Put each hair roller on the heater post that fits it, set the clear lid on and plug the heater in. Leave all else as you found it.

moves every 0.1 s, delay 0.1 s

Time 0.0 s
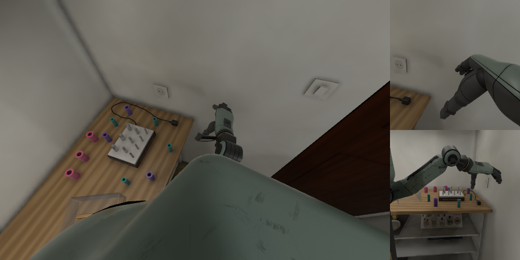C557 R516654363470580551541462583115t519487648i527625649m505626650r484626645e489665242 E438557

hold
E510499
E534498
E567496
E599495
E620493
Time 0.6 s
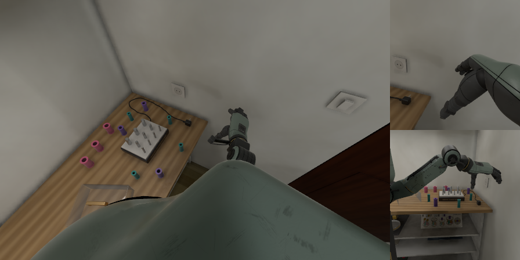C556 R538654357480580556555462575115t519487648i527625649m505626650r484626645e491665244 E448556

E626493
E614494
E588495
E552497
hold
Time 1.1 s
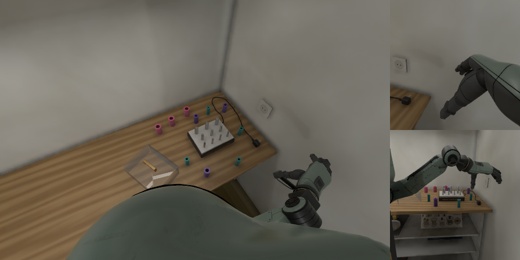C554 R602655312515580558587462531115t519487648i527625649m505626650r484626645e498666245 E483555

hold
hold
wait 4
R499500501 B500500499
B500500498
R499500501 B500500496
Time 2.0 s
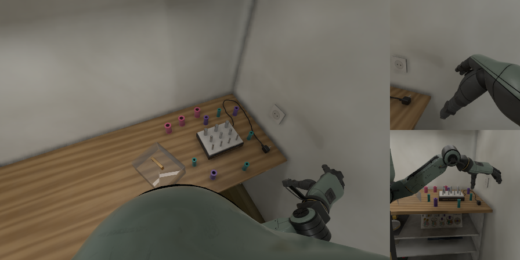C554 R605655307518580557589462526115t519487648i527625649m505626650r484626645e499666245 E486554

R499500502500499500500 B500500494
R498500503 B500500492
R497500504500499500500 B500500491
R496500505500499500500 B500500490
R495500506500498500500 B500500489
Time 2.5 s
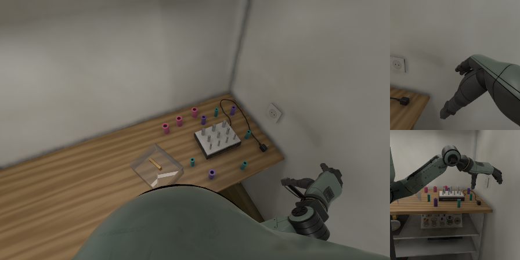C554 R605655308517581557588462527115t519487648i527625649m505626650r484626645e498666245 E486554

R494500507500498500500 B500500488
R493500508500498500500 B500500486
R493500508500497500500 B500500485
R492500509500497500500 B500500484
R491500510500497500500 B500500483
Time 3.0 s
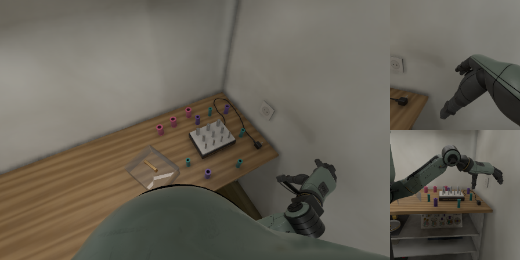C554 R601655312515581557587462531115t519487648i527625649m505626650r484626645e498666245 E486554

R490500511500497500500 B500500481
R490500512500496500500 B500500481
R489500512500496500500 B500500480
R488499512501496500500 B500500479
R487499512501496500500 B500500478
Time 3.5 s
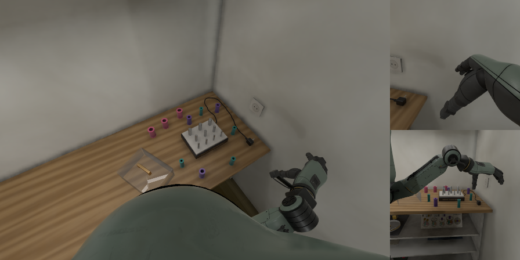C554 R595655318511581558585462537115t519487648i527625649m505626650r484626645e496666245 E486554

R486500513500496500500 B500500478
R486500514500496501500 B500500477
R485500514500495501500 B500500477
R485500514500495500500 B500500476
R484500514500495500500 B500500476
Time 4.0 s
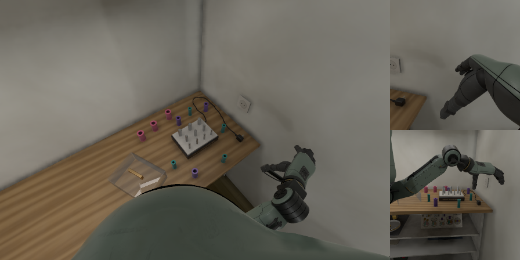C554 R588655326506581559582462543115t519487648i527625649m505626650r484626645e495666244 E486554

R483500513500495500500 B500500476
R482500513500495500500 B500500476
R482500513501495500500 B500500476
R483500513501495500500 B500500476
R483499513500495500500 B500500476
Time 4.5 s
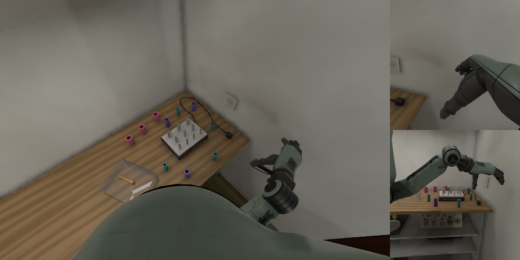C554 R578655333501581559577462551115t519487648i527625649m505626650r484626645e493666243 E486554

R482499512500495500500 B500500477
R482500511500495500500 B500500477
R481500511500496501500 B500500478
R482500511500496501500 B500500478
R482500510500495500500 B500500479
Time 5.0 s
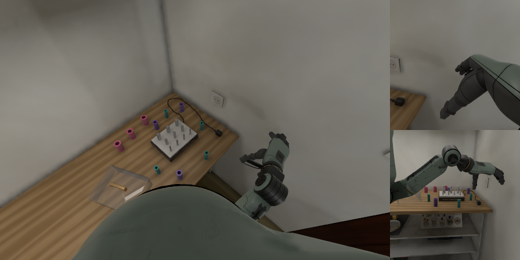C554 R568655340496581559573462557115t519487648i527625649m505626650r484626645e492666242 E486554

R483500509501495500500 B500500480
R483500509501496500500 B500500481
R483500509500496500500 B500500481
R484500508500496501500 B500500482
R485500507500496501500 B500500484
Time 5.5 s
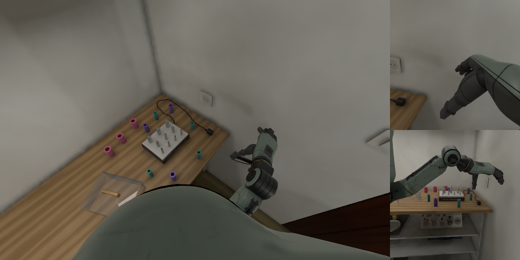C554 R559655345491580559568462562115t519487648i527625649m505626650r484626645e491666241 E486554

R486499507500496500500 B500500485
R486499506500496500500 B500500486
R487500505500497500500 B500500487
R488500505500497500500 B500500489
R489500504500497500500 B500500490
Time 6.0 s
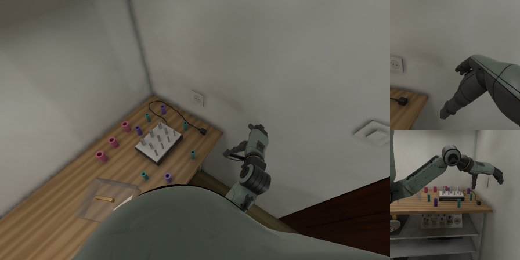C554 R550655349487581558563462568115t519487648i527625649m505626650r484626645e491666240 E486554

R491500504 B500500491
R492500503500498500500 B500500493
R492500503 B500500495
R493500502500498500500 B500500496
R495500501
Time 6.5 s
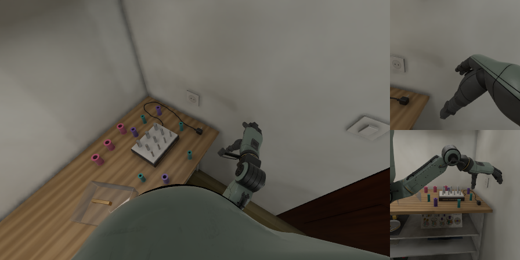C554 R544655351484581557560462570115t519487648i527625649m505626650r484626645e490666239 E486554

R497500501 B500500499
R497500501
R497500501501499500500
R498500501
hold
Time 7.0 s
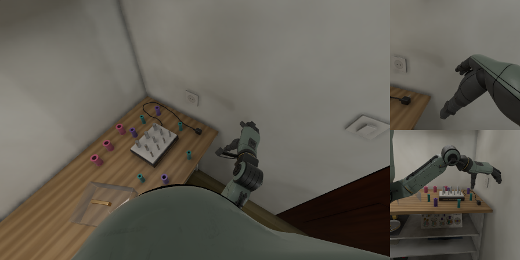C554 R542655352484580557559462571115t519487648i527625649m505626650r484626645e490666239 E486554

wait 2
Ri499500500m500494500r500499500
Ri496500500m500466495r500479501
Ri494500500m501437471r500444487
Ri494500499m502440450r502427452
Rm503466449r503450440
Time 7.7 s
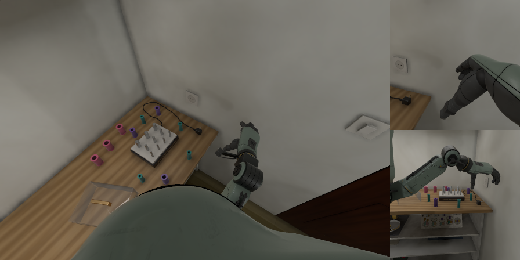C554 R542655352483580557559462571100t519487648i523625649m505587642r483599645e490666239 E486554

Rm502489469r502481455
hold
Rr501499492
R499500500t500501500i499500500m500500499r500500495
R493500501t500504501i499497500
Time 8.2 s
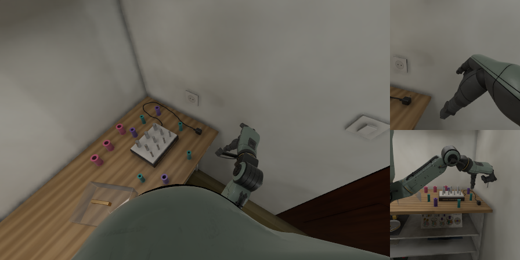C554 R542655352483580557559462571080t519487648i520620650m508552590r486548583e490666239 E486554

R486500502500499501500t500508501i500494500
R475499502499498503500t500510501i500491500
R466499503499497503500t500511500i500490499
R457500505499497504500t500510500i500490500
R451500506499497505500t500510500i500490500
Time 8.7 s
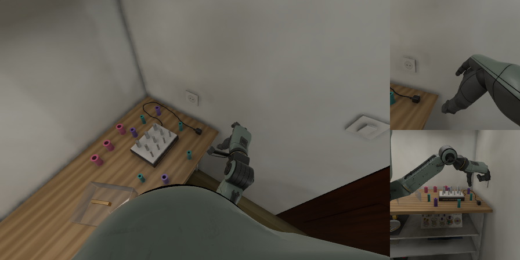C554 R531655353480580556558464573063t520499649i519609650m508552590r486548580e489666235 E486554

R449500506499496505500t500510500i500490500
R448500506499496505500t500511500i500496500
R448500506499496505500t500509500i500496500
R449501505499495505500t500507500i501490500m500500499r500500499
R449501505499495505500t500499500i500499500m499500500r500501500
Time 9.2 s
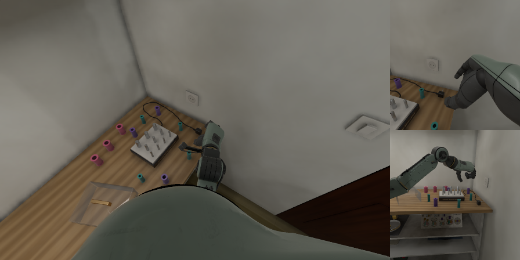C554 R503655356469579552556471577042t520515649i519598650m508552590r486548580e491665229 E486554

R448502504499496505500t500501500i500501500m499500500
R448503503499496505500m500500501
R449504503498495505500m501500500
R449505502498495505500r500499500
R449507501499496505500
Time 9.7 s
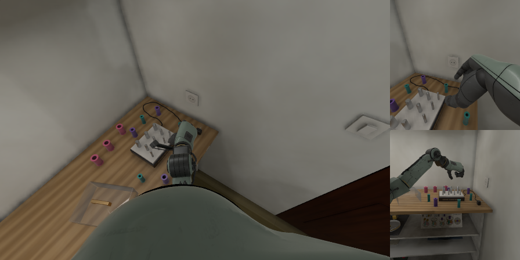C554 R474656358459578548553477582038t520517649i520595650m508552590r486549580e497665232 E486554

R449508500499496506500
R449508499498495506500
R449509498498495505500
R449511497499496505500
R450513495499496505500
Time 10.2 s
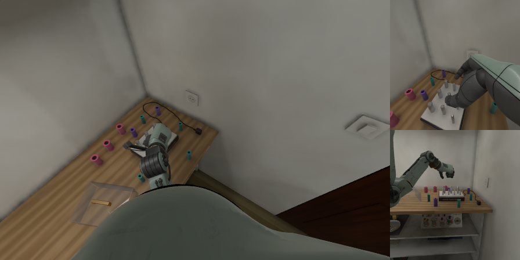C554 R445660358448574542548484586038t520517649i520595650m508552590r486548580e497666239 E486554

R451514494498496505500
R451515494498496505500
R452516493499496505500
R453517492499495505500
R453518491498495505500
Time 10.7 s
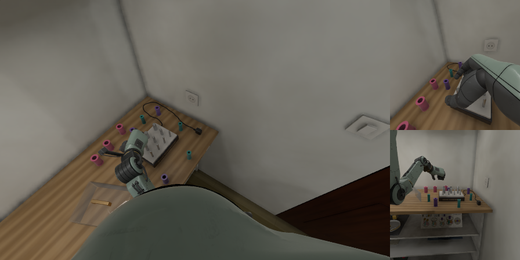C554 R416668354439570537544490589038t520517649i520595650m508552590r486548580e494666245 E486554

R453517491498496505500
R453518491498496505500
R453519491498495506500
R454520491499495507500
R461519493499496505500
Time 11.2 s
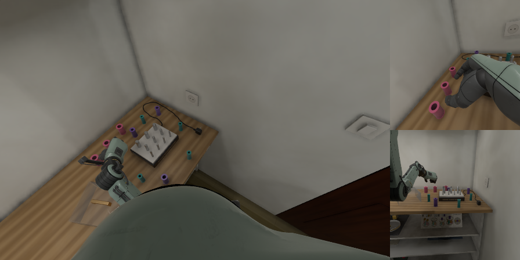C554 R389678349430565530537497593038t520517649i520595650m508552590r486548580e486666251 E486554

R468517494499497503500
R479514496
R489511498
R496507500
R498503500
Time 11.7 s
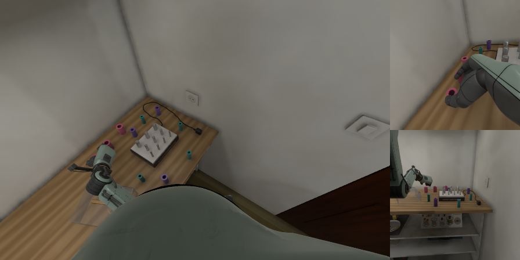C554 R374687346426562526533500594038t520517649i520595650m508552590r486548580e480665254 E486554

hold
hold
hold
R497505502i500499500
R494512503t500505500i500495500m500500499r500500499
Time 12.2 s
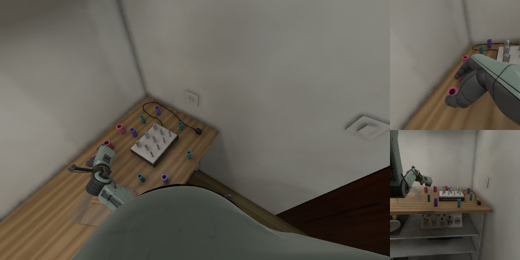C554 R373688346426562526533500594038t520517649i520595650m508552590r486548580e480665254 E486554

R493516503t500501500i500499500m499500500r500501500
R494516502t500504500i500496500
R496514501t500505499i500495499r501500500
R497511501t500501500i500498500
R499506500t500502500i500497500m501500500
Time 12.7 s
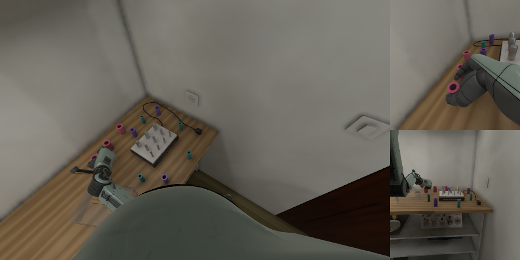C554 R370696347426562526533500595029t520523648i520590650m507552589r487549580e477664256 E486554

R500503500t500503500i500496500
R500501500t500504500r499500500
Rt500504500i500495500
Rt500504500i500496500
Rt500504500i500496500
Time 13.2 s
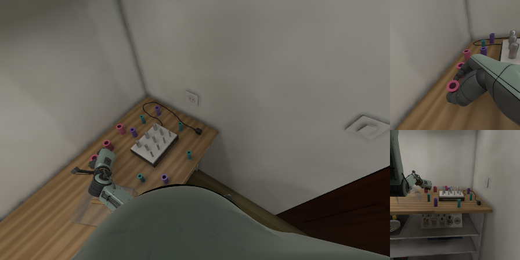C554 R369697347426562526533500595023t520526649i520585650m508552589r486548579e477664256 E486554

Rt499500500i500499500
Rt500505499i500494499m500500499r500500499
Rt500510498i501489498m500500496r500500497
Rt501514497i502485497r500500496
R501499500m500500496
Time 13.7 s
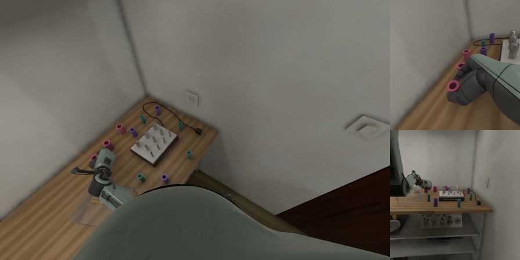C554 R369697347426562526533500594019t519529648i520582650m508552587r486548577e477664256 E486554

R505496502t501516497i502485497m500500496r500500497
R511493504t502515497m500500496r500500497
R519488507500499500500i502486496m500500496r500501497
R527483509t502511498i502488497m500500496r500501497
R533479511500498500500t501508499i501492498m500500496r500501497
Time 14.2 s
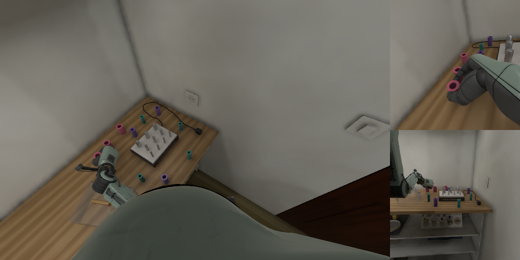C554 R376693349425562525532500595019t519529648i520581650m509553580r486549572e480664255 E486554

R537475513t501507499i501493498m500500497r500501497
R540474514500498500500m500501498r500501497
R540475514t502507499i501494499r500501498
R540475514500499500500t502510498i501491498r500501499
R540476514500498500500t502514497i502486497
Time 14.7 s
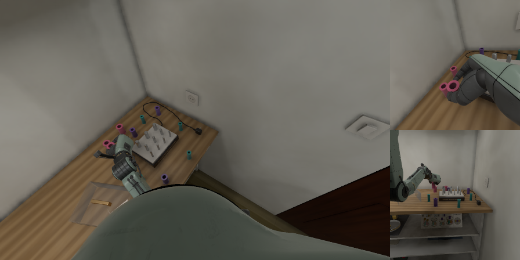C554 R397680356425562522529500596020t520529649i520582650m509553577r486551568e489666251 E486554

R540478514500498500500
R540481514500498500500
R536486513t501513497i502487497m500501499
R530491511501499500500t501512497i502488497r500501499
R521497507t501511498
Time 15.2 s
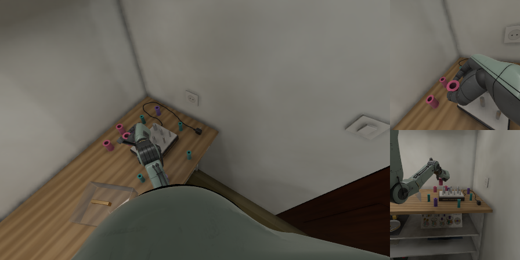C554 R418669363424562520525500597019t520530648i520582650m509554576r486551568e492666249 E486554

R513501504i501489497
R506502502i501488497
R503501501t502512498
Rt502514497i502487497
R500500501
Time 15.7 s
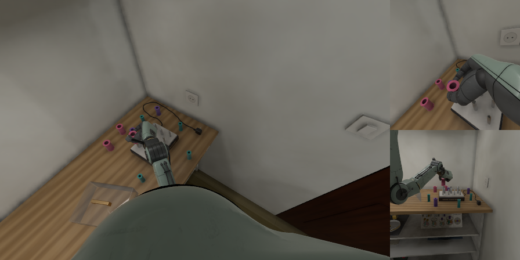C554 R423669365424561520525500597020t520529649i520581650m508554576r486552567e493666248 E486554

hold
R500500500t502513497
hold
hold
R500505501
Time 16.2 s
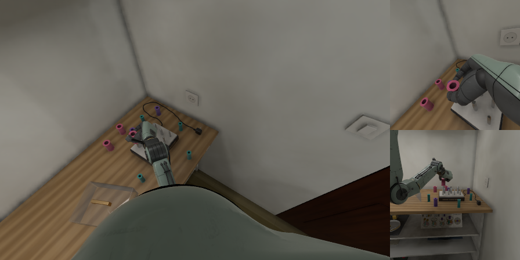C554 R423670365424561520525500597020t520530648i520581650m508554576r486552567e493666249 E486554

R500510501
R500512501
R500513500
R500520500
R500524500
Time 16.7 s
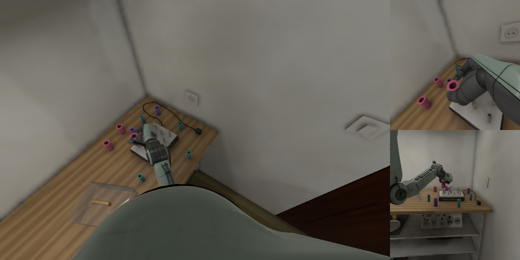C554 R423676366424561520525500597020t520530648i520581650m508554576r486552567e493666247 E486554

R500522500
R500516500
R500508500
hold
hold
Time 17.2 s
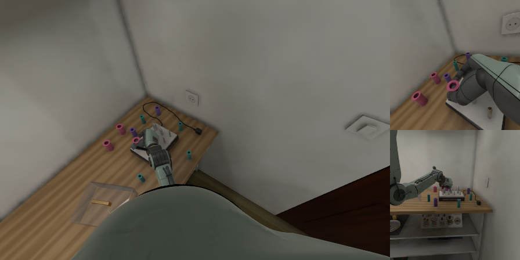C554 R423685366424561520525500597020t520530648i520581650m508554576r486552567e494666246 E486554

R500500500t501506499i501493499
R500501500t500501500i500499500
Rt500499500i500501500
hold
Rt500499500i500501500
Rt500499500
Rt500496500i499504500
Ri500504500
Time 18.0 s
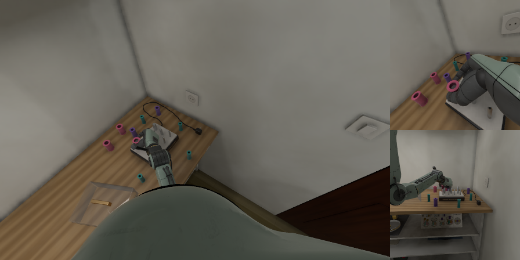C554 R423685366424561520525500597023t520527649i520584650m508554576r486552567e494666246 E486554

Rm500499503r500499503
Rm500499507r500499506
R499497500i500501500r500499506
R496490500m499500507r500499507
R490482500500501500500m499500507r500499506
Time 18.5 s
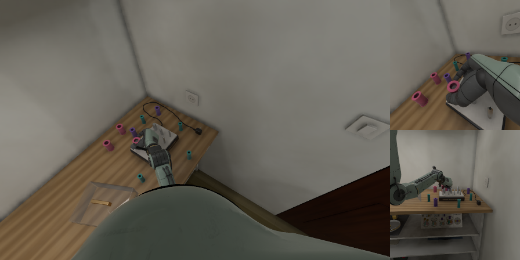C554 R423684366424561520525500597028t520524649i520588650m508553582r486551573e494666246 E486554

R482475500500502500500m500499506r500498505
R473473500499505499500t500497500i500503500
R464476501499508499500t500494500i500506500r500499502
R458483501500511500500t500494500m500500501
R454498501500512500500
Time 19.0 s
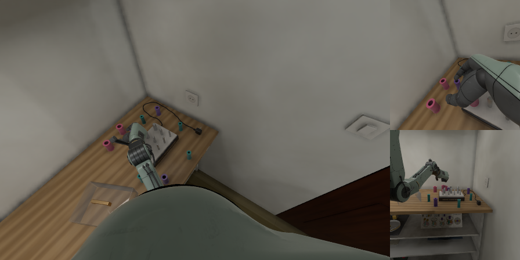C554 R409671366426562527534500594034t520520649i520593650m508552589r486548580e489666252 E486554

R452512500500512500500
R456525500501509501500
R463534501501506501500
R472535501500504500500
R479530501499503500500
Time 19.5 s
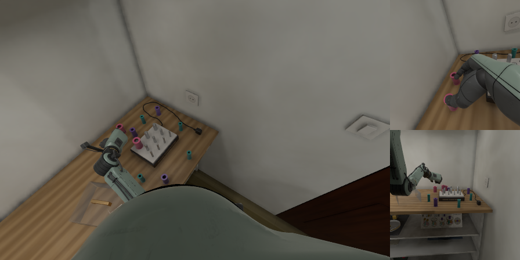C554 R386682367432562540550500586037t520517649i520595650m508552590r486548580e477663260 E486554

R487522500
R493513500500501500500
R497507500
R499503500
hold
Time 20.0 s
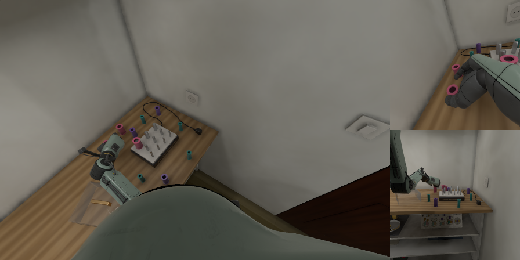C554 R380691368433562542553500585037t520517649i520595650m508552590r486548580e472662263 E486554

hold
R500500500
Rt500502500
R498504502t500505500i500496500
R496509503i500497500r500500499
R496512503t500509499i500492499m500500497r500500497
R496512502t500501500i500498500m499500500r501500500
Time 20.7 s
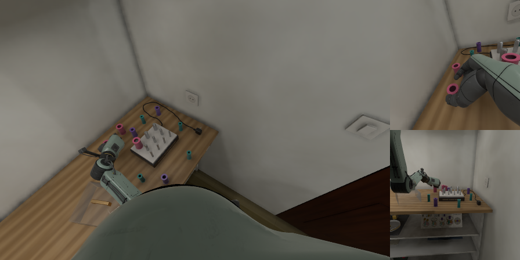C554 R379693368433562541553500585032t520521649i520592650m508552590r486548580e471661263 E486554

R498509501t500503500i500496500m500500501r500500501
R500504501t500502500i500496500
R500501500t500503500
Rt500503500i500495500
R500500500t500503500
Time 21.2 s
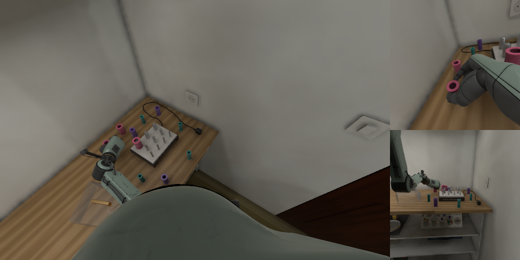C554 R378697369433562541553500585023t520527648i520585650m508552590r486548580e470661264 E486554

Rt500503500
Rt500503499i500496499m500500499r500500499
Rt500509499i501491498m500500497r500500497
Rt501514497i502485496m500499496r500500496
Ri502486497m500500496
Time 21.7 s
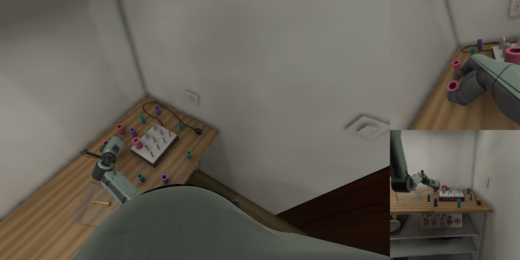C554 R378697369433562541553500585018t520530648i520582650m508552588r486549578e469661264 E486554

Rt501514497i502486497m500500496r500500497
R502496500m500500496r500500497
R505490501m500500496r500500497
R510481502t502512497i502488497m500500496r500501497
R516474503500499500500t501510498i501490498m500500496r500501497
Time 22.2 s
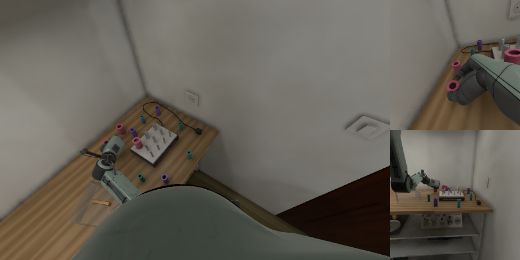C554 R379695369433562541553500585017t519531648i520581650m508552582r486549573e470661264 E486554

R523469505t501508498i501492498m500500496r500501497
R530465506500499500500t501507499i501493499m500501497r500501497
R536467507500498500500t501506499i501494499
R540471508500497500500t501506499m500502499r500502498
R544477509500497500500t501505499i501494499m500501500r500501500
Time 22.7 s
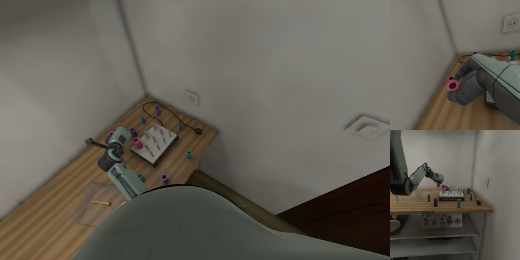C554 R393678372432562540551500586018t519530648i520581650m508553576r486550569e478663261 E486554

R547482510501497500500t501504499i501496499m500500502r500500501
R548486510501497500500t500503500i500496499m500499503r500499502
R548490510500496500500i500497499m500499503r500499503
R544493509500497500500t501506499i501494499
R538497508500498500500t501508498i501493498m500501500r500501500
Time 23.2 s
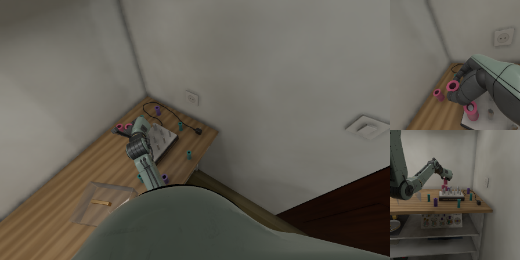C554 R416669376430562536545500589019t520529649i520581650m508553578r486551569e487665257 E486554

R527500506i501492499m500501498r500501498
R517504504t501506499i501493499
R509504502t501510498i501490498
R504503501i501489497m500500499r500500499
Rt501508499i501492498m500500499
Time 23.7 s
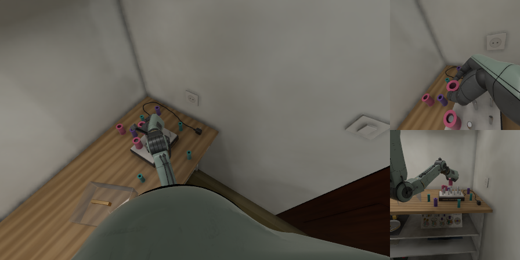C554 R432669379429562533542500591018t520530648i520581650m508554577r486551569e490665255 E486554

Rt501506499i501494499
Rt501505499
Ri501495499m500500501r500500501
Rt501504499i501496499m500499503r500499502
Rt501503500i500497500m500499504r500499503
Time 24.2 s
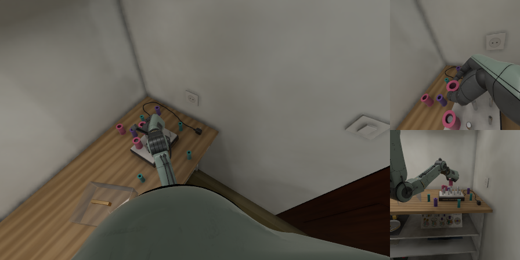C554 R433669379429562534543500590019t520530648i520581650m508554577r486551568e491665255 E486554

Rt501504499i500496499m500499504r500499503
R500503500t501507499i501493499m500500501r500500501
R501508500t501506499i501494499m500501499
R501511500t500504499
R500512500i500496499m499500500
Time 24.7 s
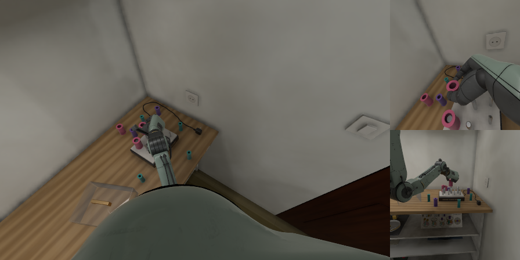C554 R433671379429562533543500590018t520530648i520581650m508553580r486550572e491665255 E486554

R500517500t500503500m500499502r500499501
R500523500t500502500i500497499m500499503r500499502
R500523500t500503500m500500503
R500518500r500500502
R500511500t501505499r500500501
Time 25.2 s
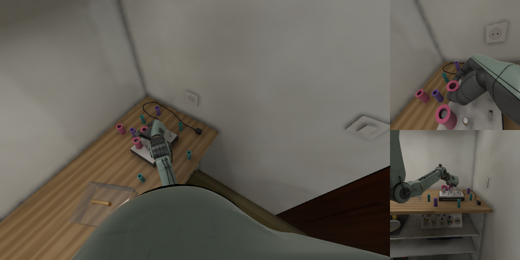C554 R433681380429562533543500590019t520529649i520581650m508552582r486549573e492666252 E486554

Ri501495499m500500499r500500499
Rt501505499
Rt501506499i501493499m500500498r500501498
Rt501507499i501492499m500500497r500501498
R500500500t500503499i500497499m500500499r500500499
R500501500t500499500i500501500m500500501r500499501
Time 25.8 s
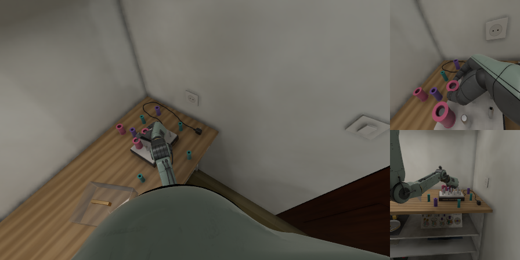C554 R433684380429562534543500590018t520530649i520581650m508553581r486550572e492666252 E486554

Rm500500502
Rt500499500i500501500
Rt500499500i500501500
Rt500498500i500502500
Rt500495500i499505500m500500501r500500501
Rm500500503r500499504
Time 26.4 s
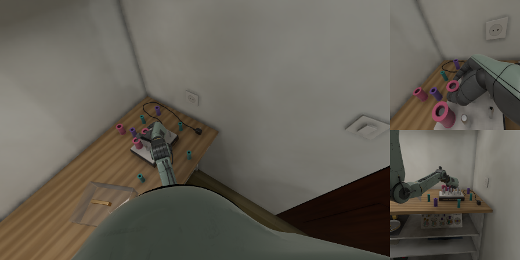C554 R433685380429562534543500590022t520527649i520584650m508553582r486549573e492666252 E486554

Rt500497500m500500506r500499505
Rr500500505
R498496501r500500503
R494490502500502500500m500500502
R486484504500504500500t500497500i500503500
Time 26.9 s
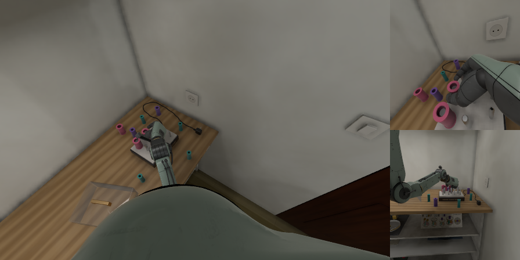C554 R432683380429562534543500590028t519524649i519589650m508552588r486548579e492666252 E486554

R478482506500506500500t500494500i500506500r500500501
R474485507500510500500t500494500i500506500
R473491507500514500500
R472495507500517500500
R468498508500518500500
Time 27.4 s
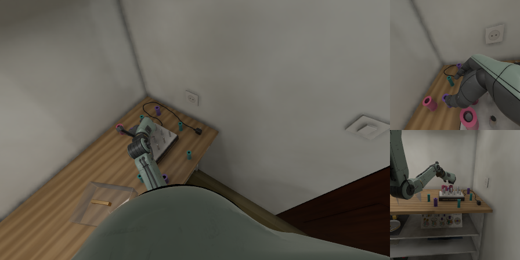C554 R420676384437562547560500580037t519518649i519595650m508552589r486548580e486665259 E486554

R466501509500518500500
R465505509500518500500
R467509509500517500500
R470513509500514500500
R472515508500512500500
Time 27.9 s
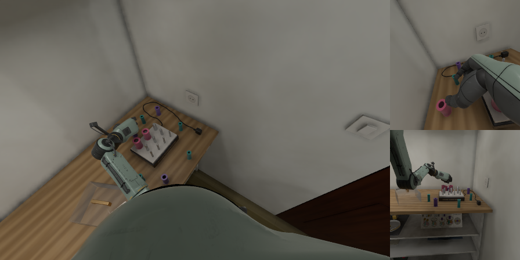C554 R402679390456561565583500556037t519517649i519595650m508552589r486548580e467658272 E486554

R475518507500510500500
R477521507499507500500
R481520506499504500500
R487515504499503500500
R493510501
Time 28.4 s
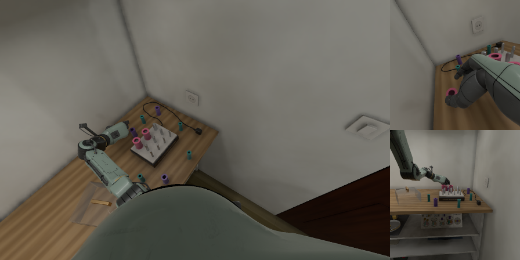C554 R390689394466561571590500543037t519517649i519595650m508552589r486548580e450647282 E486554

R497506500
R499503500500500500500
hold
hold
hold
hold
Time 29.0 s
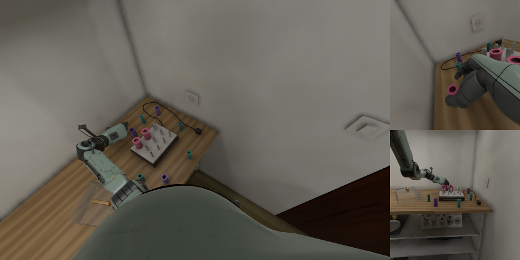C554 R389691394467562571591500542037t519517649i519595650m508552589r486548580e446645284 E486554

hold
R501500500
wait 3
R499505503t500505500i500497500
R499511506t500504500i500498500
R499513505t501508499i501493499m500500499r500500498
R498511503t500502500i500497500m500500501r501500500
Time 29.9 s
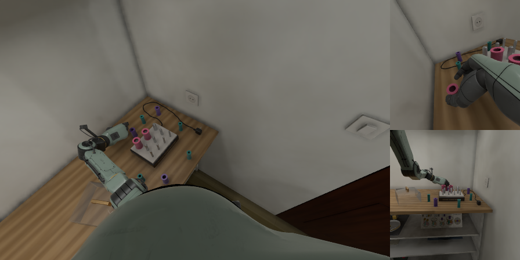C554 R389694396467562572591500542033t519521649i519593650m508552589r486548580e445643286 E486554

R499507501t500504500i500495500
R500503501i500496500r500500501
Rt500503500i500495500
Rt500503500i500495500
Rt500503500i500496500
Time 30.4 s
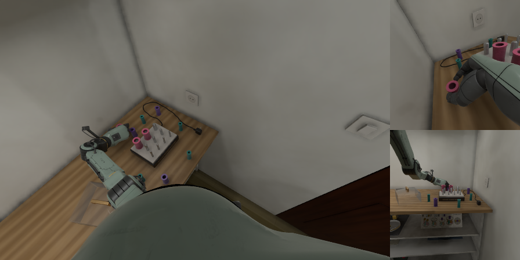C554 R388697397467562572591500542025t520526648i520586650m508552590r487548580e443641287 E486554

Rt500503500i500497500
Rt500501500
Rt500506499i501492499m500500498r500500498
Rt501512498i502487497m500499496r500500496
Rt501514497i502486496
R501499500t501516496i502485496m500500496r500500496
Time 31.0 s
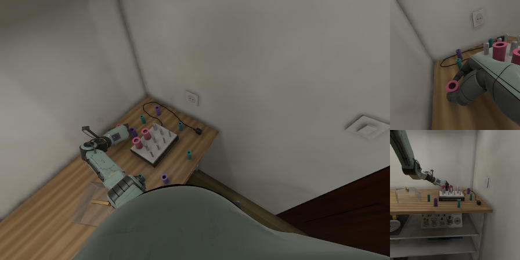C554 R388697396467562571591500542019t520528649i520581650m508552587r487548577e443641287 E486554

R504493500500498500500m500500496r500500497
R508487500500496500500m500500496r500500497
R512482499500494500500t501516497m500500496r500501497
R514478500500493500500
R516477500500492501500m500500496r500501497
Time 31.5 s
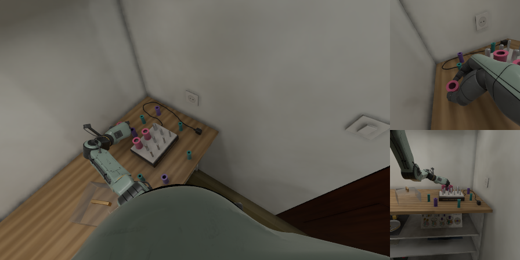C554 R392691396462562569587500549018t520529648i520581650m509552581r487549572e450647283 E486554

R519475500500491501500
R523473500501489500500t501514497i502487497m500501497r500501497
R526472500501488500500t501513497i502488497
R532472500500487500500m500502499r500501498
R539472500500486500500t501512498i502489498m500502499r500501499
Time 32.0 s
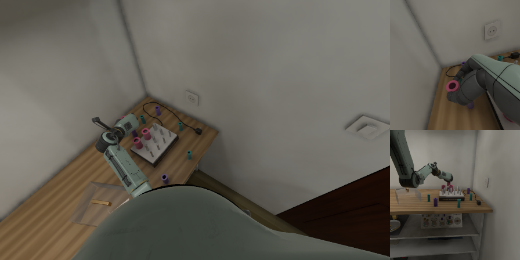C554 R404677396449562559576500565019t520529649i520581650m509553577r487550568e466657276 E486554

R545477500501486500500
R548484499501486500500i501489498
R547491499501486500500t501510498i501490498
R544496500501486500500t500507498i500493498
R539501500500488500500t500505499i501495499
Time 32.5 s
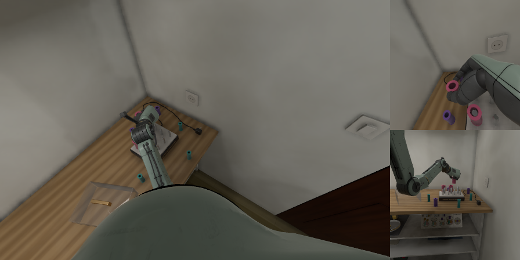C554 R428667395435562544556500583020t520529649i520581650m508555576r487551567e482662269 E486554

R534504499500490500500t500504499i500496499m500499502r500500502
R524505499500494500500t501508499i501493499m500499503
R515504500500497500500t501513498i502489498m500499502
R507504500500498500500t501514497i502488497m500500499r500500499
R503503500t501512497
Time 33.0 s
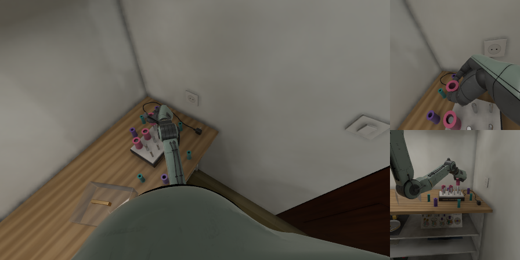C554 R442669394429562534544500590019t520529649i520581650m508553578r487551569e489664266 E486554

Rt501509498i501491498
Rt501508499i501493499
Rt501510498i501491498m500500499
hold
Rt500508498i501492498
Rt500507499i501493499
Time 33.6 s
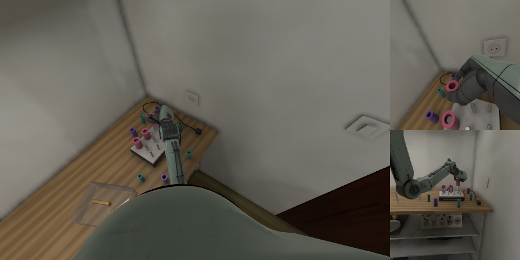C554 R442670394429562534543500590020t520529649i520581650m509554576r487551568e490664266 E486554

Rt500508499m500500501
R501504500t500511498i501490498
R501509500500499500500t500509498i501491498
R500512500t501507499i501493499
R500514500t501505499i501495499m500500501r500500501
R500519500t501504499i501496499m500500503r500499503
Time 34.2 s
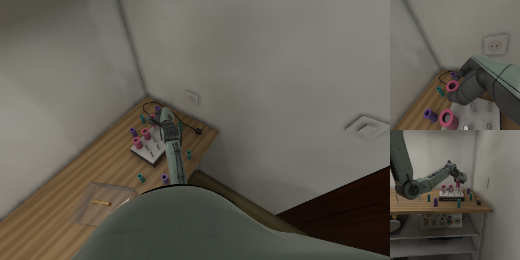C554 R442674394429562533542500591020t520529649i520582650m509554577r487551568e490664265 E486554

R500523500t500504499i500496499m500499504r500499504
R500522499t500503499i500497499m500499505r500499504
R500517499t500507499i500494499r500499503
R500509500t501511498i502490498m499500500r500499500
Rt501516497i502485497m500501497r500501498
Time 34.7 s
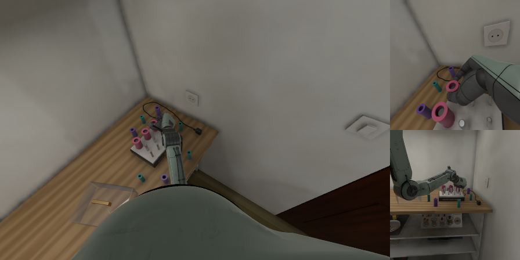C554 R442684394429562533542500591020t520529649i520582650m509552582r487550573e491664263 E486554

Rm500500496r500501497
Rt501513497i502487497m500500496r500501497
Rt500509498i501491498m500500498
R500500500t500503499i500497499m500500501r500500501
R500501500t501500500i500501500m500500502
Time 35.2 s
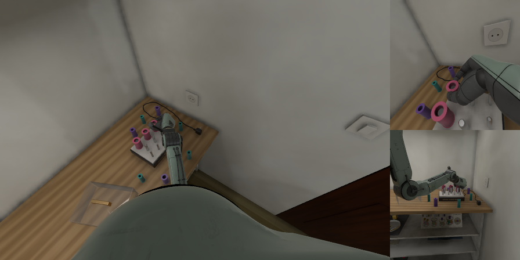C554 R442684394429562533543500591019t520529649i520581650m508553577r487551569e491664263 E486554

Rt501500500
Rt500499500
Ri500501500
Rt500498500i500502500
Rt500495500i500506500m500500503r500499502
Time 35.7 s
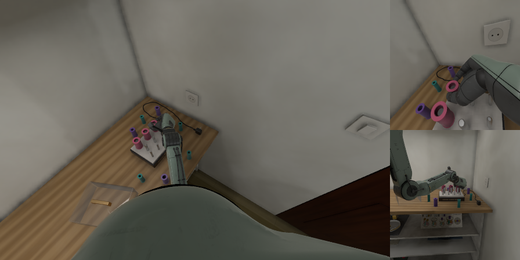C554 R442685394429562533543500591022t520527649i520583650m508553579r487551571e491664263 E486554

Rm500500506r500498505
Rt500498500m500500507r500499506
Rm500500506r500499505
R500493500m500500504r500500504
R500485503t500499500
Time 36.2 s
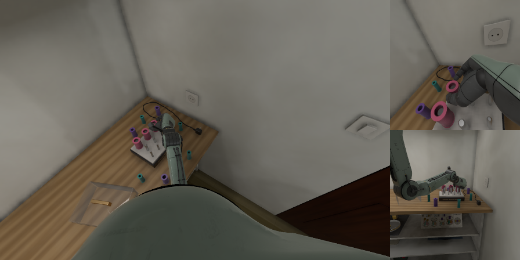C554 R442684394429562533543500591029t520523649i520589650m508553587r487549578e491664263 E486554

R500479513500501500500t499498500i499502500
R499479525500502500500m500500501
R498491538500504500500t500499500
R498506547500506500500
R498516549500506500500
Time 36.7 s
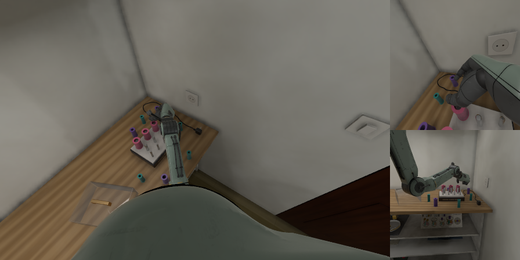C554 R442677407430562537547500589031t519522649i519591650m508552589r487549579e488662273 E486554

R498520547500506500500
R499522541500506500500
R499521534500505499500
R499518523501503499500
R500514512
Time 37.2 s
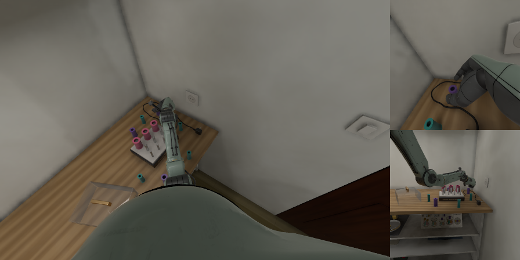C554 R441688430434562542554500584031t520522649i519591650m508552589r487549580e484653294 E486554

R501509505500501500500
R500503502
R500502501
hold
hold
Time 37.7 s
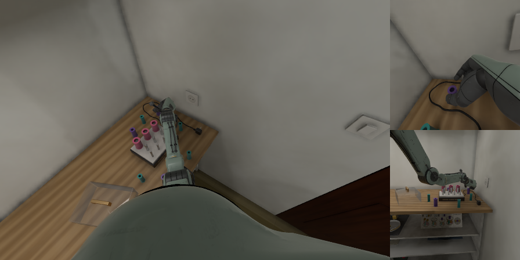C554 R441691433434562543555500584031t520522649i519591650m508552589r487549580e483650298 E486554

hold
R497506501t500503500i500496500
R495512503t500502500
R495513504t500507499i501492499m500500498r500500499
R497511503t500502500i500497500m499500500r500499500
R499507501t500505500i501495500
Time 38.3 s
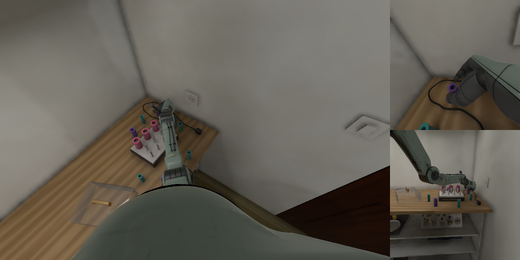C554 R440695434434562543555500584026t520525648i520586650m508552589r487549579e482649300 E486554

R500503500t500506500i500496500m500500501r500500501
Rt500504500i501494500
Rt500503500i500495500
Rt500503500
hold
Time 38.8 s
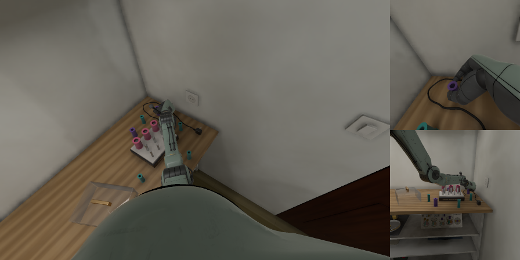C554 R439697434434562543555500584016t520531648i521579650m508552589r487548580e482648301 E486554

Rt500503499i501495499r500500499
Rt500508498i501489497m500500497r500500497
Rt501514496i502484495m500500496r500500496
Ri502486496
R500499499m500500496r500500497
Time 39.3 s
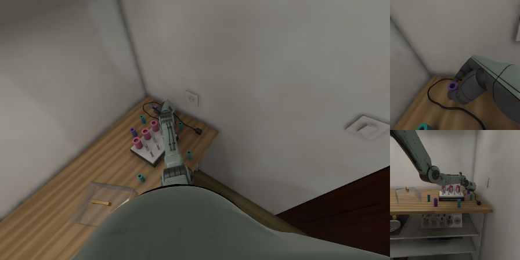C554 R439697434434562543555500584012t520533648i521576650m508552587r487549577e482648301 E486554

R500494496500501500500m500500496r500500497
R500487492500502500500m500500496r500500497
R499479486500503500500i502486496m500500496r500501497
R498471481500503500500m500500496r500501497
R498465476500504500500
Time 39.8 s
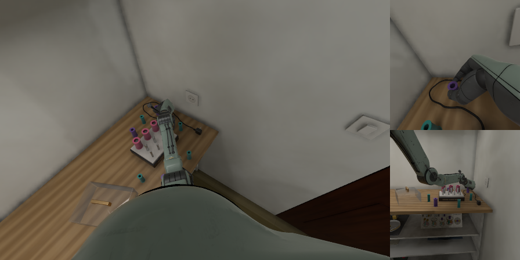C554 R439692431436562545557500582012t520534648i521576650m508553581r487549573e482651295 E486554

R498462473500504500500m500501497r500501497
R497463469500505500500
R497465464500505500500
R497470459500505500500m500501499r500501498
R496476455500506500500
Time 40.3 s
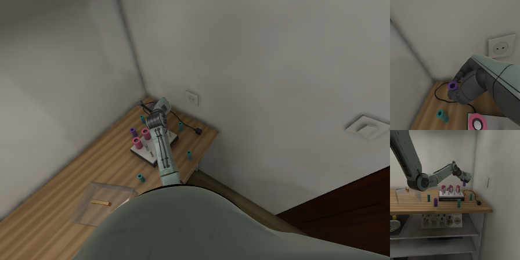C554 R439672415440562551565500576012t520534648i521576650m508554576r487550569e482658281 E486554

R496483452500506500500
R496490450500505500500
R496498449500505501500
R496503449500505501500
R496505449500505500500
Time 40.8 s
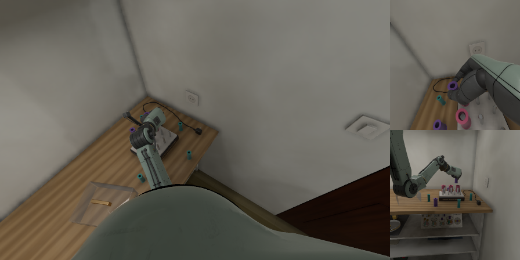C554 R437664388446562558573500568013t520534648i521576650m508554576r487551567e485664262 E486554

R496507450500505500500
R497509456499504500500
R497509464499503500500
R498508476
R499507486
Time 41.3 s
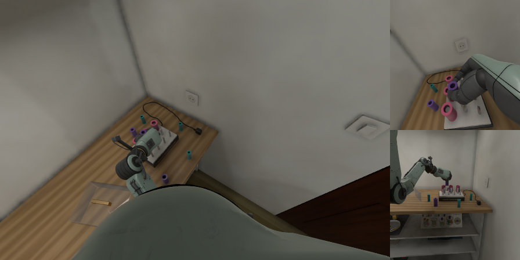C554 R436667364452561563579500561013t520534648i521576650m508554576r487551567e493666246 E486554

R499505493500500500500
R499503496
hold
hold
hold
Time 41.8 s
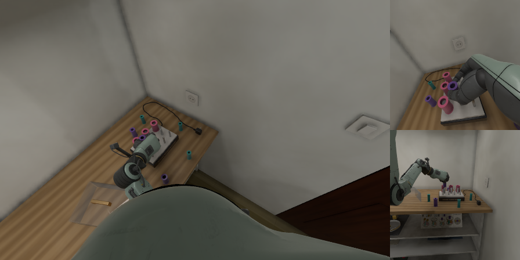C554 R436669359452561563579500561013t520534648i521576650m508554576r487551567e496666243 E486554

hold
R500505500
R500510500
R500512500
R500514500
R500520500
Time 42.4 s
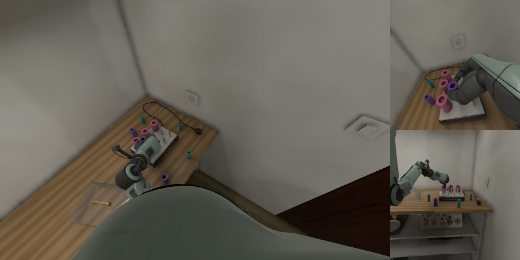C554 R436674359452561563579500561013t520534648i521576650m508554576r487551567e496666242 E486554

R500524500
R500522500
R500516500t502513497
R500508500
hold
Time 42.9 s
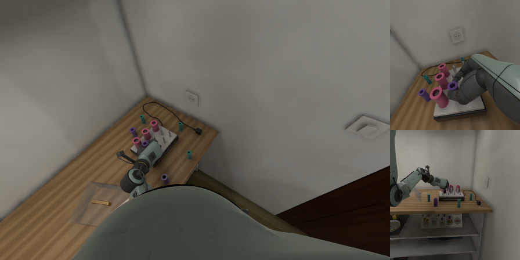C554 R436684359452561563579500561013t520534648i521576650m508554576r487551567e498666240 E486554

hold
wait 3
Ri502487497
hold
hold
Rt502510498i502490497
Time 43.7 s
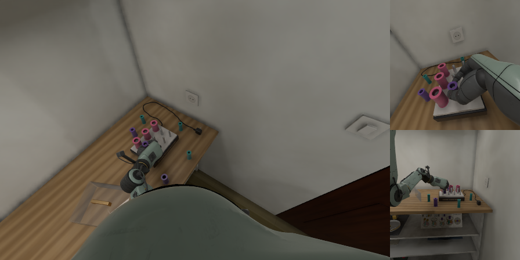C554 R436684359452561563579500561013t520534648i521576650m508554576r487551567e498666240 E486554

Rt501507499i501493498
Rt500504499i500496499
Rt500501500i499500500
R500501500t500500499
Ri500501500
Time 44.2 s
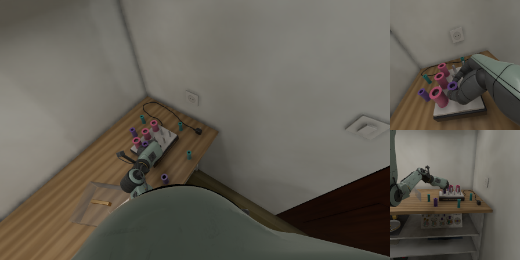C554 R436684359452561563579500561015t520532648i520577650m508554576r487551567e498666240 E486554

Rt500499500
Ri500501500
Rt500495500i499505499m500500501r500500501
Rt500495500i499507499m500501504r500498506
Ri499506500m500498508
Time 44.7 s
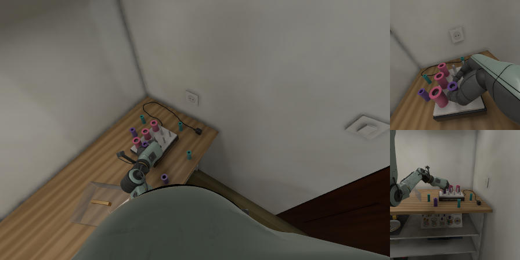C554 R436685359452561563579500561020t520529648i520581650m508554576r487551568e498666240 E486554

Rm500500507r500499506
R501496498t500501500m499500507r500499507
R503491494499501500500m499500503
R507487487499503500500t500497501i500503500m500500503r500499504
R513487479499505499500t500494501i500505500m500500502
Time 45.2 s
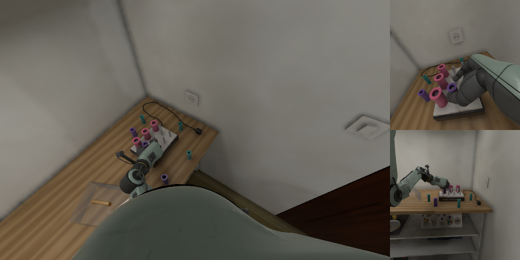C554 R437682357453562563580501560024t520527648i520586650m508554586r487548578e499666240 E486554

R518491471499508499500i500505500m500500502r500500501
R520497466498513499500
R521504463497516499500m500499501
R523510460496517498500m500499501
R523514459496517498500m500499501
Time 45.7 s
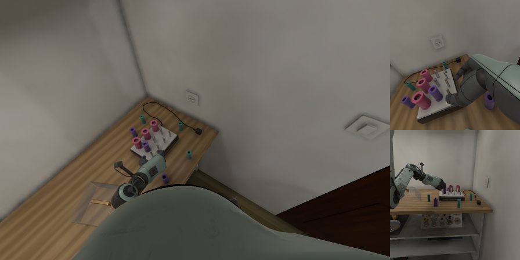C554 R448680340468565569591501541032t520521649i520591650m508553588r487548580e506665236 E486554

R522515462496517498500m500500501
R520516466497515499500
R517515472497511499500
R513513479498506499500
R509511486499503499500
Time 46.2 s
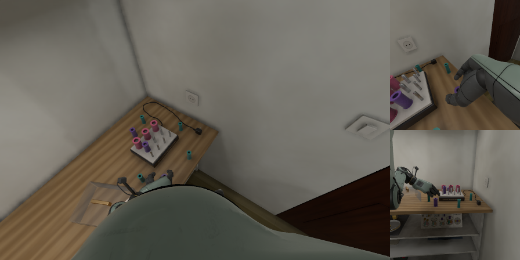C554 R459688321488569571599500516032t520521649i520591650m508553589r487548580e512664236 E486554

R506508492
R503504496
R501502499499500500500
hold
hold
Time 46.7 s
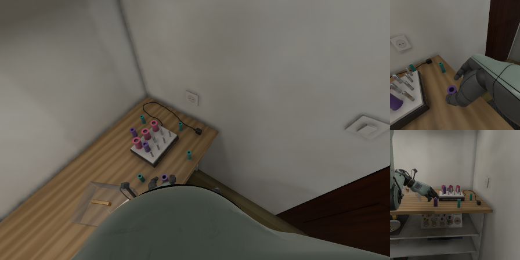C554 R462691318489570571599500515032t520521649i520591650m508553589r487548580e516663235 E486554

hold
R499506503t500504500i500496500
R499512505t500503499i500497499
R499513505t500508499i501492499m500500498r500500498
R500511503t500503500i500497500m500500501r500500501
R500507501t500504500i500496500m500500501r500500501
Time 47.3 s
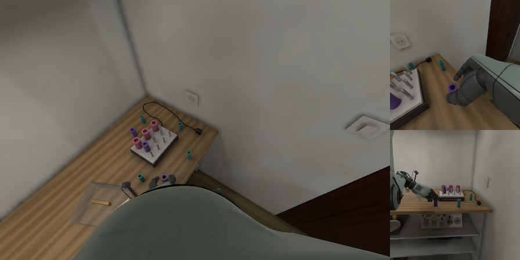C554 R461695320490570571599500515026t520525648i520587649m508553589r487548579e515664235 E486554

R500503500t500503500i500497500r500500501
Rt499504500i500496500
Rt499504500i500497500
Rt500504500i500497500
Rt500503500i500496500
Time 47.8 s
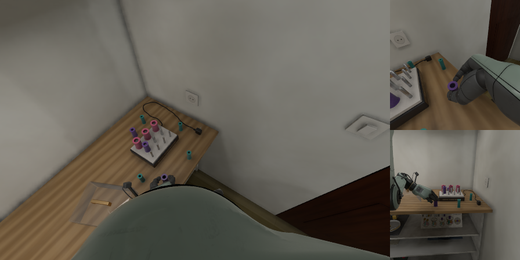C554 R461697320489570571599500515017t519531649i520582650m508553590r487548580e514664235 E486554

Rt500499500i500499500
Rt500504499i500496499m500500499r500500499
Rt501510498i501491498m500499496r500500496
Rt501516496i502486496
R500499501m500500496r500500496
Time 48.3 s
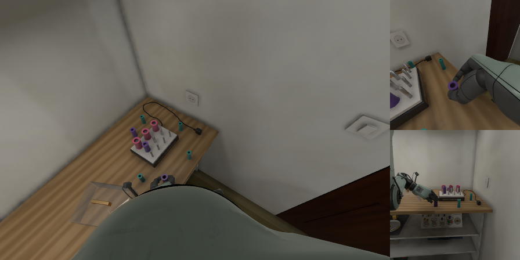C554 R461697320489570571599500515013t519534648i520579649m508552588r487548579e514664235 E486554

R499494503500499500500i502487497m500500496r500500497
R498486506500497500500m500500496r500500497
R497477510500496500500t502513497m500500496r500500497
R497470514500494500500i502486496m500500496r500501497
R495464520500491500500
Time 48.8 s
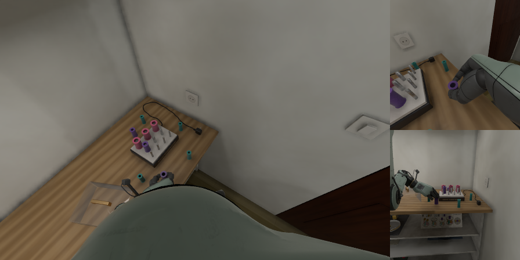C554 R460691323487570570598500519011t519536648i521579650m508552582r487548573e514664234 E486554

R493461525501490500500m500500496r500501497
R492465527501488500500
R492472527501485500500
R493480527501483500500m500502499r500501498
R493485527501483500500
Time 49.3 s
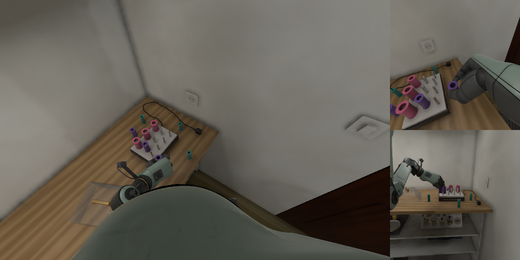C554 R456673336472570565592500540011t519535648i521578650m508552577r487550569e509665233 E486554

R493490527501483501500
R492494528501482501500
R492497529501482500500
R492498529501483500500
R493498528500483501500
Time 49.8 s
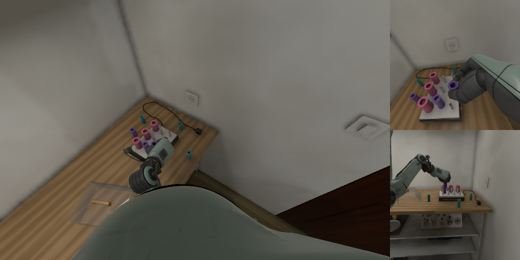C554 R451668351452570552573500568012t519535648i521578650m508554576r487551567e502665233 E486554

R493499526500483500500
R494499524501483500500
R494500522501484501500
R494502521500487501500
R494504521500491500500
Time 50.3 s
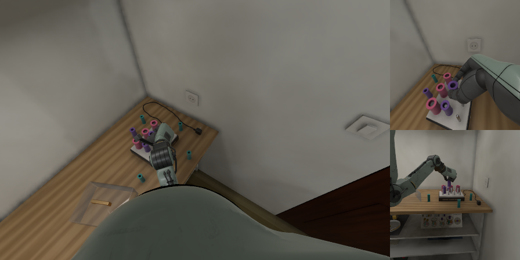C554 R447667364437570535548500588012t519535648i521578650m508554576r487551567e495666242 E486554

R495505517500495500500
R496506511t503513496r500501500
R498504505
R499501502500500500500
R500501501
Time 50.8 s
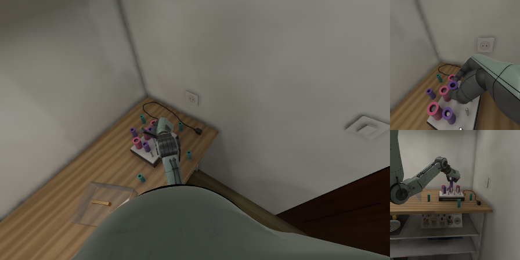C554 R444669372434570528540500592012t520535648i521578650m508554576r487551567e493666250 E486554

hold
hold
hold
R500505501
R499510502
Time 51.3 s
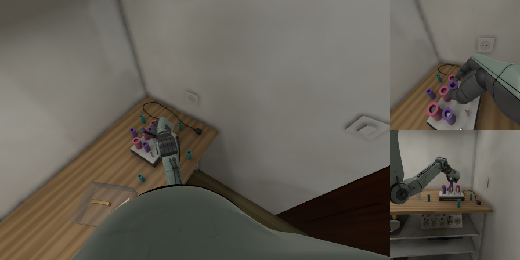C554 R444669372434570528540500592012t520535648i521578650m508554576r487552567e493666250 E486554

R499512501
R500514500
R500519499
R500523499
R500522500
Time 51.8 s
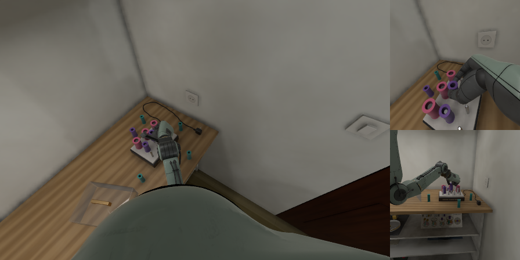C554 R444678372434570528539500592012t520535648i521578650m508554576r487552567e494666248 E486554

R501517500
R501508500
R500502500
hold
hold
R500500500t501507499i501493499
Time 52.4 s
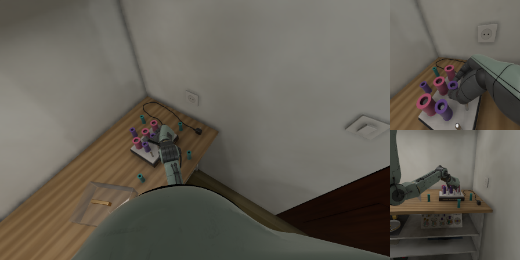C554 R444684372434570528540500592012t520535648i521578650m508554576r487552567e494666246 E486554

R500501500t500501500i500499500
Rt500499500i500501500
hold
Rt500499500i500501500
hold
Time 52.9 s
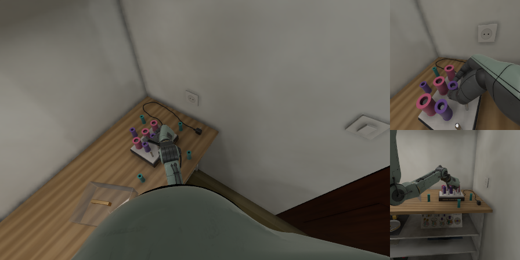C554 R444685372434570528540500592015t520533648i520580650m508554576r487552567e494666246 E486554

Rt500497500i499504500
Rt501496500i500503500
Rm500500501r500499501
Rt500498500i500501500m500499506r500498506
R499496501500498500500t499498500m500500507
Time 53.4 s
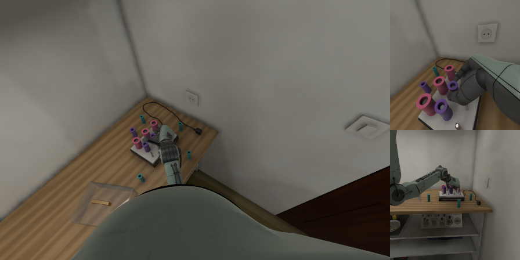C554 R444685372434570528540500592020t520530648i520583650m508554576r487551568e494666246 E486554

R496490503500497500500m500500507r500499507
R491485506500495499500t500496500i500503500m500501505r500499506
R486482510500491499500t500493500i499507500r500499505
R485483512500487499500m500500503r500499503
R486489512500485498500r500500502
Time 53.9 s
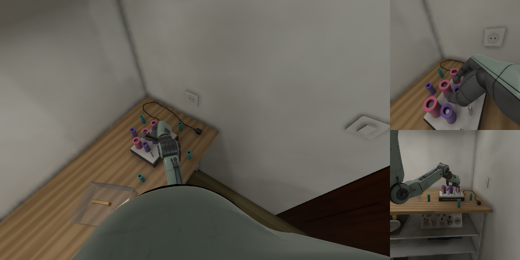C554 R440679375432570523531500595027t519525648i520587650m508554586r487549578e492666252 E486554

R486494511500483498500i500501500
R486496511500482499500m500499502
R485498512500483499500
R484500513501483498500
R483501513501483498500
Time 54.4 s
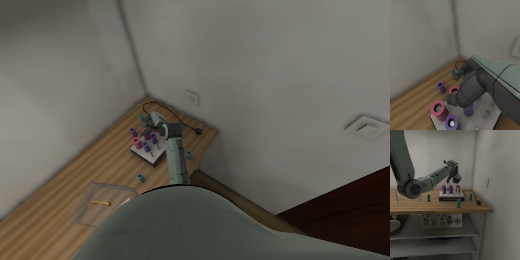C554 R432675380431572501500499600032t519521648i519591650m508553589r487549580e490663269 E486554

R483502513500483498500
R484504512500483498500
R484506512500483498500
R483510513500484498500
R481514514500484499500
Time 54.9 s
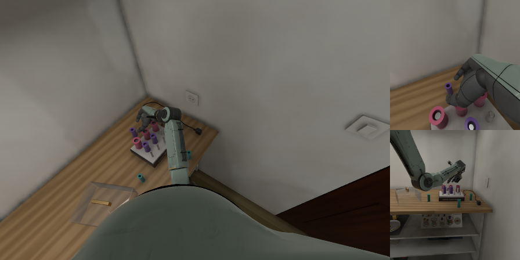C554 R423677386437575479467499594032t519521648i519591650m508553589r487549580e487656288 E486554

R480518513500486499500
R481521513501490499500
R483521511501492499500
R487517508501494499500
R492512505501497499500
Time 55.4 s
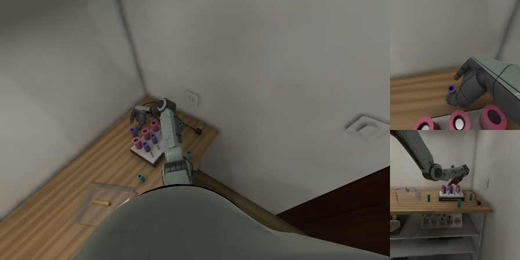C554 R413687393446576464445500583032t519521648i519591650m508553589r487549580e482644306 E486554

R496507503500499499500
R499503501
R500501500
hold
hold
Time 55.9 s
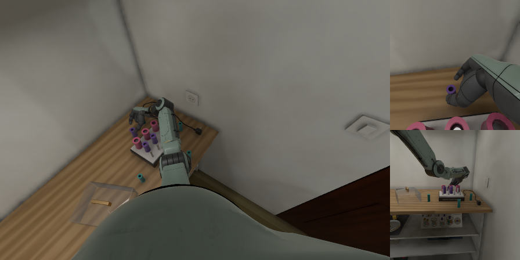C554 R410691394448577462442500581032t519521648i519591650m508553589r487549580e480641310 E486554

hold
R497506498t500503500i500496500
R495512496t500505500i500495500
R495513497t500500501i500499500
R497511498t500504500i500496499r500500499
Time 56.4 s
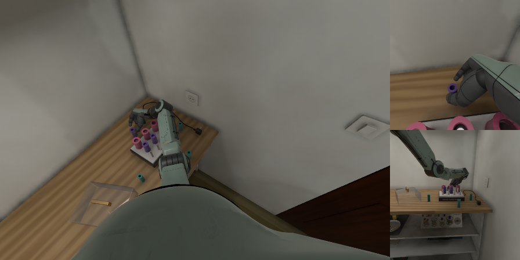C554 R409694393448577462442500581027t519524648i520587650m508553589r487549580e479641310 E486554

R499507499t500500501i500498500r500499500
Rt500504500i500495500r500500501
R500500500t500505500r500500501
Rt500506499i501495500
Rt500505500i501495500
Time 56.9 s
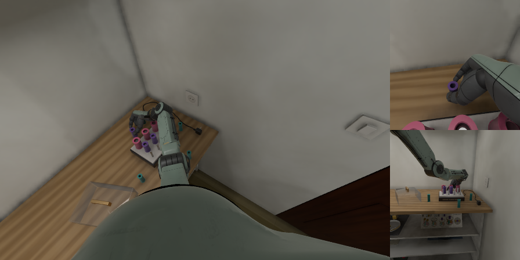C554 R408697393448577463442500581021t520528649i520583650m508553589r487548580e479641310 E486554

Rt500504500
Rt500504500i500497500
Rt500504499i500495499r500500499
Rt500510497i501490497m500500497r500500496
Rt501514496i502485496m500500496
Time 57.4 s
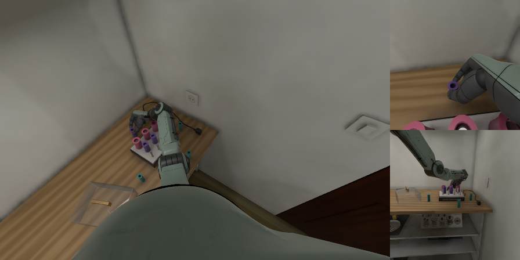C554 R408697393448577463442500581013t520533649i520578650m508553589r487548580e479641310 E486554

R500499500r500500496
R503494499500503500500m500500496r500500497
R506488498500506500500m500500496r500500497
R509482497500509500500m500500496r500500497
R512476497500511500500m500500496r500501497
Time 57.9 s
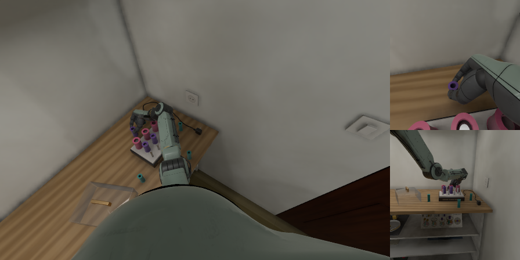C554 R410693392446577466447500585012t519534648i521577650m509553582r487548574e480644306 E486554

R515472496500513500500
R516469496500516500500m500500497r500501497
R517469495500517501500m500500497r500501497
R518471495500518501500
R522471494500518500500t502513497m500501498r500501498
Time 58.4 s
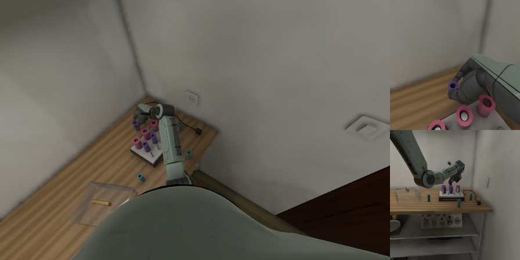C554 R419677391438577484474500597012t519534648i521577650m509553577r487550569e484654291 E486554

R528469493500518500500
R534473493499518500500
R537481492499518500500
R537492492500518500500t501512497i502488497r500501500
R535503493500518500500t501511497i501489497
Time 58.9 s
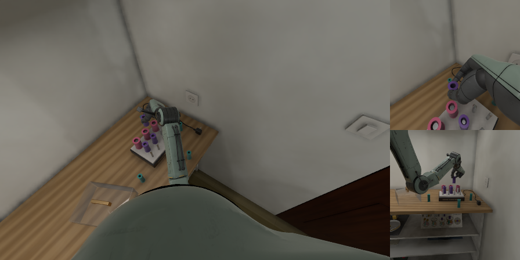C554 R434664388436576504506500600012t520534648i521577650m509554576r487551567e488660279 E486554

R531509494499516499500
R526512494499514499500t501510497i501490497
R519512496500511500500t501510498
R512509498500507500500
R507505499500504499500t502513497i502488497
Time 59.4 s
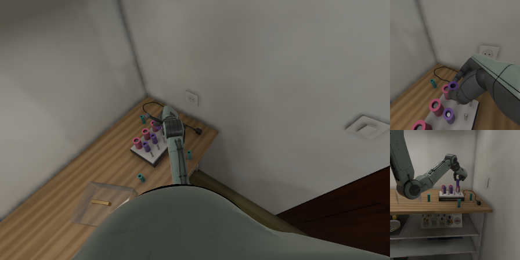C554 R451668385440576523536500593013t519534648i521577650m509554576r487552567e491664266 E486554

R503503499500502499500i502487496
R501502500500501500500t502514496
Rt501513497i502487497
R500500500
hold
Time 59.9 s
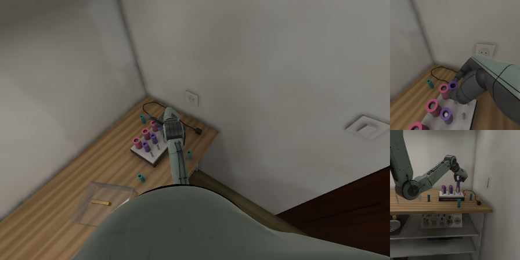C554 R452669385441577525539500592012t520534648i521577650m509554576r487552567e491664264 E486554

Rt502512497i502488496
Rt501508498i501491497
Rt501505499i501495499
R500503501m500500501r500500501
R500507501t501510498i501491498
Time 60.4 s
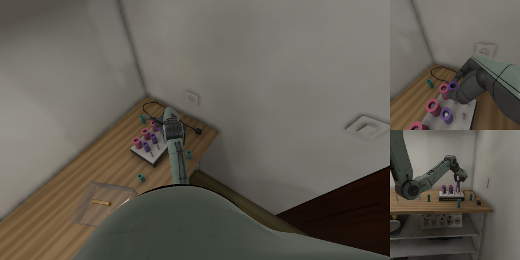C554 R452669385441577525539500592013t520534648i521577650m509554576r487552568e491664264 E486554

R499511501t501509498i501491498
R500513500t501508499i501492498r500500499
R500517499t501506499i501494499r500499500
R500523499t500504499i500495499m500499501r500499501
R500523500t500503499i500496499m500499503r500499503
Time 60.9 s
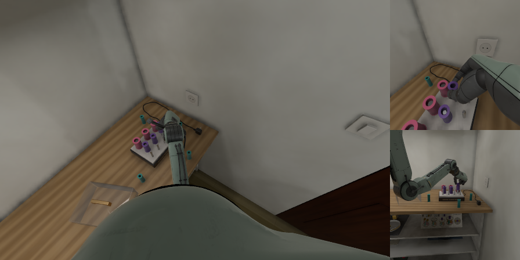C554 R452677385441577525539500592013t520534649i521577650m509554577r487551568e491664262 E486554

R500519500m499499504r500499504
R500511500t500502499i500497499m499500505r500499504
R500504499t500503500m500500504r500499504
Rt501505499i501496499
R500500500t501509498i501492498m501500500r500500499
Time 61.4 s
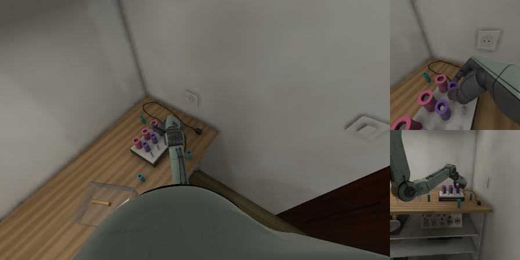C554 R452684385441577525539500592013t520533649i520577650m508553582r487549574e492665260 E486554

Rt501511498i502490498m500500498r500501497
R500500500t500505499i500495499m500500499r500500499
R500501500t500499500i500501500m500500501r500500502
Rt500498500
Ri500501500r500500501
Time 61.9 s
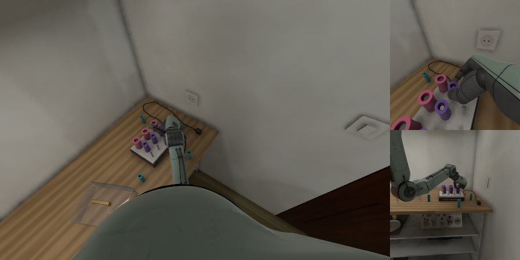C554 R452684385441577525539500592014t519533649i521578650m509553582r487550574e492665260 E486554

Rt500499500i500501500
Rt500498500i499502500
Rt500495500i499506500r500500501
Rt500496500m499500503r500499503
Rr500499504
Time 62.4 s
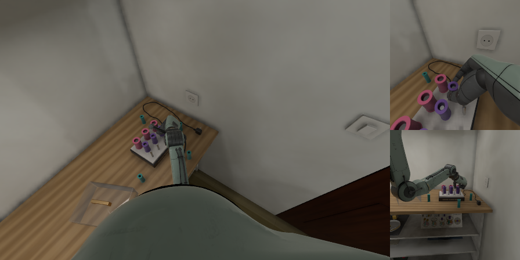C554 R452684385441577525539500592020t519529649i520582650m509553583r487550575e492665260 E486554

Rr500499504
R501495500m500500503
R502488501
R505483503500502500500t500497500i500503500m500500503
R510484505501506501500m500500502
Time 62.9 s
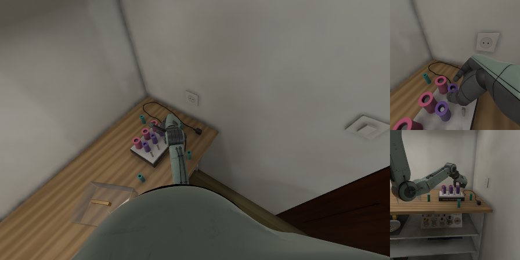C554 R453681386441577525539500592023t519527649i520585650m508552588r487548579e492665260 E486554

R513489506503511503500
R514495505504515504500
R515500505504517504500
R516504507504517504500
R518506509504517504500
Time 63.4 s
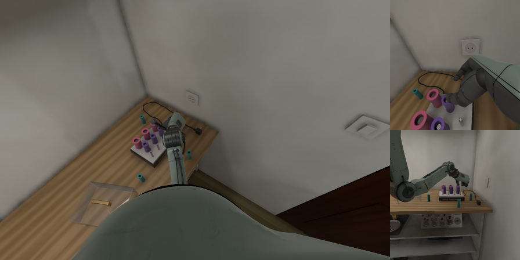C554 R460677390445571544561498579027t519525649i520588650m508552589r487548579e492665258 E486554

R519507509504518504500
R518507508505518504500
R516508507505518504500
R514509507504518504500
R512510507504518504500
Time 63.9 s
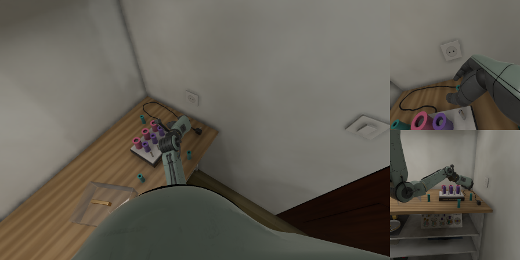C554 R471681395458562566584498555027t519525649i520588650m508552589r487548579e492665256 E486554

R512514506504515503500
R512518506502510502500
R510518505501505501500
R506515503
R503511501500501500500
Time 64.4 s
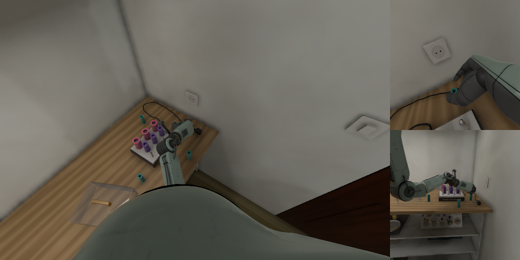C554 R477689399470557576593500537027t519525649i520588650m508552589r487548579e490665259 E486554

R501506500
hold
hold
R499501500t500501500i499499500
R498506503t500505500i500495500
R498511506t500504499i500496499
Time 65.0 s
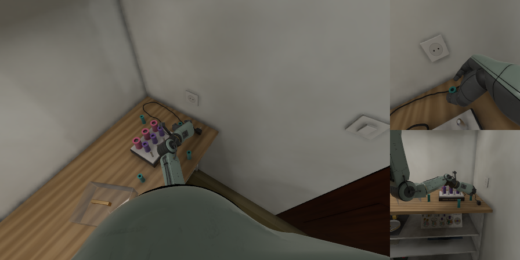C554 R477692399470557576593500537026t519525649i519587650m508552589r487548579e490665259 E486554

R498513505t501509499i501491499m500500498r500500498
R498512503t500501500i500497500m500500501r500500501
R499507501t500503501i500495501m500500501r500500501
R500502500
Rt500503500i501494500
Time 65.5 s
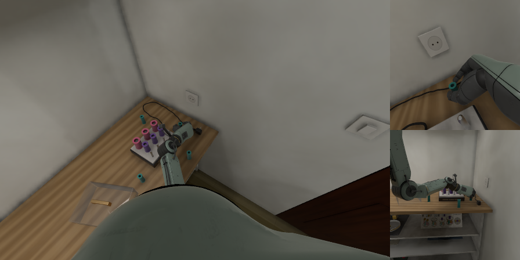C554 R477697401470557576593500537016t520531649i520580650m508552589r487548580e490665261 E486554

Rt500505500
Rt500505500
hold
Rt500504499i501493499m500500499r500500499
Rt501509497i502487496m500500496r500500496
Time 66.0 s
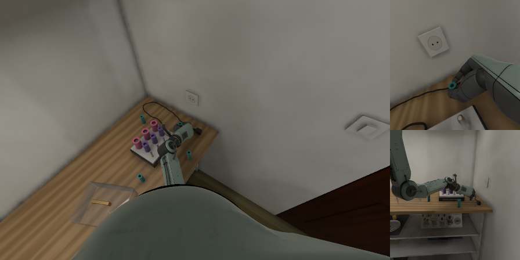C554 R477697401470558576593500537009t520536649i521576650m508552590r487548580e490665261 E486554

Rt501512496i502485495
Rt500509497i501490497m500500496r500500496
R499499500t501514497i502488497m500500496r500500497
R498494498t501516496i502487496m500500496r500500497
R496486494i502486496m500500496r500500497
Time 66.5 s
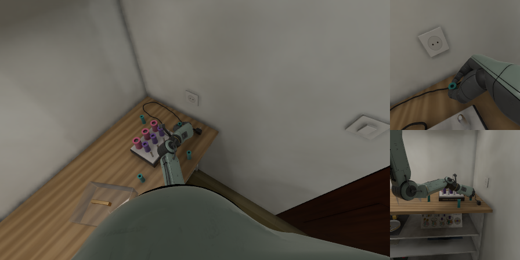C554 R476697401470558576593500537007t519536648i521572650m508552583r487548574e490665261 E486554

R494477489t502511497i502489497m500500496r500501497
R491469486t501508498i501492498m500500496r500501497
R488462482t501506499i501494498m500500497r500501497
R486458479t501504499i500495498m500501498r500501498
R484458476t501503499i500496499m500501501r500501500
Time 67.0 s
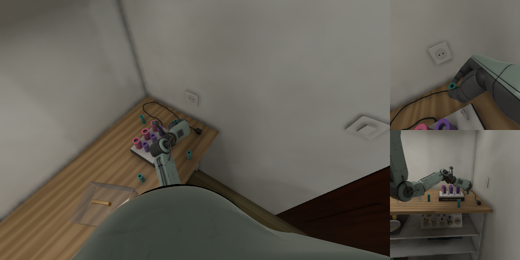C554 R472680393470558576593500536008t519536649i521573650m508553578r487550569e490665257 E486554

R482461472t501503499i500497499m500500503r500500503
R479467468t501505499i501496499m500499504
R476474464t501506499i501494499m500500502
R473484460500500500500t501509498i501491498m500500499r500501499
R472494458i501490497m500501497r500501497
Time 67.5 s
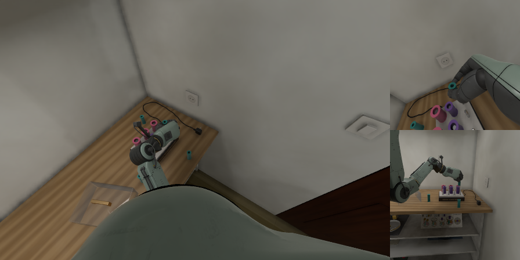C554 R460662375471558576593500536008t520536649i521573650m508553581r487550572e491666251 E486554

R472504457t501507499i501493498m500500497
R473510459t501505499i501495499
R477514465t500504499i500497499m500500501r500500501
R481515472t500503499i500497499m500500503r500499502
R487513481t500502499i500498499m500500504r500499504
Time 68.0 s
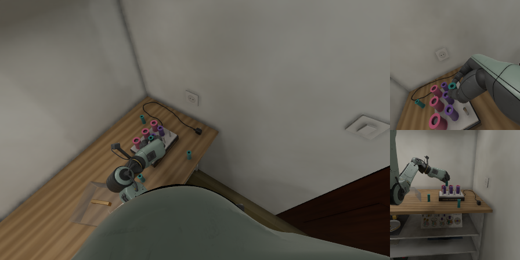C554 R446666354471557577593500536009t520536649i521573650m509553578r487551570e495666244 E486554

R492509489m500500504r500499504
R496505494t500504499i500497499m499500503
R498503497t501507499i501494499
Rt501512497i502489497m500500499r500500499
Rt501515496i502485495m500500496r500501497
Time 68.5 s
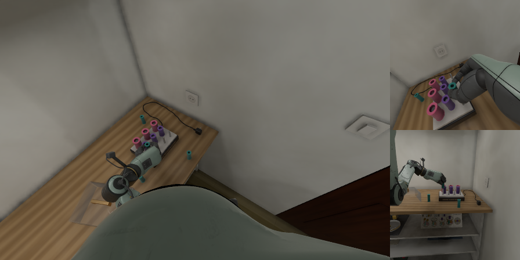C554 R443669349470557576593500536008t520536648i521573650m508553583r487550574e497666242 E486554

Rt501511497i502488496
Rt501508498i501491497m500500496r500501497
Rt501507498i501493498m500500497r500501497
Rm500501497
R500501500r500501498
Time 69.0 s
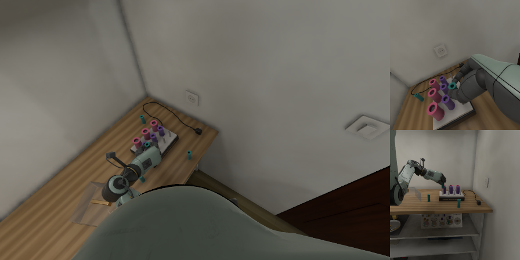C554 R443669349470558576593500536008t520536648i521573650m508553577r487551569e497666242 E486554

R500505500t501509498i501492498
R500509500500501500500t501510498i501491498
R500512500
R500514500t501508498
R500519500t501506499i501493498
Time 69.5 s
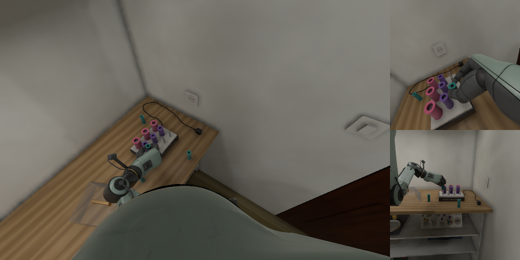C554 R443674349471558577594500535008t520537648i521573651m508554576r487552568e498666242 E486554

R501524500t501504499i501495498m500500501r500499501
R501521500t501503500i501496499m500499503r500499502
R500515500t500503499i500497499m500499504r500498504
R500509499t500503499i500498499m500499505r500499504
R500503500t500502499m500500504r500499504
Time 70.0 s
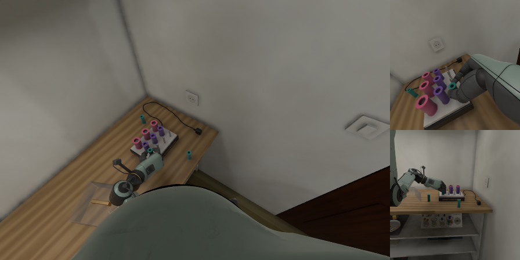C554 R443684349471557577594500535009t520536649i521573650m508553579r487550571e500666240 E486554

Rt501504499i501497499m500500504r500499503
Rt501507499i501493499m500500502
Ri501493498m500500499r500500499
R500500500t500502499i500498499m500500499r500501499
R500501500t500499500i500501500m500500499
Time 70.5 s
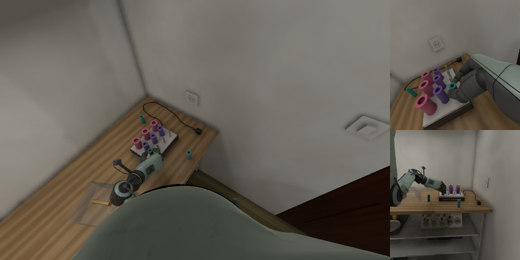C554 R443684349471558576593500536008t520536649i521573650m508553583r487549574e500666240 E486554

Rt500499500
Rt500498500i500501500
Ri500501500
Rt500496500i499504500
Ri499505500m500500501r500499501
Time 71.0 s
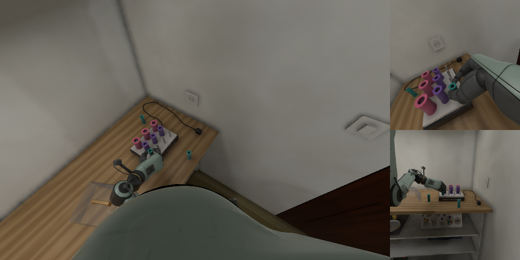C554 R443685349471558576593500536012t520533649i521575650m508553582r487550573e500666240 E486554

Rt500498500i499505500m500500503r500499503
Rr500499505
R500499500m500500503
R501493500m500500503r500500503
R503486500t500499500i500501500
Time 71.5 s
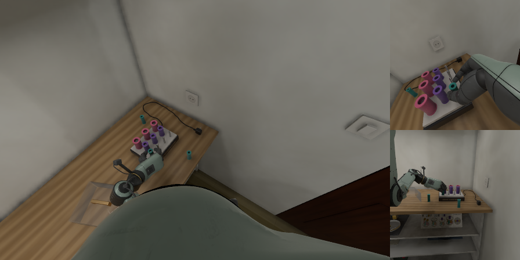C554 R443684349471558576593500536017t520531649i520581650m508553586r487549578e500666240 E486554

R512480500t500496500i499505500m500500503
R521479500500502500500t500494500i499506500r500500501
R526486500500508500500
R528496501500514500500t500497500
R532505502501517500500
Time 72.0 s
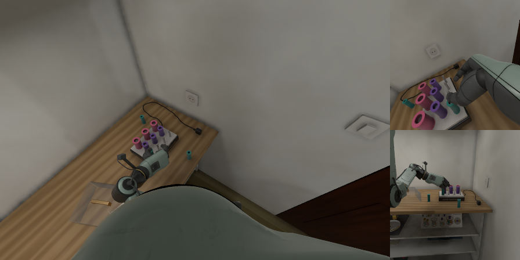C554 R453675349477558578596500528025t519525649i519587650m508552589r487549580e501666239 E486554

R536511502501519500500
R539514501500519500500
R540516501500518500500
R537516501500518499500
R531515501499517499500
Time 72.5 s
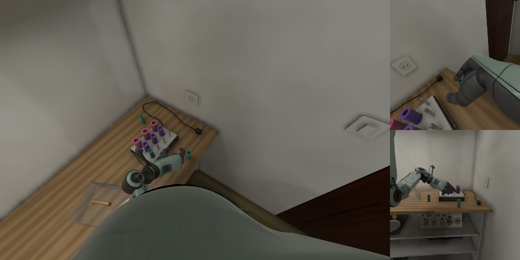C554 R475682350504557582600501495026t519525649i519587650m508552589r487549580e499666239 E486554

R527515502499513500500
R523515502500508500500
R517513500
R510510499
R504506500
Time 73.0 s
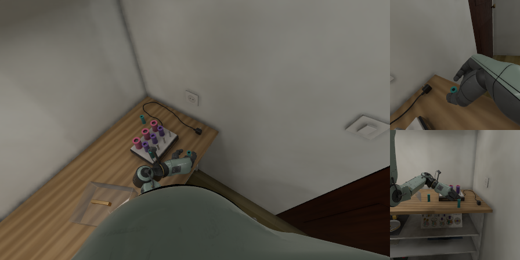C554 R488690350518558580598500478026t519525649i519587650m508552589r487549580e498666240 E486554

R501503500
hold
hold
hold
R501506503t500504500i500496500
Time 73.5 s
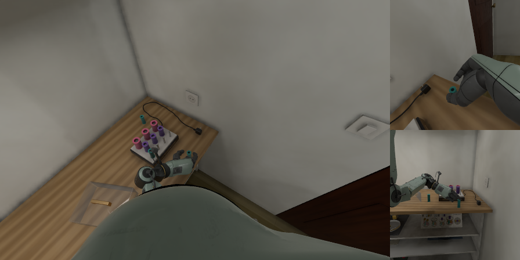C554 R489691351518557580598500478026t519525649i519587650m508552589r487549580e498666239 E486554

R501512506t500503500i500496499
R501513506t500508499i501491498m500500498r500500498
R501511503t500502500i500497500m499500500r500499500
R501507501t500504500i500496501
R500503501t500505501r500500501
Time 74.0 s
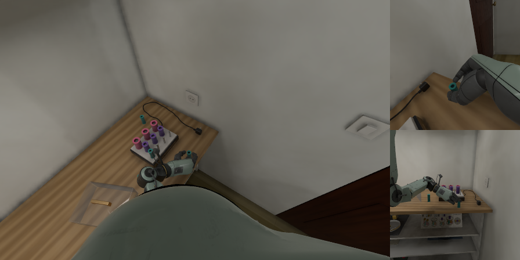C554 R490697353518558580598500478017t519530648i520581650m508552589r487548579e497666240 E486554

Rt500503500i501495500m500500501
Rt500504500i501495500
Rt500502499i500497499
Rt501507498i501493498m500500498r500500498
Rt501512497i502488496m500500496r500500496
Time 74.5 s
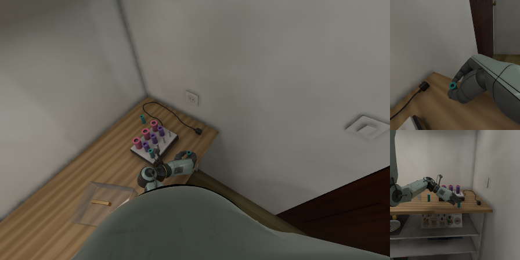C554 R490697353518558580598500478010t520535648i521576650m508552590r487548580e497666240 E486554

Rt501515496i502486496
Rm500500496r500500496
Rm500500496r500500497
R500499500m500500496r500500497
R498496501500498500500t503512497m500500496r500501497
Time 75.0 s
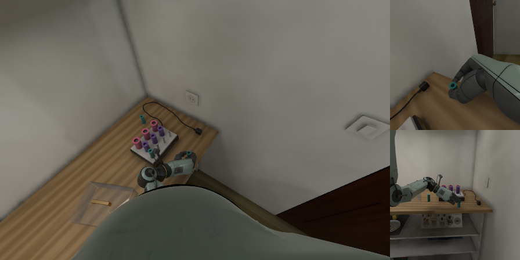C554 R490697353518558580598500478007t518538648i521574650m508553583r487549574e497666240 E486554

R496491502500495500500m500500496r500501497
R494486504500491500500
R492480506500488500500m500500497r500501497
R490476507500486500500
R488473508501483500500m500501498r500501498
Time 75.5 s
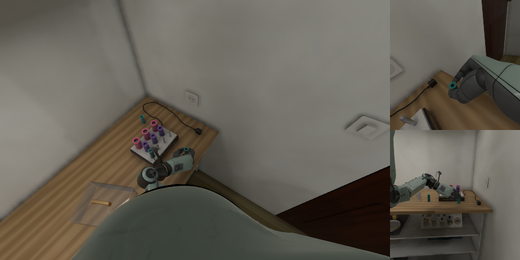C554 R487691355507558581600500491007t519537648i521574650m508553578r487550570e499666237 E486554

R487472508501482500500m500501498r500501498
R488473508500482500500
R488476508500482500500
R488478508501482500500
R488479507501483500500
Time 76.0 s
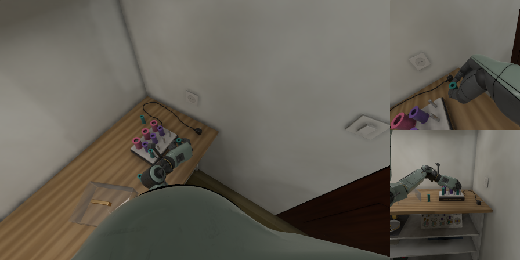C554 R478676360478558578596500527008t519537648i521574650m508554576r487551567e502665231 E486554

R489480506500483500500
R490483506500482500500
R490485506501482500500
R489486505501482500500
R488486504500482501500
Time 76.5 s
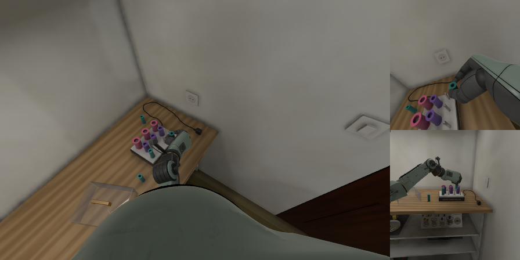C554 R470666363453558567582500558008t519537648i521574650m508554576r487551567e500665228 E486554

R487489504500483501500
R487492503500483500500
R487496502500482500500
R487499501500482500500
R488503500500482500500
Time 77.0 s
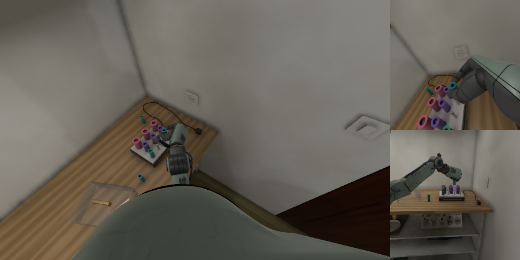C554 R462661364433558547558500582008t519537648i521574650m508554576r487551567e497665232 E486554

R489504499500482500500
R490506499500482500500
R490507499500482500500
R490506499500482500500
R491506499500483500500
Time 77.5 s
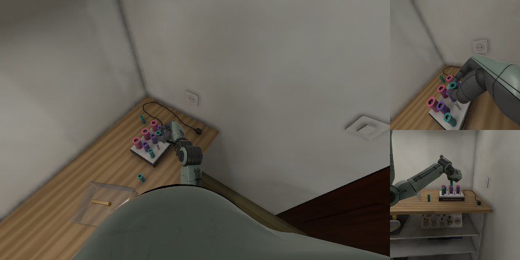C554 R455664362421558522527500596008t519537648i521574650m508554576r487551567e495666239 E486554

R493506500500486501500
R494507499500489501500
R494509499500494500500
R495509499
R497507499
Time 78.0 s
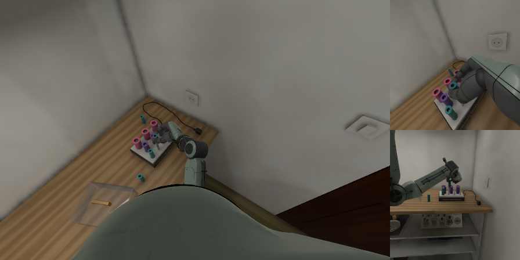C554 R451668361418557506507500600008t519537648i521574650m508554576r487551567e495666246 E486554

R499504499
hold
hold
hold
R499505500
R499510499
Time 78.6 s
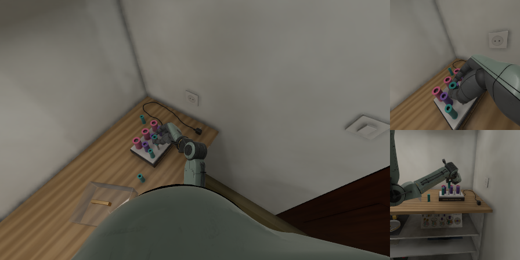C554 R451670361418557506507500600008t519537648i521574650m508554576r487551567e495666245 E486554

R500512499
R500514500
R500519501
R500524500
R500522500
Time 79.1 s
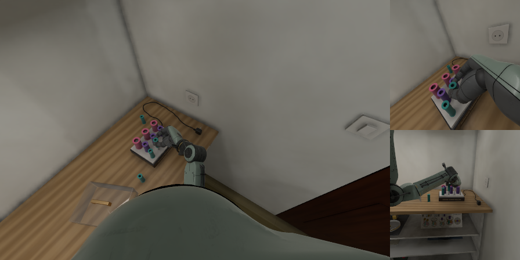C554 R451677361418557506507500600008t519537648i521574650m508554576r487551567e494666243 E486554

R501516500
R501508500
R500503500
hold
hold
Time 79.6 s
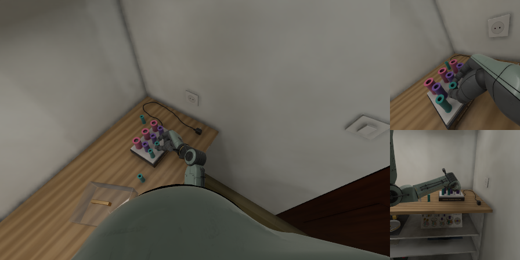C554 R451685361418557506507500600008t519537648i521574650m508554576r487551567e494666242 E486554

R500500500t502510498i501490497
Rt501503499i501497499
Rt500499500i500501500
R500500500
Rt500499500
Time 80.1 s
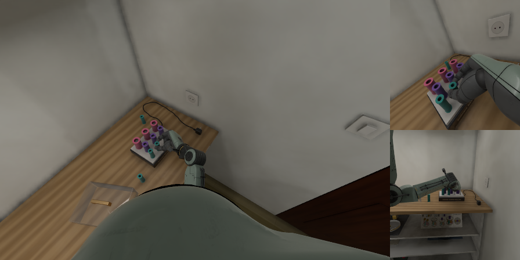C554 R451685361418557506507500600010t519536648i521576650m508554576r487551567e494666242 E486554

Rt500499500i500501500
Rt500497500i499503500
hold
R500499500m500500502r500499502
R500494501i500502500m500499507r500498506
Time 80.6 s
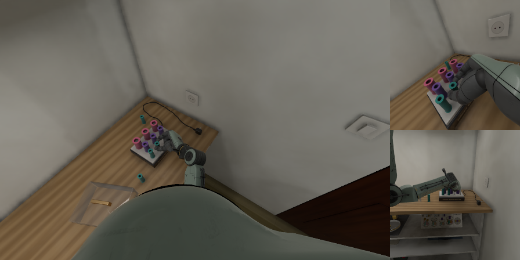C554 R451685361418557506507500600015t519533648i520579650m508554576r487551567e494666242 E486554

R499487503t501499500m500499508r500497508
R495480508499499500500m500500505r500498508
R491476516t500497501i499502500m500500503r500500506
R485481529500497499500t500494501i499505500m500500503r500500504
R480489539500495499500t500493500i499506500
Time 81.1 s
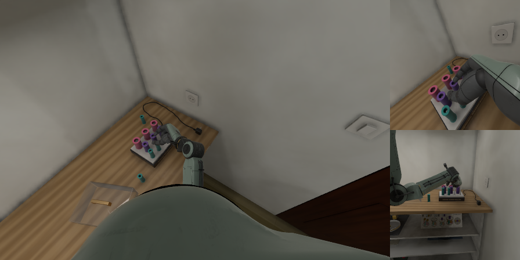C554 R448676366418557505506500600018t519531649i520582650m508552584r487548578e495666248 E486554

R477497543500494498500t500495500m500500503
R477504544501494498500m500500503r500500501
R477507544501495499500
R477509543500496499500m500500502
R478510541500495499500
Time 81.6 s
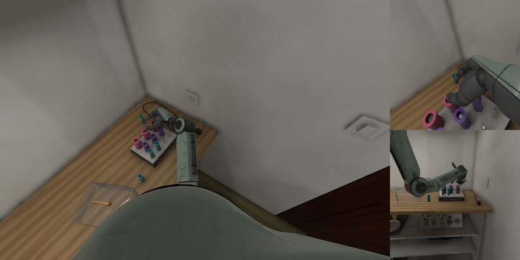C554 R435676390420559496494500600027t519525649i519588650m508552588r487548580e492661275 E486554

R479511540501495498500
R481512536501496498500
R484513531500496498500
R486514528501497499500
R487516525501499499500
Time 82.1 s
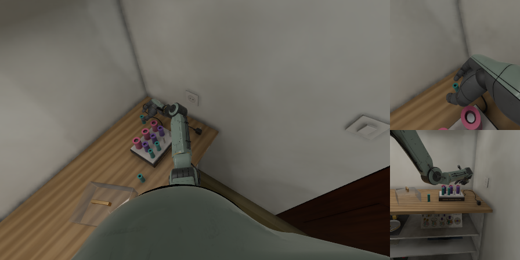C554 R425682409422561487484500599027t519524649i519588650m508552589r487548580e488649300 E486554

R489520521
R493518514
R498513506
R500508501
R500504501
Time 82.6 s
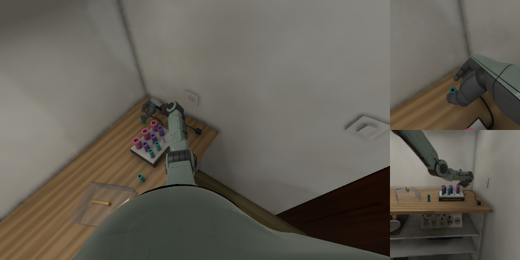C554 R421691417422562487484500599027t519525649i519588650m508552589r487548580e485640312 E486554

hold
R500501500
hold
hold
R497506499t500502500i500498500
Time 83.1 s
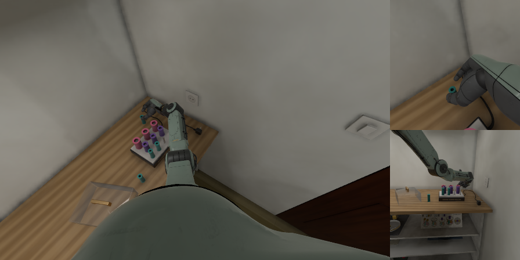C554 R420691417422562488484500599027t519525649i519588650m508552589r487548580e485639312 E486554

R494512499t500501500
R494513499t501505499i501495499r500500499
R496511499t500501500i500498500r500501500
R498507500t500504500i500496500
R500503500t500506500i501494500r500500501
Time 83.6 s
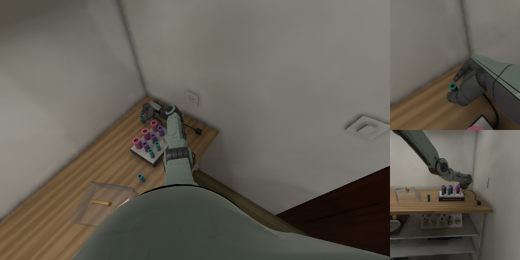C554 R418697417422562487484500599022t520528648i520585650m508552589r487549579e484638314 E486554

Rt500510500i501490500
Rt500504500i501496500
Rt500503500i500496500
Rt500499500i500499500
Rt500505499i500494499m500500499r500500498
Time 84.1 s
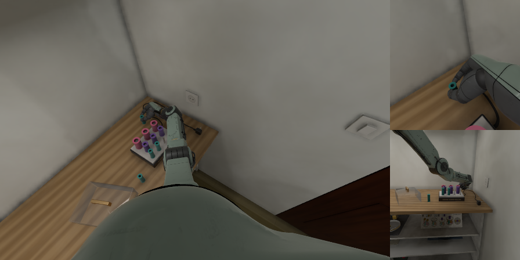C554 R418697417422562488484500599010t520535649i521576650m508552589r487548580e483637315 E486554

Rt501511497i502488497m500500496r500500496
Rt501515496i502485496
Ri502487496m500500496r500500496
R500499500t501515496i502487496m500500496r500500497
R502493498500501500500m500500496r500500497
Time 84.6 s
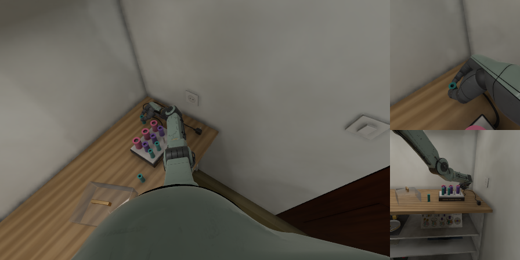C554 R418697417422562488484500599007t520537648i521573650m508552584r487548575e483637315 E486554

R504487494500502500500m500500496r500500497
R507481491500503500500m500500496r500501497
R508476490500504500500
R509473488500505500500m500500497r500501497
R510471486500506501500
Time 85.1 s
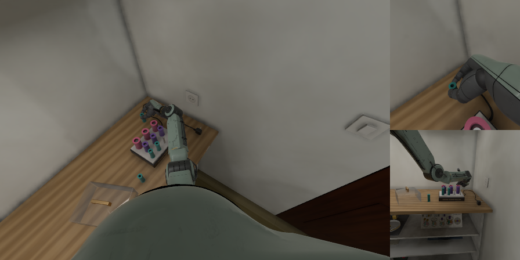C554 R421688413422562492490500600007t520537648i521573650m508553579r487549571e485646305 E486554

R511469486500506501500m500501498r500501497
R513468484500506500500
R516468481500507500500
R518470478499508501500m500501499r499501499
R522472473499507501500
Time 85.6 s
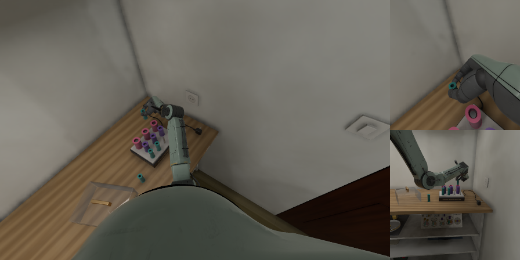C554 R429670404422562504504499600008t520537648i521573650m508554576r487551568e488655290 E486554

R527476467500507500500
R531486463500508500500
R532496461500508501500
R532505461500507501500
R531511463499507500500
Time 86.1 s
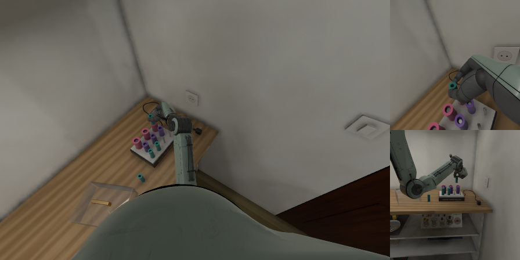C554 R445662386423562517521499598008t520537648i521573650m509554576r486551567e492663270 E486554

R526515469499506500500
R520516475500505500500
R514513484500504500500
R508508491
R504505496500501500500
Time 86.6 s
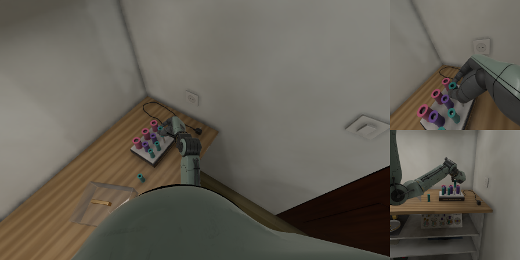C554 R457668372425562525531500595008t520537648i521573650m509554576r486551567e494666248 E486554

R502503498
hold
hold
hold
R499505500
R499510500
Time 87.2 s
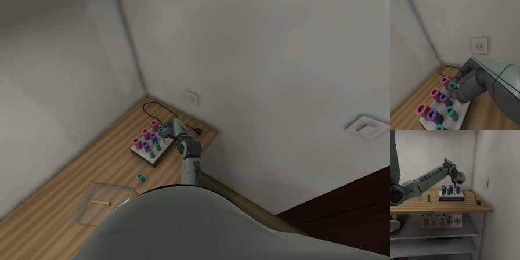C554 R458669371425562525531500595008t520537648i521573650m509554576r486551567e495666246 E486554

R499513500
R500514500
R500519500
R500523501
R500522500
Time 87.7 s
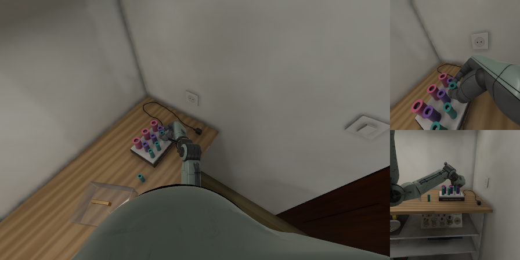C554 R458677371425562525531500595008t520537648i521573650m509554576r486551567e495666244 E486554

R501517500
R501509500
hold
hold
R500500500t501507498i501493498
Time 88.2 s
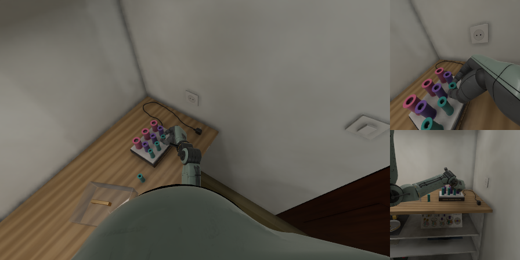C554 R458685371425562525531500595008t520537648i521573650m509554576r486551567e495666242 E486554

Rt501500500i500499500
R500501500t500499500i500501500
hold
Rt499500500i500501500
Rt500499500i500501500
Rt499496500i499504500
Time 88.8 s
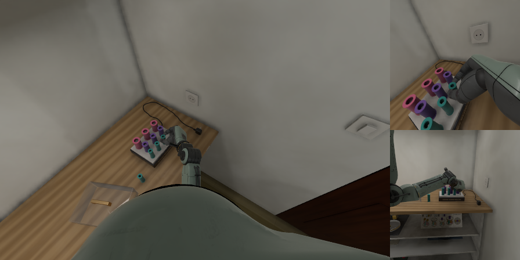C554 R458685371425562525531500595011t520535649i521575650m509554576r486551567e495666242 E486554

Rt500496500
Rt500498500i499504500m500500502r500499503
R500498500m500496505r501497507
R499492499m500499506r501497508
R498485497t500499500i500502500m499499509r501498507
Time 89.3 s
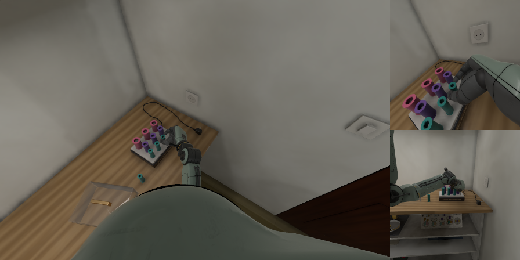C554 R458685371425562525531500595016t519531649i520580650m509553578r486550570e495666242 E486554

R496480491500497500500t500496500i499505500r500500506
R493479485500494499500t500493500i499507500m500500506
R490482480500489499500
R487488475500484499500m500500503r500500501
R485494471500481499500
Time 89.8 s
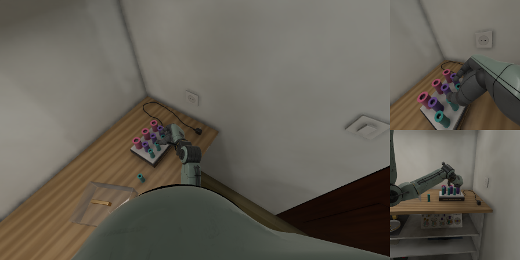C554 R454675365424562518523499597025t519526649i519587650m508552588r487548579e495666242 E486554

R483499468499481499500
R482503466499481499500
R482508466500481500500
R482513466500481500500
R482517466500480499500
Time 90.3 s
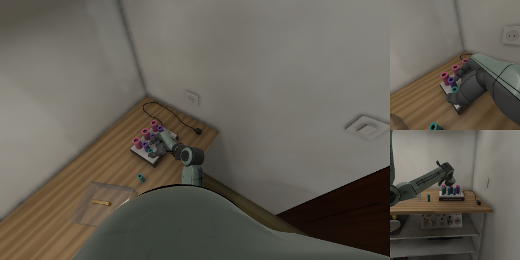C554 R445675346424564492488499599026t519525649i519588650m508552590r487548580e494666239 E486554

R483520469500481499500
R484522472499482499500
R487521477499485499500
R490518482500489500500
R494515488500494500500
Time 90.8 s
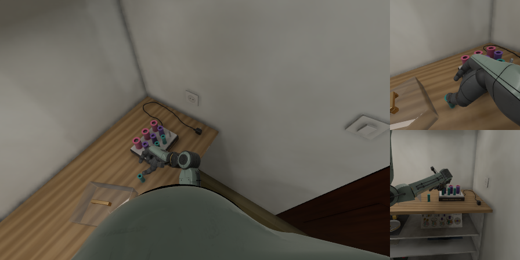C554 R437686329432566467457500590026t519525649i519588650m508552590r487548580e495666237 E486554

R497512493
R499507497
R499503499
R500502499
R500501499
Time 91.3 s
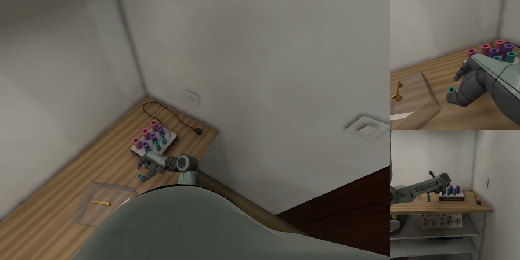C554 R435691325434566464452500588026t519525649i519588650m508552590r487548580e495666236 E486554

R500500500
hold
R500501500t500502500i500498500
R497506498t500505500i501495500
R495511497m500500499
R495512497t500501500i500499500m500501500
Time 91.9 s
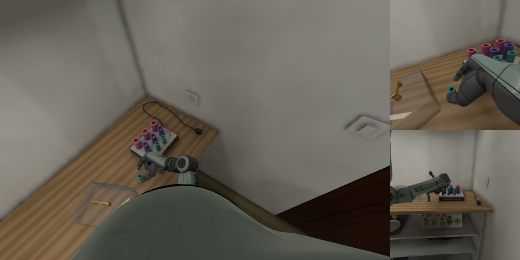C554 R434692325434566464452500588024t519527649i520586650m508552590r487548580e495666235 E486554

R497511498t500502500i500497500
R498508499t500505500i500495500
Rt500509500
Rt500504500i500494500
Rt500504500i501494500
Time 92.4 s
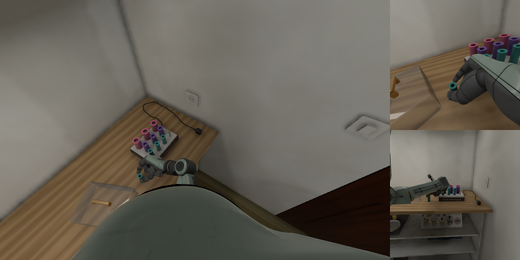C554 R433697324434566464452500588014t520533649i520580650m508553589r487548580e495666234 E486554

Rt500501500i500497500
Rt500507498i501493498m500500498r500500498
Rt501512496i502488496m500499496r500500496
Rt501515496i502486496
Rm500500496r500500496
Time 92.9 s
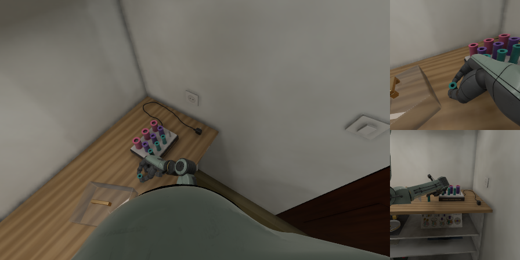C554 R433697324434566464452500588008t520537648i521575650m508553588r487548578e495666234 E486554

Rm500500496r500500497
R500499500i502487496m500500496r500500497
R502493503500502500500m500500496r500501497
R504486507500504500500
R507476511500507500500m500500496r500501497
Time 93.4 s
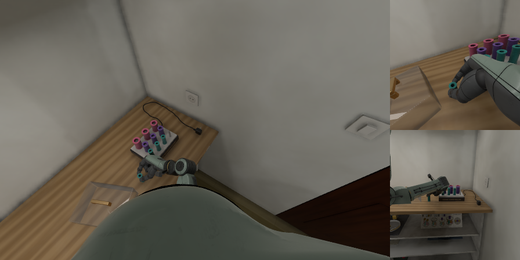C554 R433696324433566465453500588007t520537648i521575650m508552581r487549572e495666234 E486554

R510467515500510500500
R512461519500512500500m500501497r500501497
R513457523500514500500
R516458527500516500500
R518461530500516500500m500501499r500502499
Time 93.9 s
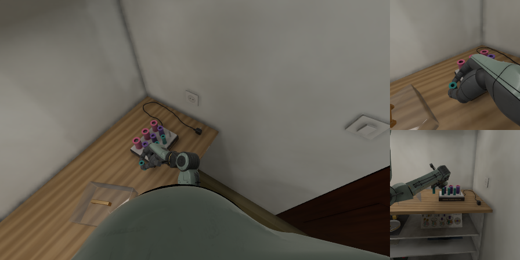C554 R438680333429566476469500595008t520537648i521575650m508553577r487550568e495666236 E486554

R520468535500515500500
R522476539500514500500
R524486543500514500500
R524496545500514500500
R524504544501515500500
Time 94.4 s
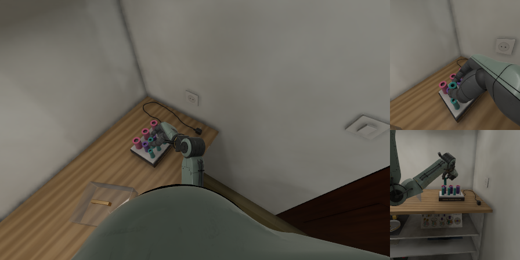C554 R450662355425566500500500600008t520537648i521575650m508554576r487552567e495666248 E486554

R524509543501515500500
R521513538500513500500
R517516530500511499500
R511514520501508499500
R506509512501505499500
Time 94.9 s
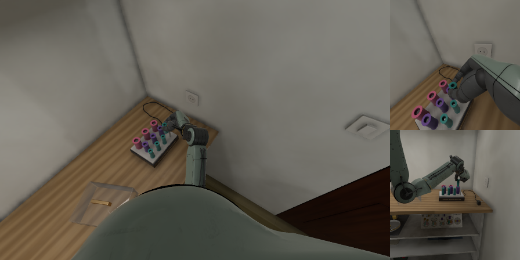C554 R462667378427566518524501597008t520537648i521575650m508554576r487552567e495665258 E486554

R503505506
R501503502500502500500
hold
R500501500
hold
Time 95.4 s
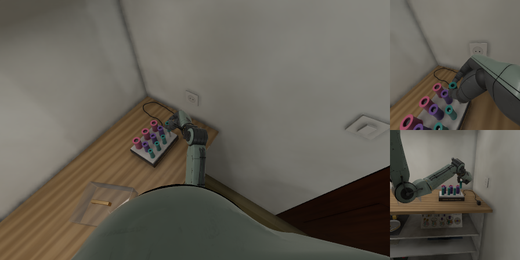C554 R464669381428566522529500596008t520537648i521574650m508554576r487552567e495665258 E486554

hold
R500504501
R499509501
R499512501
R500514500
R500520500
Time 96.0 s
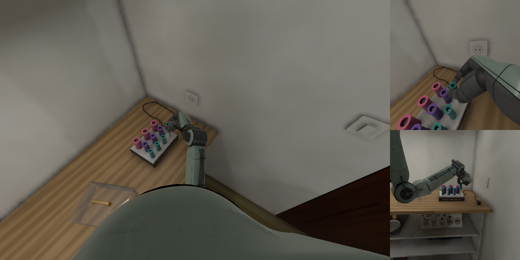C554 R464673382428566522529500596008t520537648i521574650m508554576r487552567e495665258 E486554

R501524500
R501522500
R500516500
R500509500
hold
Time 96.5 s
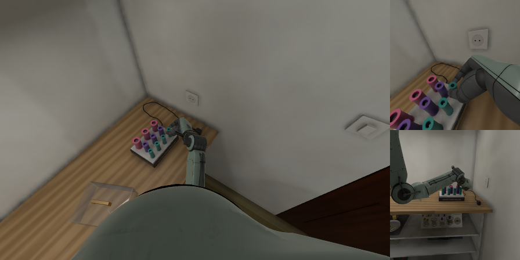C554 R464684382428566522529500596008t520537648i521574650m508554576r487552567e495665255 E486554

hold
hold
R500500500t501507498i501494498
R500501500t500501500i500499500
Rt500499500i500501500
hold
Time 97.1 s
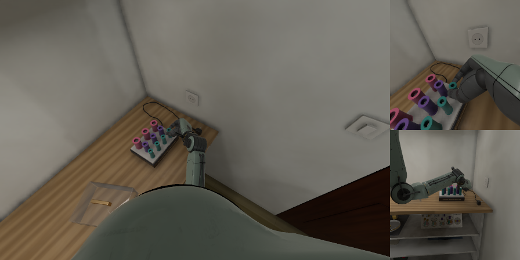C554 R464685382428566522529500596010t520536649i521575650m508554576r487552567e495666255 E486554

Rt500499500i500501500
hold
Rt500496500i499504500
hold
Rm500500502r500499502
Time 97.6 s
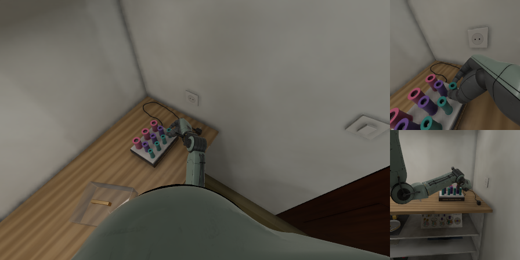C554 R464685382428566522529500596015t520533649i520578650m508554576r487552567e495666255 E486554

Ri500501500m500498505r500497507
R499496500m500499505r500497508
R499489498i500501500m500499509r500498508
R496484494500499500500t500497500i500503500r500499506
R491482488500497500500t500493500i499507500m499501504
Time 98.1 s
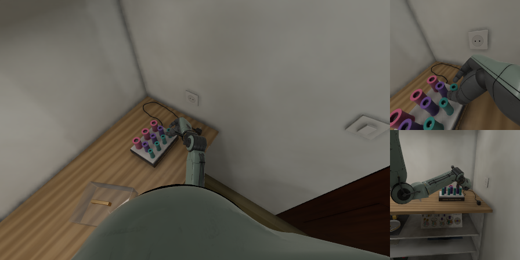C554 R464681381428566522529500596017t520531649i520581650m508552584r487549577e495666255 E486554

R487484483500493500500t500490500i499509500m499500503r500500502
R485489481499487501500t500489500i499510500
R484493480499483501500t500489500i500511500m500500502
R482496478500481501500t500489500i500511500m500500502
R480498475499481502500t500489500i500511500
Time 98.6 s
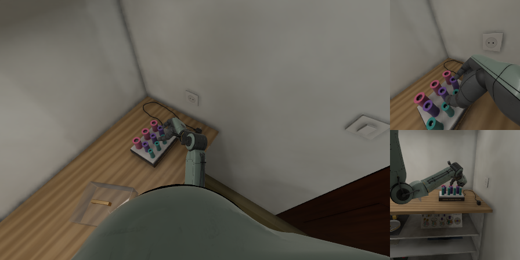C554 R456675371425565506509501600039t520516649i520596650m508553589r487548579e495666254 E486554

R478500472499482502500t500489500i500511500
R477500471499482501500t500489500i500511500
R477500471499481501500t500489500i500510500
R477500472499481502500t500493500
R477501472499482502500
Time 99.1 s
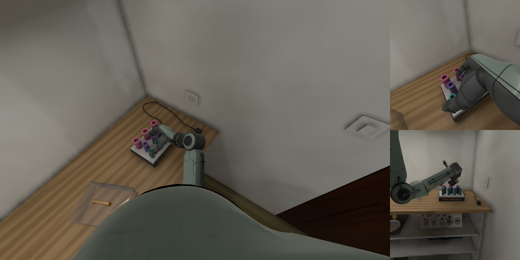C554 R443675354426564479475502597065t519499649i519614650m508552590r487548579e495666255 E486554

R477500472499482501500
R476500471499482501500
R476500472499482502500
R476500472499482502500
R476500471499482501500
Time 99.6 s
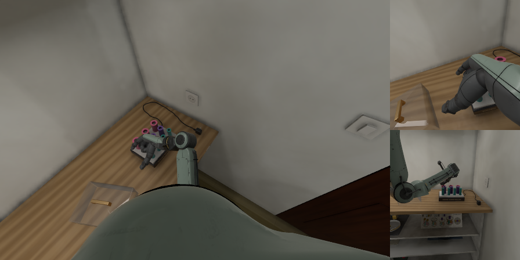C554 R431675337435562455444502583068t520497649i519615650m508553590r487548579e494665257 E486554

R475500471499482501500
R475500471499482501500
R475500471499482501500
R475500471499482501500
R475500471499482502500
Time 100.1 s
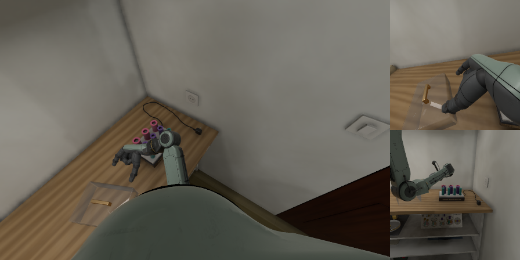C554 R418675320454560435419502559068t520497649i519615650m508553590r487548579e491665260 E486554

R476500472499482502500
R477501473499482501500
R478501476499482501500
R480502479499483501500
R483503480499485501500
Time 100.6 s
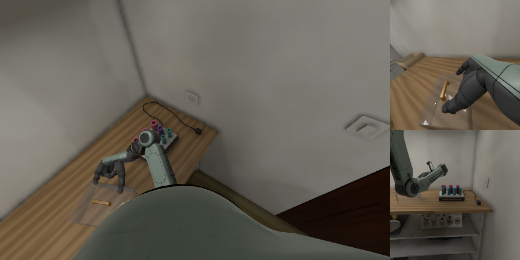C554 R406675304478558422404501528068t520497649i519615650m508553590r487548579e485663266 E486554

R485504481499489501500
R487504485500494501500
R491506489
R496506493
R498504497
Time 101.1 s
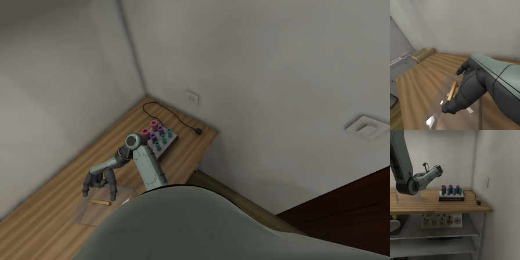C554 R400678296489558419401500514068t520497649i519615650m508553590r487548579e480662269 E486554

hold
hold
R500500500
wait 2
R499504498t500501500
R499508495t500507501i500494501m500500498r500500499
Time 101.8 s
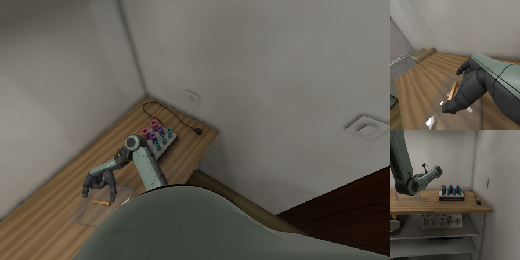C554 R399679295488558419401500514068t520497649i519615650m508553590r487548579e480662268 E486554

R499511494t500501500i500499500m501500500r500500501
R499512495t500502500i500497500
R499510497t500508501i500493501m500500499r500500499
R499508498t500499500i500501500m499500500r499500500
R500505499t500501499i500500499r499500500
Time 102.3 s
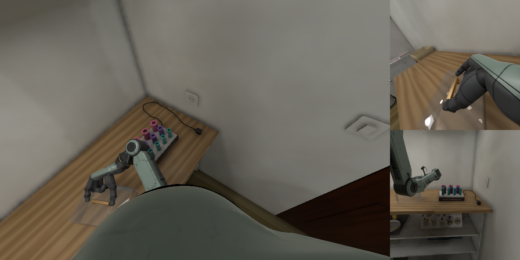C554 R399684293488558419401500514057t520504650i519608651m508553589r487548579e481663266 E486554

R500502499t500502499i500498499m500500501r500500501
Rt500508499i500492499
R500500500t500510500i500491500
Rt500501500i500499500
Rt500510500i501490500m500500498r500500498
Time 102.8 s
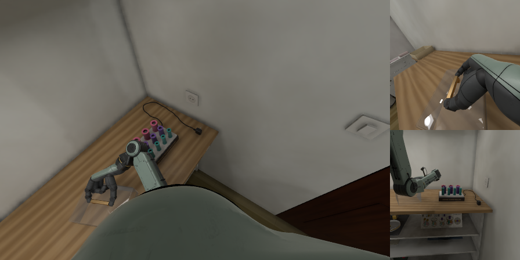C554 R399685293488558419401500514052t520508649i519604650m508553590r486548580e481663265 E486554

Rt501523499i502478499m500499496r500500496
Rt502532497i503469497
Rm500500496r500500496
Rt502534495i503466495m500500496r500500497
R500499500500501500500m500500496r500500497
R502496503500503500500m500500496r500501497
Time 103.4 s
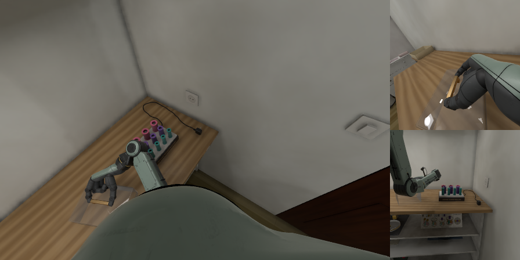C554 R399685293488558419401500514048t520510649i520602650m508552584r486549574e481663265 E486554

R504492506500505500500
R507486510500509500500m500500496r500501497
R510481513500513500500
R512476516500516500500m500501497r500501497
R513474518500517500500
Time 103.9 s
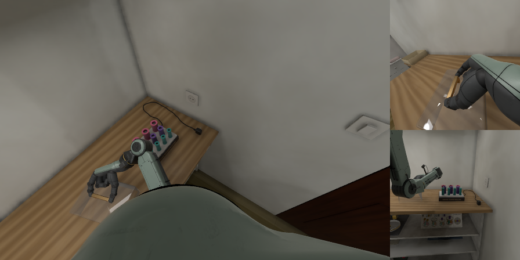C554 R401680297477558422404500528048t519510649i519603650m508552578r486550570e485664262 E486554

R513474518499518500500
R513473518499518500500m500501499r500501499
R513474518500518500500
R513475518500518500500
R513477519500518500500
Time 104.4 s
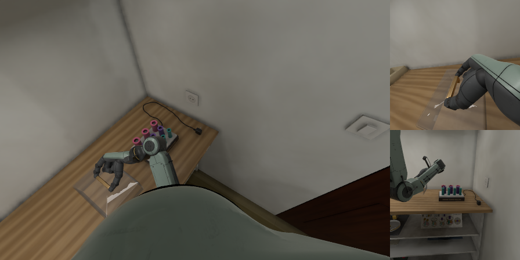C554 R407665308452558434420500559049t519510649i519603650m508554576r486551568e491665255 E486554

R513480520500518500500
R514483521500518500500
R515485523500518500500
R515489524500518501500
R515492524500518501500
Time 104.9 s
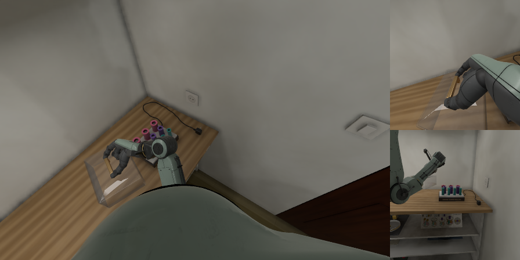C554 R415654321432558455445500584049t519510649i519603650m508554576r486551568e493666250 E486554

R516494526500518500500
R517497527500518499500
R517498527500518500500
R516498527500519500500
R516498528501519500500
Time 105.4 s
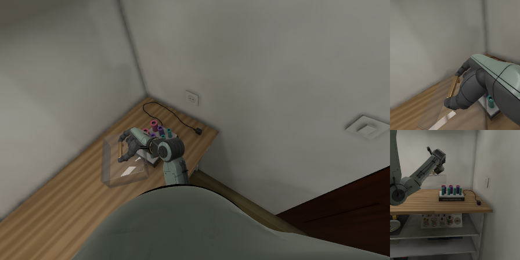C554 R423652336420557481477500597049t519510649i519603650m508554576r486551568e494666246 E486554

R516499528501519500500
R515499527500518499500
R515499527500518499500
R514499526500519500500
R513500524500519500500
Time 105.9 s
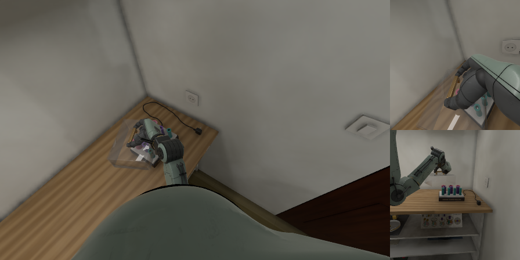C554 R432651353419558510512500599049t519510649i519603650m508554576r486551568e494666245 E486554

R512501522501519499500
R511502521501518499500
R511504523500516500500
R512506525500514500500
R509506518500510499500
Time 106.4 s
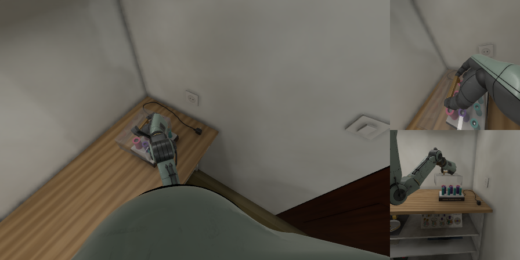C554 R440651367427558536545500589049t519510649i519603650m508554576r486551568e494666248 E486554

R505504510500506499500
R502502504500503500500
R501501501
hold
hold
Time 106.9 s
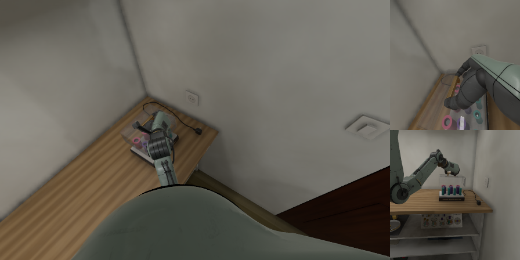C554 R443654373431558544554500584049t519510649i519603650m508554576r486551568e493666250 E486554

hold
R500507500
R500515500
R501524499
R501529499
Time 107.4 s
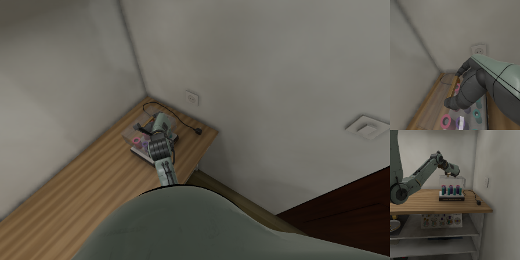C554 R443657373431558544554500584049t519510649i519603650m508554576r486551568e493666248 E486554

R501530499
R500525500
R500519500
R500513500
R500510500
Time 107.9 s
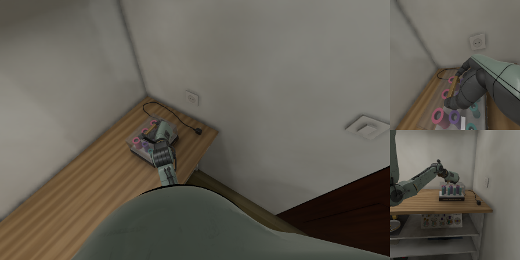C554 R443672373431558544554500584049t519510649i519603650m508554576r486551568e495666243 E486554

R500509499
R500505499
hold
hold
R500500500t502525497i503474498
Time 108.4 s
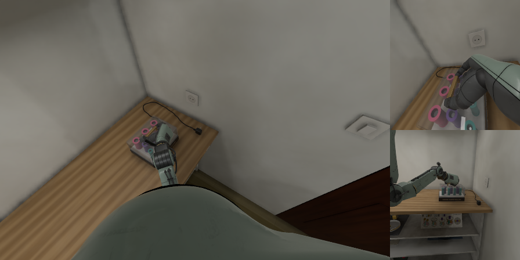C554 R443676373431558544554500584049t519510649i519603650m508554576r486551568e495666242 E486554

R500501500t500509500i501491500
Rt500499500i500501500
hold
Ri500501500
Rt500499500
Rt500498500i500502500
Rt500493500i500506500m500499504r500499503
Rt500493500i500508500m500499507r500497507
Rt500495500i500504500m500500507r500497508
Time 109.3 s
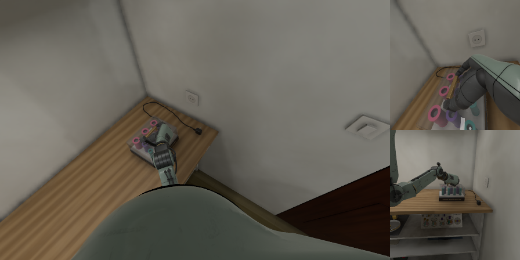C554 R443676373431558544554500584059t519504649i519609650m508553578r486551569e495666242 E486554

R501496500t500499500m500500507r500499507
R502488501m500500506r500500505
R503484501500499498500t500503500i500497500m500499506r500500504
R503485501502496493500t500506500i500494500
R504487502503493489500t500509500i500491500
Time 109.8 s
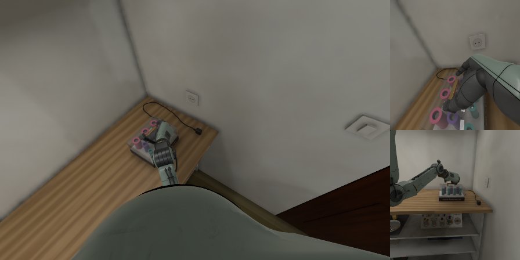C554 R444671373432560543553498585060t519502649i519610650m508552589r486548579e495666243 E486554

R506487503503491487500t500510500i500490500
R507488503504490486500t500510500i500495500
R508489504505490485500t501506500i501493500m500500499r500500499
R509490504505490485500t500498500i500499500m500501500r501500500
R510490503505490485500t500499500i500496500r501500500
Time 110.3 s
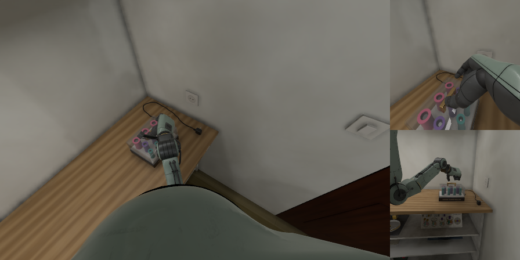C554 R448665375443573537534480592041t520515649i520598650m508552589r486548579e494666248 E486554

R510491503505490485500t500501500r500500501
R511492504505491486500t501515499i502486499m500500498r499500498
R512494504506491486500t500501500i500499500m500499500r499500500
R513496505506491485500t500503500i500499500
R513497505506491485500t499495500i499507500m500500501
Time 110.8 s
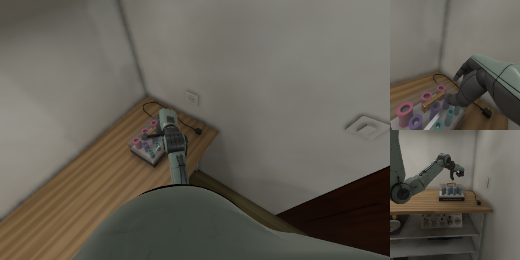C554 R455661376459584536508464593033t520520649i520591650m508552589r486548579e493666252 E486554

R513499505506491485500
R514501505507492485500
R515503505507492485500
R516505505507492485500
R517507506507492485500
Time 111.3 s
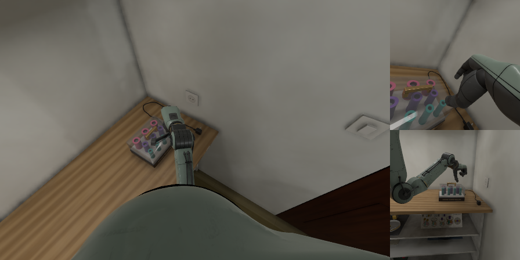C554 R464662380478588542481454587039t519517649i519596650m508553590r486548580e494666255 E486554

R517510506507493485500
R518511506507493485500
R518514506507493485500
R519515506508493485500
R519517506508494485500
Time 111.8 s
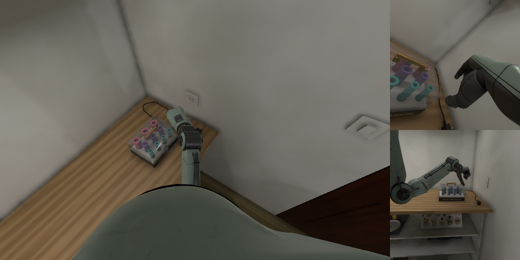C554 R474668383496585552455452576039t519517649i519596650m508553590r486548580e494666254 E486554

R520519507507495484500
R520521507507495484500
R521522506508494484500
R522522506508495484500
R522523506508496484500
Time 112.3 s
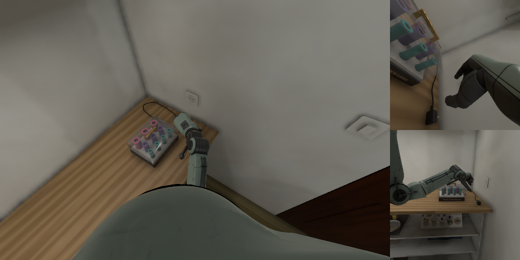C554 R487679388514575565434459563039t519517649i519596650m508553590r486548580e495666251 E486554

R522524506508496483500
R521525505507496483500
R518523505506497485500
R514520504506498488500
R511517502504499492500
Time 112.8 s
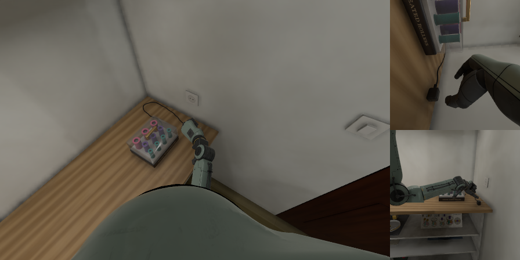C554 R497690391528561574420471553039t519517649i519596650m508553590r486548580e495666249 E486554

R507515501501499496500
R503510501
R501505501
R501502500
hold
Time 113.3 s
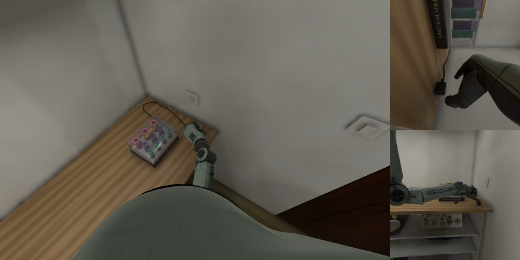C554 R501697392531556577418476551039t519517649i519596650m508553590r486548580e496666250 E486554

hold
hold
R501506502t500501500i500499500
R502511504t500503500i500498500
R502514505t500502500i500499500
R502514504t501512499i501489500m500500498r500500499
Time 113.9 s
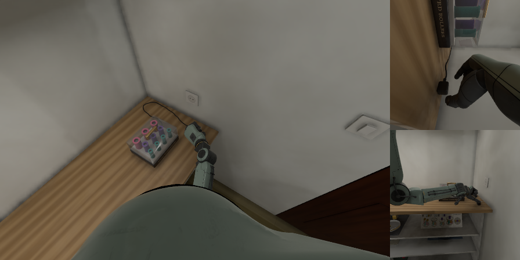C554 R502699393531556577418476551037t519518649i519595650m508553590r486548580e496666251 E486554

R501512502t500501500i500499500m500500501r501500500
R501509501t500501500i500498500m500500501
R501506501t500501500i500498500m500500501r500500501
R500503501t500507500i500492500
Rt500510500i500490500
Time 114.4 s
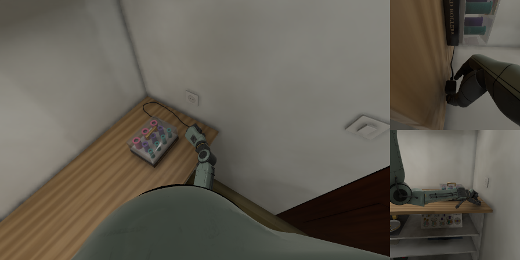C554 R503705394532556577418476551030t519523648i520590650m508552590r487548580e496666253 E486554

Rt500511500i501489500
Rt501509498i502490498m500500499r500500499
Rt503525492i504475492m500500496r500500496
Rt505540484i507460483
Rt504537486i506464486m500500496r500500496
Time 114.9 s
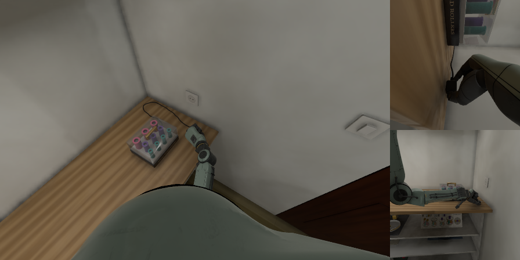C554 R502705394532556577418476551019t519530648i520583650m508552588r487548579e496666253 E486554

Rt504535487i506465487m500500496r500500497
Rt504534488i506466488m500500496r500500497
Rt503527492i505472492m500500496r500500497
Rt502521494i503478494m500500496r500501497
R500500500t503528491i504471490m500500496r500501497
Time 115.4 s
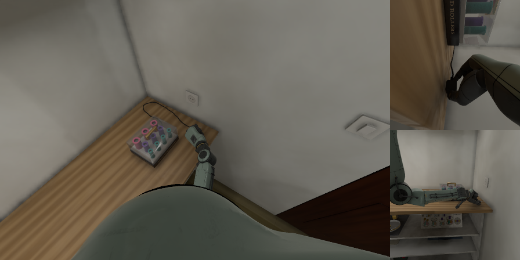C554 R502705394532556577418476551018t520531648i521583650m508553582r487548573e496666253 E486554

R498494502499500498500t503533489i505466488m500500497r500501497
R496487504497500495500t502526492i504472491m500500497r500501497
R494480506496500493500t502519495i503480494m500501497r500501497
R493477507495500492500r500501498
R492474508494500490500m500501499r500502499
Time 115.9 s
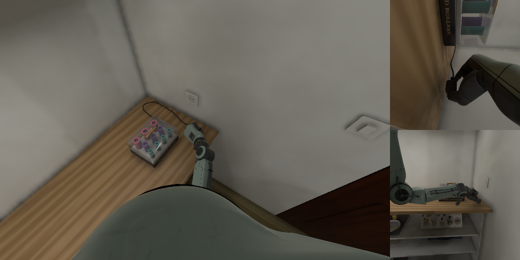C554 R501701396535556575416483552018t520531648i520583650m508553576r486550568e496666254 E486554

R491472509493500488500i503480495
R490472509491501487500t502525493i504476493
R489474508490501486500t502530491i504471491m500500501
R489476507490500485500t503534488i506467488
R490481506490500485500t504538486i507463486
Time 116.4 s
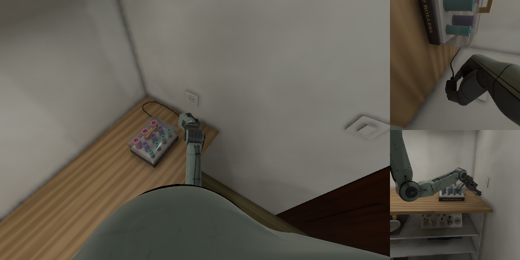C554 R496686400549557566416511553019t520531648i520583650m508554575r486552567e495664265 E486554

R490485505490500485500t504541484i507459483
R490489503490500484500t505543482i508457481
R491491503490500484500t504539485i507461485
R491492503490500485500t505543482i508458481
R490493502490500485500
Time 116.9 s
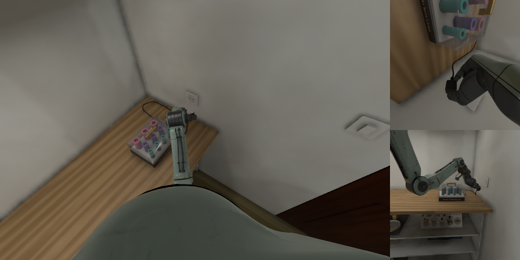C554 R492678402565551556424545548018t520531648i521583650m508554576r486552567e489660279 E486554

R490493502490501485500
R491493503490501485500
R491492503490500485500
R491493503490500485500t504539485i507460484
R491494505490500485500t503535487i506464486m500500499
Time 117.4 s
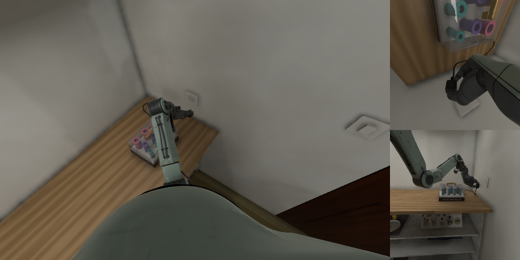C554 R487674403579540546442573537018t520531648i520583650m508554576r486552567e481654291 E486554

R493495506491500485500t503531490i505468489
R494496508491500485500t503526492i499472491
R494496512490500485500t506522494i494476492r500500499
R495496519491500487500t506524493
R497497522493500490500t505529491i504471491r499500500
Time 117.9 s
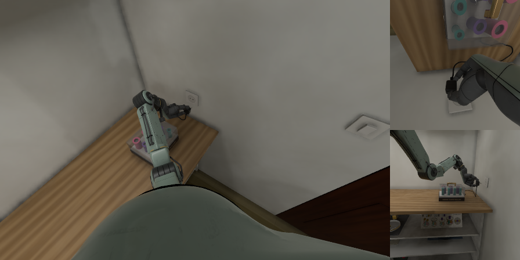C554 R484670407589523540467592521019t519531648i520583650m508554575r486552567e472644303 E486554

R499499519495500493500t504534488i506467488r500500501
R500500512497500496500t503538486i506463486m500500501
R500500506499499498500t504541483i508459483
R500499503t504540484i501460482
Rt509532489i493467487m500501498r500500499
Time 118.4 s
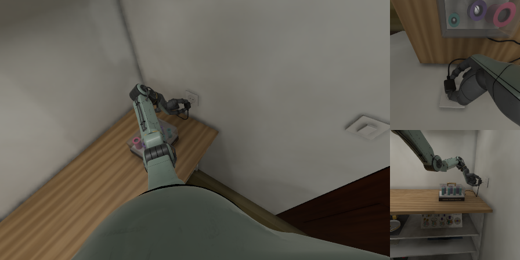C554 R483669415591515538479597513017t519532648i533581650m508554575r486552567e467633314 E486554

Rt509526492i502474491r500501498
Rt505520495i503482495
Rt502521494r499500500
Rt500520494m500500501r500499501
hold
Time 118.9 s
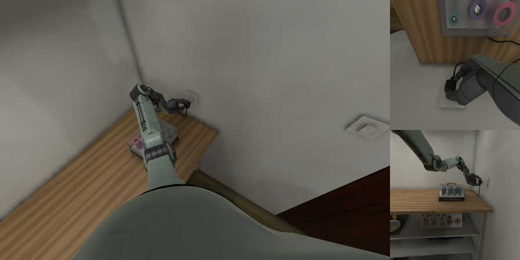C554 R483669415591514539479597513019t523530649i520582650m508555574r486553566e467633314 E486554

R500500500499500500500
R501500502498499499500t499519495i503480495
R502500503498498499500
R502500503497497499500
R501500504497497499500
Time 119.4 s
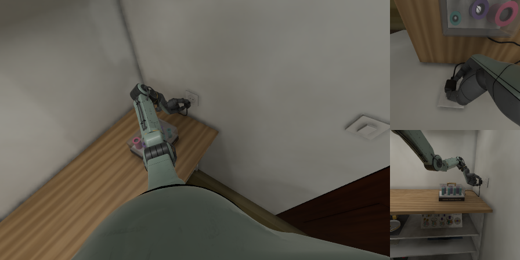C554 R484669416590515540480597511019t522531648i520583650m508555575r486552567e467633315 E486554

R501500504497497499500
R502500504497497498500
R503501504497497498500
R503500504498498499500
R503500504499499500500t499520495m500499501
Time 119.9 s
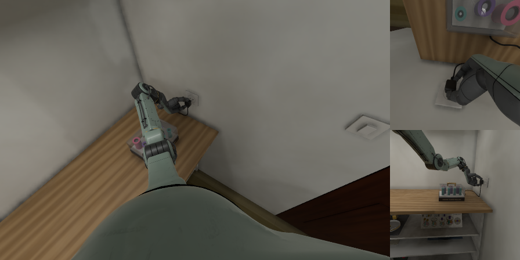C554 R485669419588515544482598503019t522531648i520583650m508555575r486552567e468631316 E486554

R503500505
R503500505
R503500505t499522494i504478494
Rt498521494i503479494
R501500502t499524493i504475493
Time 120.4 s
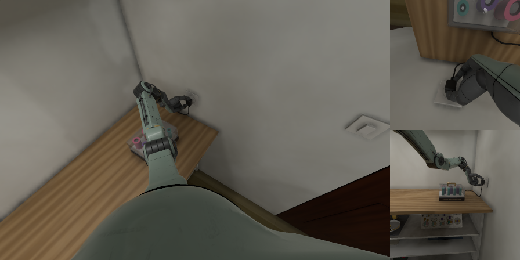C554 R486669421588515545482598503019t522530648i520583650m508554576r486552567e468629318 E486554

Rt499529491i505471491
Rt500533489i506467488
R502500502t501540485i507461484
R504500504t501543482i507458481
R506501507
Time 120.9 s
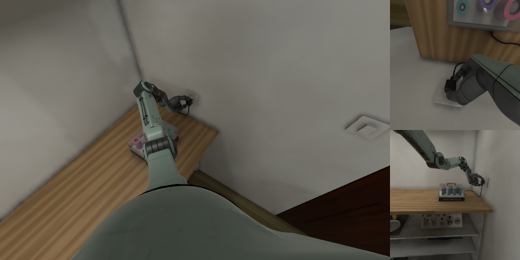C554 R486669421588515545482598503018t522531648i521582650m508554576r486552567e468629319 E486554

R508501509
R509501508i508457481
R509500507
R512500509
R515501511t502542482i508457481
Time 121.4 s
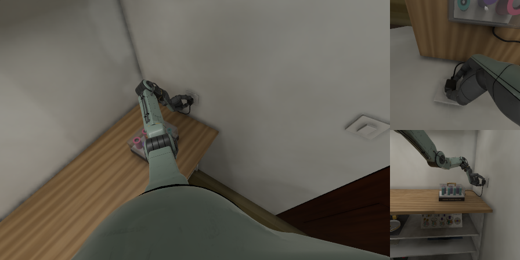C554 R488669424588515545482598503017t523532648i520583650m508554576r486552567e469627321 E486554

R516501511
R515501509
hold
hold
R510501506
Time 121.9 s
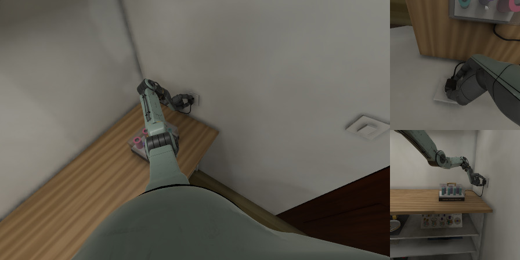C554 R490669425588515545482598502017t523533648i520583649m508554576r486552567e470626322 E486554

R507501503
R503500501
R501500499
R500500499
hold
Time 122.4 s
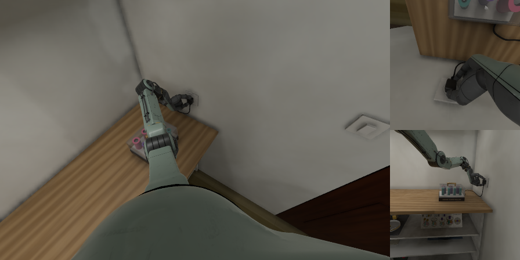C554 R488669423588515545482598502017t522532648i520583650m508554576r486552567e469627320 E486554

R500500499
hold
Rt502532488i506466488
R500500500t501511497i502488497
Rt500499500i500501500
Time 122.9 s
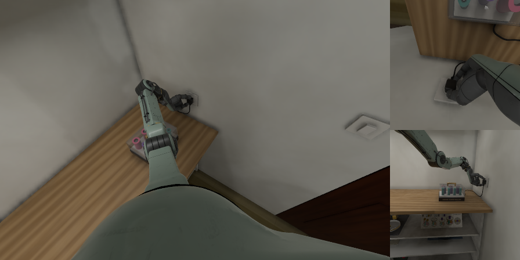C554 R488669423588515545482598503018t522532648i520583650m508554576r486552567e468627320 E486554

R501500500
R500500499i500501500
R497500495t500500499
R492499490t500498500i500502500
R488498485t499492500i500506500m500499504r500499504
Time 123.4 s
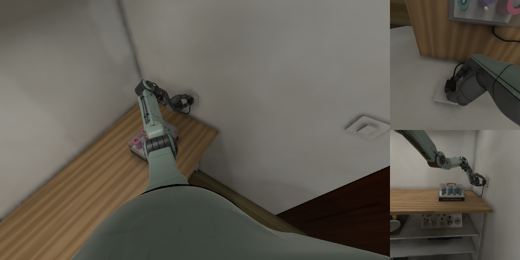C554 R487669422588515545482598503022t522529648i519586650m508554576r486552567e468628319 E486554

R484496481t498488500i500510500m500499507r500497507
R483495479t498492500i500507500m500500507r500497508
R483495478i500502500m500500507r500498508
R483494478t499500501i500498500m500500507
R483493478r500500504
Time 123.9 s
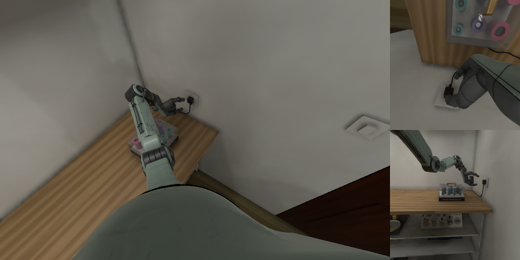C554 R478667411588515546482598502036t520519648i520594650m508553585r487548577e466635312 E486554

R487494483m500500503
R491496489
R496498495
hold
hold
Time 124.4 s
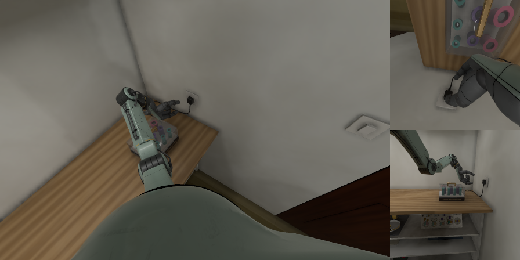C554 R473665405588515545482598502034t520519649i520593650m508553589r487548580e463639307 E486554

hold
hold
hold
hold
hold
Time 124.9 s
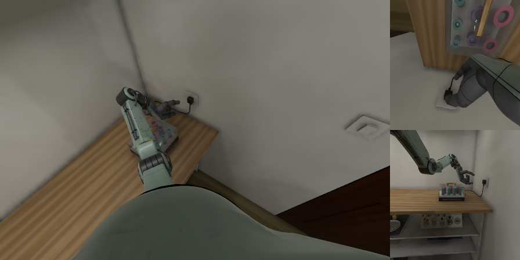C554 R473665405588515545482598502034t520519649i520593650m508553589r487548580e463638307 E486554

hold
hold
hold
hold
hold
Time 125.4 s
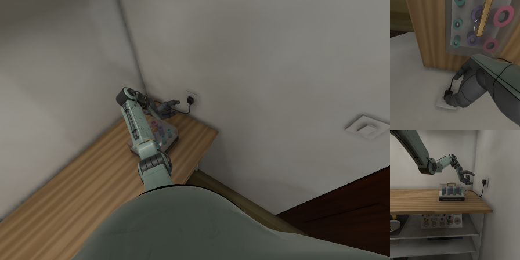C554 R473665405588515545482598502034t520519649i520593650m508553589r487548580e463638307 E486554

done
